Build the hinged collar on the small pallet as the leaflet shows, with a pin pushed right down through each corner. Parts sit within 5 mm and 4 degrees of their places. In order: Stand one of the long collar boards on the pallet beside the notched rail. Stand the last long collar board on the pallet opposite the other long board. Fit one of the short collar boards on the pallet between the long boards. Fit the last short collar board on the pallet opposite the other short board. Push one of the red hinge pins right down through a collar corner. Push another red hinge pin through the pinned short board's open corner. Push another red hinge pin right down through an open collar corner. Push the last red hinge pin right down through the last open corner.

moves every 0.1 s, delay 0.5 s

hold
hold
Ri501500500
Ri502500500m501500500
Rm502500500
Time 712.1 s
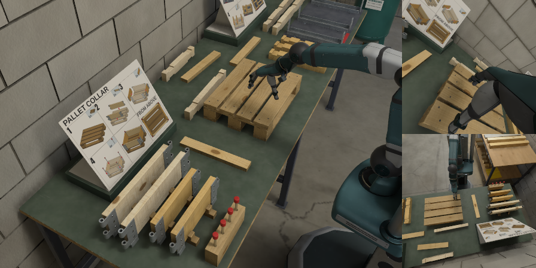C544 R561733553500600500424500565096t515488623i524605624m506606625e651663480

Rm502500500
hold
Ri501500500
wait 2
R500499500
R500495500e500495500
R500490500e500490500
R500486500e500485500
R500483500e500482500
R500478500e500480500
R500474500e501479499
R500475500e501479499
R500478500e500479500
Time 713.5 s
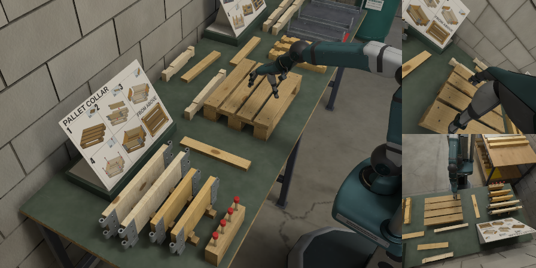C544 R561731553500600500424500565096t515488623i524605624m506606625e651661480

R500479500e500479500
R500480500e500479500
R501480500e500479500
R500479500e500479500
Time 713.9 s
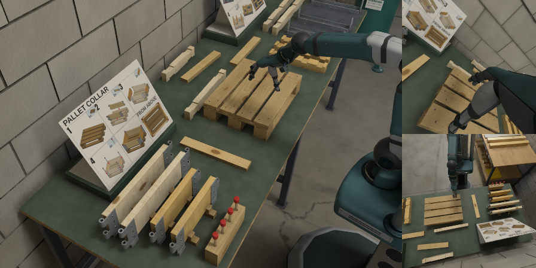C544 R561722553500600500424500565096t515488623i524605624m506606625e651652480

R500479500e500479500
R500479500e500479500
R500480500e500479500
R500479500e500479500
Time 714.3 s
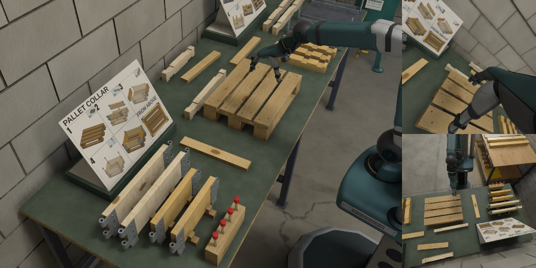C544 R561712553500600500424500565096t515488623i524605624m506606625e651643480

R500480500e500479500
R500479500e500479500
R500478500e500479500
R500479500e500479500
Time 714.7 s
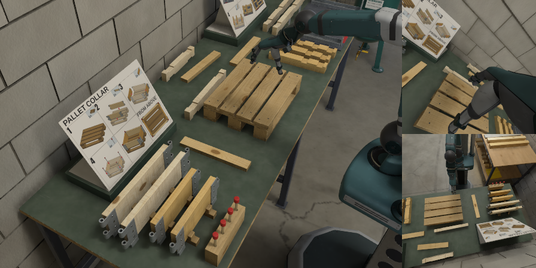C544 R561703553500600500424500565096t515488623i524605624m506606625e651634480

R500480500e500479500
R500480500e500479500
R500479500e500479500
R500479500e500479500
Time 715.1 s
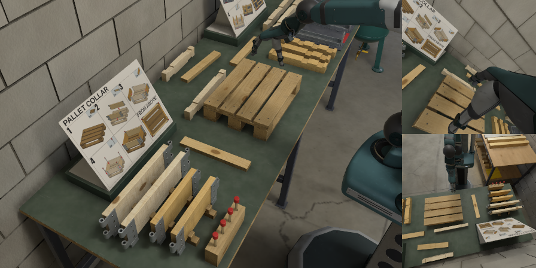C544 R561694553500600500424500565096t515488623i524605624m506606625e651625480

R500478500e500479500
R500479500e500479500
R501479500e500479500
R501481500e500479500
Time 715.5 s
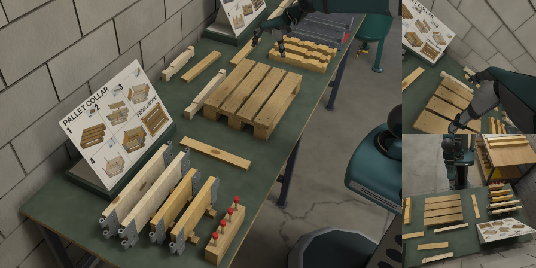C544 R561685553500600500424500565096t515488623i524605624m506606625e651616480

R500485500e499479501
R500489500e499484501
R500494501e499491501
hold
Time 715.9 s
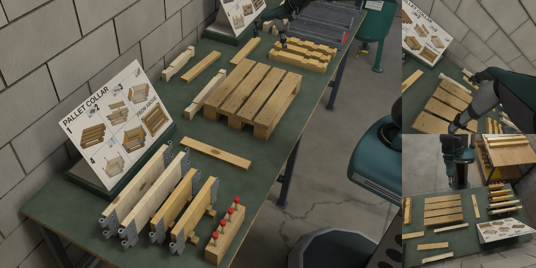C544 R561676553500600500424500565096t515488623i524605624m506606625e651607480

R500499500
hold
hold
hold
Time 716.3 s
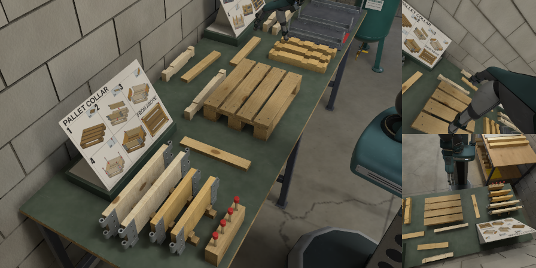C544 R561669553500600500424500565096t515488623i524605624m506606625e651599480

R503503504500498497500t500501501i500499501m500498500
R507507508501495493500t500501500i500497501m501500500
R513512512501491489500t500507502i500494502m500497501
R520516513501488486500t500505501i500496500m500495500
R529520513501485483500m500496500
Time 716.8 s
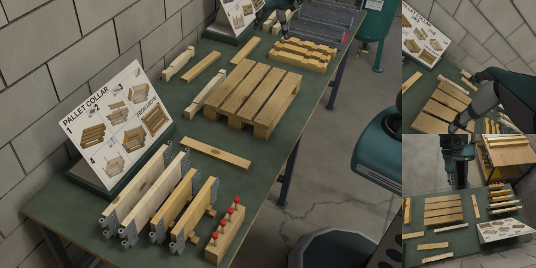C544 R561669553500600500424500565096t515488623i524605624m506606625e651598480

R538524513500481480500t500503500i500500499m500496500
R545529513497477478500t500503500m500496500
R549532514495473477500t500505500i500497498m500496500
R551535515492470478500t500504500m500496500
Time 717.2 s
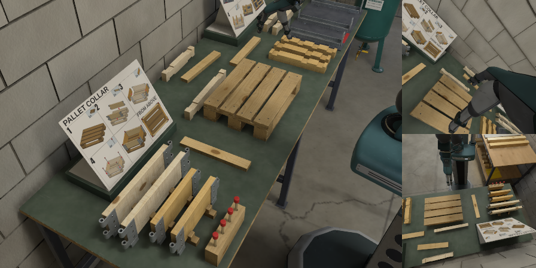C544 R566673556513599502419509557096t515492624i524600626m507604626e649598482

R551536515489469480500t500504500i500508498m500496500
R548536517486467483500t500504500m500496500
R545537519482466486500t500504500m500490500
R542538521480466489500t500504500m500495500
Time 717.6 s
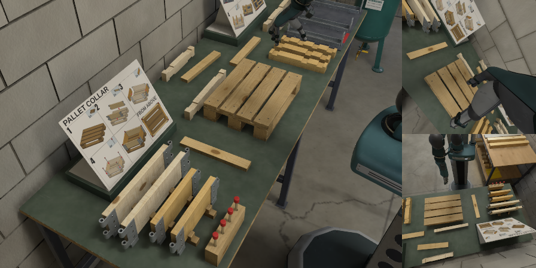C544 R583684561539592508412535530086t515496625i523595627m506599626e646600487

R539537522478466493500t500509500m500491500
R536536522476467497500t500509500m500495500
R532535522475469501500t500508500m500495500
R527533523476471505500t500503500m500495500
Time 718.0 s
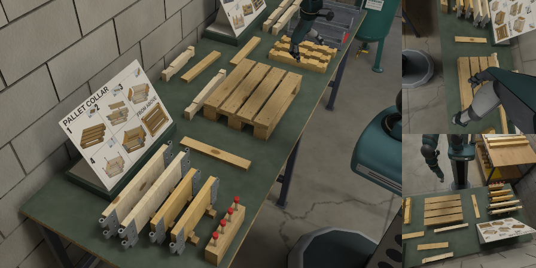C544 R605699568557580517422560481082t515502625i524603625m506594626e642603498

R522531523477475507500t500502500m500495500
R517526521480480508500t500502500m500495500
R513522519483483509500m500494500
R510517516487487508500t500502500
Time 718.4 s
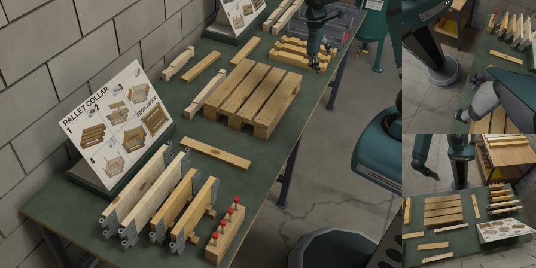C544 R622715578554582518450549429069t515510625i524603625m506584626e638613518

R508514511490491507500t500502500
R506510505493494505500t500502500
R503506501496496503500t500502500
R501502499498498502500t500502500
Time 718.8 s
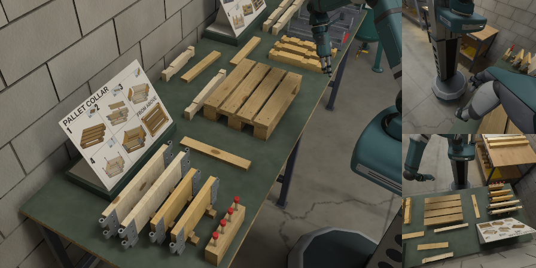C544 R632727587539592506475517405063t515513625i524603625m506579626e638630537

Rt500502500
Rt500503500
Rt500499499m500499499
Rt500509498i500494502m500494498
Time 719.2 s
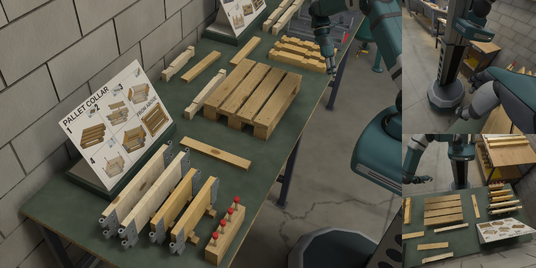C544 R635733591530595497487501401059t515515625i524603625m506575626e640641545

Rt500501500i500495500m500499500
Ri500490500m500501501 B500500503
Ri500492499m500503501 B500500512
R500500500t500499500i500491499 B499500524
R499500500500500500500i500489500 B498500535
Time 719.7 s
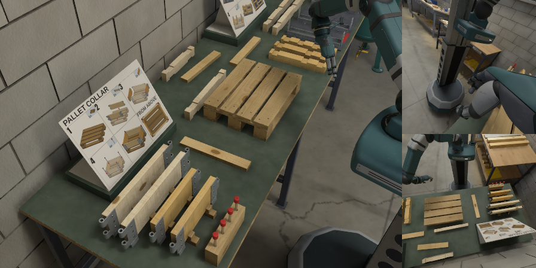C544 R635733590529596497489500401056t516518624i524603625m506574625e640642545

Ri500488500 B498500546
R499500499i500488500 B498500555
R498500499t500511499i500497500m500495499 B497500564
Rt502525494i499493499m500488496 B497500570
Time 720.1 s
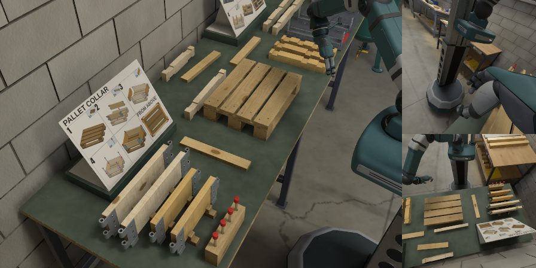C544 R633733590529596497491500400049t515519624i523592626m506574625e639642545

Rt500503500i500497500m500498500 B497500575
Rt499490501m500505501 B497500578
R499500500500500500500 B496500579
B496500579
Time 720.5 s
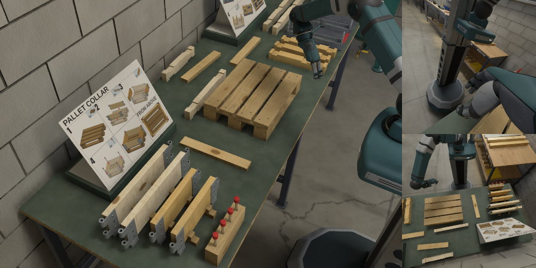C544 R615733582530595501505500400041t515519624i523577625m506574625e629642540

B497500576
B497500572
B497500567
B497500559
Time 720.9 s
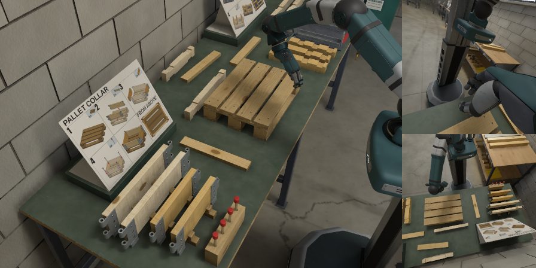C544 R594733568529595507525500403029t516528623i523574625m506570625e614642528

R501500501 B498500550
B498500540
R501500501 B499500528
B499500517
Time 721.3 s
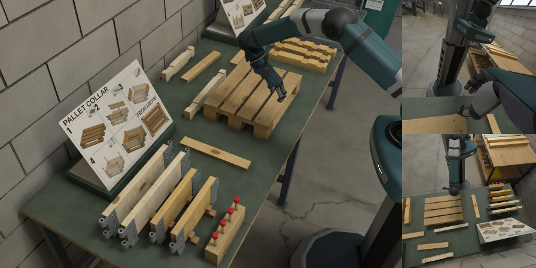C544 R571733545526595514548500412040t515519624i523574625m506574625e602642513

R501500502 B501500507
B507500505
B517500510
B529500518
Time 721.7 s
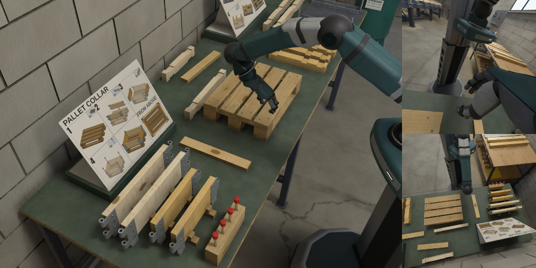C544 R561733530524595518560500420040t515519624i523574625m506574625e596642501

B539501525
R498500499 B548501532
B555502536
R499500499 B561502540
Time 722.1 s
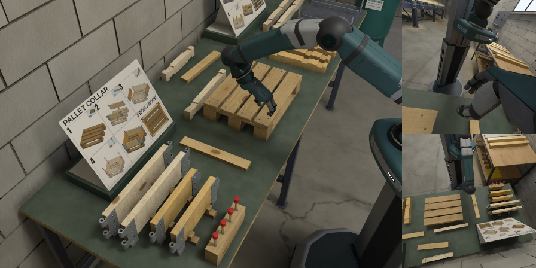C544 R558733527523596518562500422040t515519624i523574625m506574625e594642498

B565503543
B568503545
R500500499 B568503544
B566503543
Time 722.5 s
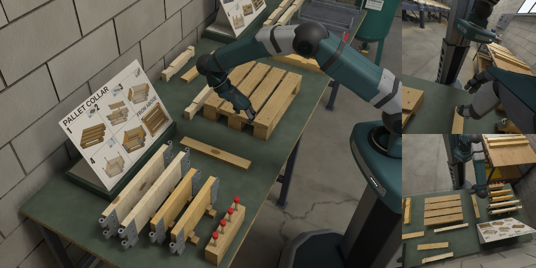C544 R536733515521596520568500427040t515519624i523574625m506574625e576642491

B563502541
B557502537
B550502534
B542501528
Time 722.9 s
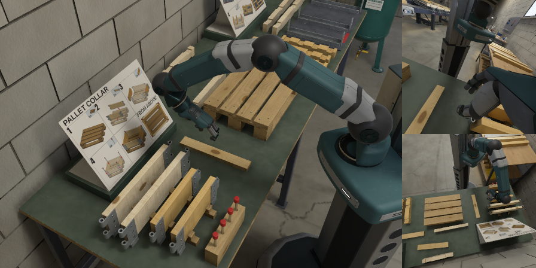C544 R502733492519595523577500437040t515519624i523574625m506574625e546642474

B533501520
B522501514
R502499502 B510500507
hold
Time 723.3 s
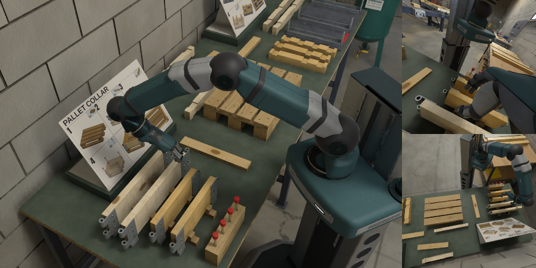C544 R473733467516595525585500447040t515519624i523574625m506574625e519642454

hold
hold
hold
R500510500 B500500500
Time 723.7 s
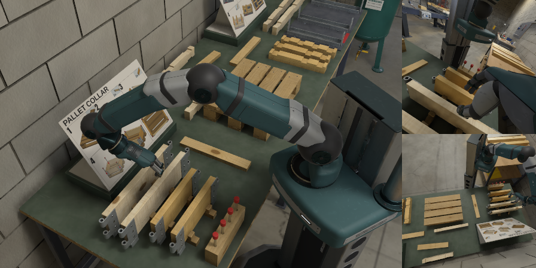C544 R461733454515595526587500451040t515519624i523574625m506574625e505642442

R502521502
R502532503
R502539503500500500500
R502542502
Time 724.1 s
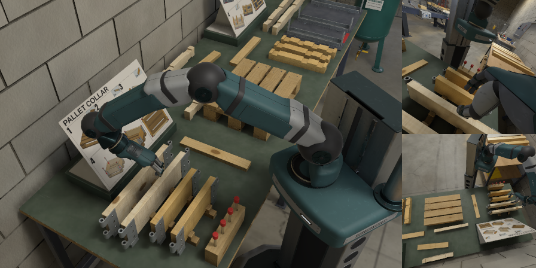C544 R461733455514595526587500451040t515519624i523574625m506574625e505642442

R501542502500500501500t501501500
R501537501t501507499i500497499m500497499
R500531500t500504500i500495500m500496500
R500524500t500503500m500496500
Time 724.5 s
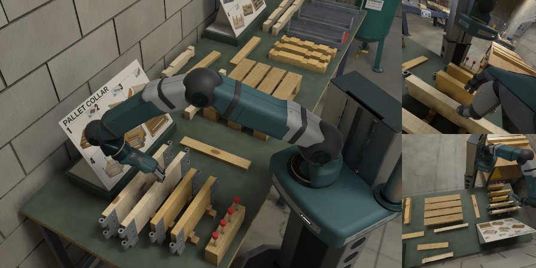C544 R462743456515596526587500451040t515519624i523574625m506574625e503646442

R500517500t500502501i500497501m500496501
R500509500i500496500m500496500
Rt500503500i500495500m500495500
Rt500504500i500494500m500495500
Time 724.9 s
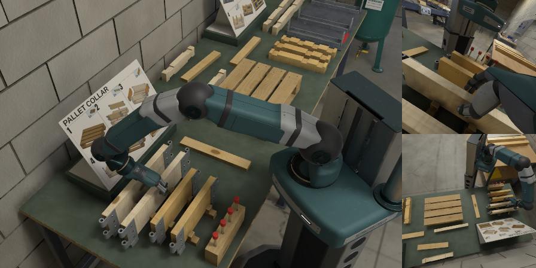C544 R462760456515596525587500451035t515523624i523573625m506573625e498656444

Rt500504500i500495500m500495500
Rt500504500i500494500m500495500
Rt500504500i500499500m500501500
Rt500505499i500497499m500498499
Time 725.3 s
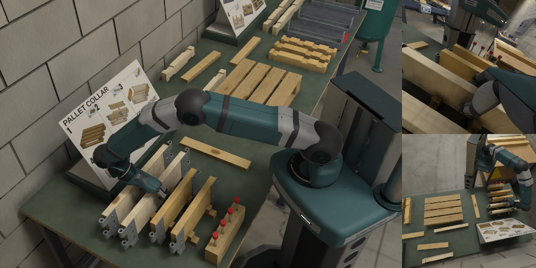C544 R462767456514596525587500451027t515525624i523568626m506568625e497662444

Rt501515496i499492497m500493497
Rt502523492i498486495m499487495
Rt502524491i498486495m499487495
Rt503525490i498485495m499487494
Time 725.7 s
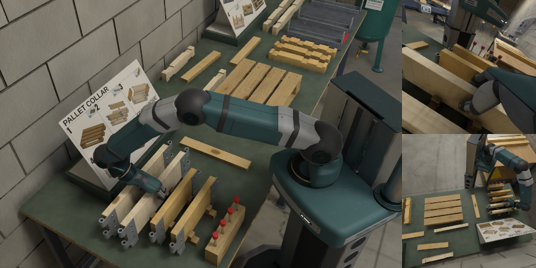C544 R462767456514596525587500451019t515528625i524563626m506563626e497662444

hold
R500499500
R500494500
R500489500
R500485500
R500484500
R500477500
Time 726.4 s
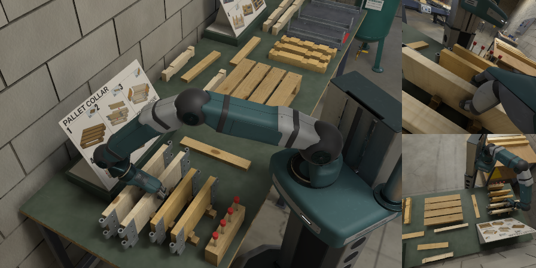C544 R462767456514596525587500451016t515531624i524562626m506562625e497662444

R500469500
R500457500
R500449499
R500443500
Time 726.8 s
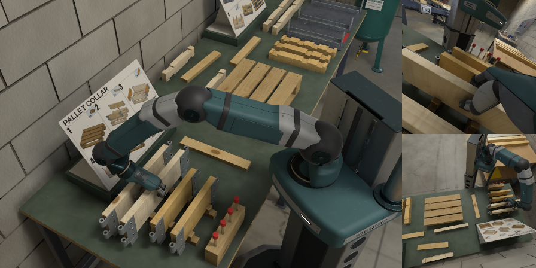C544 R462763456514596525587500451016t515531624i524562626m506562625e498659444

R501442500
R501441502501502500500
R501443505503505501500
R502450510506509502500
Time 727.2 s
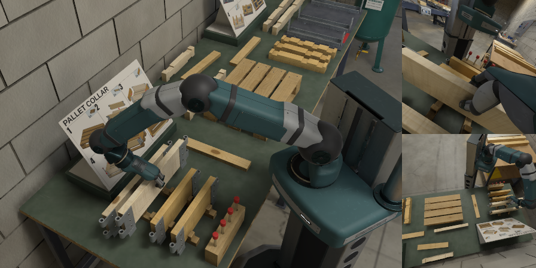C544 R462748456514596525587500451016t515531624i524562626m506562625e501651443

R503459515509514504500
R503468520512519505500
R504474523513522506500
R504479525514524507500
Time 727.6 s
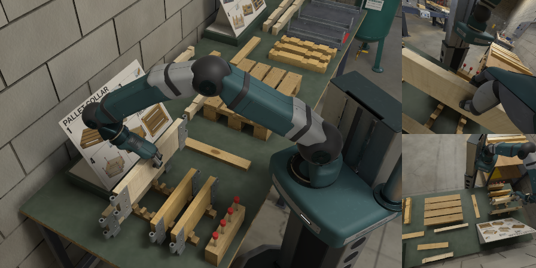C544 R462724457514596526586502449016t515531624i524562626m506562625e507637442

R504482527514527507500
R505485528514528507500
R506488527514529507500
R506489525513529508500
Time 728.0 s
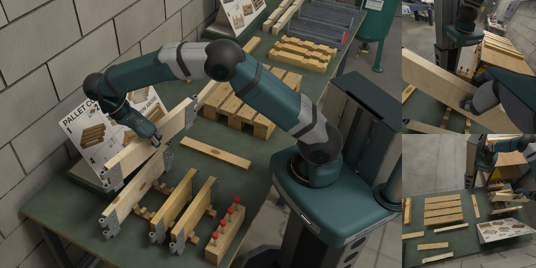C544 R464708465515592536572515432016t515531624i524562626m506562625e515628445

R505488524512529508500
R505488525511529507500
R504488525511530507500
R503488525510530508500
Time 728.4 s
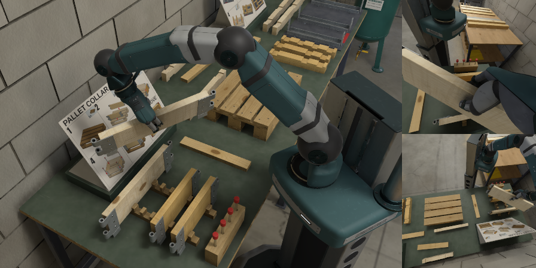C544 R466701477523585548538537415016t515531624i524562626m506562625e521622449

R503487525510530508500
R503487525509530508500
R502487526508530508500
R501488526507530509500
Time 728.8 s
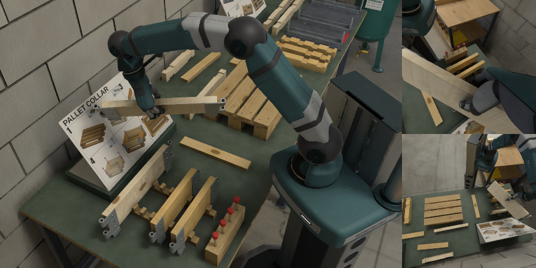C544 R469696489536579549495554416016t515531624i524562626m506562625e527618453

R500488527507530509500
R500487528506530509500t505525491i497485495
R500487530506531510500
R500487531505531510500
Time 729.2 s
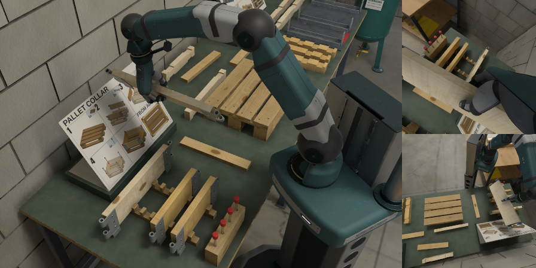C544 R471692500548578541454562437016t515531624i524562626m506562625e532615457

R499486532504530510500
R499487533504530511500
R499487535504530512500t501524491i498483494m499488495
R500487537503530512500
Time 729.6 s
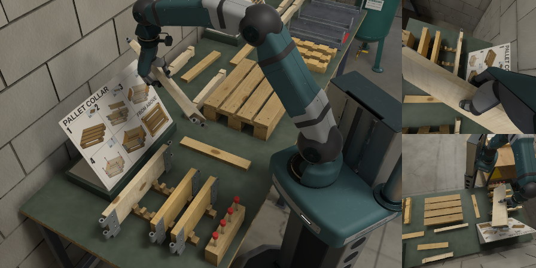C544 R471687511553581525424558471016t516531624i524562626m506562625e536614460

R500487539503529513500
R500487540503529513500
R501486541502529514500
R503487543502529514500
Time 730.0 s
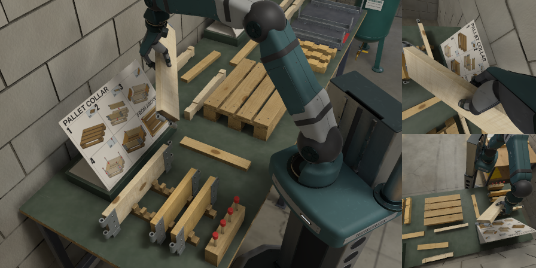C544 R471682525547588507412546513016t518531624i524563626m506562625e539614464

R504487545502529515500
R504487547501528516500
R505487548501528517500
R507488547501526517500
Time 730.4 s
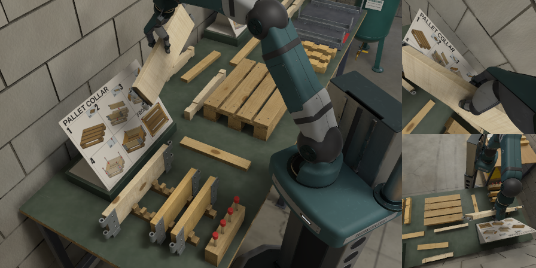C544 R469678541529595493420528553016t517531624i525562626m506562625e542615468

R508490544501523516500
R508497537501519513500
R507506528501515511500
R505513516501508506500
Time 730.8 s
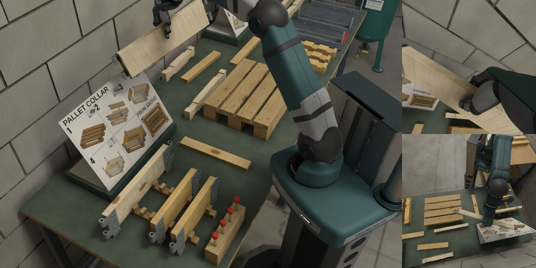C544 R470673560502599487445512583016t516531624i525562626m506562625e543618475

R503515506501503502500
R502509501
hold
hold
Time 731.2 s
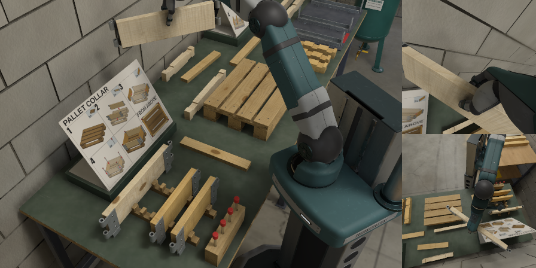C544 R471671577477597491473503596016t516531624i525562626m506562625e545622481

hold
R500498499500500500500
hold
B499500500
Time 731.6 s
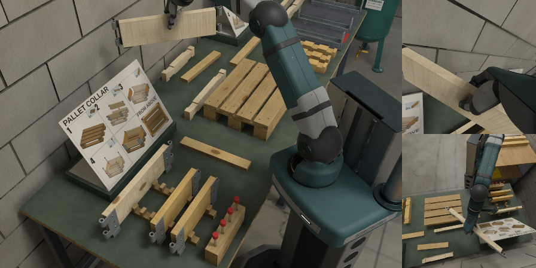C544 R472676580473596493478501597016t516531624i525562626m506562625e545623483

B495500502
B490500505
B485500509
B479500512
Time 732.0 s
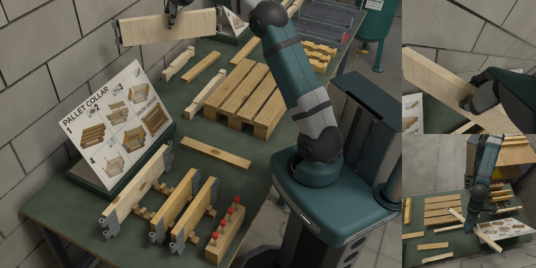C544 R472676580473596493478501597016t516531624i525562626m506562625e545623483

B474500514
B469500516
B465499519
B460499522
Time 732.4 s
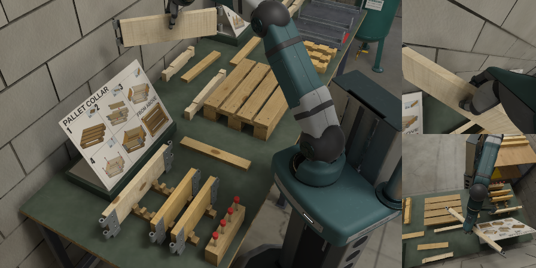C544 R473676581473596493477501597016t516531624i525562626m506562625e547623483

R500498498 B455499523
B451499524
B447499527
B443498529
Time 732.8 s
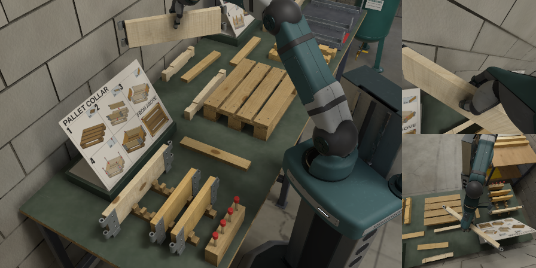C544 R478676581474596492473501596016t516531624i525562626m506562625e554623487

B439498532
Rt502525490i496483493m500488495 B436498532
B434498533
B432498535
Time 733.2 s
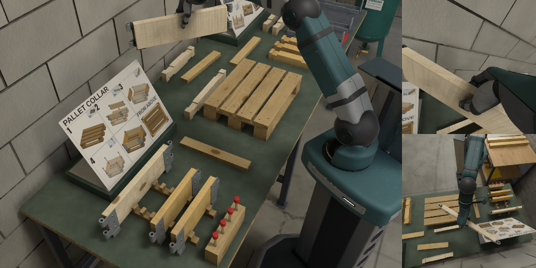C544 R484676581474596490467501594016t516531624i525562626m506562625e568623493

Ri498484494m500489495 B430497536
B428497537
B426497537
B425497537
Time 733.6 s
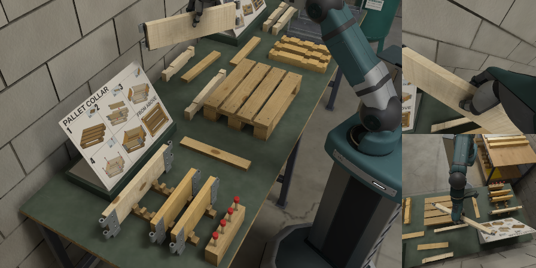C544 R495676584475596487457501590016t515530624i523561626m506562625e585623503

B425497537
B424497537
B424497538
B425497538
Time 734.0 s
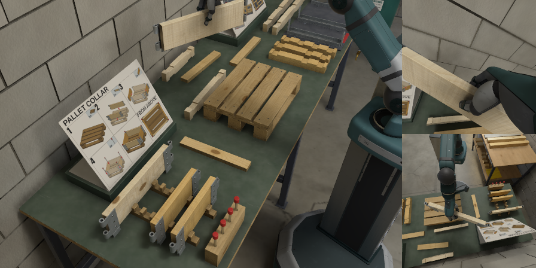C544 R505676587477596485447501585016t515530624i523561626m507562625e604623517

B426497537
B428497536
B429498536
B431498534
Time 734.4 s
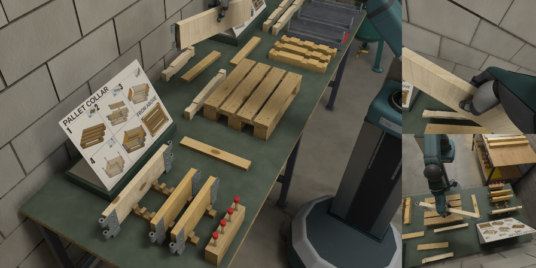C544 R517676593479596482438501578016t515530624i523561626m507562625e623623534

B433498534
B436498534
B439498531
B443498529
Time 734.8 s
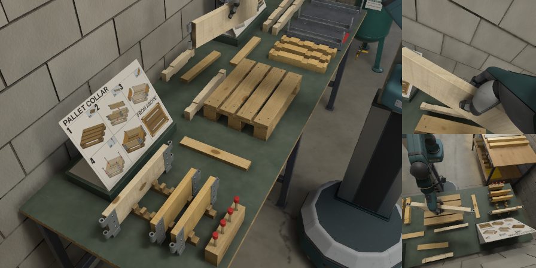C544 R527676600481596480429501570016t515530624i523561626m507562625e639623554

B447498527
B450498525
B454499522
B459499520
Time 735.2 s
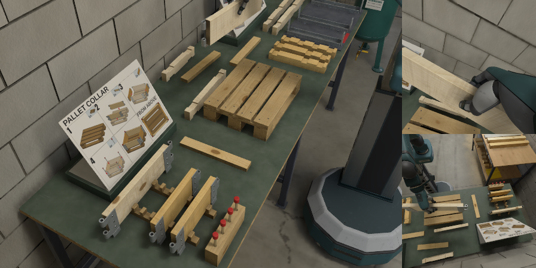C544 R536676607483596478422501563016t515530624i523561626m507562625e652623573

B464499519
R500498499 B468499516
B473499513
B478499510
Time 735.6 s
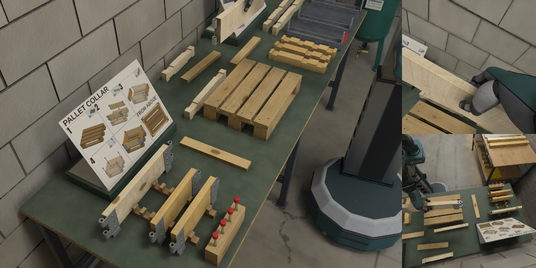C544 R542676612485596476417501556016t515530624i523561626m507562625e661623589

Rt504526490i498485494 B483499507
B489499505
B494499503
hold
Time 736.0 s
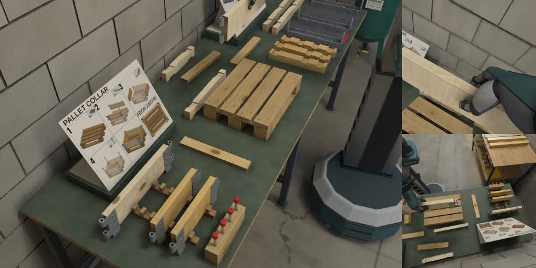C544 R546676617486596476414501552016t515530624i523561626m507562625e666623600

hold
hold
R496507500 B500500500
R491517501
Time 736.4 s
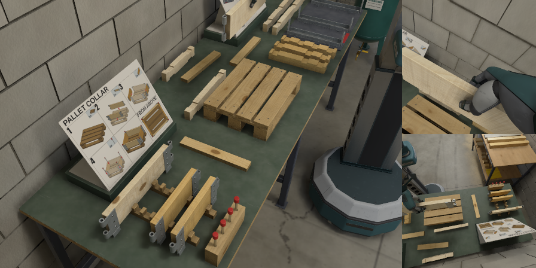C544 R547676620487596475413501550016t515530624i523561626m507561625e668623606

R485529501
R482536501
R481543500499501501500
R481546500
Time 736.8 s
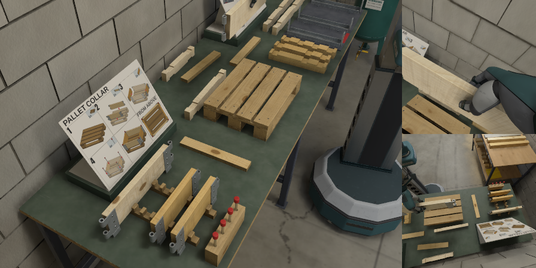C544 R547676620487596476413501550016t515530624i523561626m507561625e668623607

R482548500
R483548500500500501500
R485549499
R488549499499500502500
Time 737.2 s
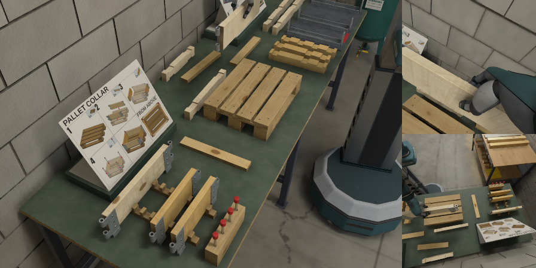C544 R540691621487596475414501550016t515530624i523561625m507562625e662630608

R491547499
R494543498
R496537499
R498531499
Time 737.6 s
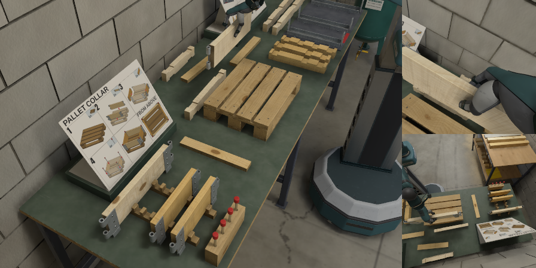C544 R532712621486596474414501551016t515530624i523561625m507562625e653644609

R500522500
R501516500
R501507501
hold
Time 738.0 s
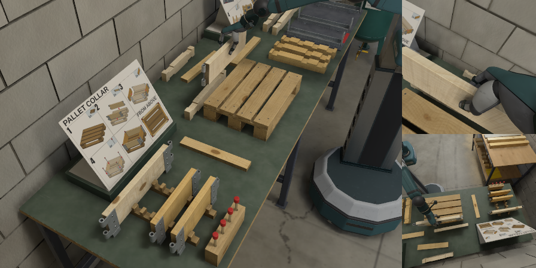C544 R528733620485595474414500551016t515530624i523561625m507561625e648658609

hold
hold
hold
hold
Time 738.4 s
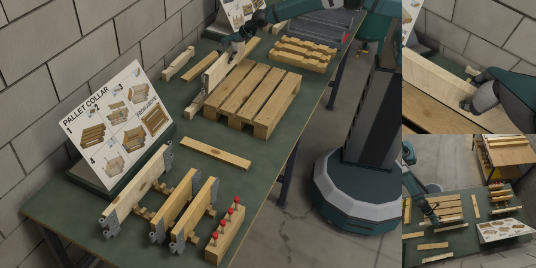C544 R528743620485595474414500551016t515530624i523561625m507561625e646665609

R501497499
hold
hold
hold
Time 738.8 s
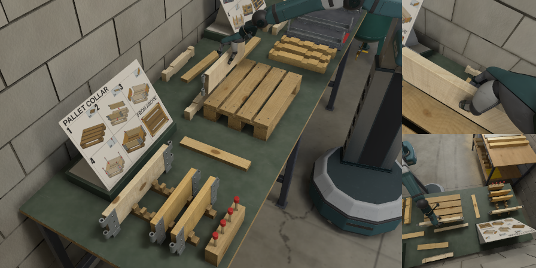C544 R528743620485595474414500551016t515530624i523561625m507561625e646666609

R499506501
R499513501501499499500
R501515500501498499500
R502511498
R506506497t505526490m498488494
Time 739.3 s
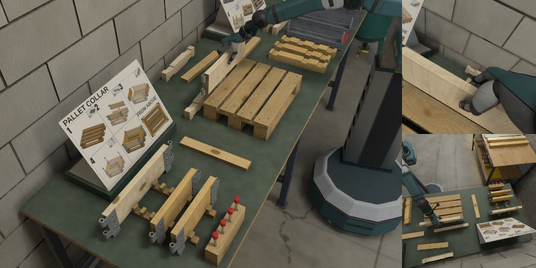C544 R528743620485595474414500551016t515530624i523561625m507561625e646665609

R508501496499501501500
R507499497498502501500
R505501498
R503501499499501500500
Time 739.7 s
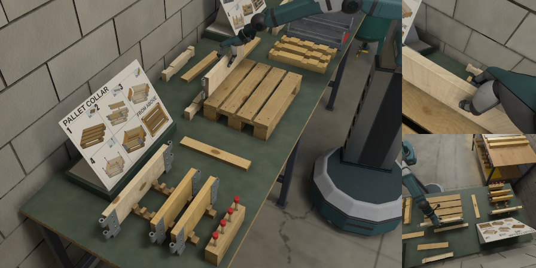C544 R528747620486596475413500550016t515530624i523561625m507562625e645670609

hold
hold
hold
R501500500500500500500t503520493i499489496m500491496
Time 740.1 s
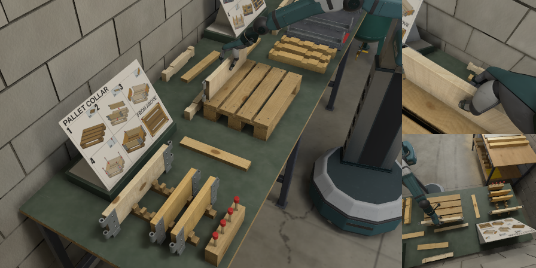C544 R530750619485595474414500551016t516530624i523561625m506561625e646666609

Rt501507498i500496499m500497499
Rt500499500i500501500m500501500
Rt500497500i499503500m500503500
Rt500495500i499505500m500505500
Rt500494500i500507500m500507500
Rt500497500i501506500
R500500500i501503500m500502500
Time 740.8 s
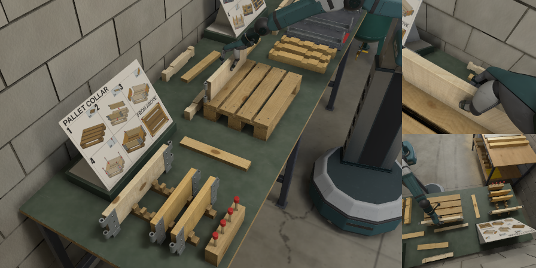C544 R531750618484595473414500551017t515530624i524561626m506562625e646666609

R500498500t500498500i500503500m500503500
R500488500i500502500
R500476499t500496500i500504500m500504500
R500464497500499500500
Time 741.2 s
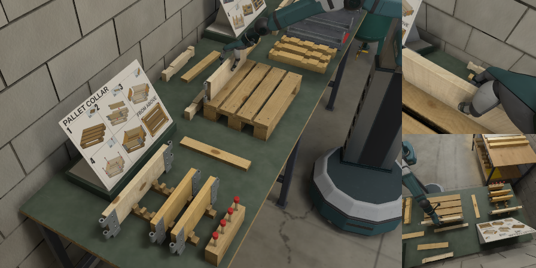C544 R531750618484595473414500551027t515525624i523567626m506567625e646666609

R501459490501497500500
R504466470503492499500
R506476448505486498500
R509483436507483497500
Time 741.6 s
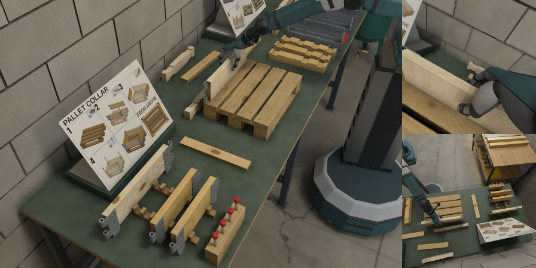C544 R531748618484595473414500551034t515522624i523571626m506571625e646664609

R512484436507482497500
R513486444506484498500
R512488453505487498500
R509492465503491499500
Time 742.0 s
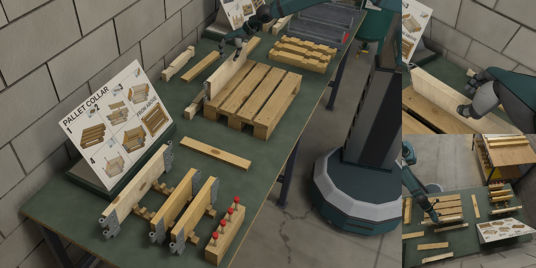C544 R531735615485595474413499549039t515520624i524574626m506574625e649654606

R507495476502494499500
R504497487
hold
R500500499500500500500
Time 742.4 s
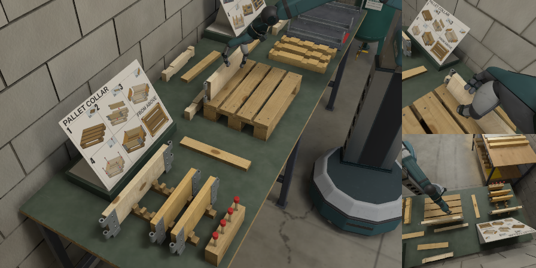C544 R535727590494598481403499525039t515520624i524574626m506574625e651646595

hold
hold
B503500499
B508500498
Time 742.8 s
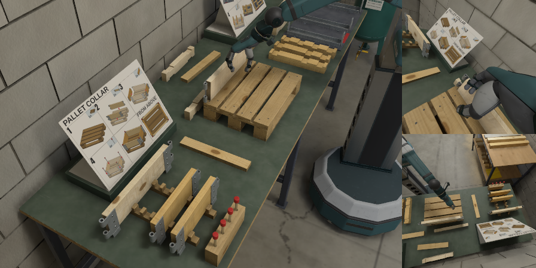C544 R539724577498599485401500513039t515520624i524574626m506574625e653644591

B514500496
B520500495
R500500499 B526500494
B531500493
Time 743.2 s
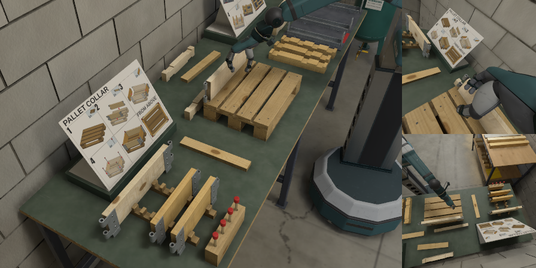C544 R539724577498599485401500513039t515520624i524574626m506574625e653644591

B536500491
B541500489
B546500487
B551499486
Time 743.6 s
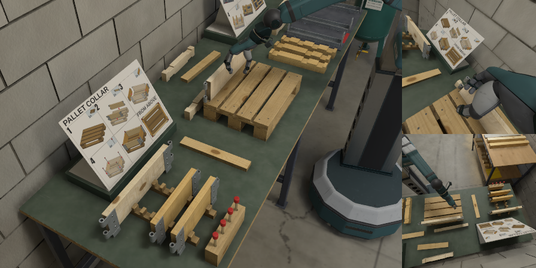C544 R537724573498599484401500514039t515520624i524574626m506574625e651644587

B556499485
B559499485
B562499484
B565499482
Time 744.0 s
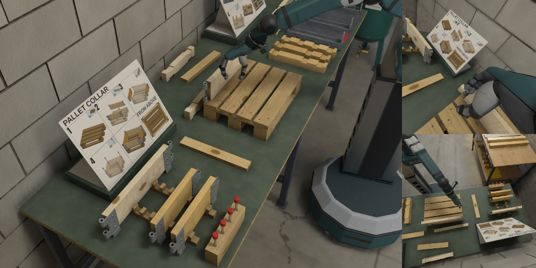C544 R531724563497599485401500517039t515520624i524574626m506574625e646644574

B568499482
B570499481
B573499480
R500500501 B574499480
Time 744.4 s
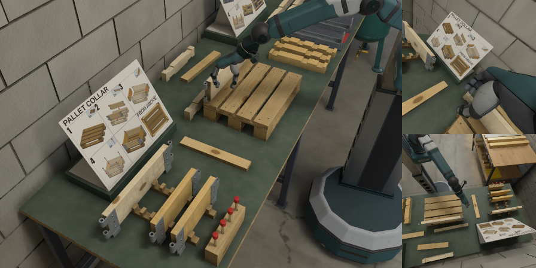C544 R522724549496599485402500522039t515520624i524574626m506574625e638644556

B575499480
B575499479
R500500500 B575498479
B575498479
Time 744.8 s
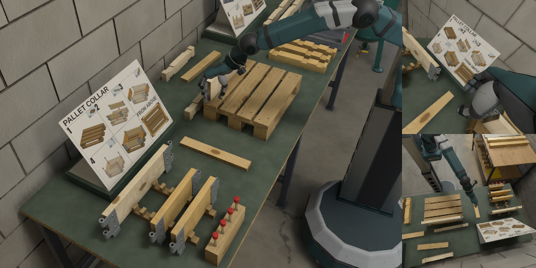C544 R510724533496599485404500527039t515520624i524574626m506574625e626644533

B573499482
R500500499 B571499483
B570499481
R500500501 B568499481
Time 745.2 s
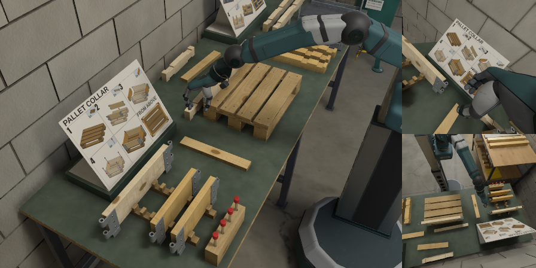C544 R496724516495599485406500533039t515520624i524574626m506574625e612644509

B565499482
R500500500 B562499483
B559499484
B554499486
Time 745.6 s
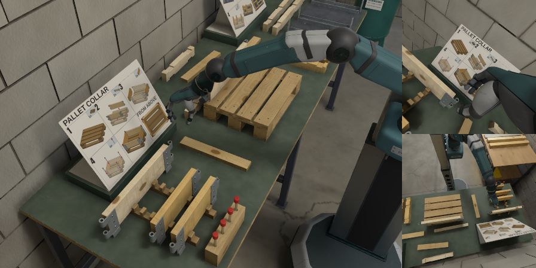C544 R482724500494599486408500538039t515520624i524574626m506574625e597644486

B550499487
B546499488
B541499489
B535499491
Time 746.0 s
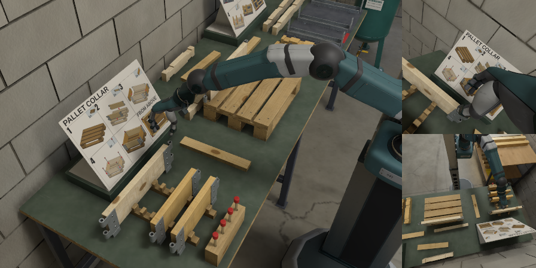C544 R468724487493599486410500543039t515520624i524574626m506574625e582644467

B530499493
B525500495
B519500497
B513500497
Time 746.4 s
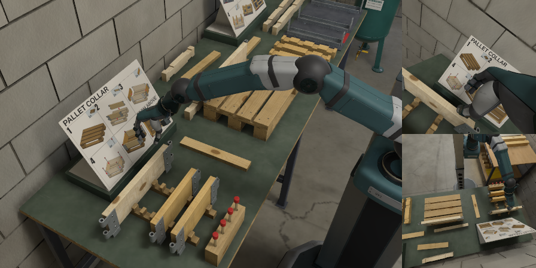C544 R457724478493599486412500547039t515520624i524574626m506574625e570644452

B507500497
hold
hold
R499510498 B500500500
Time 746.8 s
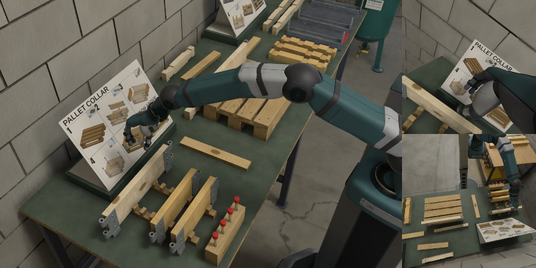C544 R450724472492599486413500549039t515520624i524574626m506574625e562644444

R498521496
R496532493499500500500
R496538492
R497542493499500501500
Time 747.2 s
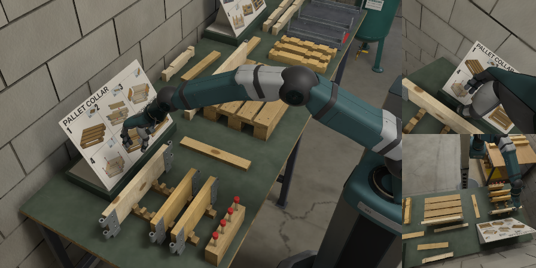C544 R449724470492599486413500549039t515520624i524574626m506574625e560644441

R498543494
R499543496
R499542499t500502500i500498500
R500537500t500506499i500496499m500498499
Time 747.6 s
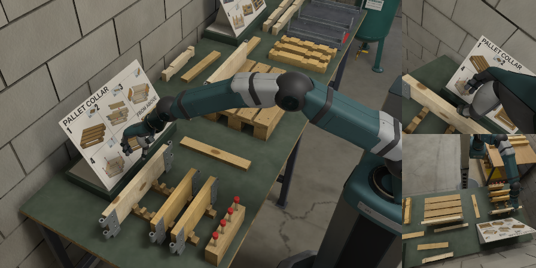C544 R448734468492599486413501549039t515520624i524574626m506574625e557648441

R500531500t500505500i500494500m500495500
R500524500t500504500i500494500
R500518500m500496500
R500509500t500503500i500494500m500495500
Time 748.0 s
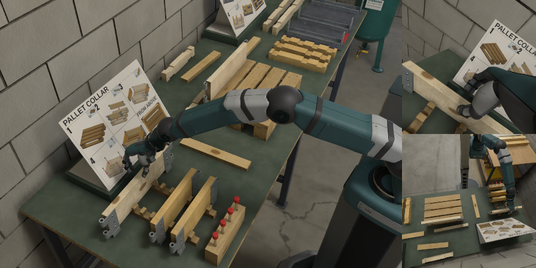C544 R447753466492599485413500549039t515520624i524574626m506574625e553658441

Rt500503500i500494500
Rt500503500i500494500m500496500
Rt500503500i500499499m501495500
Rt500504500i500500499
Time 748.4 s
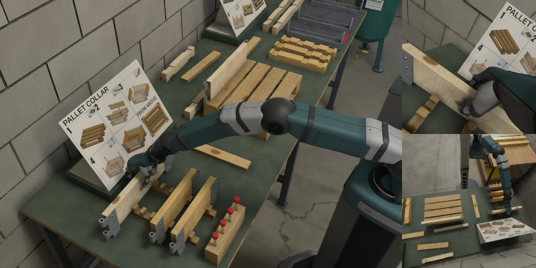C544 R447765466492599485413500549029t515525624i524568626m506570625e551668442

Rt500499500m500495500
Rt500505499i499495499m499498499
Rt501515496i498490498m499493497
Rt502525491i498487496m499490494
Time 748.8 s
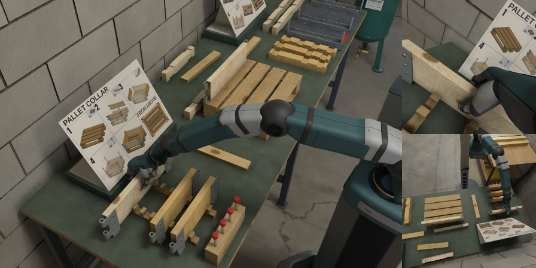C544 R447767466492598485413500549021t515528624i524563626m506565625e551670442

Rt503525491i498487496m500489495
R501500500t503525490i498486495m500488494
Rt503525491i498485495
hold
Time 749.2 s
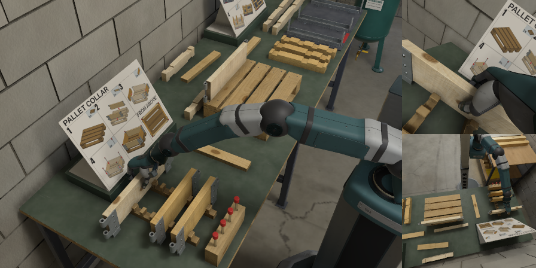C544 R447767466492598485413500549019t515528624i524562625m506562625e551670442

R500495500
R500491500
R500486500
R501484500
R500479500
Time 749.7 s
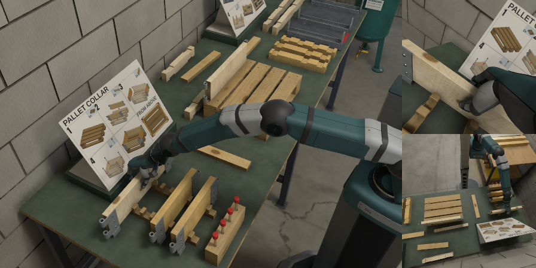C544 R447767466491598485413500549016t515531624i524562625m507562625e551670442

R500475500
R503467499
R508461498
R520459497
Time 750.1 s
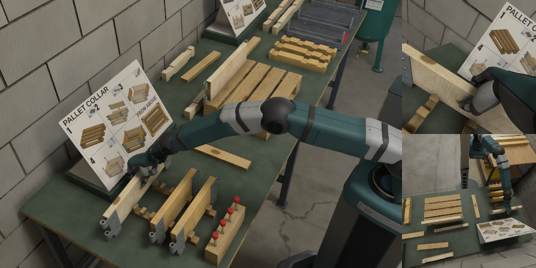C544 R447764466492599485413500549016t515530624i524561626m507562625e551668442

R533461496500501499500
R541464494
R543467492
R544470491
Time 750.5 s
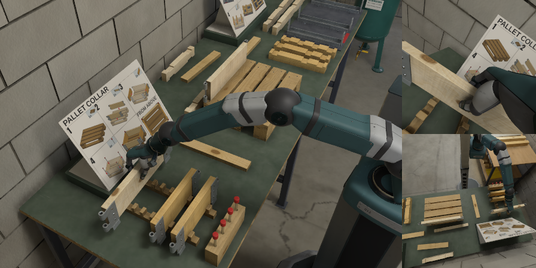C544 R448753466491598485413500549016t515530624i524561625m507562625e553660441

R544472491
R539476492499501499500
R533481493
R524487494
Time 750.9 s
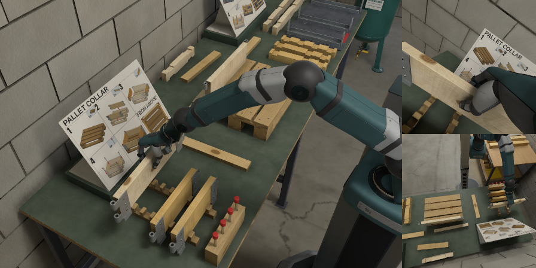C544 R462737464491599485413500550016t515530624i524561625m507562625e562639440

R516491496
R508494498
hold
hold
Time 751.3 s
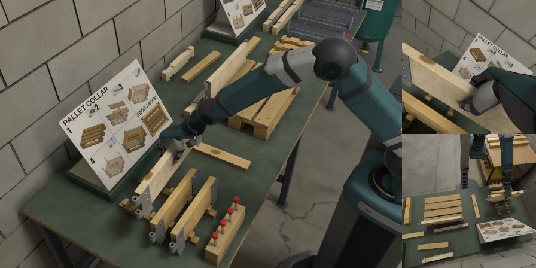C544 R479727460491598485414500551016t515530624i524561625m507562625e575622436

hold
hold
hold
B499500500
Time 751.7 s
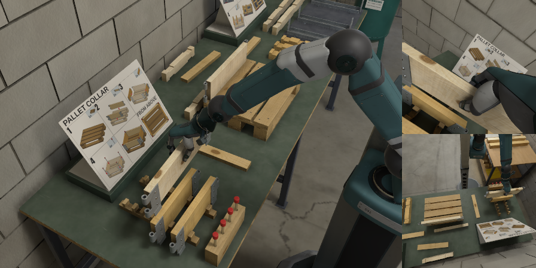C544 R485724459492599485414500551016t515530624i524561625m507562625e581616434

B494500500
R501498501500500500500 B487500500
B479500500
R501498501 B473500500
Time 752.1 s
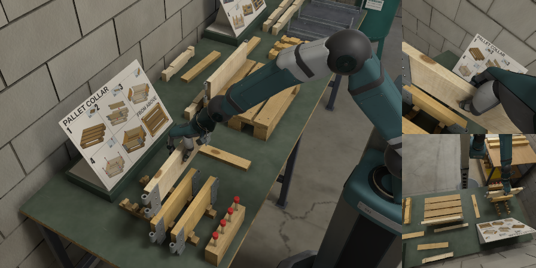C544 R485724459492599485414501551016t515530624i524561625m507562625e581616434

B466500500
Rt504525491m498488496 B460500501
B455500501
B449500501
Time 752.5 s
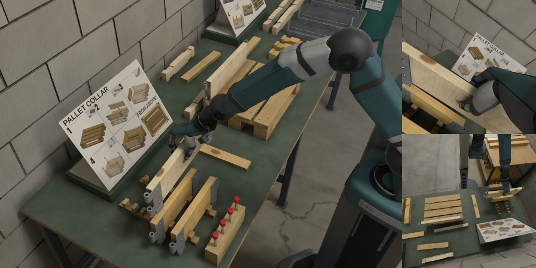C544 R487724462492599485414501551016t515530624i524561625m507562625e582616436

B444500501
B440500501
B436500501
B432500502
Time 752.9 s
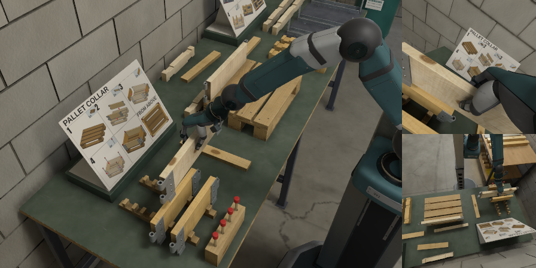C544 R496724473492599485414501550016t515530624i524561625m506562625e591617447

B430500502
B428500502
B427500502
B427500502
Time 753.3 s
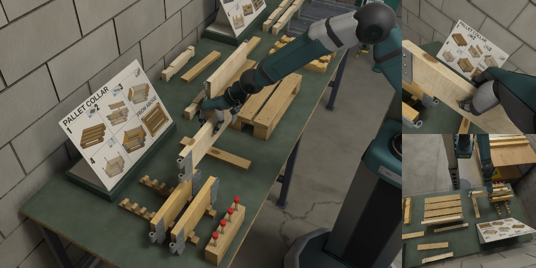C544 R511724492492599485414501550016t515530624i524561626m505561626e605617466

B427500502
B427500501
B429500501
B431500502
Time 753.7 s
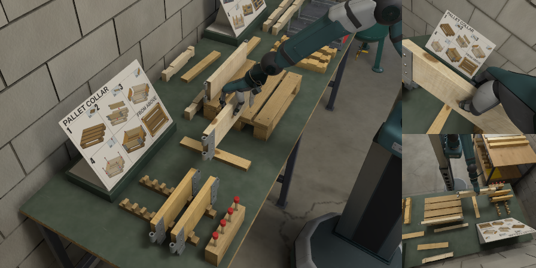C544 R529724516492599485413501550016t515530624i524561626m505561626e623616489

B434500502
B438500501
B442500501
B446500501
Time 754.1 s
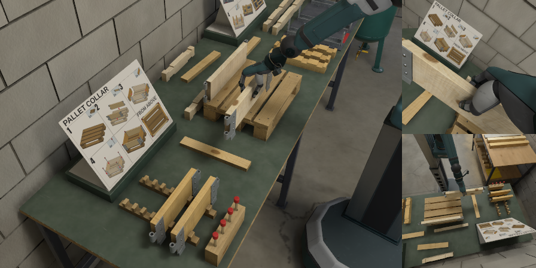C544 R548724540492599485413501549016t515530624i524561626m505561626e642616514

B451500501
B457500501
B463500501
R500498499 B469500501
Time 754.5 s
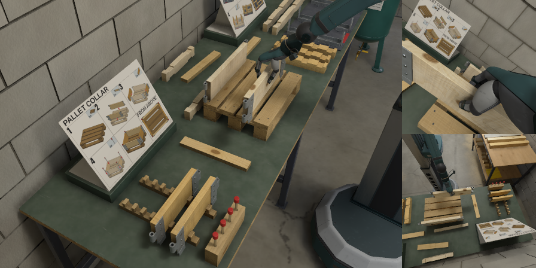C544 R564724562492599485413501549016t515530624i524561626m505561626e659616537

B476500501
B483500500
B490500500
hold
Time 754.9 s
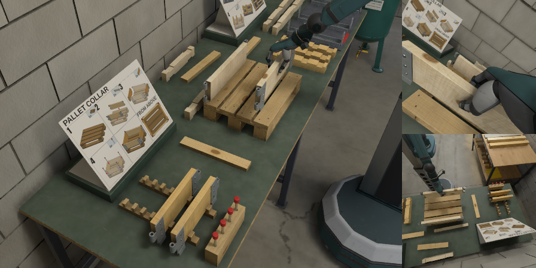C544 R576724578492599485413501549016t515530624i524561626m505561626e672616554

hold
R508504496
R516511494499501501500
R522517493
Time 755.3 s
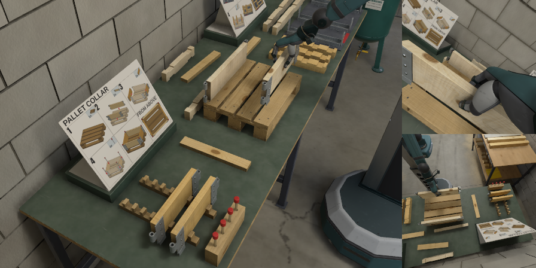C544 R582724585492599485413501549016t515530624i524561626m505561626e678616562

R524522492499501501500
R519526493
R511527495
R504522498
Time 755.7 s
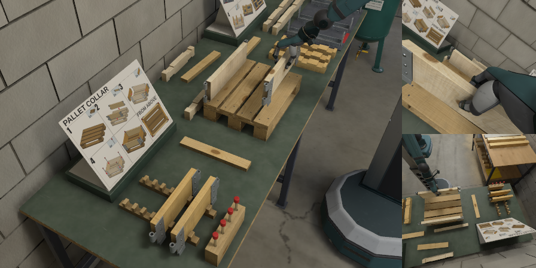C544 R584726584492599485413501549016t515530624i524561626m505561626e679616563

R502516499
R501507500
Rt502525491m500489494
hold
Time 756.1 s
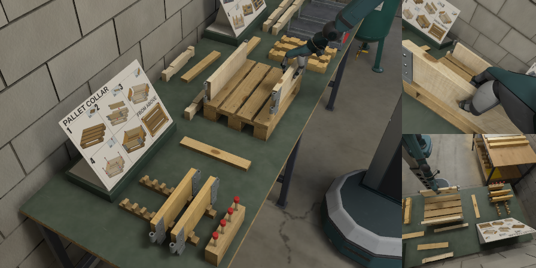C544 R593736581491598484413500550016t516530624i524561626m505561626e679616563

hold
R500506500
R500513500501499500500
R499515501
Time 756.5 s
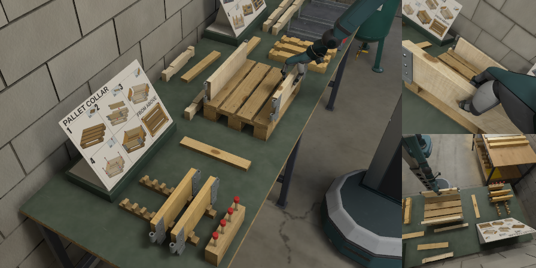C544 R593742581491598484413500550016t515530624i524561626m505561626e675620564

R497511502501499500500
R496506503
R494501504500500500500
R495501503499501500500
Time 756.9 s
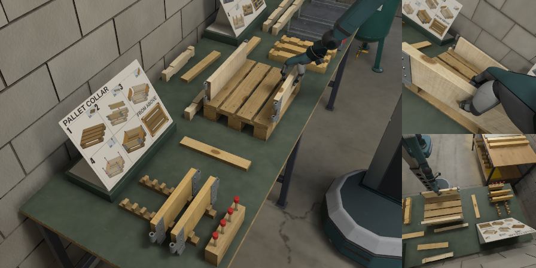C544 R593745581491598484413500550016t515530624i524561625m506562625e674621564

R497501502499502501500
R499500501
hold
hold
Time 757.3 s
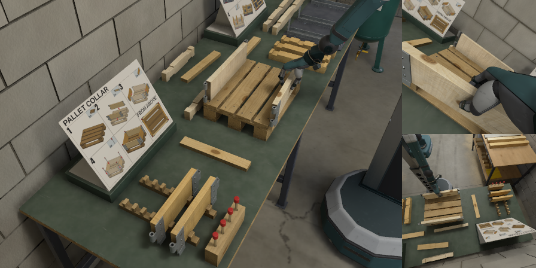C544 R592749582491598485413500549016t515530624i524561625m506562625e670625565

R500501500t501513497i499492498m500494498
Rt499500500i500499500m500499500
Rt500498500i500502500m500502500
Rt500496500i500504500m500504500
Rt500495500i500508500m500507500
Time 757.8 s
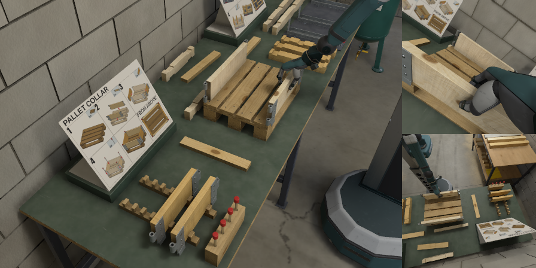C544 R590750583490598484414500550016t515530624i524561625m506561625e669626566

Ri500507500
Rt500498500
Ri500501500
R500494500t500498500i500502500m500503500
R500483500
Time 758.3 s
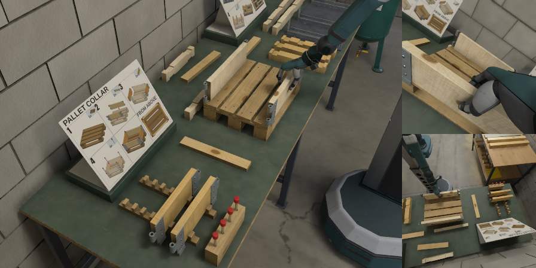C544 R590750583490598484414500550021t515527624i524563626m506563625e669626566

R501471499t500496500i500504500m500505500
R501462497
R503464483499498500500
R509477461498496501500
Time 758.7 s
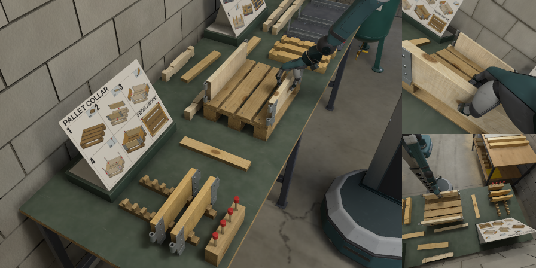C544 R590750583490598484414500550031t515523624i524570626m506569626e669626566

R514487445497494502500
R516492438496493502500
R516494437496493502500
R516494436495492502500
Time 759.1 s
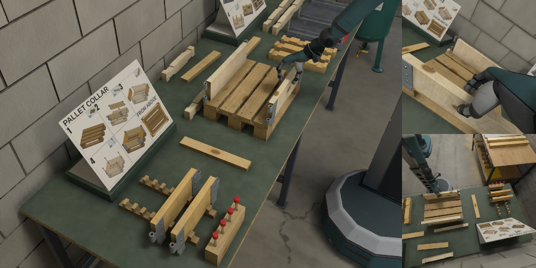C544 R590739582490598484414500550038t514520624i524573626m506574626e675620564

R515494435495492502500
R516494434495492502500
R517493435494492501500
R519493435494492501500
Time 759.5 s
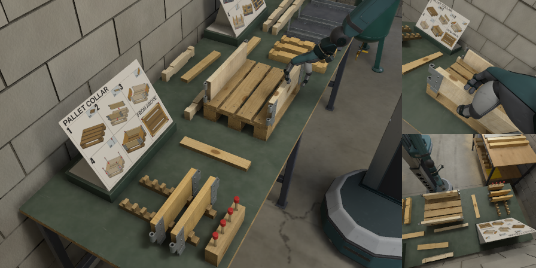C544 R596732562489597480410499543040t514519624i524574626m506575626e682612555

R523493437494491501500
R530494442494491501500
R533494449494492500500
R532495457495493500500
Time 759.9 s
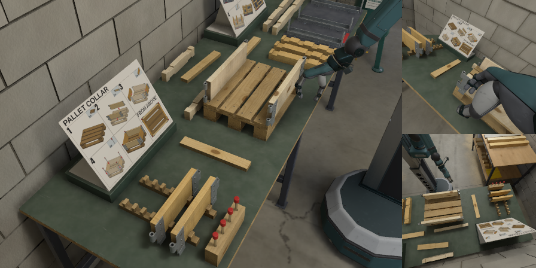C544 R602729536489595472406498533040t515519624i524574626m506575626e688609546

R526496466496495500500
R519497476497496500500
R513499485
R506499492499499499500
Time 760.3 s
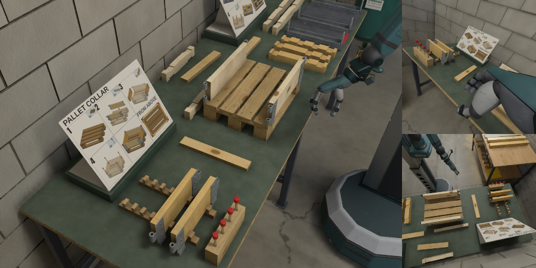C544 R612726511491593464402499521040t515519624i524574626m506575626e694606539

hold
hold
hold
hold
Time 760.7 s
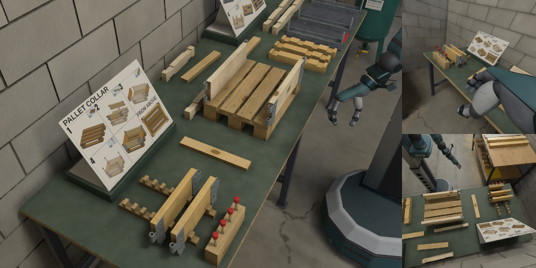C544 R623724497494591458401499514040t515519624i524574626m506575626e699604536

R500501500
hold
hold
hold
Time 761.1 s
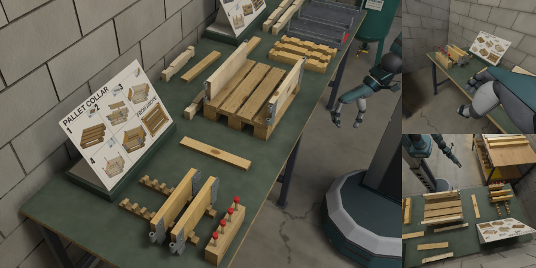C544 R624724495495590457401500513040t515519624i524574626m506575626e700604535

B501500500
B506500498
B514500494
B522500491
B529500488
B536500486
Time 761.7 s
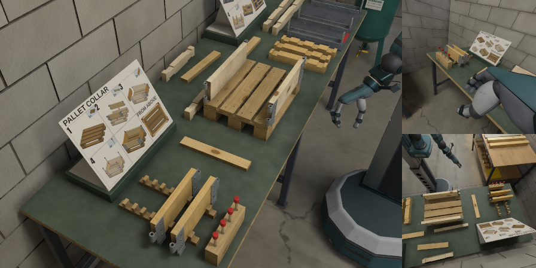C544 R624724495495590457401500513040t515519624i524574626m506575626e700604535

B543499483
B549499480
B554499479
B559499478
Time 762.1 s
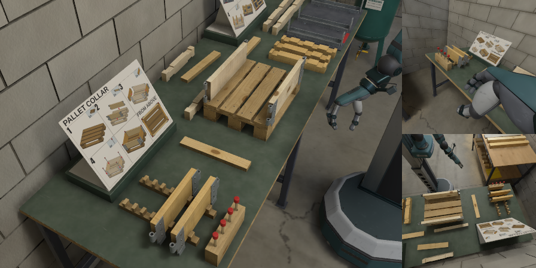C544 R619724492494590457401500514040t515519624i524574626m506575626e696604532

B564499476
R499501500 B567498474
B570498473
B572498474
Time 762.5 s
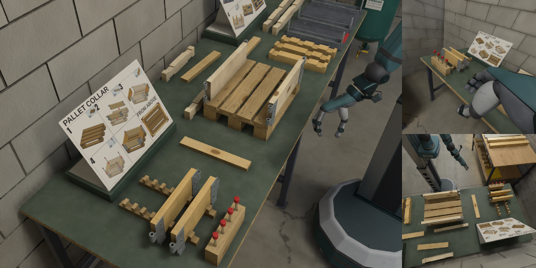C544 R604724483492590458402500520040t515519624i524574626m506575626e684604520

B572498474
B573498472
B572498473
B571498473
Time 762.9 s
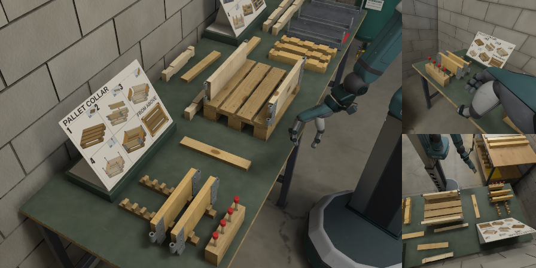C544 R581724472489590459404500527040t515519624i524574626m506575626e665604503

B569498474
B566498476
B562499477
B558499479
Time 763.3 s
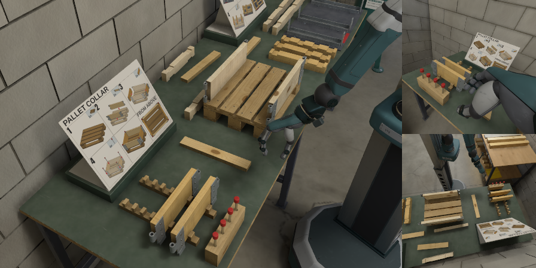C544 R555724461485590460406500535040t515519624i524574626m506575626e641604485

B552499479
B547499481
R501499500 B541499485
B535499488
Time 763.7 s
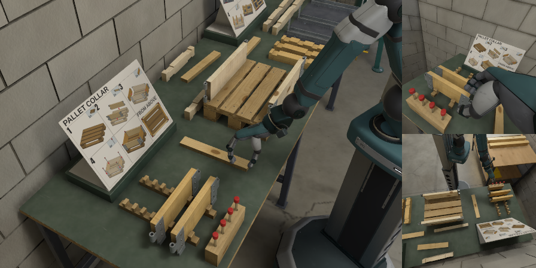C544 R529724453482590461409500542040t515519624i524574626m506575626e616604470

B528499490
B520500493
B512500496
hold
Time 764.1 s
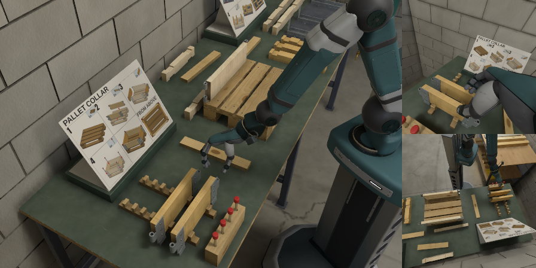C544 R510724448480590462412500547040t515519624i524574626m506575626e597604459

hold
hold
R498510497 B500500500
R496521493499500501500
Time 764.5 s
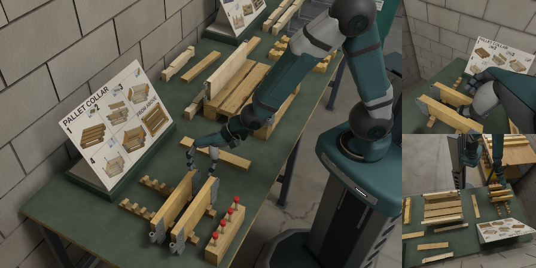C544 R500724445479590463413501550040t515519624i524574626m506575626e586604454

R494531490498500501500
R493537489498500502500
R494541489498499502500
R496543491
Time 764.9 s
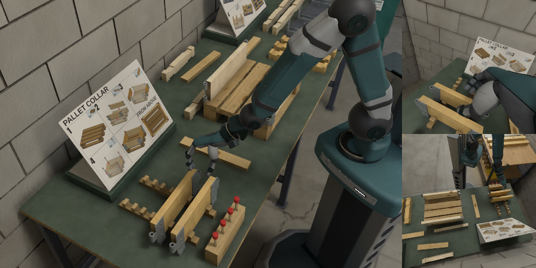C544 R500724446479590462413500550040t515519624i524574626m506575626e585604454

R498543495499500501500
R500542499t501502500i500498500m500499500
R500537500m500498500
R500531501t500506500i500493500m500494500
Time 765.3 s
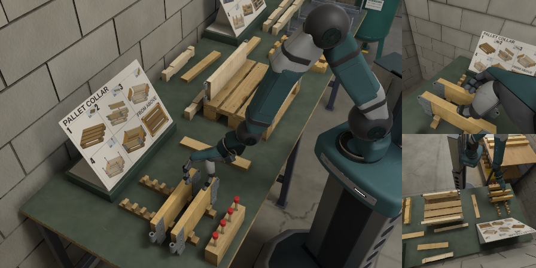C544 R497738441478589460413500549040t515519624i524574626m506575626e572611452

R500524501
R500517501t500505500i500493500m500494500
R500509500t500504500i500493500m500494500
Rt500504500i500493500m500494500
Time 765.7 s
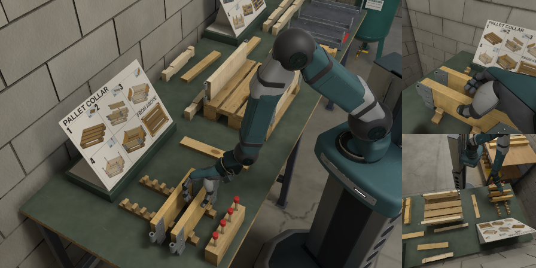C544 R496757439477588459413500549038t515520624i524573626m506574626e556624451

Rt500505500i500498500m500494500
Rt500505500m500494500
Rt500501499i499496499m500499499
Rt501509497i499491497m500495497
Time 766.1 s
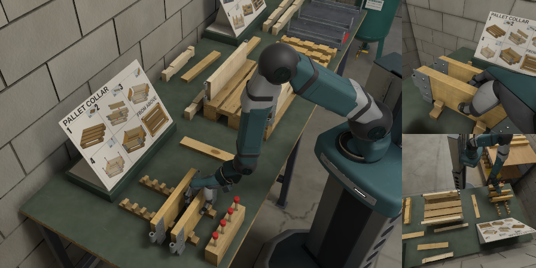C544 R496766439477588459413500549026t515526624i524566626m506568626e548634450

Rt502519494i498487496m500491495
Rt503526491i498486495m499489495
hold
Rt502525491i497486495
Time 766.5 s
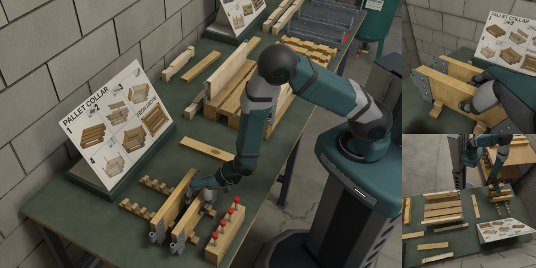C544 R496766439477588459413500549019t515529625i524563626m506563626e548634450

hold
hold
R501494500
R501489500
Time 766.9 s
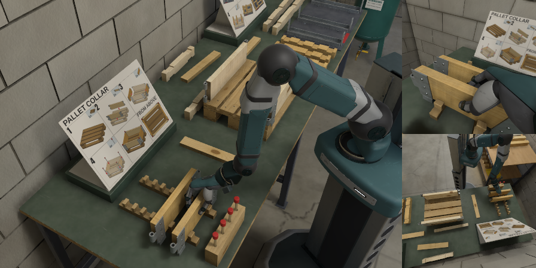C544 R496766439477588459413500549016t515530624i525561626m506561625e548634450

R500486500
R499484500
R500477500
R500469500
R501459501
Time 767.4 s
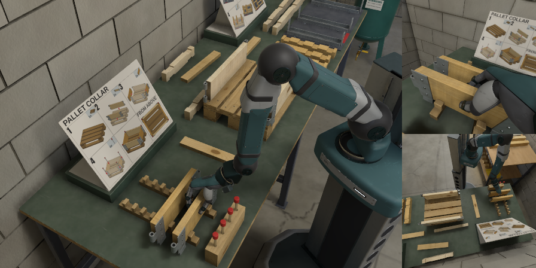C544 R496765439477588459413500549016t514530624i524561626m505561625e548634450

R500451504500501500500
R500447513500503500500
R500450523500506499500
R500459536500509499500
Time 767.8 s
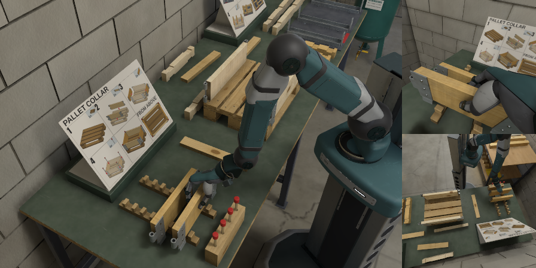C544 R496757439477588459413500549016t514530624i524561626m505562625e553628450

R500470547500511500500
R502480554500513500500
R505487557500514500500
R508489558500514500500
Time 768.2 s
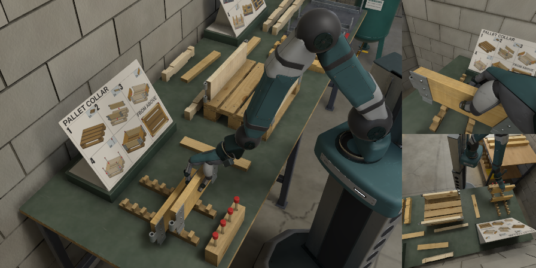C544 R496737443475588460414500552016t514530624i524561626m505562625e568613452

R511490559500514499500
R515490559500514499500
R519490558500514500500
R522489556500514500500
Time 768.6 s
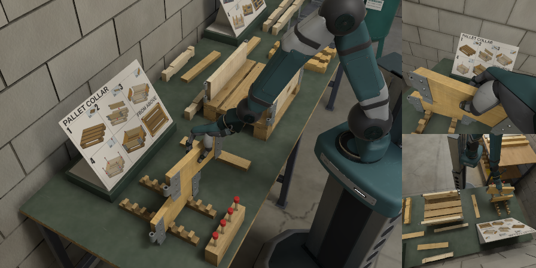C544 R497726463469588464424501565016t514530624i524561626m505562625e581606458

R524489556500514500500
R527490555500514500500t505524491m500489495
R530490553500514500500
R533489551500514500500
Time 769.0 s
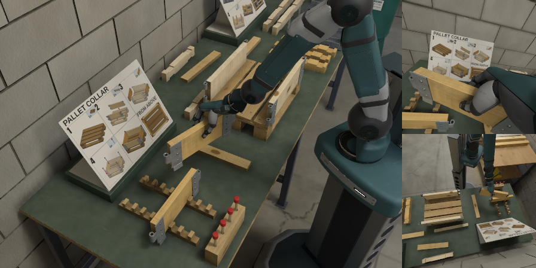C544 R502722487463588470439502579016t514530624i524561626m505562625e587604464

R535489549500514499500
R535491544500513499500
R532492537500512500500
R525493527500509500500
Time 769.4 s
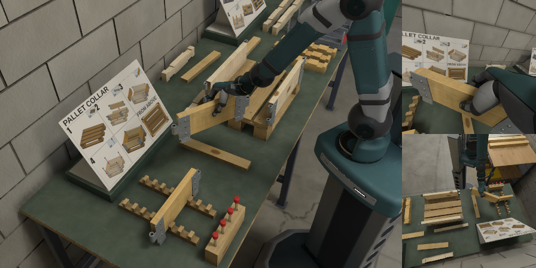C544 R512717509458588478457502590016t514530624i524561626m506562625e594602468

R518495519501506500500
R510498511
hold
R502499501
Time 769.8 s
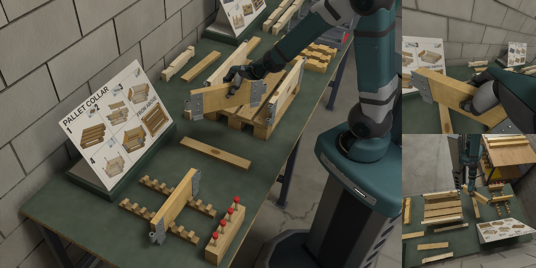C544 R525713528455588486475503597016t515530624i524561626m506562625e601601469

hold
B501500499
B507500495
B517500486
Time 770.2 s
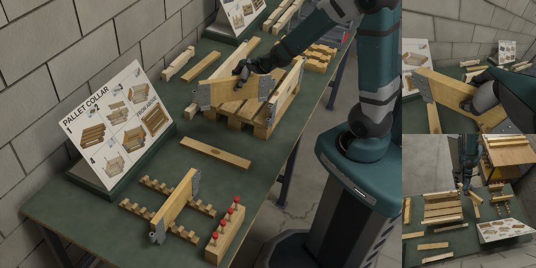C544 R531712534454588490482502598016t515530624i524561626m506562625e603600469

B530499475
R498499499 B541499465
B550498459
B557498452
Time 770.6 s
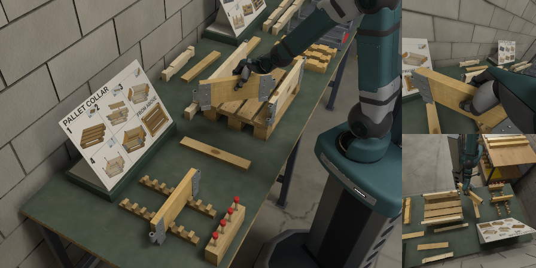C544 R532712534454588490482502598016t515530624i524561626m506562625e603600469

B563497448
R500499500 B565497445
B564497446
R501499501499500500500 B562497449
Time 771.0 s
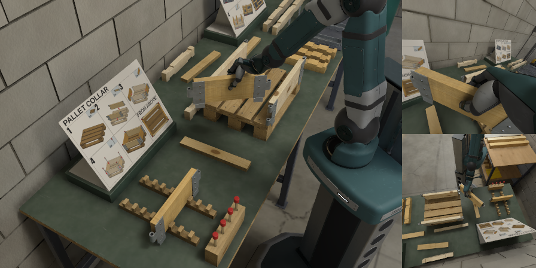C544 R526712535453588494490502600016t515530624i524561626m506562625e594600466

B556497453
B548498460
B539499469
B528499478
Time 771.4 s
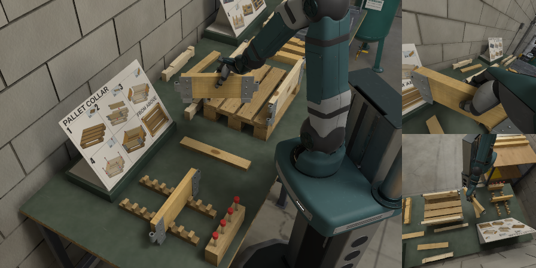C544 R515712539453588501506502600016t515530624i524561626m506562625e572600459

B514499487
R501498499
hold
hold
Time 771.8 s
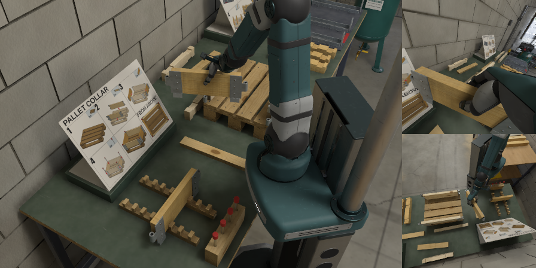C544 R505712543454588507520503598016t515530624i524561626m506562625e551600457

hold
R507506503500502500500 B500500500
R518513506500505501500
R527521507500507501500
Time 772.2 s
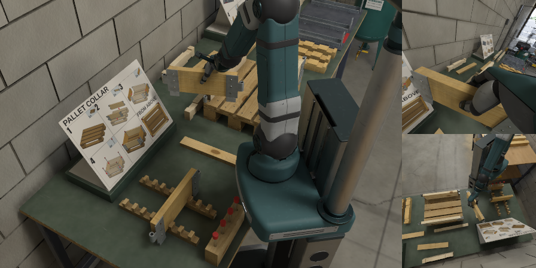C544 R504712545454588508523503597016t515530624i524561626m506562625e544600457

R533527507500509501500
R539532506501511501500
R541534504501511501500
R538534502500510501500
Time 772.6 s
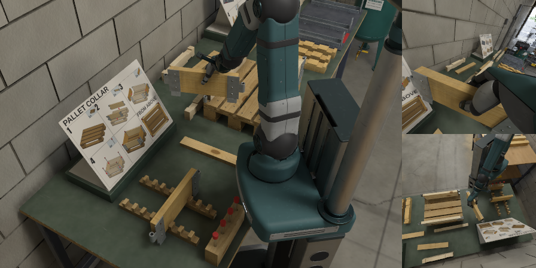C544 R506714545454588509525503597016t515530624i524561626m506562625e544600458

R532533501500508500500
R523531502500505499500
R515529504501503499500
R510523505
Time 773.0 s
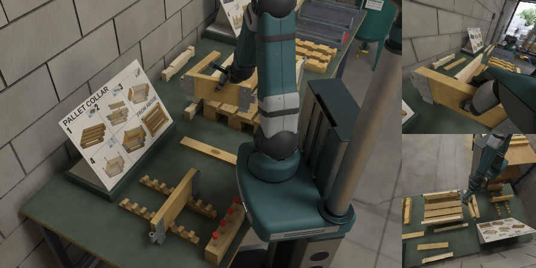C544 R520726548454587516538503592016t515530624i524561626m506562625e544604468

R506517503
R503508501
R501502500
hold
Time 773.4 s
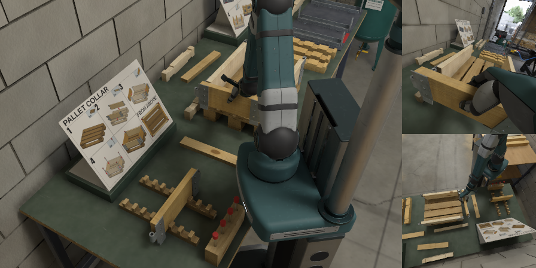C544 R531740549456587521547503588016t515530624i524561626m506562625e546611482

hold
R504503504499501500500
R506506507499502500500
R506505508499502501500
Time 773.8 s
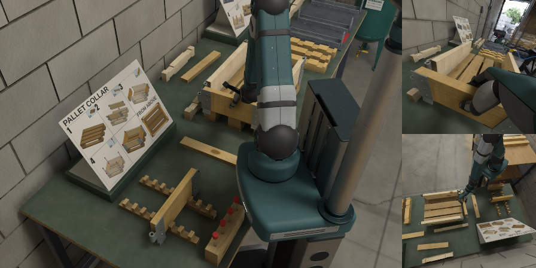C544 R533747551456587522548502588016t515530624i524561626m506562625e546617490

R505502507500502500500
R505500507
R505499507500501500500
R505499508500501500500
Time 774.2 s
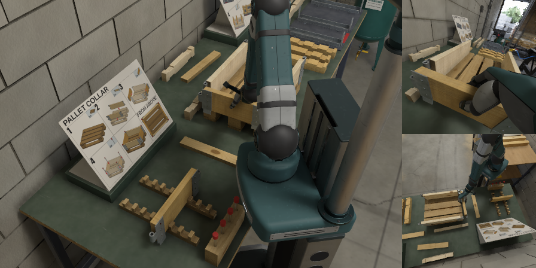C544 R534748552457588522549503587016t515530624i524561626m506562625e547617491

R505499508500501500500
R505499507500501500500
R504499506500501500500
hold
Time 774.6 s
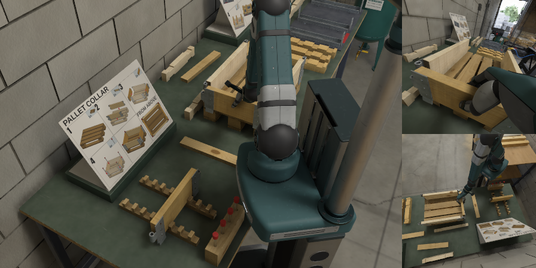C544 R536750555457588522551503586016t515530624i524561626m506562625e548619494

R501500501
hold
hold
Rt503518494i498489496m500492497
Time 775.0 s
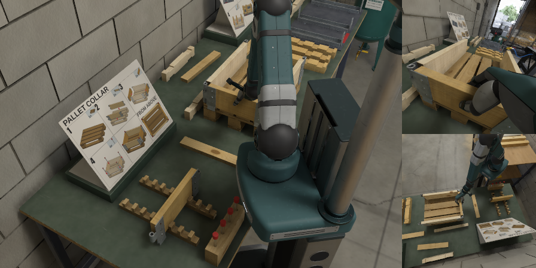C544 R538750558457588523552503585016t515530624i524561626m506562625e549620494

Rt501506498i500496499m500497499
Rt500499500i500501500m500501500
Rt500497500i500504500m500503500
Rt500496500i500506500m500505500
Rt500495500i500508500m500507500
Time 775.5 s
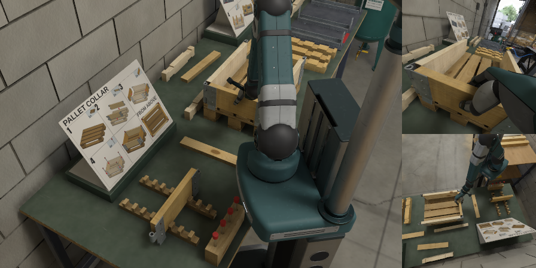C544 R538750559457588523552503585016t515530624i524561626m506562625e549620495

R500501500t501497500m500505500
Rt501499500i500503500
R500498500t500498500i500503499m500503500
R500488500t500498500
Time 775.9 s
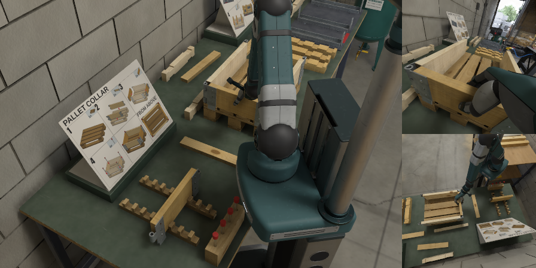C544 R538750559457588523552503585022t515527624i524563626m506564625e549620495

R499476499t500496500i500504500m500505500
R497465498500499499500
R494462497499496498500
R484473492496489493500
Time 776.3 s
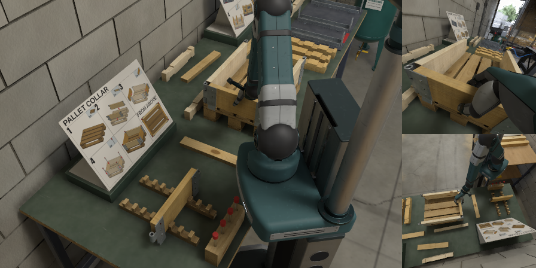C544 R538750559457588523552503585031t515523624i524570626m506569625e549621495

R472488487493481489500
R464497482492475486500
R460500476491470484500
R459500467491466483500
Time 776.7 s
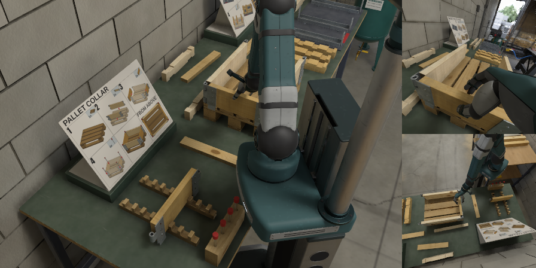C544 R537739559458588522551503586039t515520624i524574625m506574625e549614487

R460500460491464482500
R463501457491463483500
R466501455491462484500
R470502455492461484500
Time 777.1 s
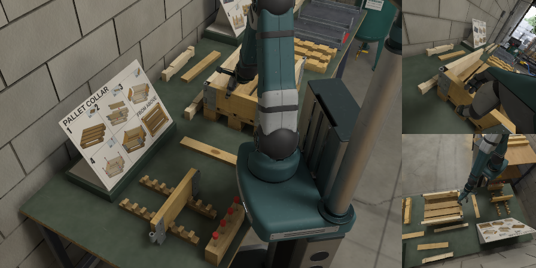C544 R526734552470595502524505597040t515519624i524574625m506575625e546608478

R473502455492461485500
R477502455492460486500
R479502457492460487500
R481503460492460487500
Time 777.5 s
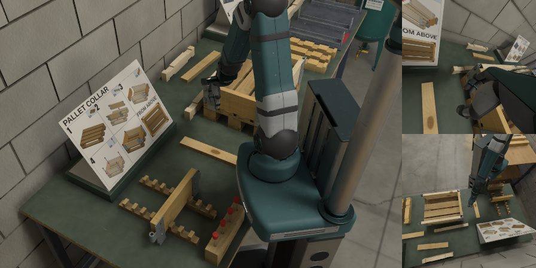C544 R512735534501598482474518595040t515519624i524574625m506575625e540605471

R481503464492460488500
R479503469492460489500
R477503473492460490500
R476503475491460490500
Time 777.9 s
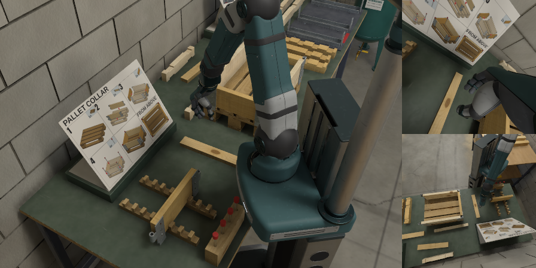C544 R504735516534592482432538563040t515519624i524574625m506575625e535604466

R477503476491460490500
R479502476491459491500
R482502475490460492500
R486502472489460492500
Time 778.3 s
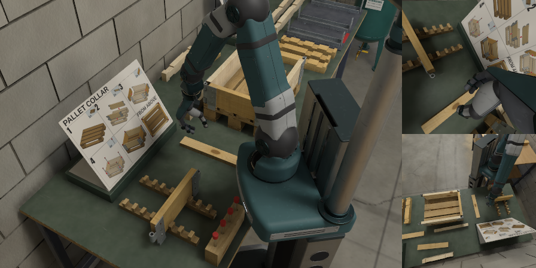C544 R498736504554584496418553518040t515519624i524574625m506575625e529605463

R490502470488460492500
R493502470488461492500
R494502470487461492500
R494501470486461492500
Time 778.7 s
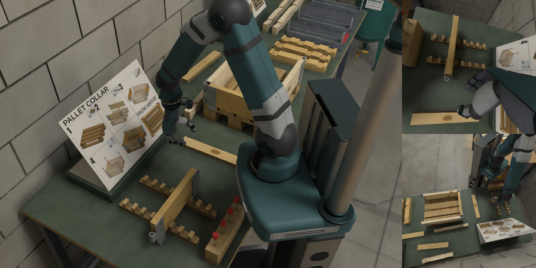C544 R488736493559577524435563457040t515519624i524574625m506575625e519608463

R495501469485462492500
R496501469484462492500
R497501469484463491500
R498501469483464491500
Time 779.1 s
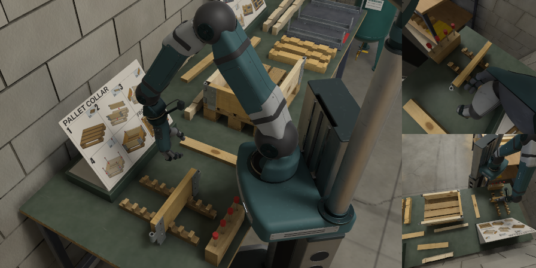C544 R483737482550576542474559423040t515519624i524574625m506575625e510611458

R498501470483466491500
R500501473485470491500
R501503477487475492500
R501510481489480493500
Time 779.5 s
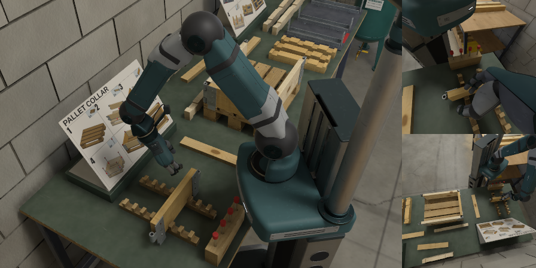C544 R479737466530582548536537415040t515519624i524574625m506575625e503614451

R501517486491485495500
R501520493495492497500
R501518498498497499500
R500510501
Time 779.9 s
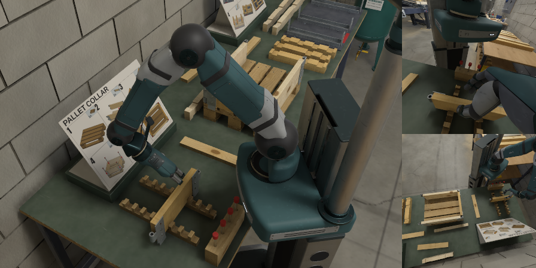C544 R478738453520590540576512436040t515519624i524574625m506575625e497617443

R500503501
hold
hold
hold
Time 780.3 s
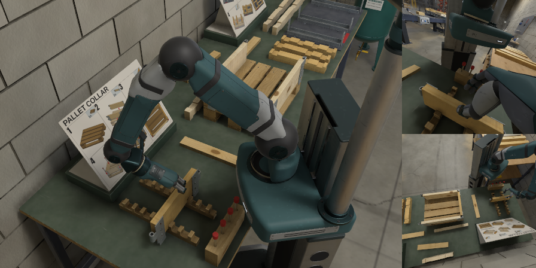C544 R479745447519592534587500451040t515519624i524574625m506575625e491622439

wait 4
R500508500
R500518500
R500526500500500499500
R501530500t500501500i500499500
R501529500t501507499i499496499m500497499
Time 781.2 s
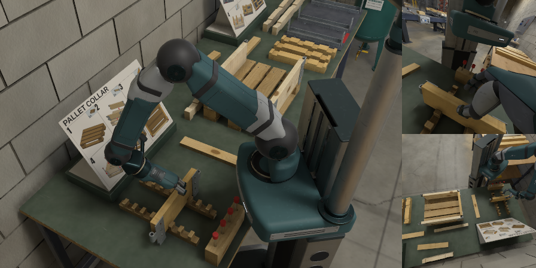C544 R479747447518592534587500451040t515519624i524574625m506575625e489624439

R500525500t500505500i500495500m500496500
R500520501i500495500m500496500
R500515501t500502501m500496501
R501508500t500502500i500495500m500496500
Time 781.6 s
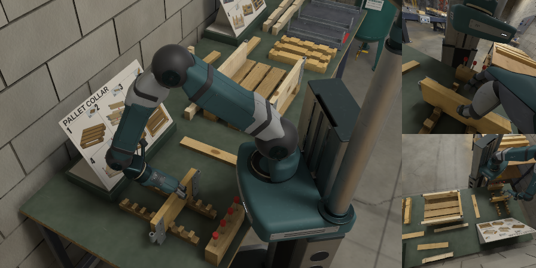C544 R479753447519592534587500451040t515519624i524574625m506575625e485629439

Rt500503500i500495500m500495500
Rt500504500i500495500m500495500
Ri500495500m500495500
Rt500504500i500499500m500495500
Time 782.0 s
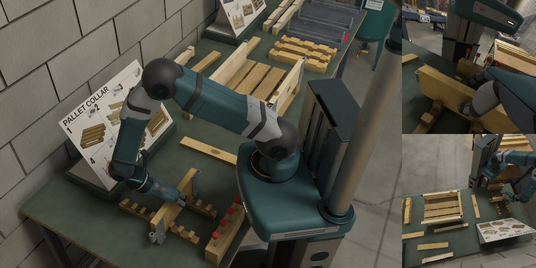C544 R479765447520592534587499451031t515524624i524569625m506571625e479637439

Rt500504500m500495500
Rt500503499i499497499m500499499
Rt501512496i499491497m500495497
Rt502521493i498487496m500490495
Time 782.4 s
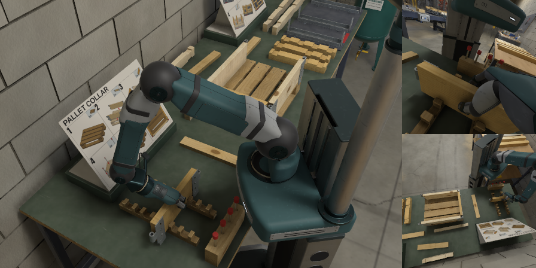C544 R479767447519592534587500451023t515527624i524564625m506566625e478639439

Rt502524492i498487496m500489495
Ri498487496
Rt502523492
R500499500
R500494500
R500489500
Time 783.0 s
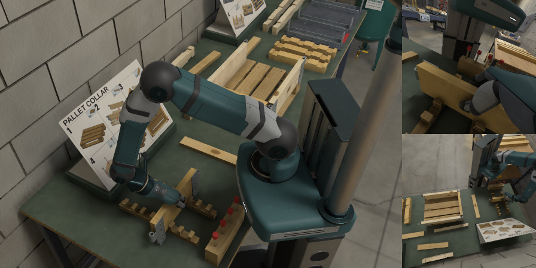C544 R479767447519592533587500451017t516530624i524562625m507562625e478639439

R500486500
R500485500
R500479500
R500472500
R500462500
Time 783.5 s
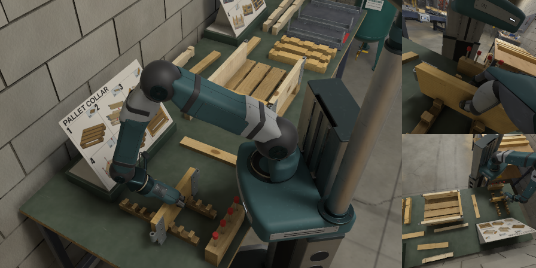C544 R479765447519592534587500451016t515530624i524561625m507562625e478638439

R500454500
R500447500
R500444500
R500443500
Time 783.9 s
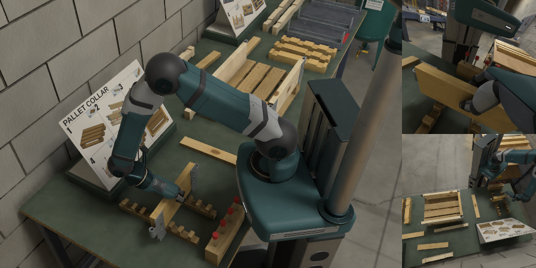C544 R479758447519592533587500451016t515530624i524561625m507562625e482633439

R500444501501501500500t504523492m499489496
R498447505503505501500
R495452511505510502500
R492463517507514504500
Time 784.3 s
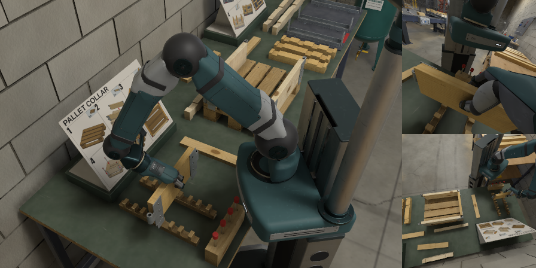C544 R479738447519592533587500451016t515530624i524561625m507562625e493620439

R491475521509518505500
R489484525511522506500
R487490529513525507500
R486495531513527507500
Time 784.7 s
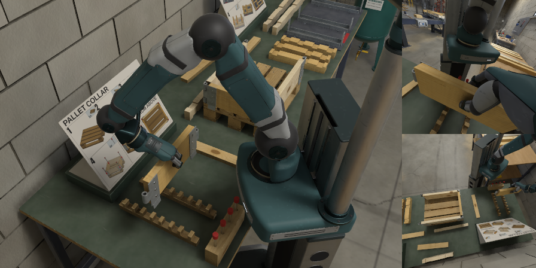C544 R478714449519592535585503447016t515530624i524561625m507562625e508609439

R488498533513527506500
R490500534513528506500
R491500534513529507500
R493500535512528506500
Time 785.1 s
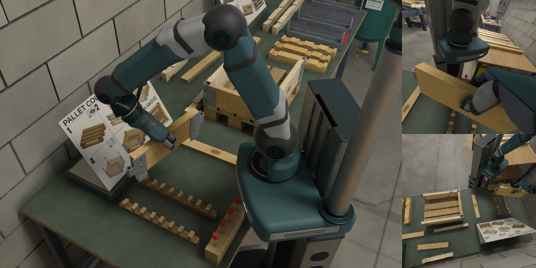C544 R474704460522588542565518427016t515530624i524561625m507562625e514606442

R495499536511528506500t505523491m499489495
R496500536511529506500
R498500536511529506500
R499499537511529506500
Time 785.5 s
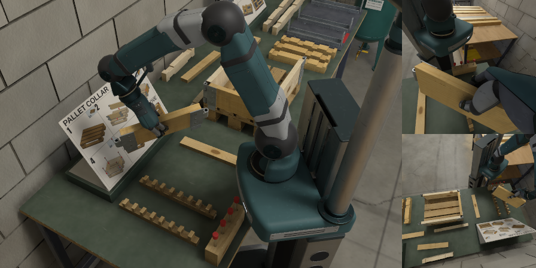C544 R470704475534582546528538412016t515530624i524561625m507562625e514607449

R500499538510530506500
R502499539510530505500
R503499539509529505500
R505499540509529506500
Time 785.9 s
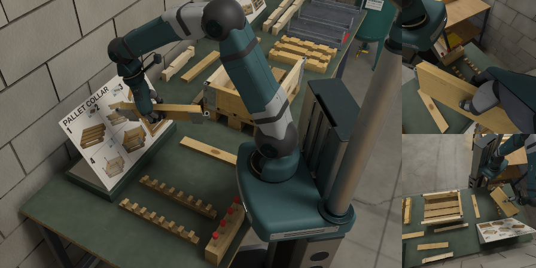C544 R469704491547577542487554417016t516531624i524562626m507562625e515608456

R507499540509530506500
R509499541508530506500
R511499542508530506500
R513499543508529506500t502522492
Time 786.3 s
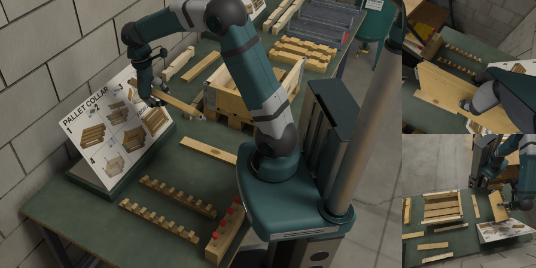C544 R471704508558576530450562440016t517531624i524562626m507562625e516609462

R515498543508529507500
R517498543508530507500
R519498544507530507500
R522499545507530507500
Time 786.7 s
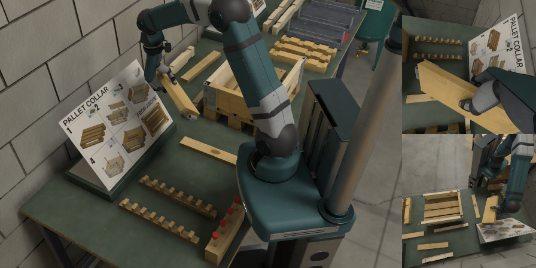C544 R475704526561578512425562477016t517531624i524562626m507562625e519611469

R525499545507529507500
R528498544507529508500
R530498544507529508500
R533498544508529509500
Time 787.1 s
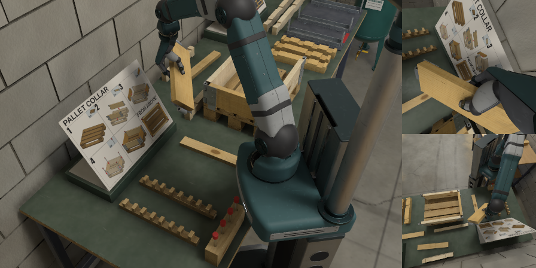C544 R482704543555583494419555519016t516531624i524562626m507562625e523612475

R536499544508530509500
R539498543507529509500
R541498542507528509500
R543499541508528510500
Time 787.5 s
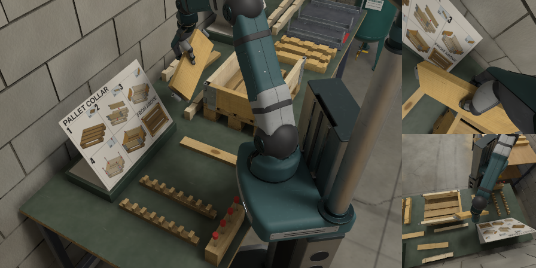C544 R492704562540589481431544558016t516531624i524562626m507562625e528614482

R545499539508527510500
R547498536508526510500
R549498534508526510500
R550499531508525510500
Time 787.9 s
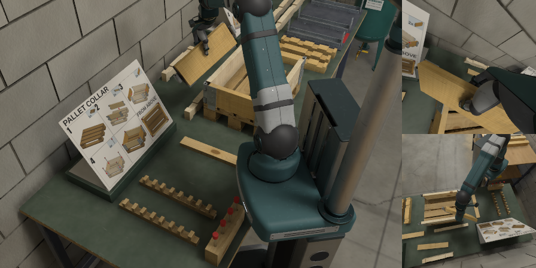C544 R506704580518595477459529587016t516531624i524562626m507562625e535617488

R551499529508524510500
R552499527509523509500
R553499524509522509500
R554500521509522510500
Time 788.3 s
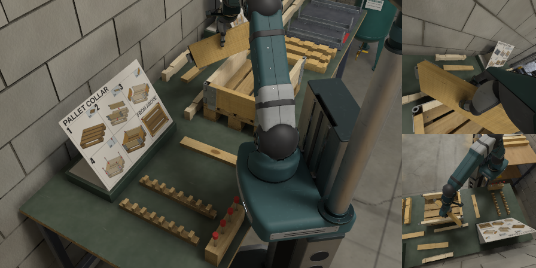C544 R522704595499599483490517598016t516531624i524562626m507562625e542619493

R552501519509521509500
R545506515508517508500
R535513510506513506500
R520516505503507503500
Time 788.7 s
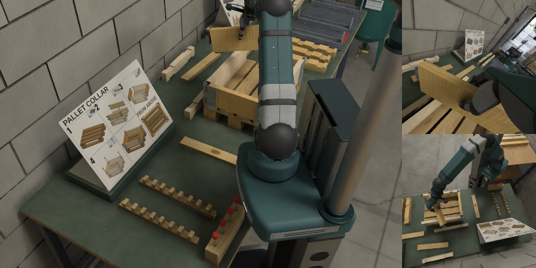C544 R545705610479598501529506596016t516531624i524562626m507562625e550622497

R507516501t501522492m499488494
R502508499
R501502498
hold
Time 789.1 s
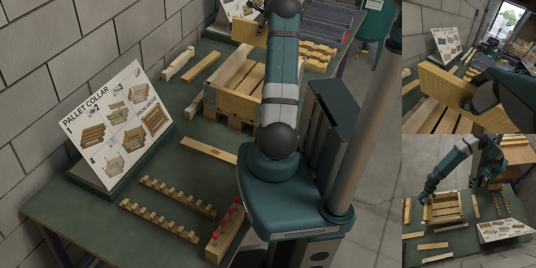C544 R564707618469593519554501584016t516531624i524562626m507562625e558626499

hold
B500500501
B499500508
B496500521
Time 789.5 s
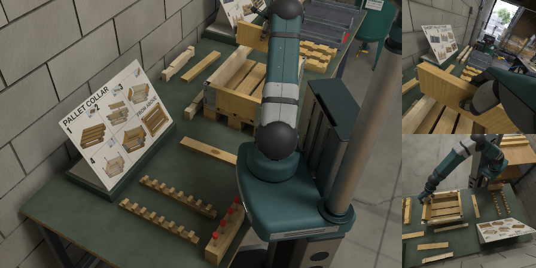C544 R568712619468592522557501582016t516531624i524562626m506562625e560629502

R499499500 B493500536
R499499500 B490500549
B489499560
R499498499 B487499569
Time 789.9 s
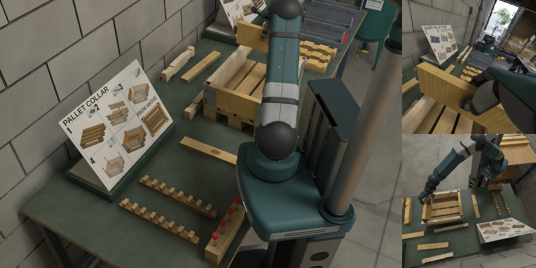C544 R567712618468592522557501582016t516531624i524562626m506562625e560628502

B486499573
B486499573
B487499571
B488499565
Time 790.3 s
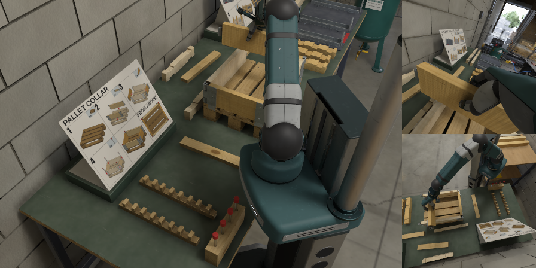C544 R549713618466592518547501588016t516531624i524562626m506562625e556629501

B489499556
B491500544
R501498500 B494500531
B497500516
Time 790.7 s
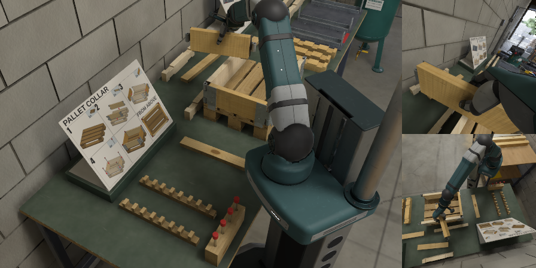C544 R517712612463592510527501596016t516531624i524562626m506562625e549628499

R501498500 B498500500
B495500483
B490500467
R502499501 B485501452
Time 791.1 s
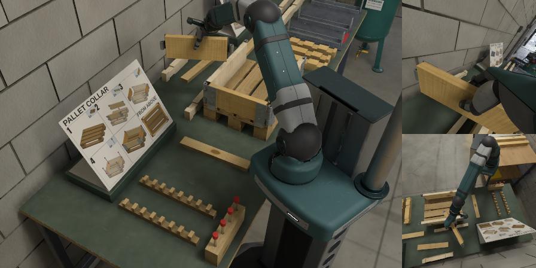C544 R495712603462592504512501599016t516531624i524562626m506562625e543628496

R502499501 B481501440
R502498500 B478501433
B477501430
B477501429
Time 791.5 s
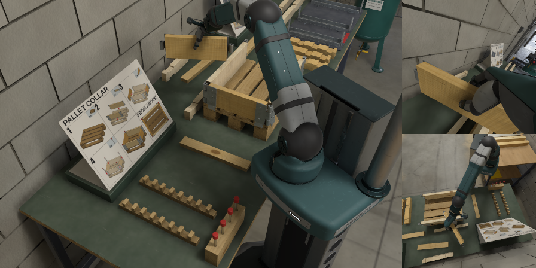C544 R498712605462592505513500599016t516531624i524562626m506562625e544628497

B478501433
B481501441
B485501453
B489500468
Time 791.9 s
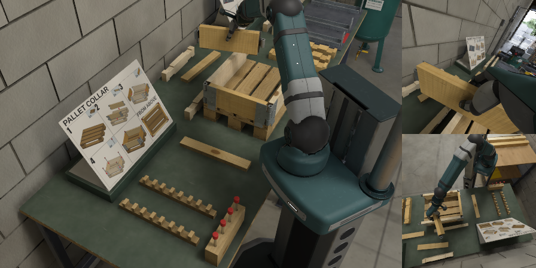C544 R536712622463592511531500595016t515531624i524562626m506562625e560629506

R498498499 B495500485
R498498499
hold
hold
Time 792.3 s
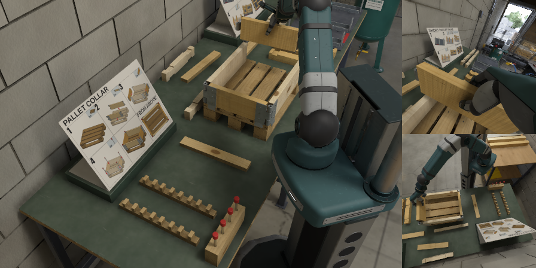C544 R578712631466592518548501588016t515531624i524562626m506562625e581629513

hold
hold
hold
R501498509
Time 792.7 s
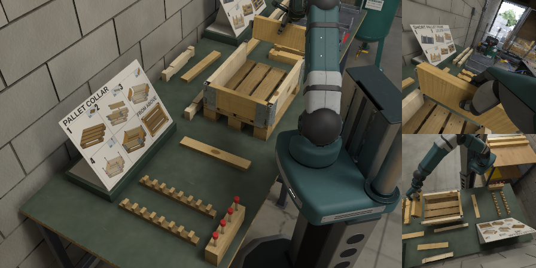C544 R587712632467592519552501586016t515531624i524562626m506562625e587629515

R503498521
R504498533
R504498541501500500500
R505502540
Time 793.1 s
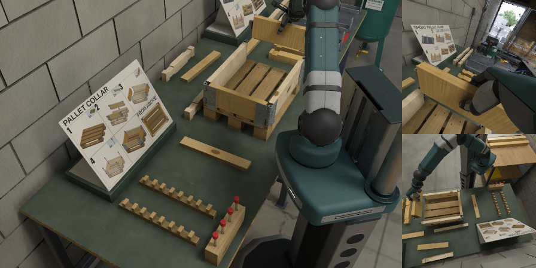C544 R587712632467592519552500586016t515531624i524562626m506562625e587628515

R505508536502500500500
R505514531
R503527518502500500500
R501540504
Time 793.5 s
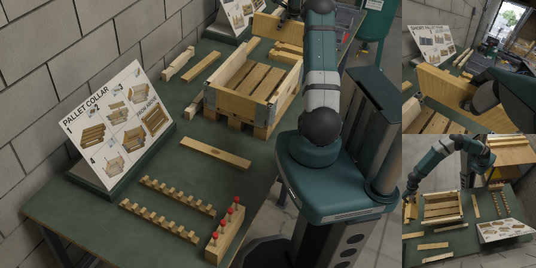C544 R588712642467592519552501586016t515531624i524562626m506562625e587636520

R499543492
R499542485
R499539483
R499535484
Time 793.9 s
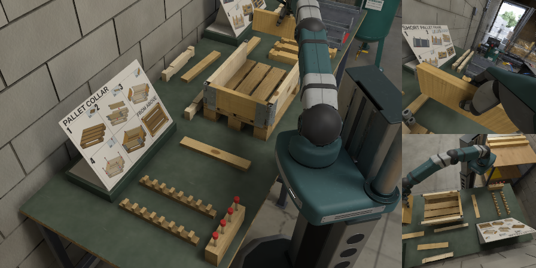C544 R590717657467592520552500586016t515531624i524562626m506562625e588660531

R499525488
R499516491
R500506495
R500501498
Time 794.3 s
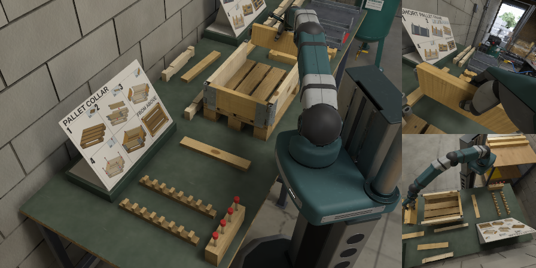C544 R590736653467592521552499586016t515531624i524562626m506562625e589663532

hold
hold
hold
Rt503522492
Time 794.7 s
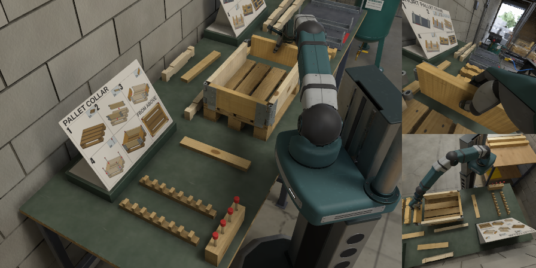C544 R589747649467592521552499586016t515531624i524562626m506562625e588662532

R501497499
hold
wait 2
R498503495
R496507491
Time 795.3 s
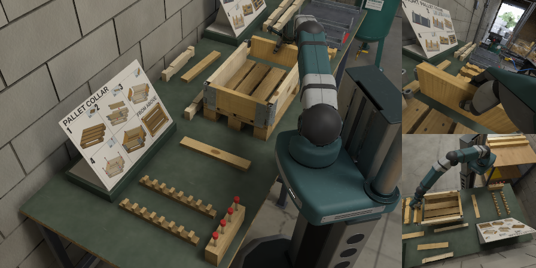C544 R589747649467592521552499586016t515531624i524562626m506562625e588662532

R495506490500499500500
R496503492
R496500493
R495499492500499500500
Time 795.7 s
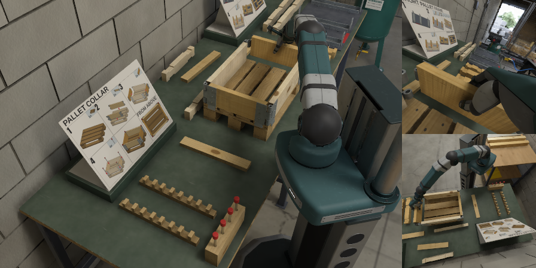C544 R589747649467592521552498586016t516531624i524562626m506562625e589662532

R495499491
R495499491
R496499492
R496500494
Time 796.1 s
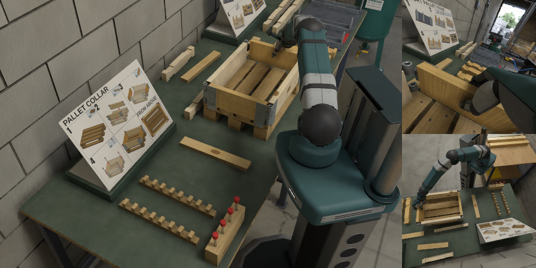C544 R587750645467592521551498586016t516531624i524562626m506562625e588660531

R497499496
R499499498500500500500
hold
hold
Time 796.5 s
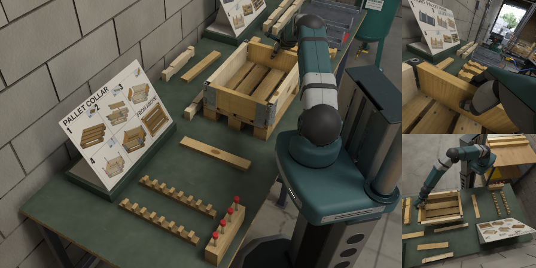C544 R585750642467592521550498586016t516531624i524562626m506562625e587656530

R499500499t502517495i499490497m499491496
Rt501506499i500497499m500497499
Rt500499500i500501500m500501500
Rt500497500i499504500m500503500
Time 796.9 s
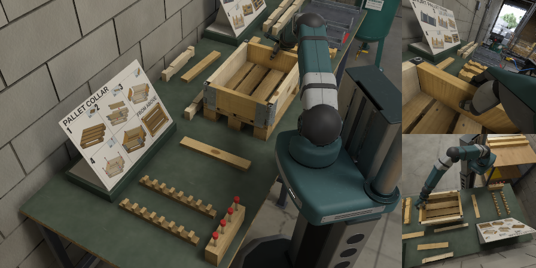C544 R585750640467592521550498587016t516531624i524562626m506562625e587654529

Rt500496500i499505500m500505500
Rt500495500i500507500m500506500
R500500500t500497500i500505500m500506500
Ri500502500m500503500
R500498500t500499500i500501500
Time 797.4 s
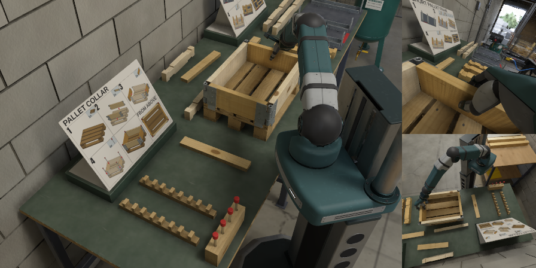C544 R585750640467592521550498587018t516529624i525562626m506563625e587654529

R500489500
R500477499t500498500i500501500m500501500
R499466498
R496462493500499500500
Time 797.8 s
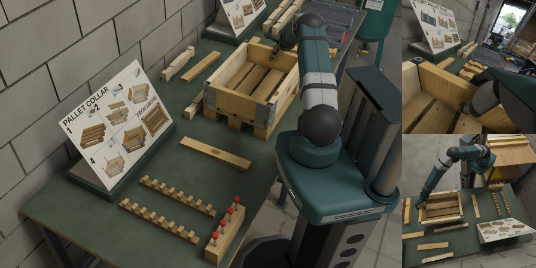C544 R584750640467592521550498587028t515525624i524569626m506568625e587654529

R484471476500497499500
R472484458499494499500
R466492449499493498500
R464496447499492498500
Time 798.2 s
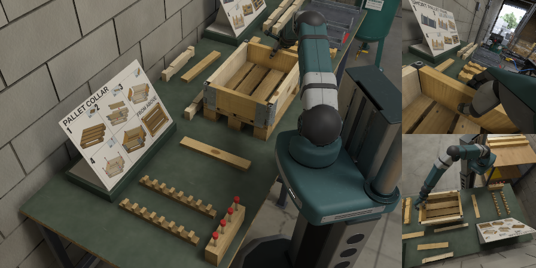C544 R584746640467592521550498587032t515524624i524570626m506570625e587651528

R463497447499491498500
R462496447499490497500
R460495446498489497500
R460495447498489497500
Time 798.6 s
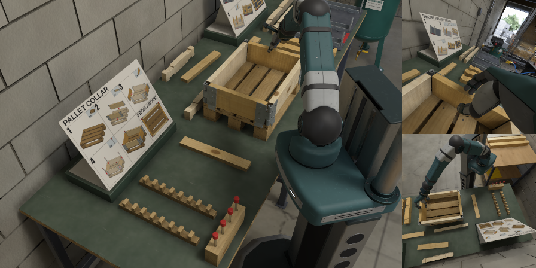C544 R578734631467592520546497589033t515522624i524571626m506571625e584636521

R459495448499488497500
R458495448499487497500
R457494449499486497500
R456494450499484496500
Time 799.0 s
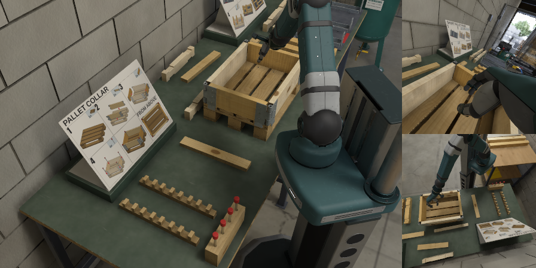C544 R565732611468593516536496593034t515522624i524571626m506571625e578622509

R454493450499483496500
R453492451499482496500
R452491452500481495500
R451491452500480495500
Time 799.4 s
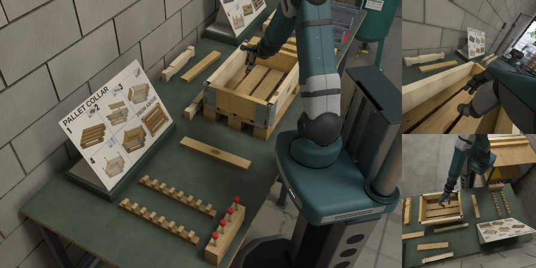C544 R547729586470595509517496598034t515522624i524571626m506571625e573613497

R451491452500480496500
R451491451501479496500
R452491450501478495500
R453491448501478495500
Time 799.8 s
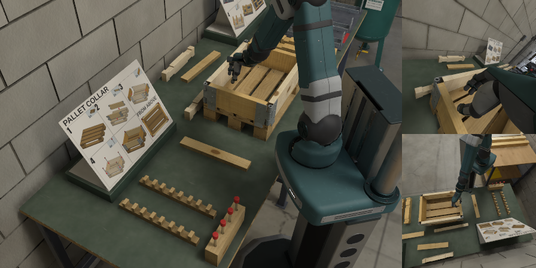C544 R530726565475597502493496600034t515522624i524571626m506571625e568607486

R455490446501478496500
R457490445502477496500
R461490442503477496500
R468490440502478496500
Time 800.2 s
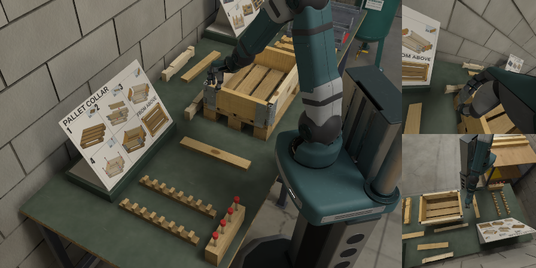C544 R511722545482598497464496593034t515522624i524571626m506571625e565603475

R484490437502480496500
R500492436502481497500
R509493442502484498500
R510494452501487498500
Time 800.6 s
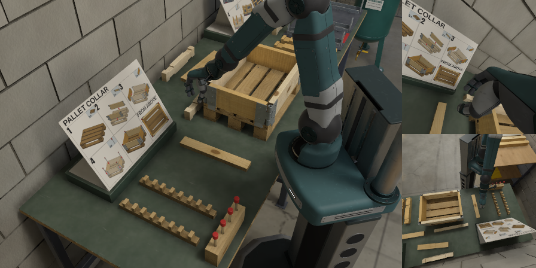C544 R494718524491599496435497576034t515522624i524571626m506571625e563601467

R508496465501490498500
R505498476500493499500
R502499486
hold
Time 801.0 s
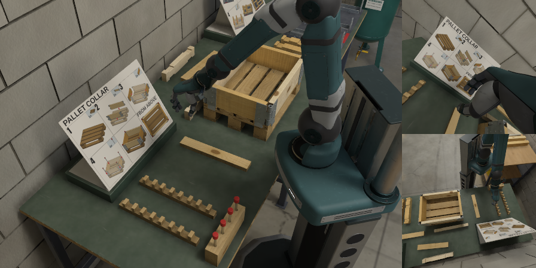C544 R487714500497600498416499554034t515522624i524571626m506571625e568599457

hold
hold
R500500499
hold
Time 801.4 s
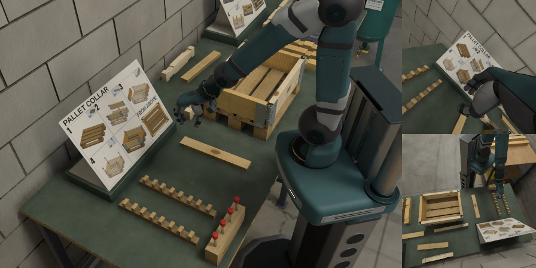C544 R492713485500600501408499540034t515522624i524571626m506571625e577598451

hold
R499501500
hold
hold
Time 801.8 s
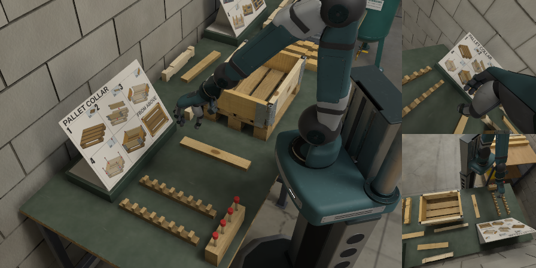C544 R492712483500600500408500540034t515522624i524571626m506571625e577597451

hold
B499500499
B494500492
B485500478
R502499501 B473501462
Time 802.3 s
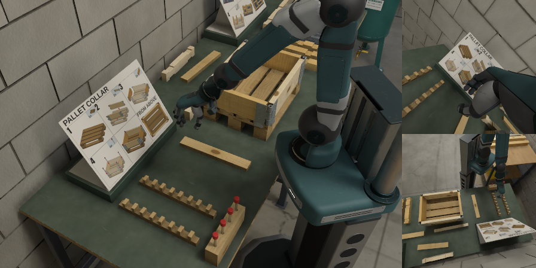C544 R492713483500600500408500539034t515522624i524571626m506571625e577598451

B463502448
B455503438
R501500500 B450503432
B447503430
B447504429
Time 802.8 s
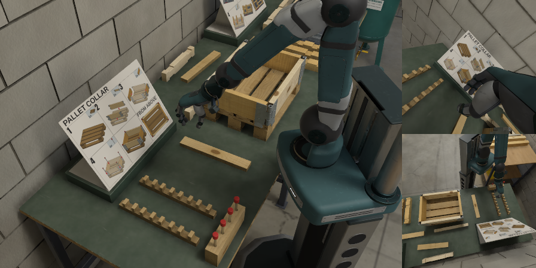C544 R495713486500600500409500542034t515522624i524571626m506571625e580597452

B450503431
R500500500 B455503439
B462502448
B471502461
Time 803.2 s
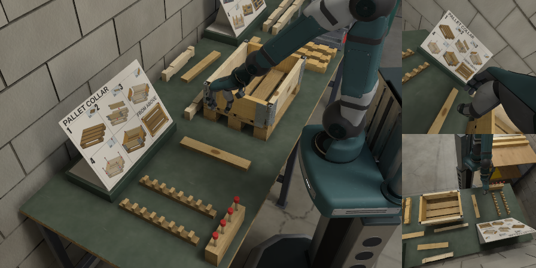C544 R521713506500600500418500557034t515522624i524571626m506571625e598597457

R499500500 B482501477
B492501492
R498501500
hold
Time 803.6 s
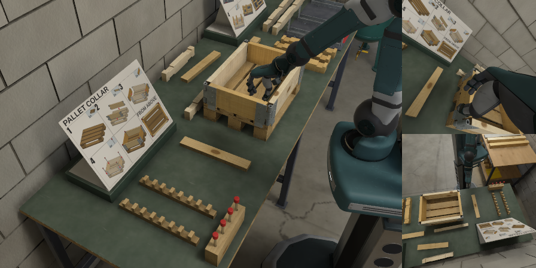C544 R555713523500600500431500573034t515522624i524571626m506571625e621597459

R500500500
hold
hold
hold
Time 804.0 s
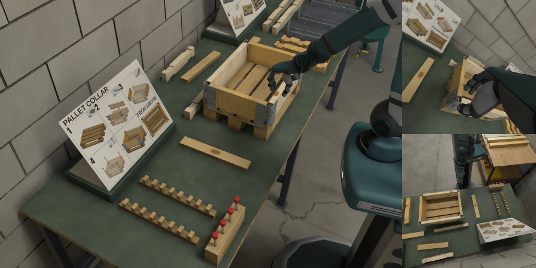C544 R570712527499600500437500578034t515522624i524571626m506571625e630597459

R490502495500497500500 B500500500
R480504489500493500500
R469506483500490500500
R461507477500488500500
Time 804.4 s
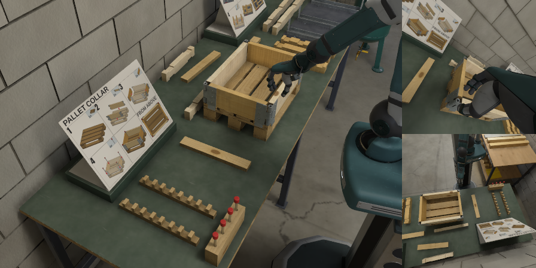C544 R569713527499600500437500578034t515522624i524571626m506571625e630597459

R455509469500486500500
R451509462500484501500
R451510456500483501500
R453510452500483500500
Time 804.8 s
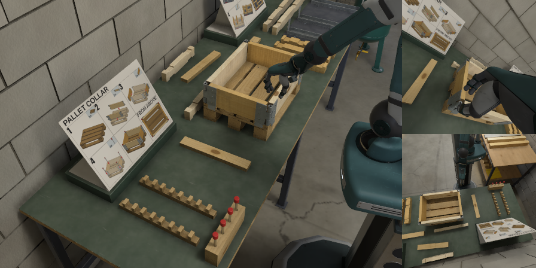C544 R565713525500600500433500575034t515522624i524571626m506571625e628598460

R457510449499484500500
R461509446499484501500
R466509442499484501500
R472509439499484501500
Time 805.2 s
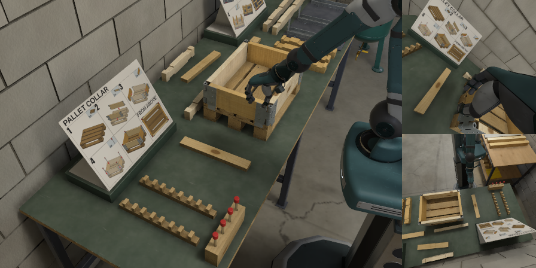C544 R548717513500600500420500559034t515522624i524571626m506571625e620599464

R479509437499484501500
R485509435499484501500
R489509433499484501500
R491509433499484500500
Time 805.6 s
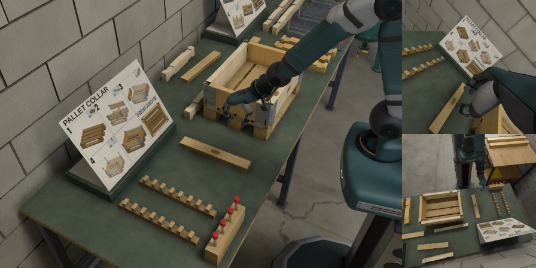C544 R530721494501600500408500538034t515522624i524571626m506571625e610601464

R492509433499485500500
R493509433499485500500
R493509433499485500500
R492508433499486500500
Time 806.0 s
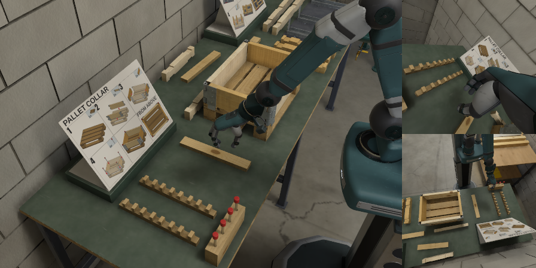C544 R520725470500600501401500516034t515522624i524571626m506571625e603603459

R491508434499487500500
R491509438499488501500
R494515451499490501500
R499522466499493500500
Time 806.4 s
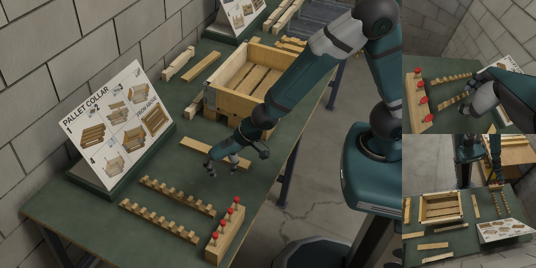C544 R516729443500600501400500493034t515522624i524571626m506571625e597605452

R501522482
R501517492
R501510498
hold
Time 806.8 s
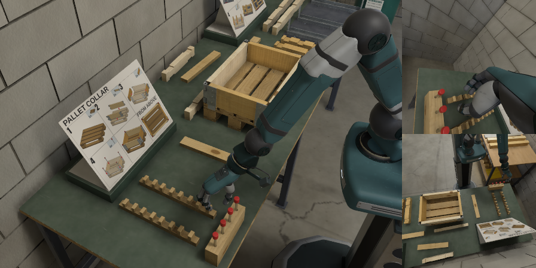C544 R512733417500600500404500473034t515522624i524571626m506571625e590610442

hold
hold
R501508500t500501500i500499500m500499500
R501517500500499501500m501500500
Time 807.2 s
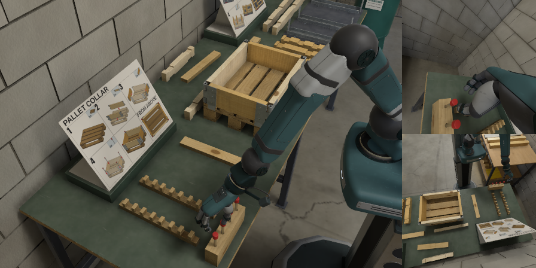C544 R511741408501600500405501468034t515522624i524571626m506571625e584615437

R500521500t500504499i500497499m500498499
R500521500t500504500i500494500m500496500
R500518500t500504500m500496500
R500514500i500496500m500496500
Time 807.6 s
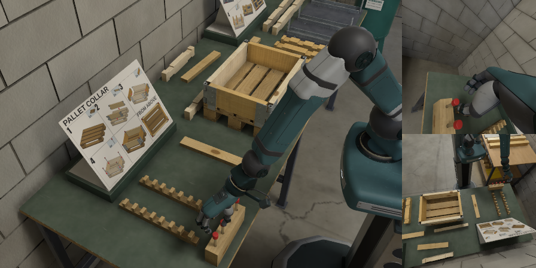C544 R512742408500600500405500468034t515522624i524571626m506571625e583616437

R500507500t500503500i500494499m500496500
Rt500503500i500494499m500496500
R500500500t500503500i500495500m500496500
Rt500504500i500497500m500496500
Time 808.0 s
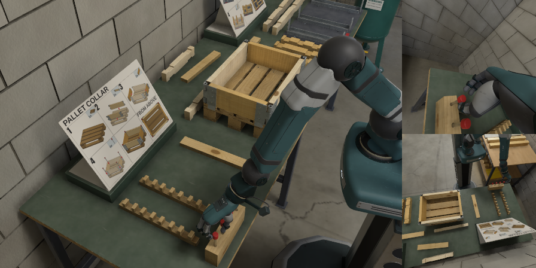C544 R512750408499600500406500467028t515525624i524568625m506569625e578621435

Ri500497500m500496500
Rt499504500i500496500m500496500
Rt499499500i500501500m500496500
Rt500501500i499500500m500501500
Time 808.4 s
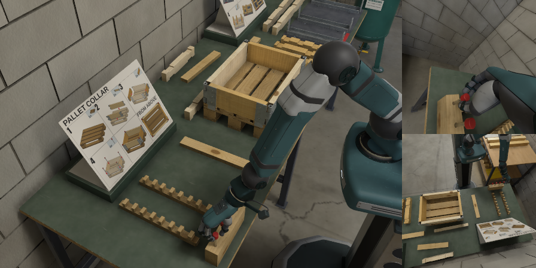C544 R512754408499600500406499467018t516529624i524560625m506564625e576623434

Rt501506498i499498499m500499499
Rt501511497i499495498m500497498
R500498500t501509498i499495499
R500488500
R500476500t501508498i499495499m499496499
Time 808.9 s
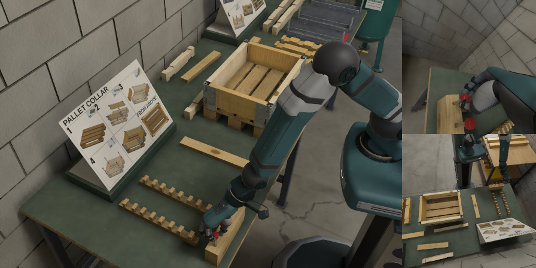C544 R512754408499600500406499467012t515531625i524557625m506559625e576623434

R500466501i499495498
R500458501t501509497m500496498
R500450500t501510497i499494498m500495498
R500444501
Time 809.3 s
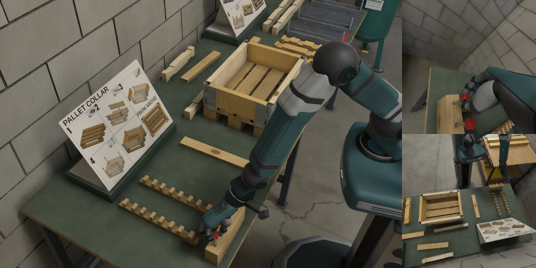C544 R512754408499600500406499467010t515533624i524558625m507559625e576623434

R501440505500501499500t501511497m500494498
R501439512500503499500t501512497i499493498
R502448529500506500500t501513496
R502461546500510500500
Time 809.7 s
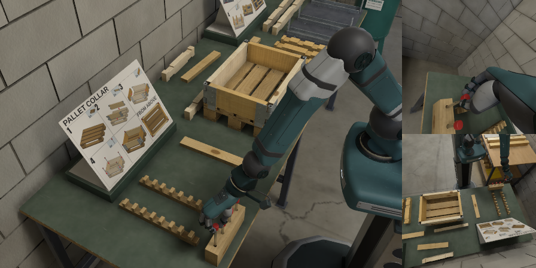C544 R511740408499600500406499467010t515533624i524557625m506559625e585615437

R504479559500513499500
R505492565501514499500
R506499568501515499500
R506501570501516500500
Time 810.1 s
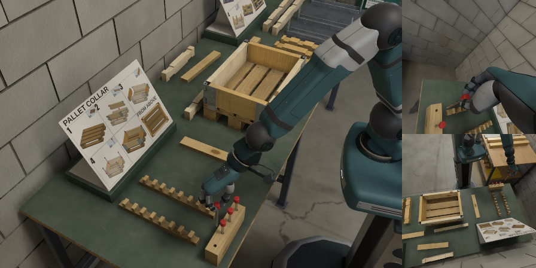C544 R512715410500600500405500469010t515533624i524557625m507559625e601604443

R507501571501516500500
R509502571501516500500
R510501571501517500500
R513501571501517500500
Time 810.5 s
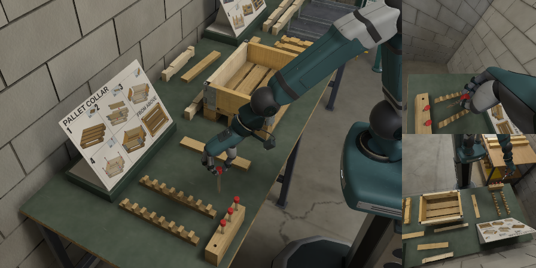C544 R514704432500600499401500486009t515533624i524557626m507559625e613600451

R516501570501517500500
R519502569501517500500
R523502568501517499500
R526501567501517499500
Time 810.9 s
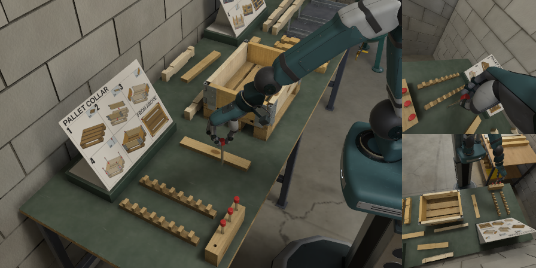C544 R517705460500600499400500509009t515533624i524557626m507559625e617599456

R531501565501517500500
R537501562501517500500
R544501558501517500500
R549501553501517499500
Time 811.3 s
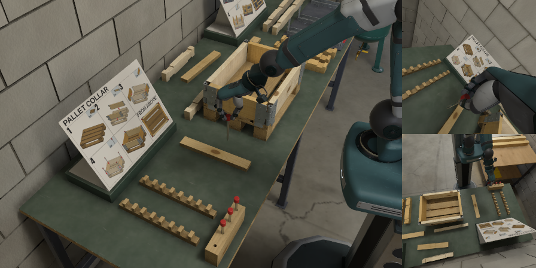C544 R524705487499600499406500533009t515533624i524557626m507559625e619599459

R552501549500517499500
R553502544500517499500
R548505536501515500500t502512496i498493497m499493497
R540509527501511500500
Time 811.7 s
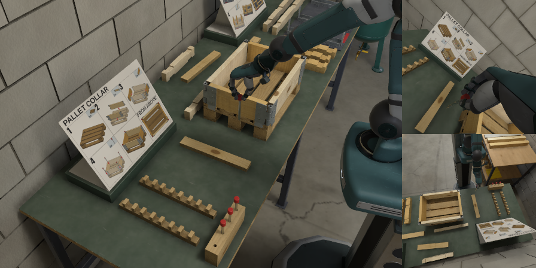C544 R536705512500600499417500555009t515533624i524557626m507559625e621599462

R526514517501507499500
R512517509
R504512504
hold
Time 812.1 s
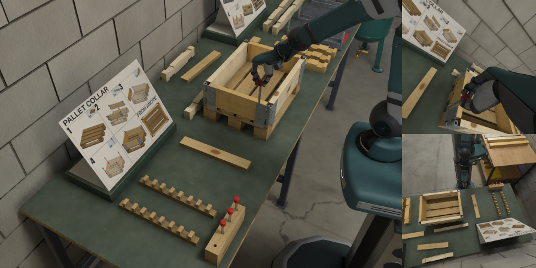C544 R556705531500600499433501574009t515533624i524557626m507559625e626598462

R502500501
hold
hold
hold
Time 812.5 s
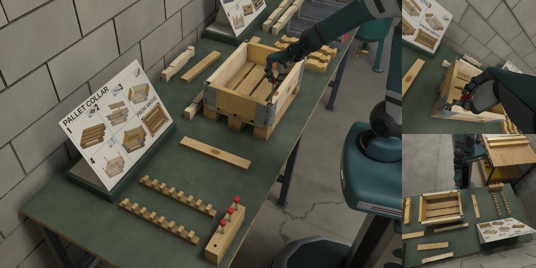C544 R566710538499600499441500581009t516533624i524556625m506558625e626598465

hold
hold
R499500501
hold
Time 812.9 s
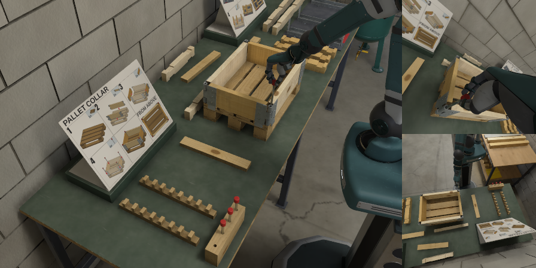C544 R567711539500600500441500581009t516533624i524556625m506558625e625598466

R500500500
hold
R500501500
R500504502
R500506503
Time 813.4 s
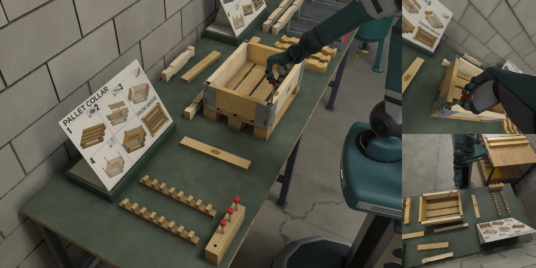C544 R567711539500600500441500581009t516533624i524556625m506558625e625599466

R500507502
R500507501
R500506500
R500504500
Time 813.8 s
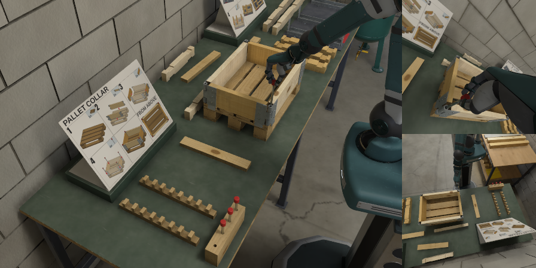C544 R567712539500600500441500581009t516533624i524556625m506558625e625599466

R500502500
hold
hold
R500509498
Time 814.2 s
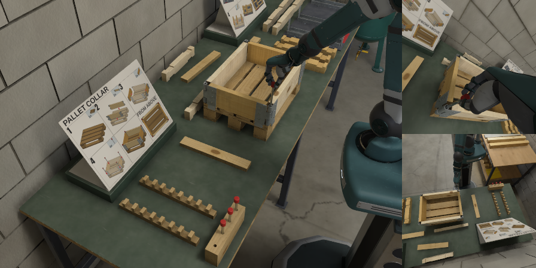C544 R567715540500600500442500581009t516533624i524556625m506558625e623599468

R500517496
R500520497
R501520499
R501522501
R501524502t500512496
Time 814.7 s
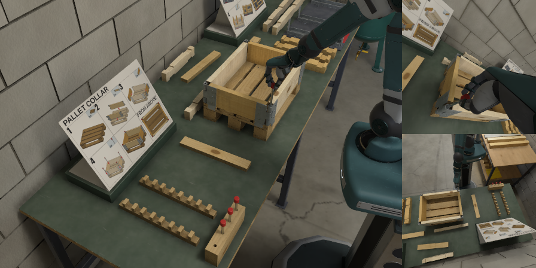C544 R567716540500600500442500581009t516533624i524556625m506558625e623599469

R501525502
R501523501
R501520501
R501516501
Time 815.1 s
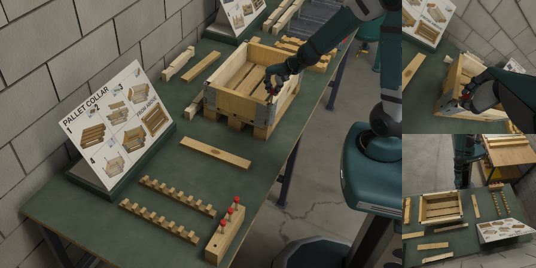C544 R567724539500600500441500581009t516533624i524556625m506558625e619601474

R501510500
hold
R501502500
hold
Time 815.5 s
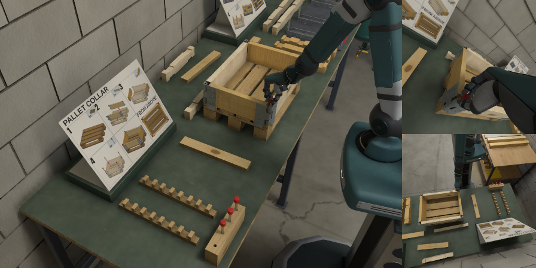C544 R567734540500600500442500581009t516533624i524556625m506558625e613605483

R500500500
hold
hold
hold
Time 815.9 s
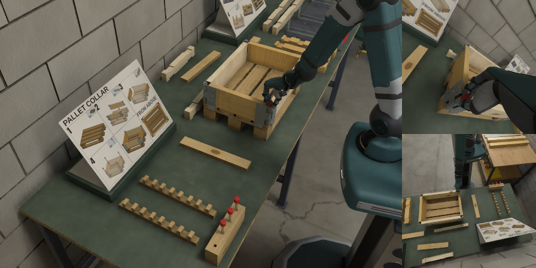C544 R567738539500600500442500581009t516533624i524556625m506557625e611607486

R500500500
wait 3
Rt500512497m500495498
Rt500506499i499497499m500498499
Rt500499500i500501500m500501500
Rt500498500i500503500m500502500
Rt500496500i500504500m500504500
hold
Rt500498500m500502500
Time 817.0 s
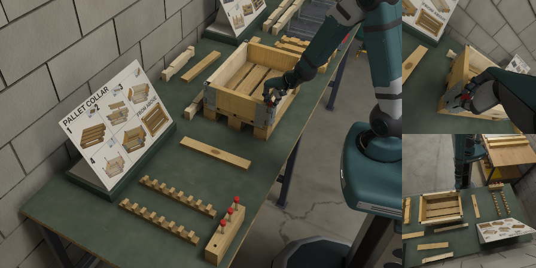C544 R567738539500600500442500581009t515533624i524556625m506558625e611607486

Rt500501500i500503500m500502500
Ri500503500
R500494500t500494500i500510500m500509500
R500484501
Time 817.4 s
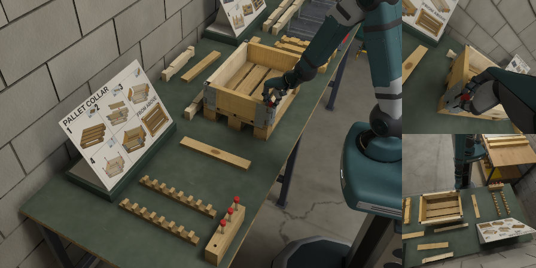C544 R567738539500600500442500581016t515530624i524560625m506561625e611607486

R493478495500497500500
R481478486500494500500
R467485476500489500500
R456495466500486500500t500499500
R452502457500484500500
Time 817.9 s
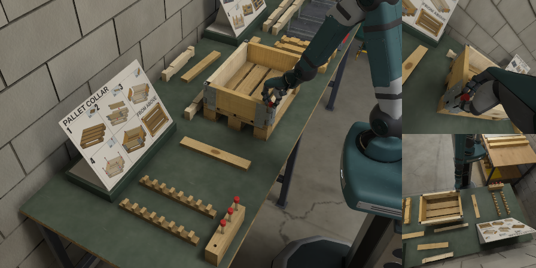C544 R567737540500600500442500581021t515529624i524565625m506565625e611606485

R452504452499483500500
R455504448499483500500
R458503445500483501500
R461503443500483501500
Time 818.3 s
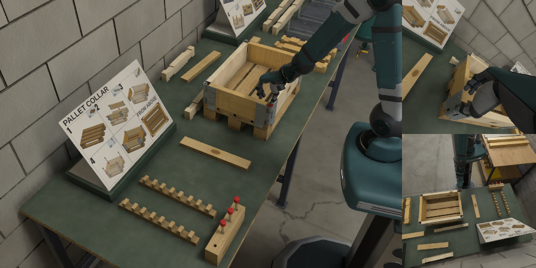C544 R560729534500600500435500576033t515523624i524571625m506571625e614603477

R464504440499484500500
R469504437499484500500
R474503435499484501500
R480503433499484501500
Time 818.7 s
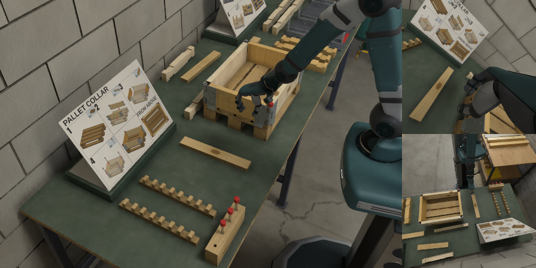C544 R541730516501600500418501558034t515522624i524571625m506571625e607604473

R484504432499484500500
R487504431499484500500
R489503430499484500500
R492503431499484501500
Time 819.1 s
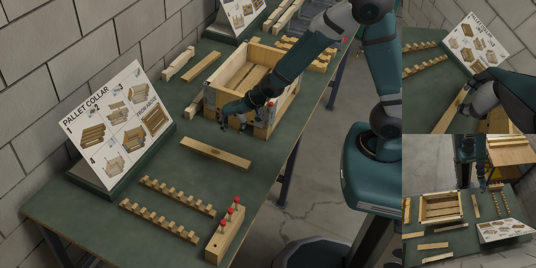C544 R526731493501600500407501536034t515522624i524571625m506571625e600605467

R494503431499484501500
R497504431499484500500
R501504431499484500500
R505509441499487500500
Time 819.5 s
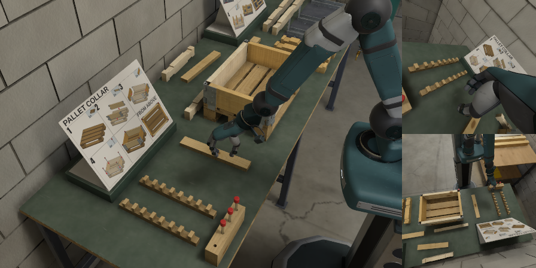C544 R519732466501600500401501513034t515522624i524571625m506571625e596606459

R507517456499491500500
R505521473499494500500
R503520487
R502514494
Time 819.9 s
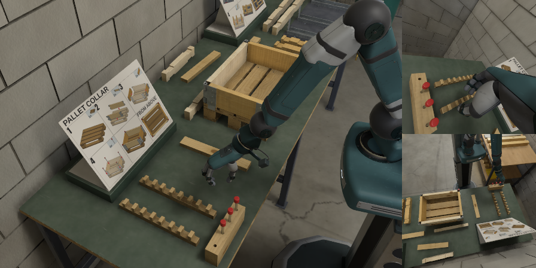C544 R516733439500600501401500489034t515522624i524571625m506571625e593608450

hold
R501501499
hold
Rt500501500m500499500
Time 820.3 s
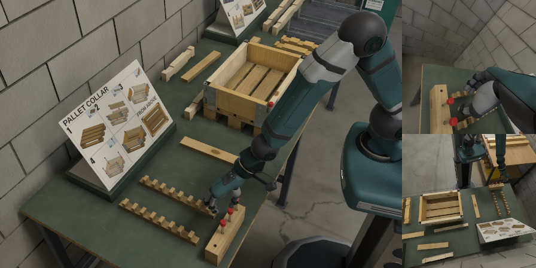C544 R517739421500600501403501475034t515522624i524571625m506571625e588611443

R500505500t500503500i500499500
R500514500t501508499i499497500m500497500
R499520500t500502500i500499500m500499500
R499520500t500506499i500497500m500497500
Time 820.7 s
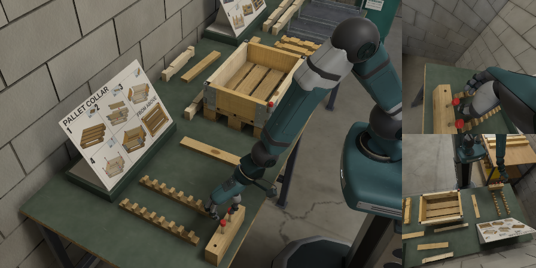C544 R518743419500600500403500474034t515522624i524571625m506571625e586613441

R500518500t499502500i500496500m500496500
R500515500i500496500m500496500
R500510500t500502501i500496500m500496500
Ri500496500m500496500
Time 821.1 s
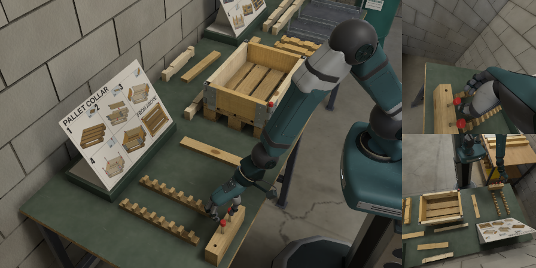C544 R518746419500600500403500474030t515525624i524570625m506570625e584615441

R501501501t500503500i500496500m500496500
Rt500505500i500496500m500496500
Rt500505500i500496500m500496500
Ri500495500m500496500
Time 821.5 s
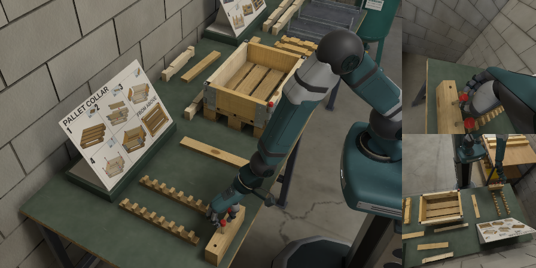C544 R518753419501600500403501474022t515529624i524566625m506566625e578620439

Rt500501500i500499500m501500500
Rt501506498i499498499m500499499
Rt501512496i499496498m500497498
Rt501514495i499494497m499494497
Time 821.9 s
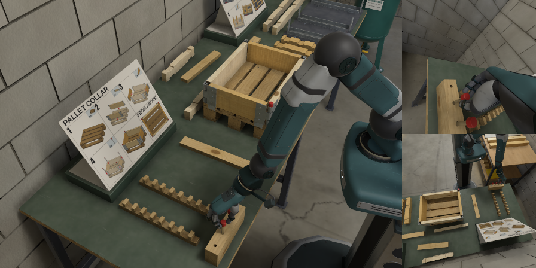C544 R518755419500600500403500474014t515532624i524561625m506561625e577620439

Ri499493498
R500492500
R500481500m500494498
R500469500i498492498
R500461500
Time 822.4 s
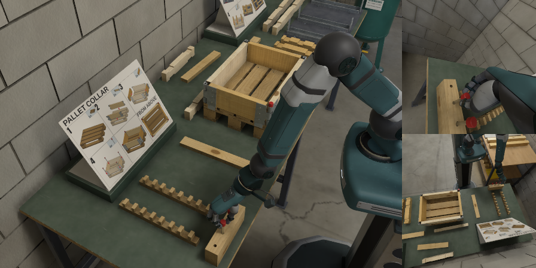C544 R518755419500600500403500474011t515535624i524561626m506560625e577620439

R493460508500502500500
R482465522500505500500
R478473539500510500500
R482481554500513500500
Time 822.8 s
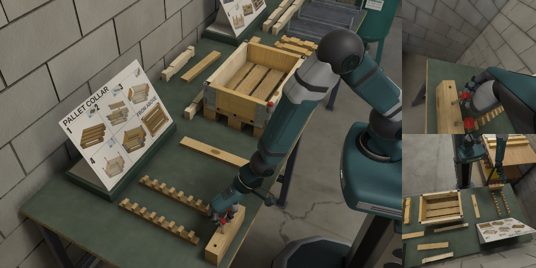C544 R518751419500600500403500474009t515536624i524561626m506559625e580618440

R488485563500514500500
R491485567500515500500
R493485568500515500500
R494486569501515500500
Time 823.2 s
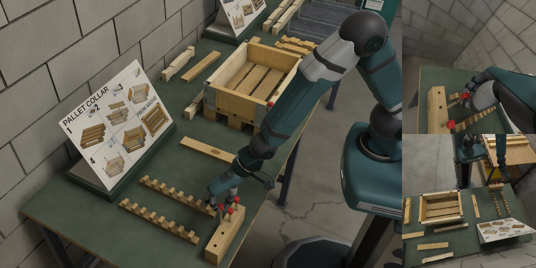C544 R514735423500600500403500478009t515535624i524560626m506559625e590610444

R496486569501514500500
R497486570501514500500
R498486570501514500500
R499487570501514501500
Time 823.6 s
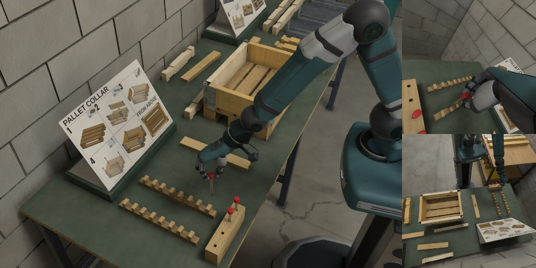C544 R509728447500600499400500498009t515535624i524560626m506559625e594607453

R500488569501514501500
R500488570500513500500
R500488570500513500500
R500489570501512500500
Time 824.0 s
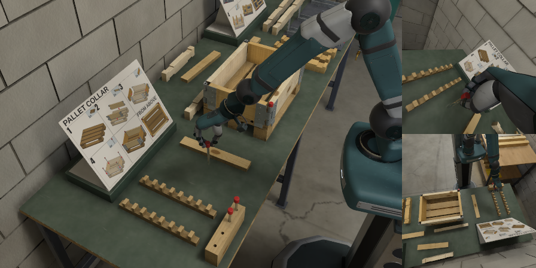C544 R507721475500600500402500519009t515535624i524560626m506559625e596606461

R500489570501512500500
R500489569501511500500
R500490570501510500500
R499491570501510500500
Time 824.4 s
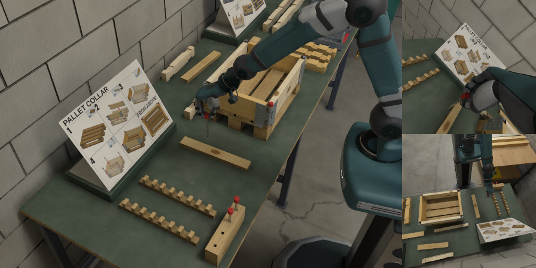C544 R506716503500600500408500539009t515535624i524560626m506559625e597607469

R499492569501510500500
R499492567501509501500
R499495561501508501500
R499501552501506500500
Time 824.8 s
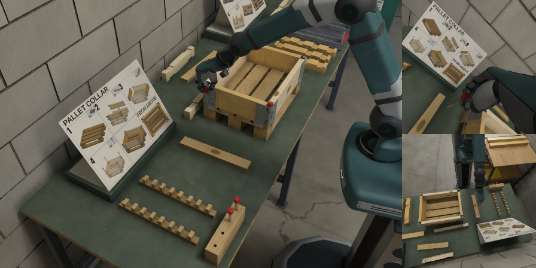C544 R506711531500600499416500554009t515535624i524560626m506559625e595611479

R499508535501504500500
R500515516
R501513504
hold
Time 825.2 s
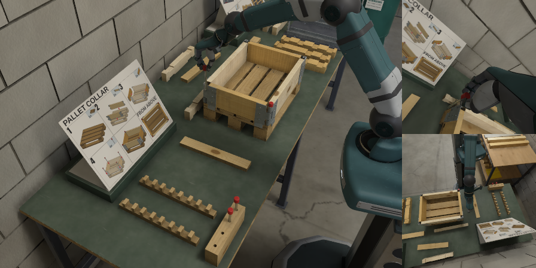C544 R505707559500600500425500566009t515535624i524560626m506559625e591619491

R500501501
hold
R500500500
R500502501t501511497i499492497
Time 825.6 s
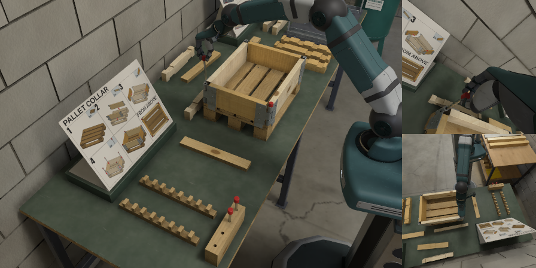C544 R505710575500600500429500570009t515535624i524560626m506559625e587627499

R499504503
R498506503
R498507502
R499507502
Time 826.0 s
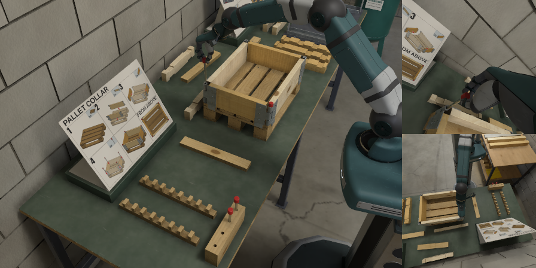C544 R505711575500600500429500570009t515535624i524560626m506559625e587627499

R500506501
R500504500
hold
R500504500
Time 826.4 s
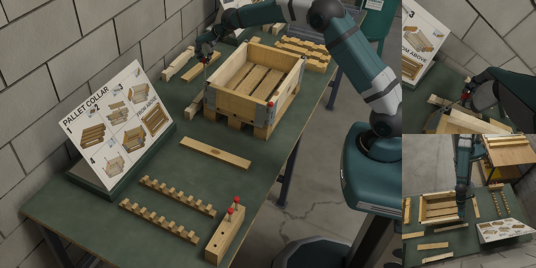C544 R504713576500600500429500570009t515535624i524559625m506559625e587628500

hold
R500504500
R500502500
R500499499
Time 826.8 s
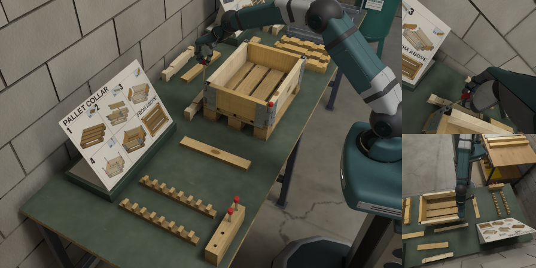C544 R504715576499600501429499570009t514535624i524559625m506558625e586629501

R500496498
R500494496
R501494496
hold
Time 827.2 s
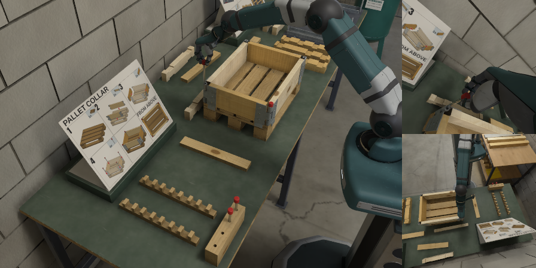C544 R504715576499600501429499570009t514535624i524559625m506558625e586629501

Rt503512496m500496498
hold
hold
R501499500
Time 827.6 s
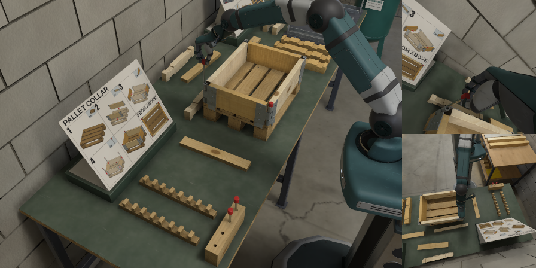C544 R504713575499600500429499570009t514535624i524559625m506558625e586628500

R503500501
R503500501
hold
hold
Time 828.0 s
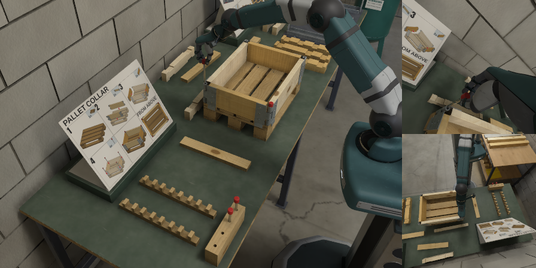C544 R504713575499600500429499570009t515535624i524560625m506559625e587628500

R500500500
R500502501
R500505502
R500507502
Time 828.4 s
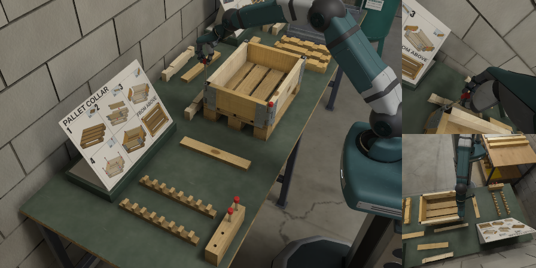C544 R505713575500600500429499570009t515535624i524560625m506559625e587627500

R500507501
hold
hold
hold
hold
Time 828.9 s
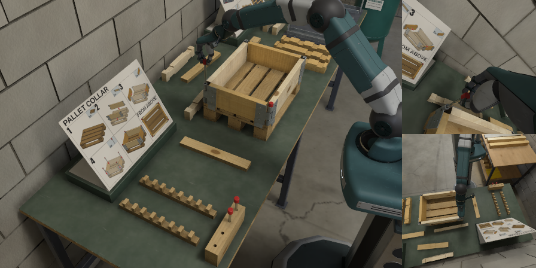C544 R505714576500600500429499570009t515535624i524560625m506559625e587628500

R500509501
R500518501
R500521501
R499520500
R500521500
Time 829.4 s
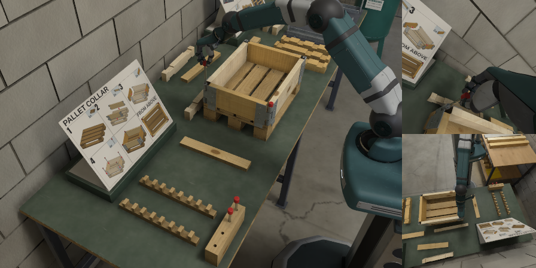C544 R505716576500600500429499570009t515535624i524560625m506559625e586629501

R500524500
R500525500
R500523500
R500520500
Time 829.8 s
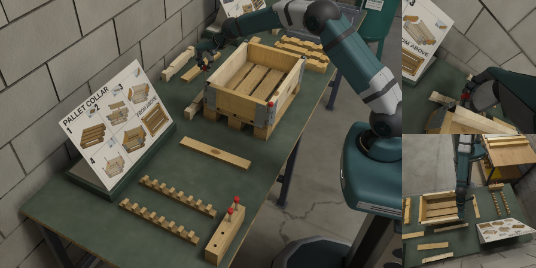C544 R505723576500600500429500570009t515535624i524560625m506559625e585631502

R500516500
R500509500
hold
hold
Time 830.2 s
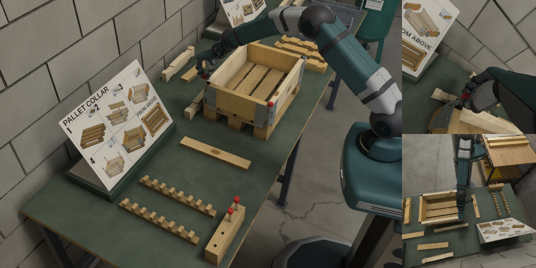C544 R505733576500600500429500570009t515535624i524560625m506559625e583636504

hold
R500500500
hold
Rt501511497i498492497
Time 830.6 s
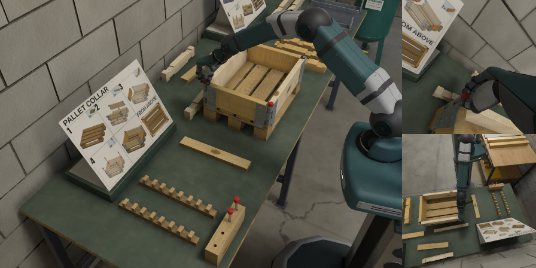C544 R505738576500600501429499570009t515535624i524560625m506559625e581639506

hold
Rt501507498i499495498m500498499
Rt500501500i500499500m500499500
Rt500498500i500502500m500502500
Rt500496500i500504500m500504500
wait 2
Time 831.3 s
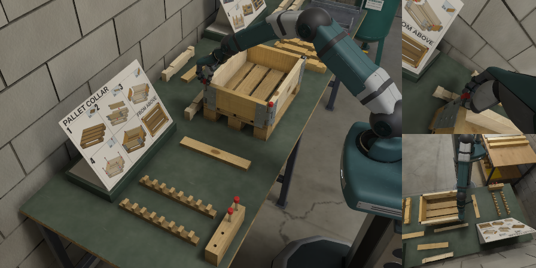C544 R505738576500600500429499570009t515535624i524559625m506559625e582639506

hold
Rt501498500
R500497500t501490500i500507500m500507500
R500487500t500488500m500508500
R500479495t500492500
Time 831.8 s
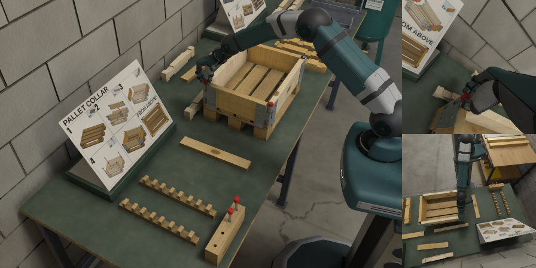C544 R505738576500600500429499570016t515532624i524563625m506562625e582639506

R502476481499498500500t500498500
R504481465499496499500t500501500
R505490450500494499500
R505498440500493500500
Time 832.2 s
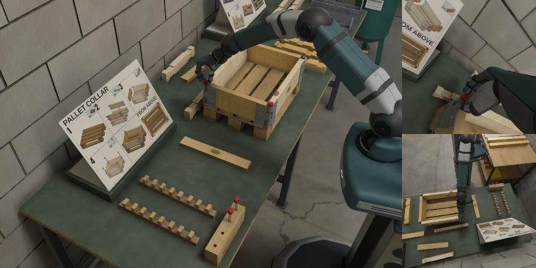C544 R505737576500600500429500570025t516526624i524567625m506566625e582638505

R506501436500492500500
R506502435499491500500
R505502434499491499500
R504502434499490499500
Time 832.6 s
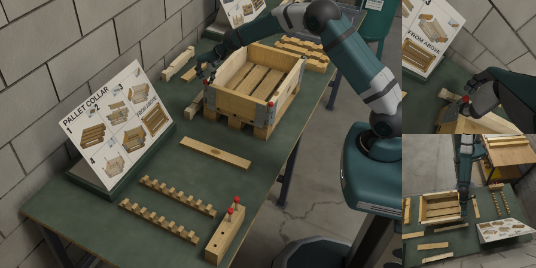C544 R506728566500600500426500567034t515522624i524571625m506571625e584630500

R503502434499490500500
R502502434499489500500
R501502433499488500500
R501502433499488500500
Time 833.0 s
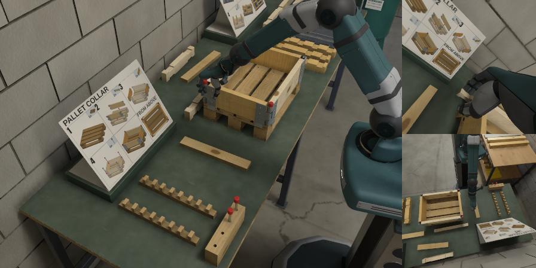C544 R509729539500600501419499558034t515522624i524571625m506571625e588619488

R501503433499487500500
R501503432499486499500
R501503432499486499500
R501503432499486500500
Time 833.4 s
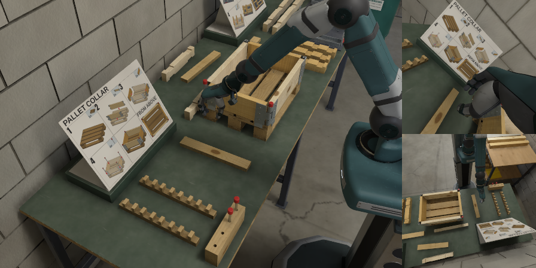C544 R510729512500600501410500544034t515522624i524571625m506571625e591612477

R502503431499485500500
R503503431499485500500
R504503432499485500500
R509503433499485500500
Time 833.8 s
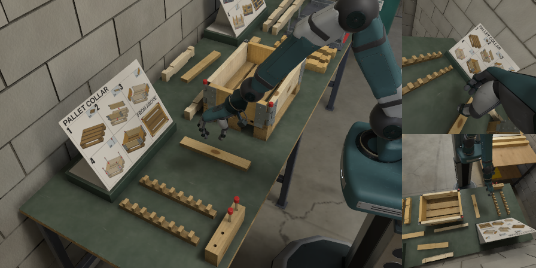C544 R511730485500600500404500526034t515522624i524571625m506571625e593609467

R518503438499486500500
R524506447499488500500
R524514461499491500500
R519521475499494500500
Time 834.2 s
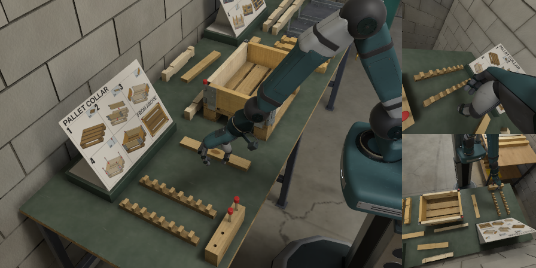C544 R513732457500600500400500505034t515522624i524571625m506571625e593608458

R510521486
R503516494
R500508497
hold
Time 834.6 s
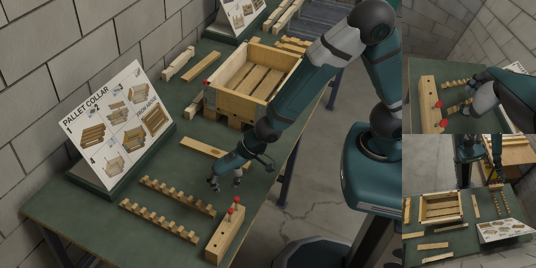C544 R520734435500600500401500486034t515522624i524571625m506571625e595607449

hold
hold
R500509500501499500500t500502500i500499500
R500519500t500506500i499497500m500498500
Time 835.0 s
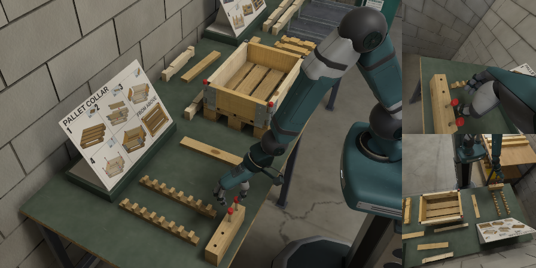C544 R524742430500600500402500483034t515522624i524571625m506571625e590609446

R499523500t500502500i500499500m501500500
R499522500t500505499i500497499m500497499
R501518501t500504500i500495500m500496500
R501515501t500503500i500496500
R500509500t500502501i500497501m500497501
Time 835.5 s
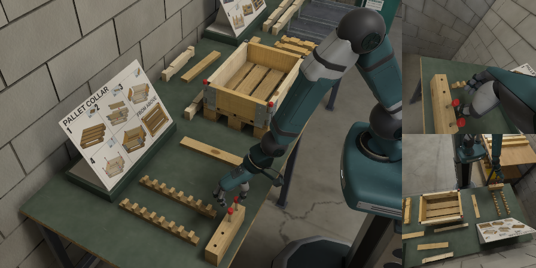C544 R524743430500600500402500482033t515522624i524571625m506571625e588611446

Rt499503500i500496500m500496500
Ri500495500m500496500
Rt500504500i500494500m500495500
Rt500504500i500495500m500496500
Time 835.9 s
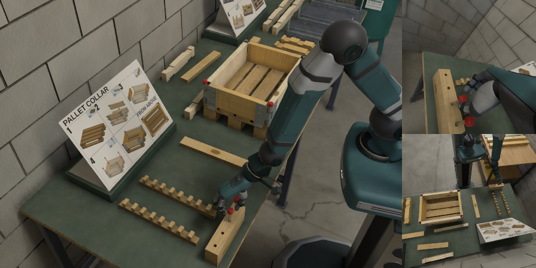C544 R524752430500600500402500481025t516528624i524567625m506568624e581616444

Ri500495500m500496500
Rt500499500i500499500m500495500
Rt500503499i499498499m500499500
Rt501509497i499496498m500498498
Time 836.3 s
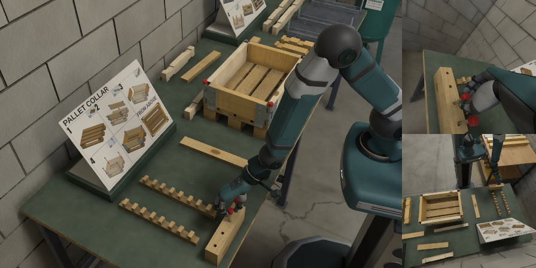C544 R524755430500600500402500481017t515531624i524562625m506563625e579618444

Rt501512497i499495498
R500498500t501510497m500497498
R500488500
R500476500
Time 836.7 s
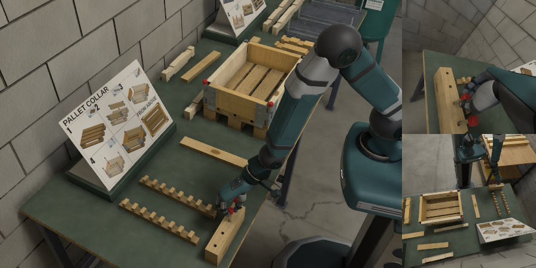C544 R524754430500600500402500481012t515532625i524558626m506559625e579618444

R501465501
R501457501
R500450500t501509497i499494498m500496498
R499443501t501511497m500495498
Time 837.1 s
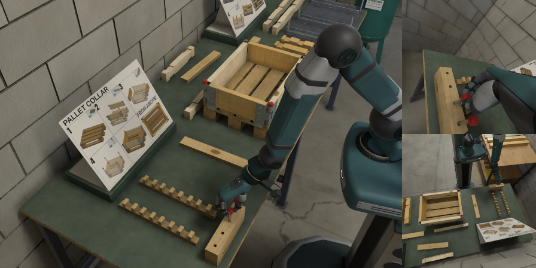C544 R524754430500600500402500481010t515534624i524558625m506560625e579618444

R498438505500501500500t502512497i499493498
R496438512500503500500
R490448528500507500500i498493498
R484463545500511499500m499494498
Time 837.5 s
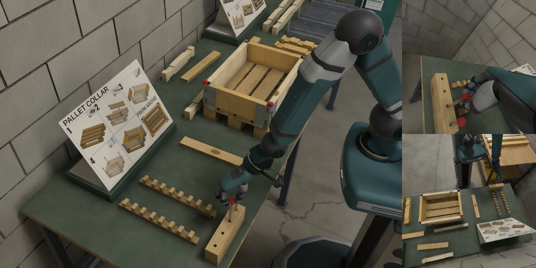C544 R524740430500600500402500482010t515534624i524558625m506560625e591609446

R485480558500514499500
R491493565500516500500
R500499569500517500500
R506501571501517500500
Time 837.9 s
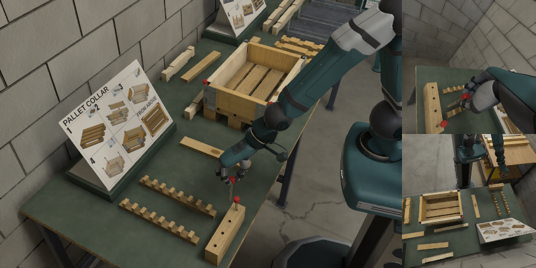C544 R523715432499600500401499483010t515534624i525558626m507560625e612600451

R511501572501517500500
R514501571501517500500
R518502570501517500500
R522502570501517500500
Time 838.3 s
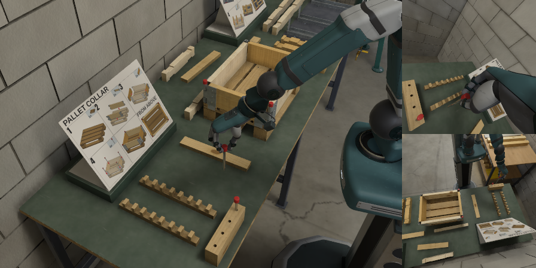C544 R518705453500600500400500503009t515534624i524558626m506559625e618599455

R526502569501517500500
R529501567501517500500
R533501565501517500500
R537502563501517500500
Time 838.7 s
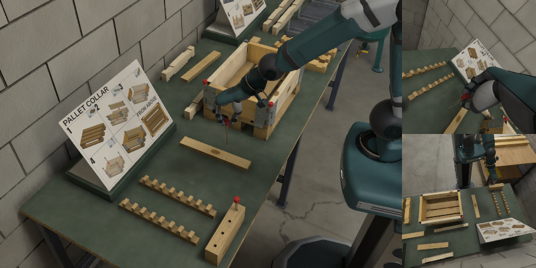C544 R522705481500600499404500528009t515534624i524558626m506559625e619599458

R540502561501517499500
R542501560501517499500
R544501558501517500500
R547502557501517500500
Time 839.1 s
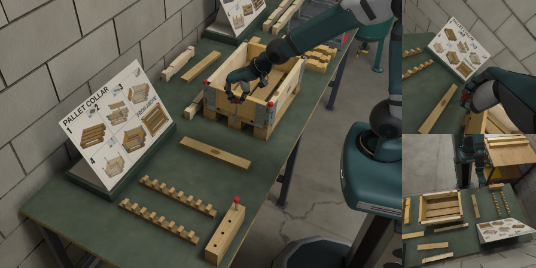C544 R532705508500600499414500551009t515534624i524558626m506559625e620599462

R548502555501516499500
R548502555501516499500
R548502555501516499500
R548501555501515500500t500512496m500496498
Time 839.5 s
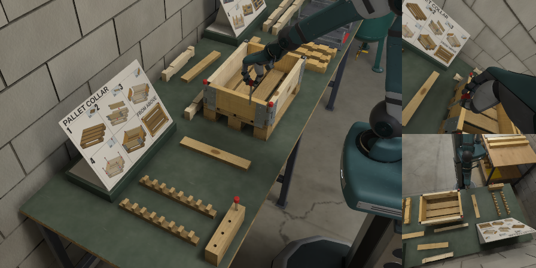C544 R547705532500600499429501570009t515534624i524558626m506559625e621599466

R547501556501514499500
R545502557500513499500
R543502558500512500500
R541502559501511500500
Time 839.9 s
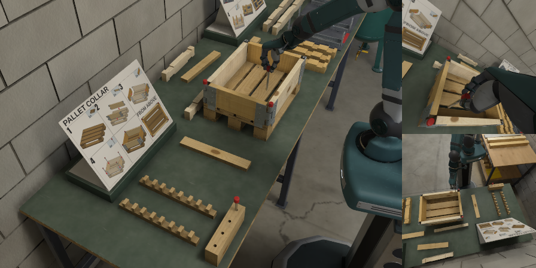C544 R566706554500600499447500585009t515534624i524558626m506559625e622600472

R540502559501510500500
R539502559501509500500
R537502559501508500500
R535502558501508500500
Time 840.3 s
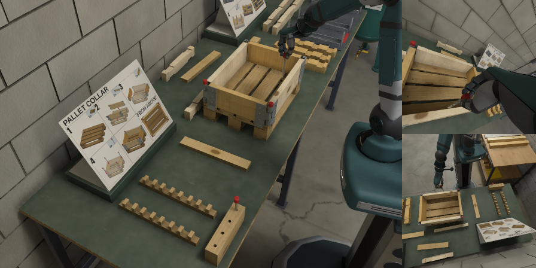C544 R584706577500600499466501594009t514534624i524558626m506560625e623603483

R531505551501506500500
R525510541501505500500
R515515524
R507517509
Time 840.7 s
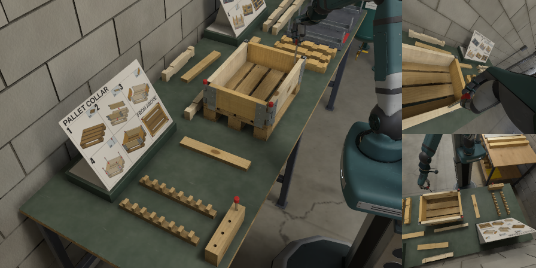C544 R600706601500600499481501598009t514534624i524558626m506560625e624610498

R503512502
R501505500501500500500
hold
R500500500
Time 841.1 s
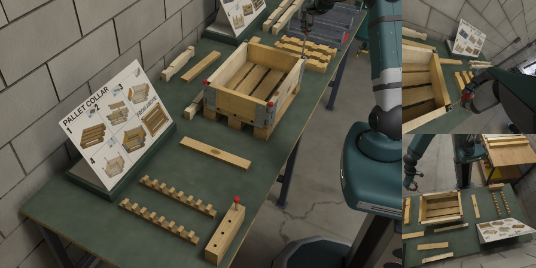C544 R612708622500600498490502600009t514534624i524558626m506560625e627621513

R501500500t502511496m500494497
R503502500
R505503499
R504504499
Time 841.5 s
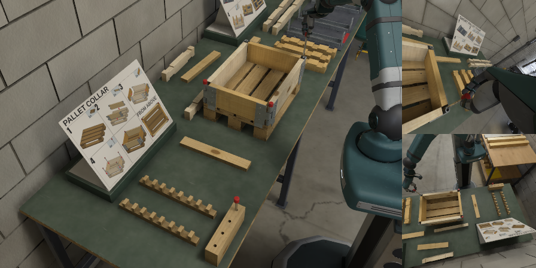C544 R614712624500600499491501600009t514534624i524558626m506560625e628624516

R502505500500500500500
R501506500
R501505500
R501503500
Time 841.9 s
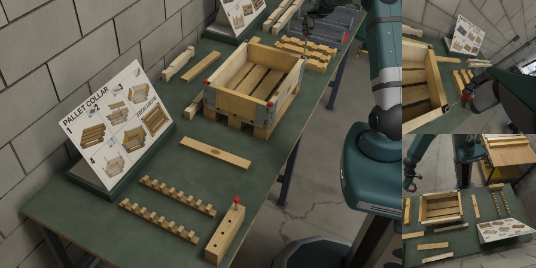C544 R614713624500600500491500600009t514534624i524558626m506559625e628624516

hold
hold
hold
R500508499
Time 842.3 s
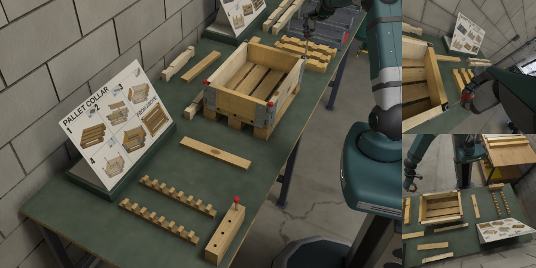C544 R615715624500600499491501600009t515534624i524558626m506559624e628625516

R500517499501500500500
R500521499
R501520499
R501522499
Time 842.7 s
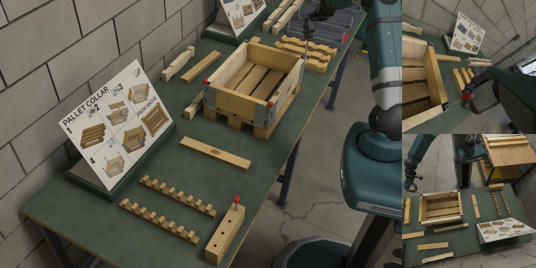C544 R616716624500600499491501600009t515534624i524558626m506559624e628625517

R501524500
R501525500
R501522500
R501520499
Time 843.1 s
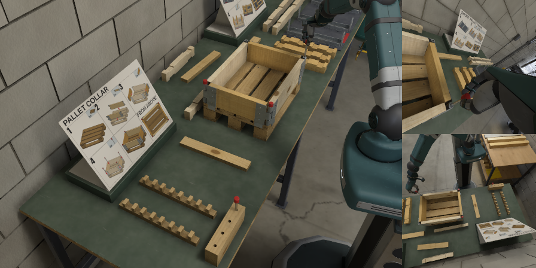C544 R616722624500600500491500600009t515534624i524558626m506559624e628627518

R500516500
R500510500i499493497m500496498
hold
hold
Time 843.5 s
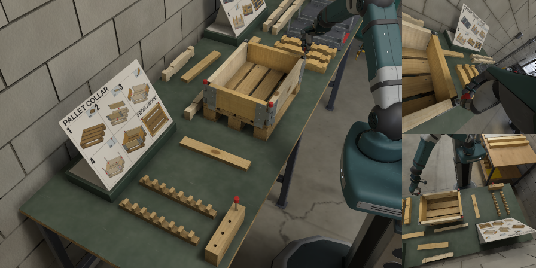C544 R616733624500600500492500600009t515534624i524558626m506559624e628631522

hold
Rt501506498i499497499m500498499
Rt500499500i499500500m500499500
Rt500498500i500502500m500502500
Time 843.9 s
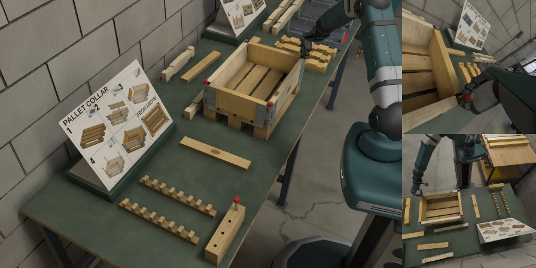C544 R616738624500600501492499600010t515533624i524557625m506559624e628634524

Rt500497500i500503500m500503500
Rm500503500
hold
R500495500t501490500i501513500m500508500
R500484500t501487500i501516500m500508500
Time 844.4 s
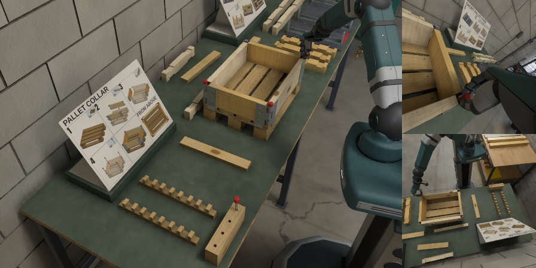C544 R616738624500600500492500600011t514533624i524558625m506560625e628634524

R493476497500499500500t501492500i500511500
R480476492500497500500t500498501i499503501m500503501
R463483487500494500500
R449493482500491500500i500498500
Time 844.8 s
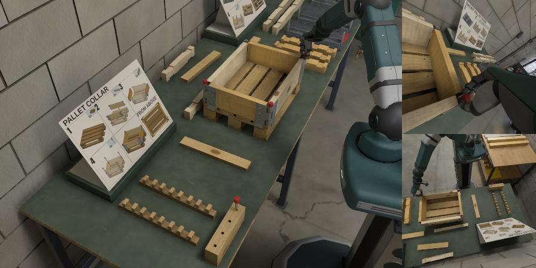C544 R616738624500600500492500600015t514531623i524559625m506563625e628634524

R442500476500490500500t500501500
R441501472500489500500
R442501469499489500500
R443501467499489500500
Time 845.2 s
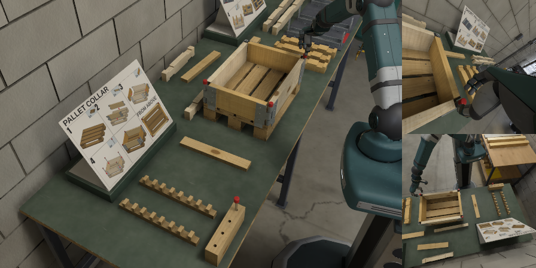C544 R612730622500600500489500599036t515521624i524573625m506570625e627629520

R444501464500489500500
R446501461500489500500
R448501459500489500500
R449502456499489500500
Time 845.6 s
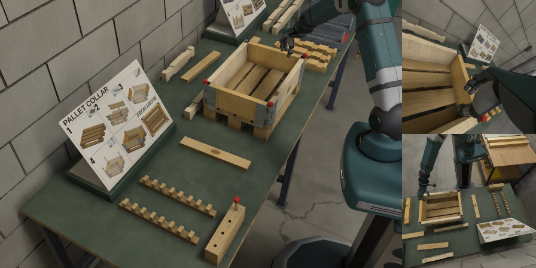C544 R590728613500600501475499597034t515522624i524571625m506571626e618625516

R451501454499489500500
R454501452500489501500
R457502449500489501500
R459501447500488500500
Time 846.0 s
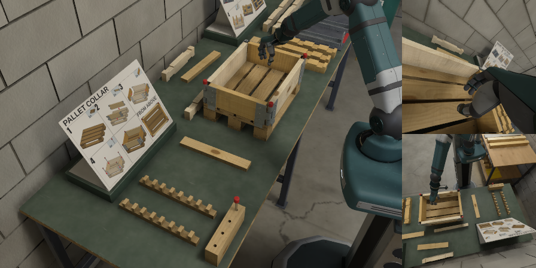C544 R567729599500600501459500591034t515522624i524571625m506571626e609622509

R462502446499488500500
R464501444499488500500
R467501442499488500500
R470501440500488500500
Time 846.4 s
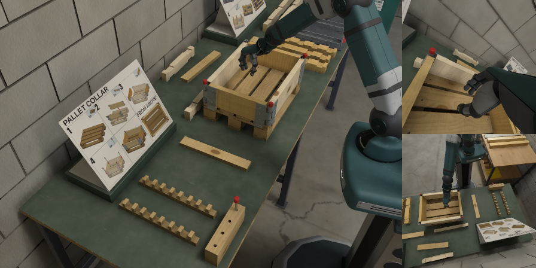C544 R547730580500600500445500583034t515522624i524571625m506571626e602619502

R473502438500488500500
R477502437499488500500
R480501436499488500500
R484502434500487500500
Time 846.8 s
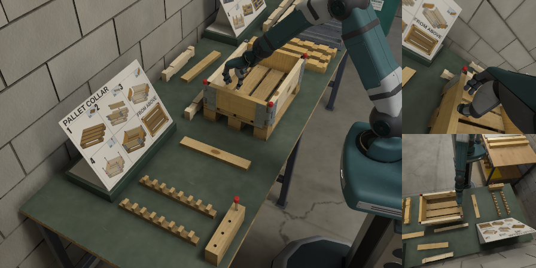C544 R531730557500600500431500572034t515522624i524571625m506571626e597616493

R487502434500487500500
R491502433499487500500
R495501433499487500500
R499502432499487500500
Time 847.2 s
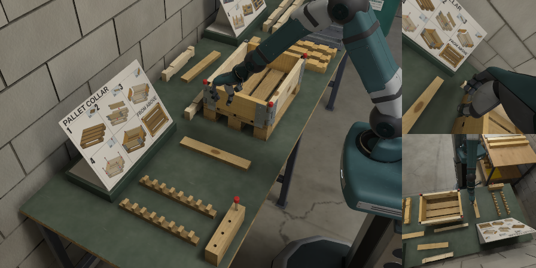C544 R520731532500600500419500558034t515522624i524571625m506571626e593613483

R503502433500486500500
R507502433500486500500
R512501434499486500500
R516502434499486500500
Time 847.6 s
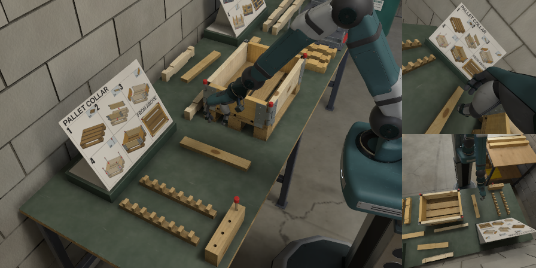C544 R514731505500600500409500542034t515522624i524571625m506571626e592610473

R519502436499486500500
R523502438499485500500
R523507447499487500500
R519515460499490500500
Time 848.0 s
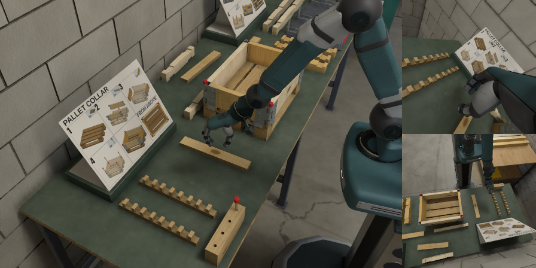C544 R516732478500600501402500522034t515522624i524571625m506571626e594608463

R512520474499494499500
R505521487
R501515495
hold
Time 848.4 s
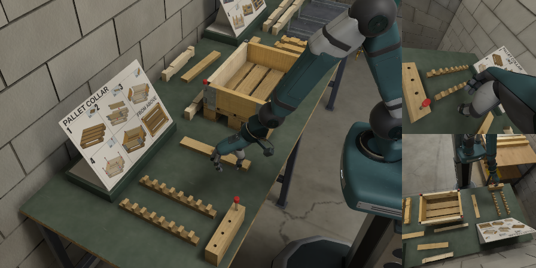C544 R524733452500600501400500501034t515522624i524571625m506571626e598605455

hold
hold
hold
R500509500t500503500i499499500m500498500
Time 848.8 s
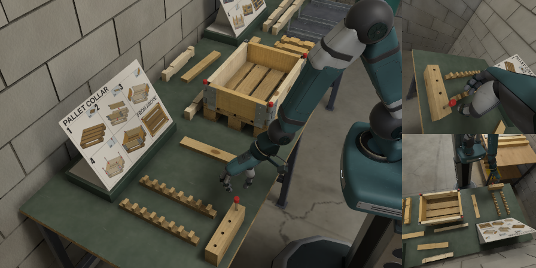C544 R529740441500600500400500491034t515522624i524571625m506571626e593607451

R501518500500499501500t500507499i499497500m500496499
R501522500t500502500i500499500m500499500
R500521500t500505499i500497500m500497499
R500518500t500503500i500496500m500496500
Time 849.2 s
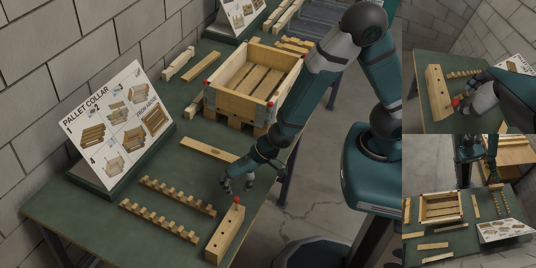C544 R529742441500600500400500491034t515522624i524571625m506571626e592608450

R501515500500500500500i500495500
R501509500t500502501i500495500m500496501
Rt500502500i500495500m500496500
Rt500503500i500495500m500495500
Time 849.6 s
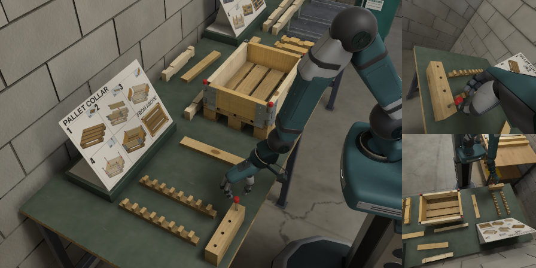C544 R529748440500600500400500490027t515527624i523569625m506568625e586612450

Rt500504500i500495500m500495500
Ri500495500m500495500
Rt499499500i500495500m500495500
Rt500503499i500499499m500499499
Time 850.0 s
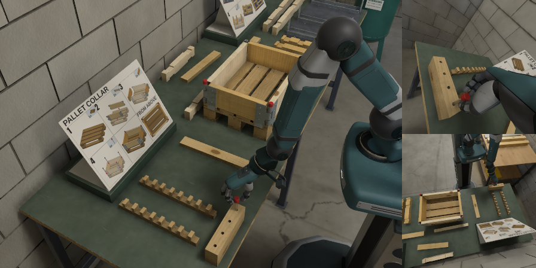C544 R529755440500600500400500490020t515529624i524564625m506565625e580617449

Rt500509497i499498498m500498498
Rt501515495i499497498m500497497
Rt501514496i499495499m500495498
R500498500t501512497m500494498
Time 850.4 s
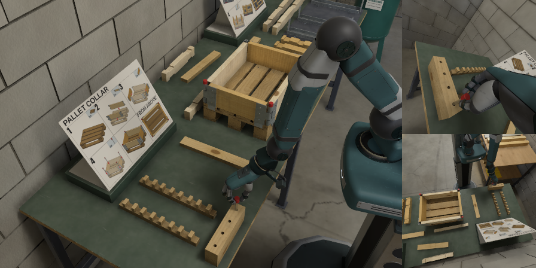C544 R529754440500600500400500490012t516532625i524559626m506559626e580617449

R500489500t501511497i499494498
R500478500m499493497
R500467500
R500462502
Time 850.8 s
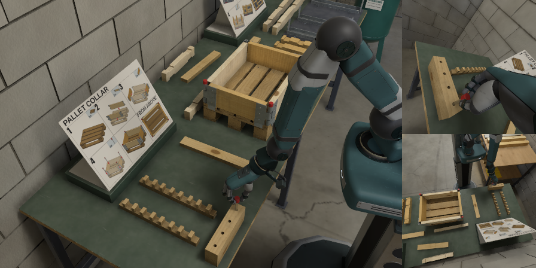C544 R529755440500600500400500490011t515533624i524558625m506559625e580617449

R497463513500503500500
R495468527500508500500
R494478544500512499500
R495486557500515499500
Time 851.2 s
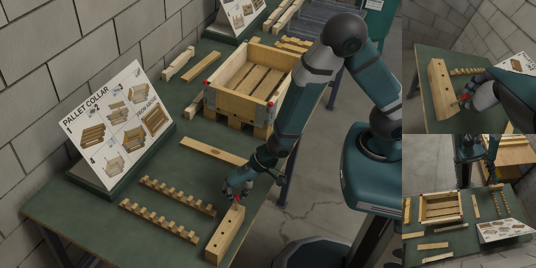C544 R529750440500600500400500490010t515534624i524558625m506559625e584613449

R498490563500517500500
R501491565500517500500
R506491566501517500500
R510491566501516500500
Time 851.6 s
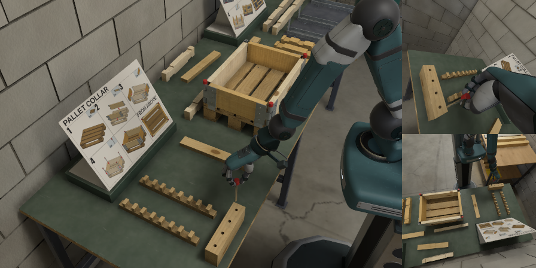C544 R528735446499600500400499496009t515534624i524558625m506559625e599605453

R515491564501516500500
R518492561501516500500
R518493553501514500500
R517494544501511500500
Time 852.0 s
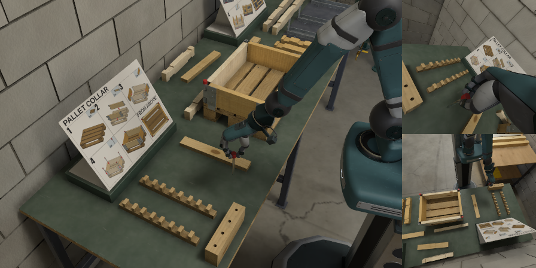C544 R528730470500600499402500519009t515534624i524558625m506559625e604603460

R514495533501508500500
R510497522500506499500
R506499512
R503500506501501500500
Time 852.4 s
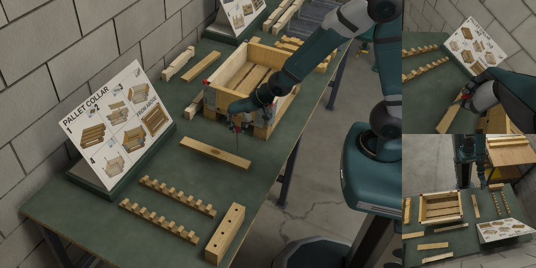C544 R533726495500600499409500542009t515534624i524558625m506559625e608602465

hold
hold
hold
hold
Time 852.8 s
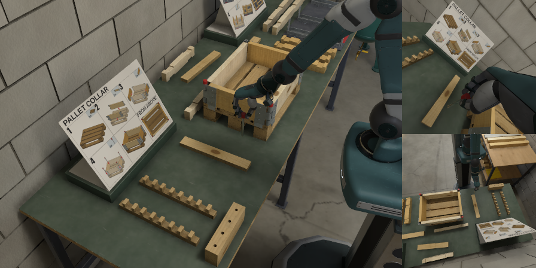C544 R538724508500600499415500553009t515534624i524558625m506559625e611601468

B503500498
B514500493
B528500486
B541499479
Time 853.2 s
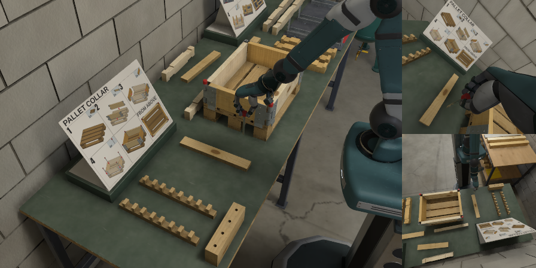C544 R539724510500600500416500554009t515534624i524558625m506559625e611601468

B551499473
B558498471
R500500501 B561498470
B558498471
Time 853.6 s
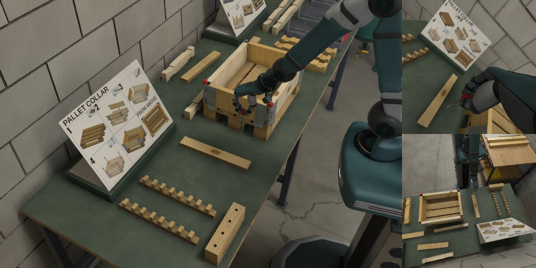C544 R537723512499600500416499555009t515534624i524558625m506559625e609601469

B552499475
B542499480
B529500485
R501499499 B515500492
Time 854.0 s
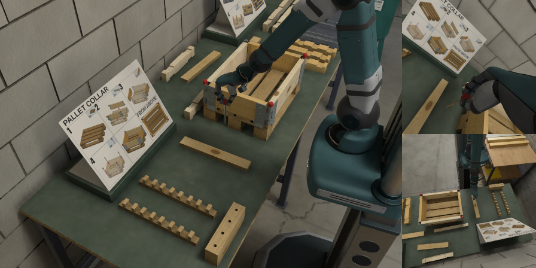C544 R521724528500600500421500562009t515534624i524558625m506559625e591601479

hold
hold
R501499499
hold
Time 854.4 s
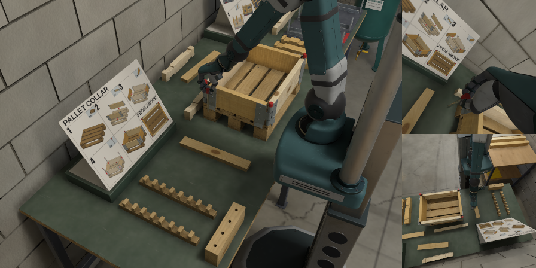C544 R507724543500600500425500567009t515534624i524558625m506559625e572602490

hold
hold
R500489501
R499477504
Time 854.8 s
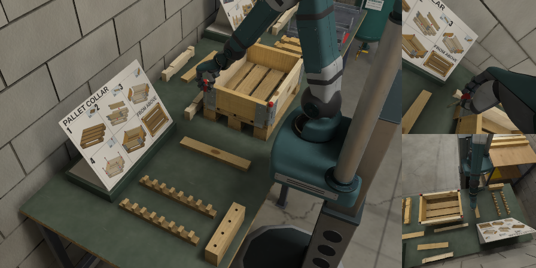C544 R505724545500600500426500568009t515534624i524558625m506559625e569602492

R498468515500502500500
R499467528500505500500
R504476543500508500500
R512488554500511500500
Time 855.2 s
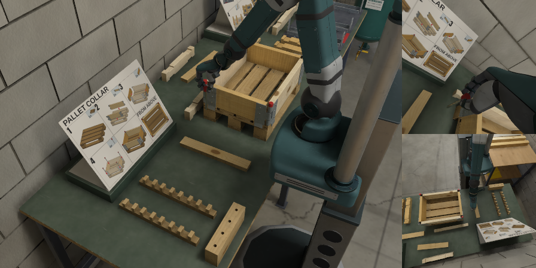C544 R505723545500600500426500568009t515534624i524558625m506559625e569601492

R523495558500513500500
R532497557500514500500
R536497557500514500500
R535498558501513500500
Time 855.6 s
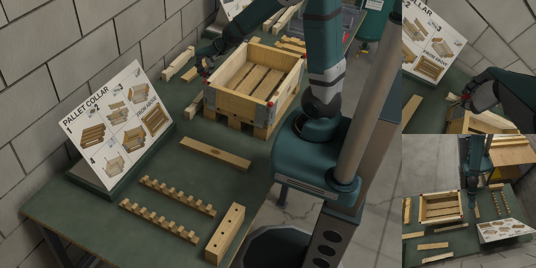C544 R505710554500600500430500571009t515534624i524558625m506559625e574600488

R534498560501512500500
R534498560501511500500
R533498560501510500500
R531499561501510500500
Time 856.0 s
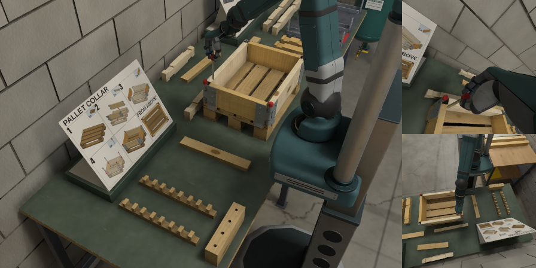C544 R514708577500600499445501583009t515534624i524558625m506559625e573602496

R530499561500509500500
R529499561501508500500
R528499561501507500500
R528499561501507500500
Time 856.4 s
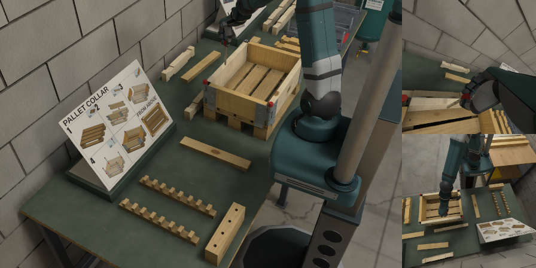C544 R528707601500600499460500592009t515534624i524558625m506559625e573606507

R527500560501507500500
R525501558501506500500
R522504550501505500500
R517509539501503500500
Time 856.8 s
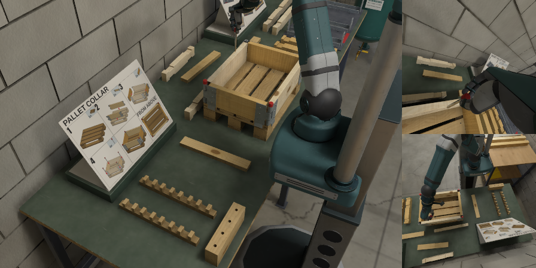C544 R539706627500600499472501596009t515534624i524558625m506559625e574614522

R510513523501502500500
R504515509
R501510501
hold
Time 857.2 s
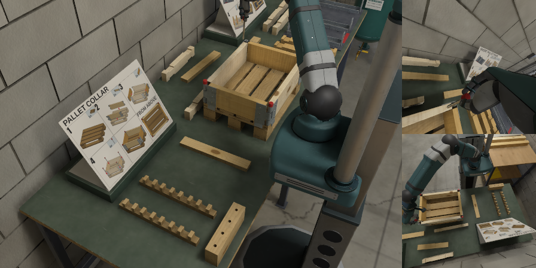C544 R550706652500600499481501598009t515534624i524558625m506559625e575628539

R500500500501500500500
R500500500
hold
R500501500
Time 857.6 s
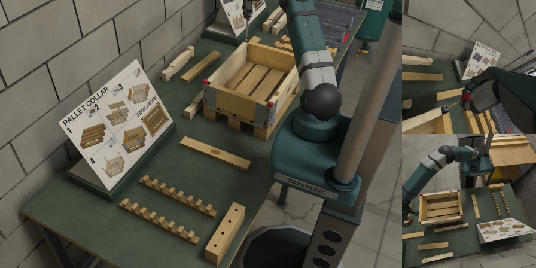C544 R553711660500600499484501599009t515534624i524558625m506559625e576639547

R501503502
R501505503
R500506503
R500506502
R500506500
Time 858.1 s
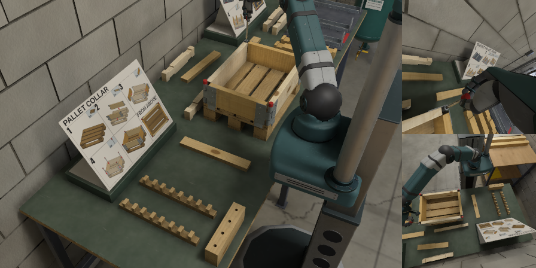C544 R554712660500600500484500599009t515534624i524558625m506559625e576639547

R500505500
R500503500
hold
hold
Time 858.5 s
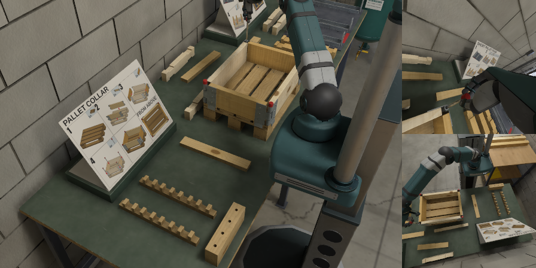C544 R554714661500600500484500599009t515534624i524558625m506559625e576641548

hold
R502508499
R503517499
R502521499
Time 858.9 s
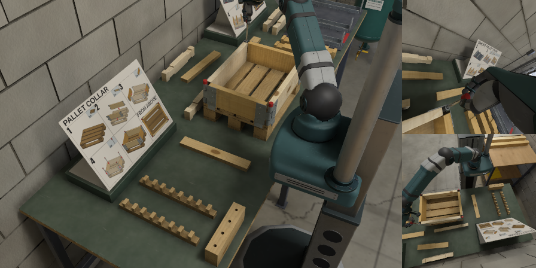C544 R554716661500600500484500599009t515534624i524558625m506559625e576642548

R500520499
R499521499
R499524499
R499525499
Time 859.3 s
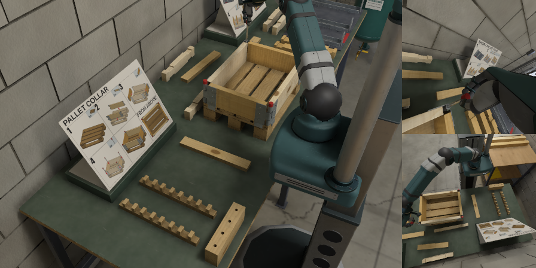C544 R554718661500600500484500599009t515534624i524558625m506559625e576642548

R499523499
R500520500
R500516500
R500509500
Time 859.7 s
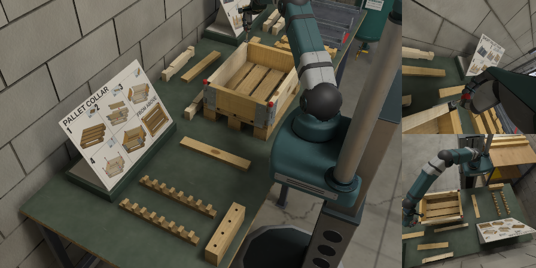C544 R554727660500600500484500599009t515534624i524558625m506559625e576645550

hold
hold
Rt501508497m500496498
Rt500503499i500498499m500499499
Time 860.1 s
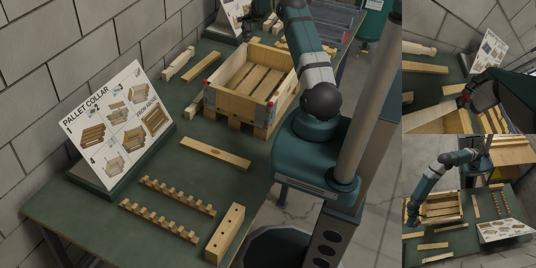C544 R554737660500600500484500599009t515534624i524558625m506558625e576649552

Rt500499500i500501500m500501500
Rt500497500i500504500m500503500
Rt500497500m500503500
hold
R500499500t500494500i500506500m500507500
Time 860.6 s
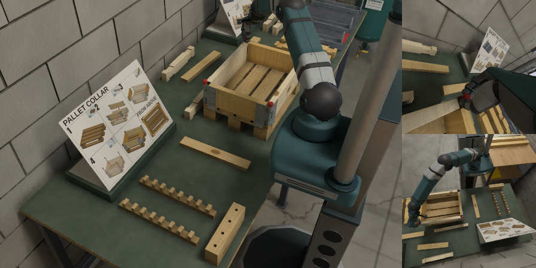C544 R554738660500600500484500599010t516534624i524558625m506558625e576651552

R500490500t500479500i500518500m500518500
R500479498t500487500i500507500m500506500
R501467493t500484500i500514500m500513500
R503461485i500511500m500510500
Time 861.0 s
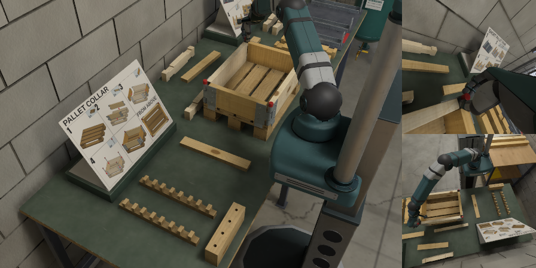C544 R554738660500600500484500599015t515531624i524561625m506561625e576651552

R505457472
R507458461i500505500
R508460455
R508464455
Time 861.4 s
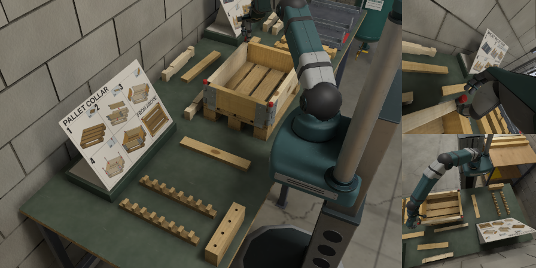C544 R554734660500600500484500599042t515517624i524574625m506574625e576648551

R507471461
R505477468
R504484477
R503489484
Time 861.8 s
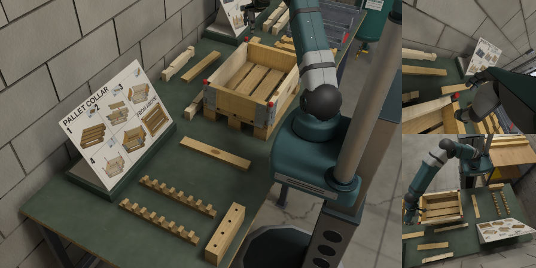C544 R556717649500600501484499599059t515509624i524584625m506584625e578630540

R501495492
hold
hold
hold
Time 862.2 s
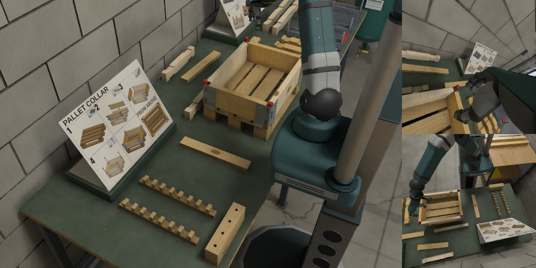C544 R559704632500600501484499599060t515509624i524584625m506584625e580614525

hold
hold
hold
hold
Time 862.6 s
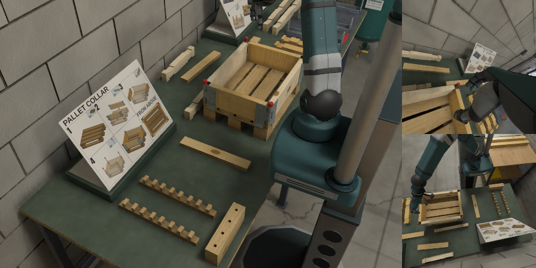C544 R559701628500600500484500599060t515509624i524584625m506584625e581612521

hold
hold
hold
hold
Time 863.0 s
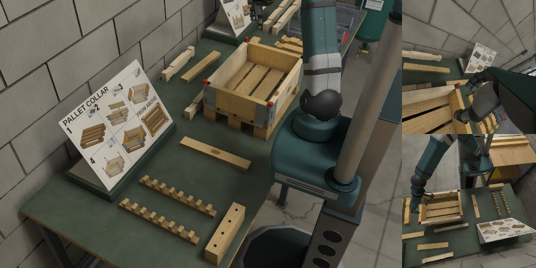C544 R559701628500600500484500599060t515509624i524584625m506584625e581612521

hold
hold
hold
hold
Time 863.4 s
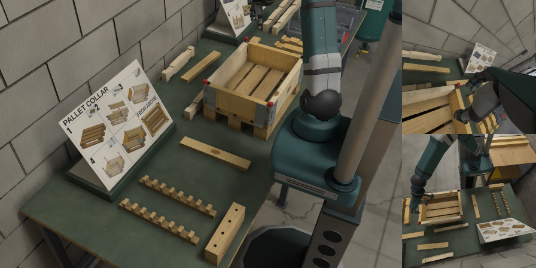C544 R559701628500600500484500599060t515509624i524584625m506584625e581612521

done
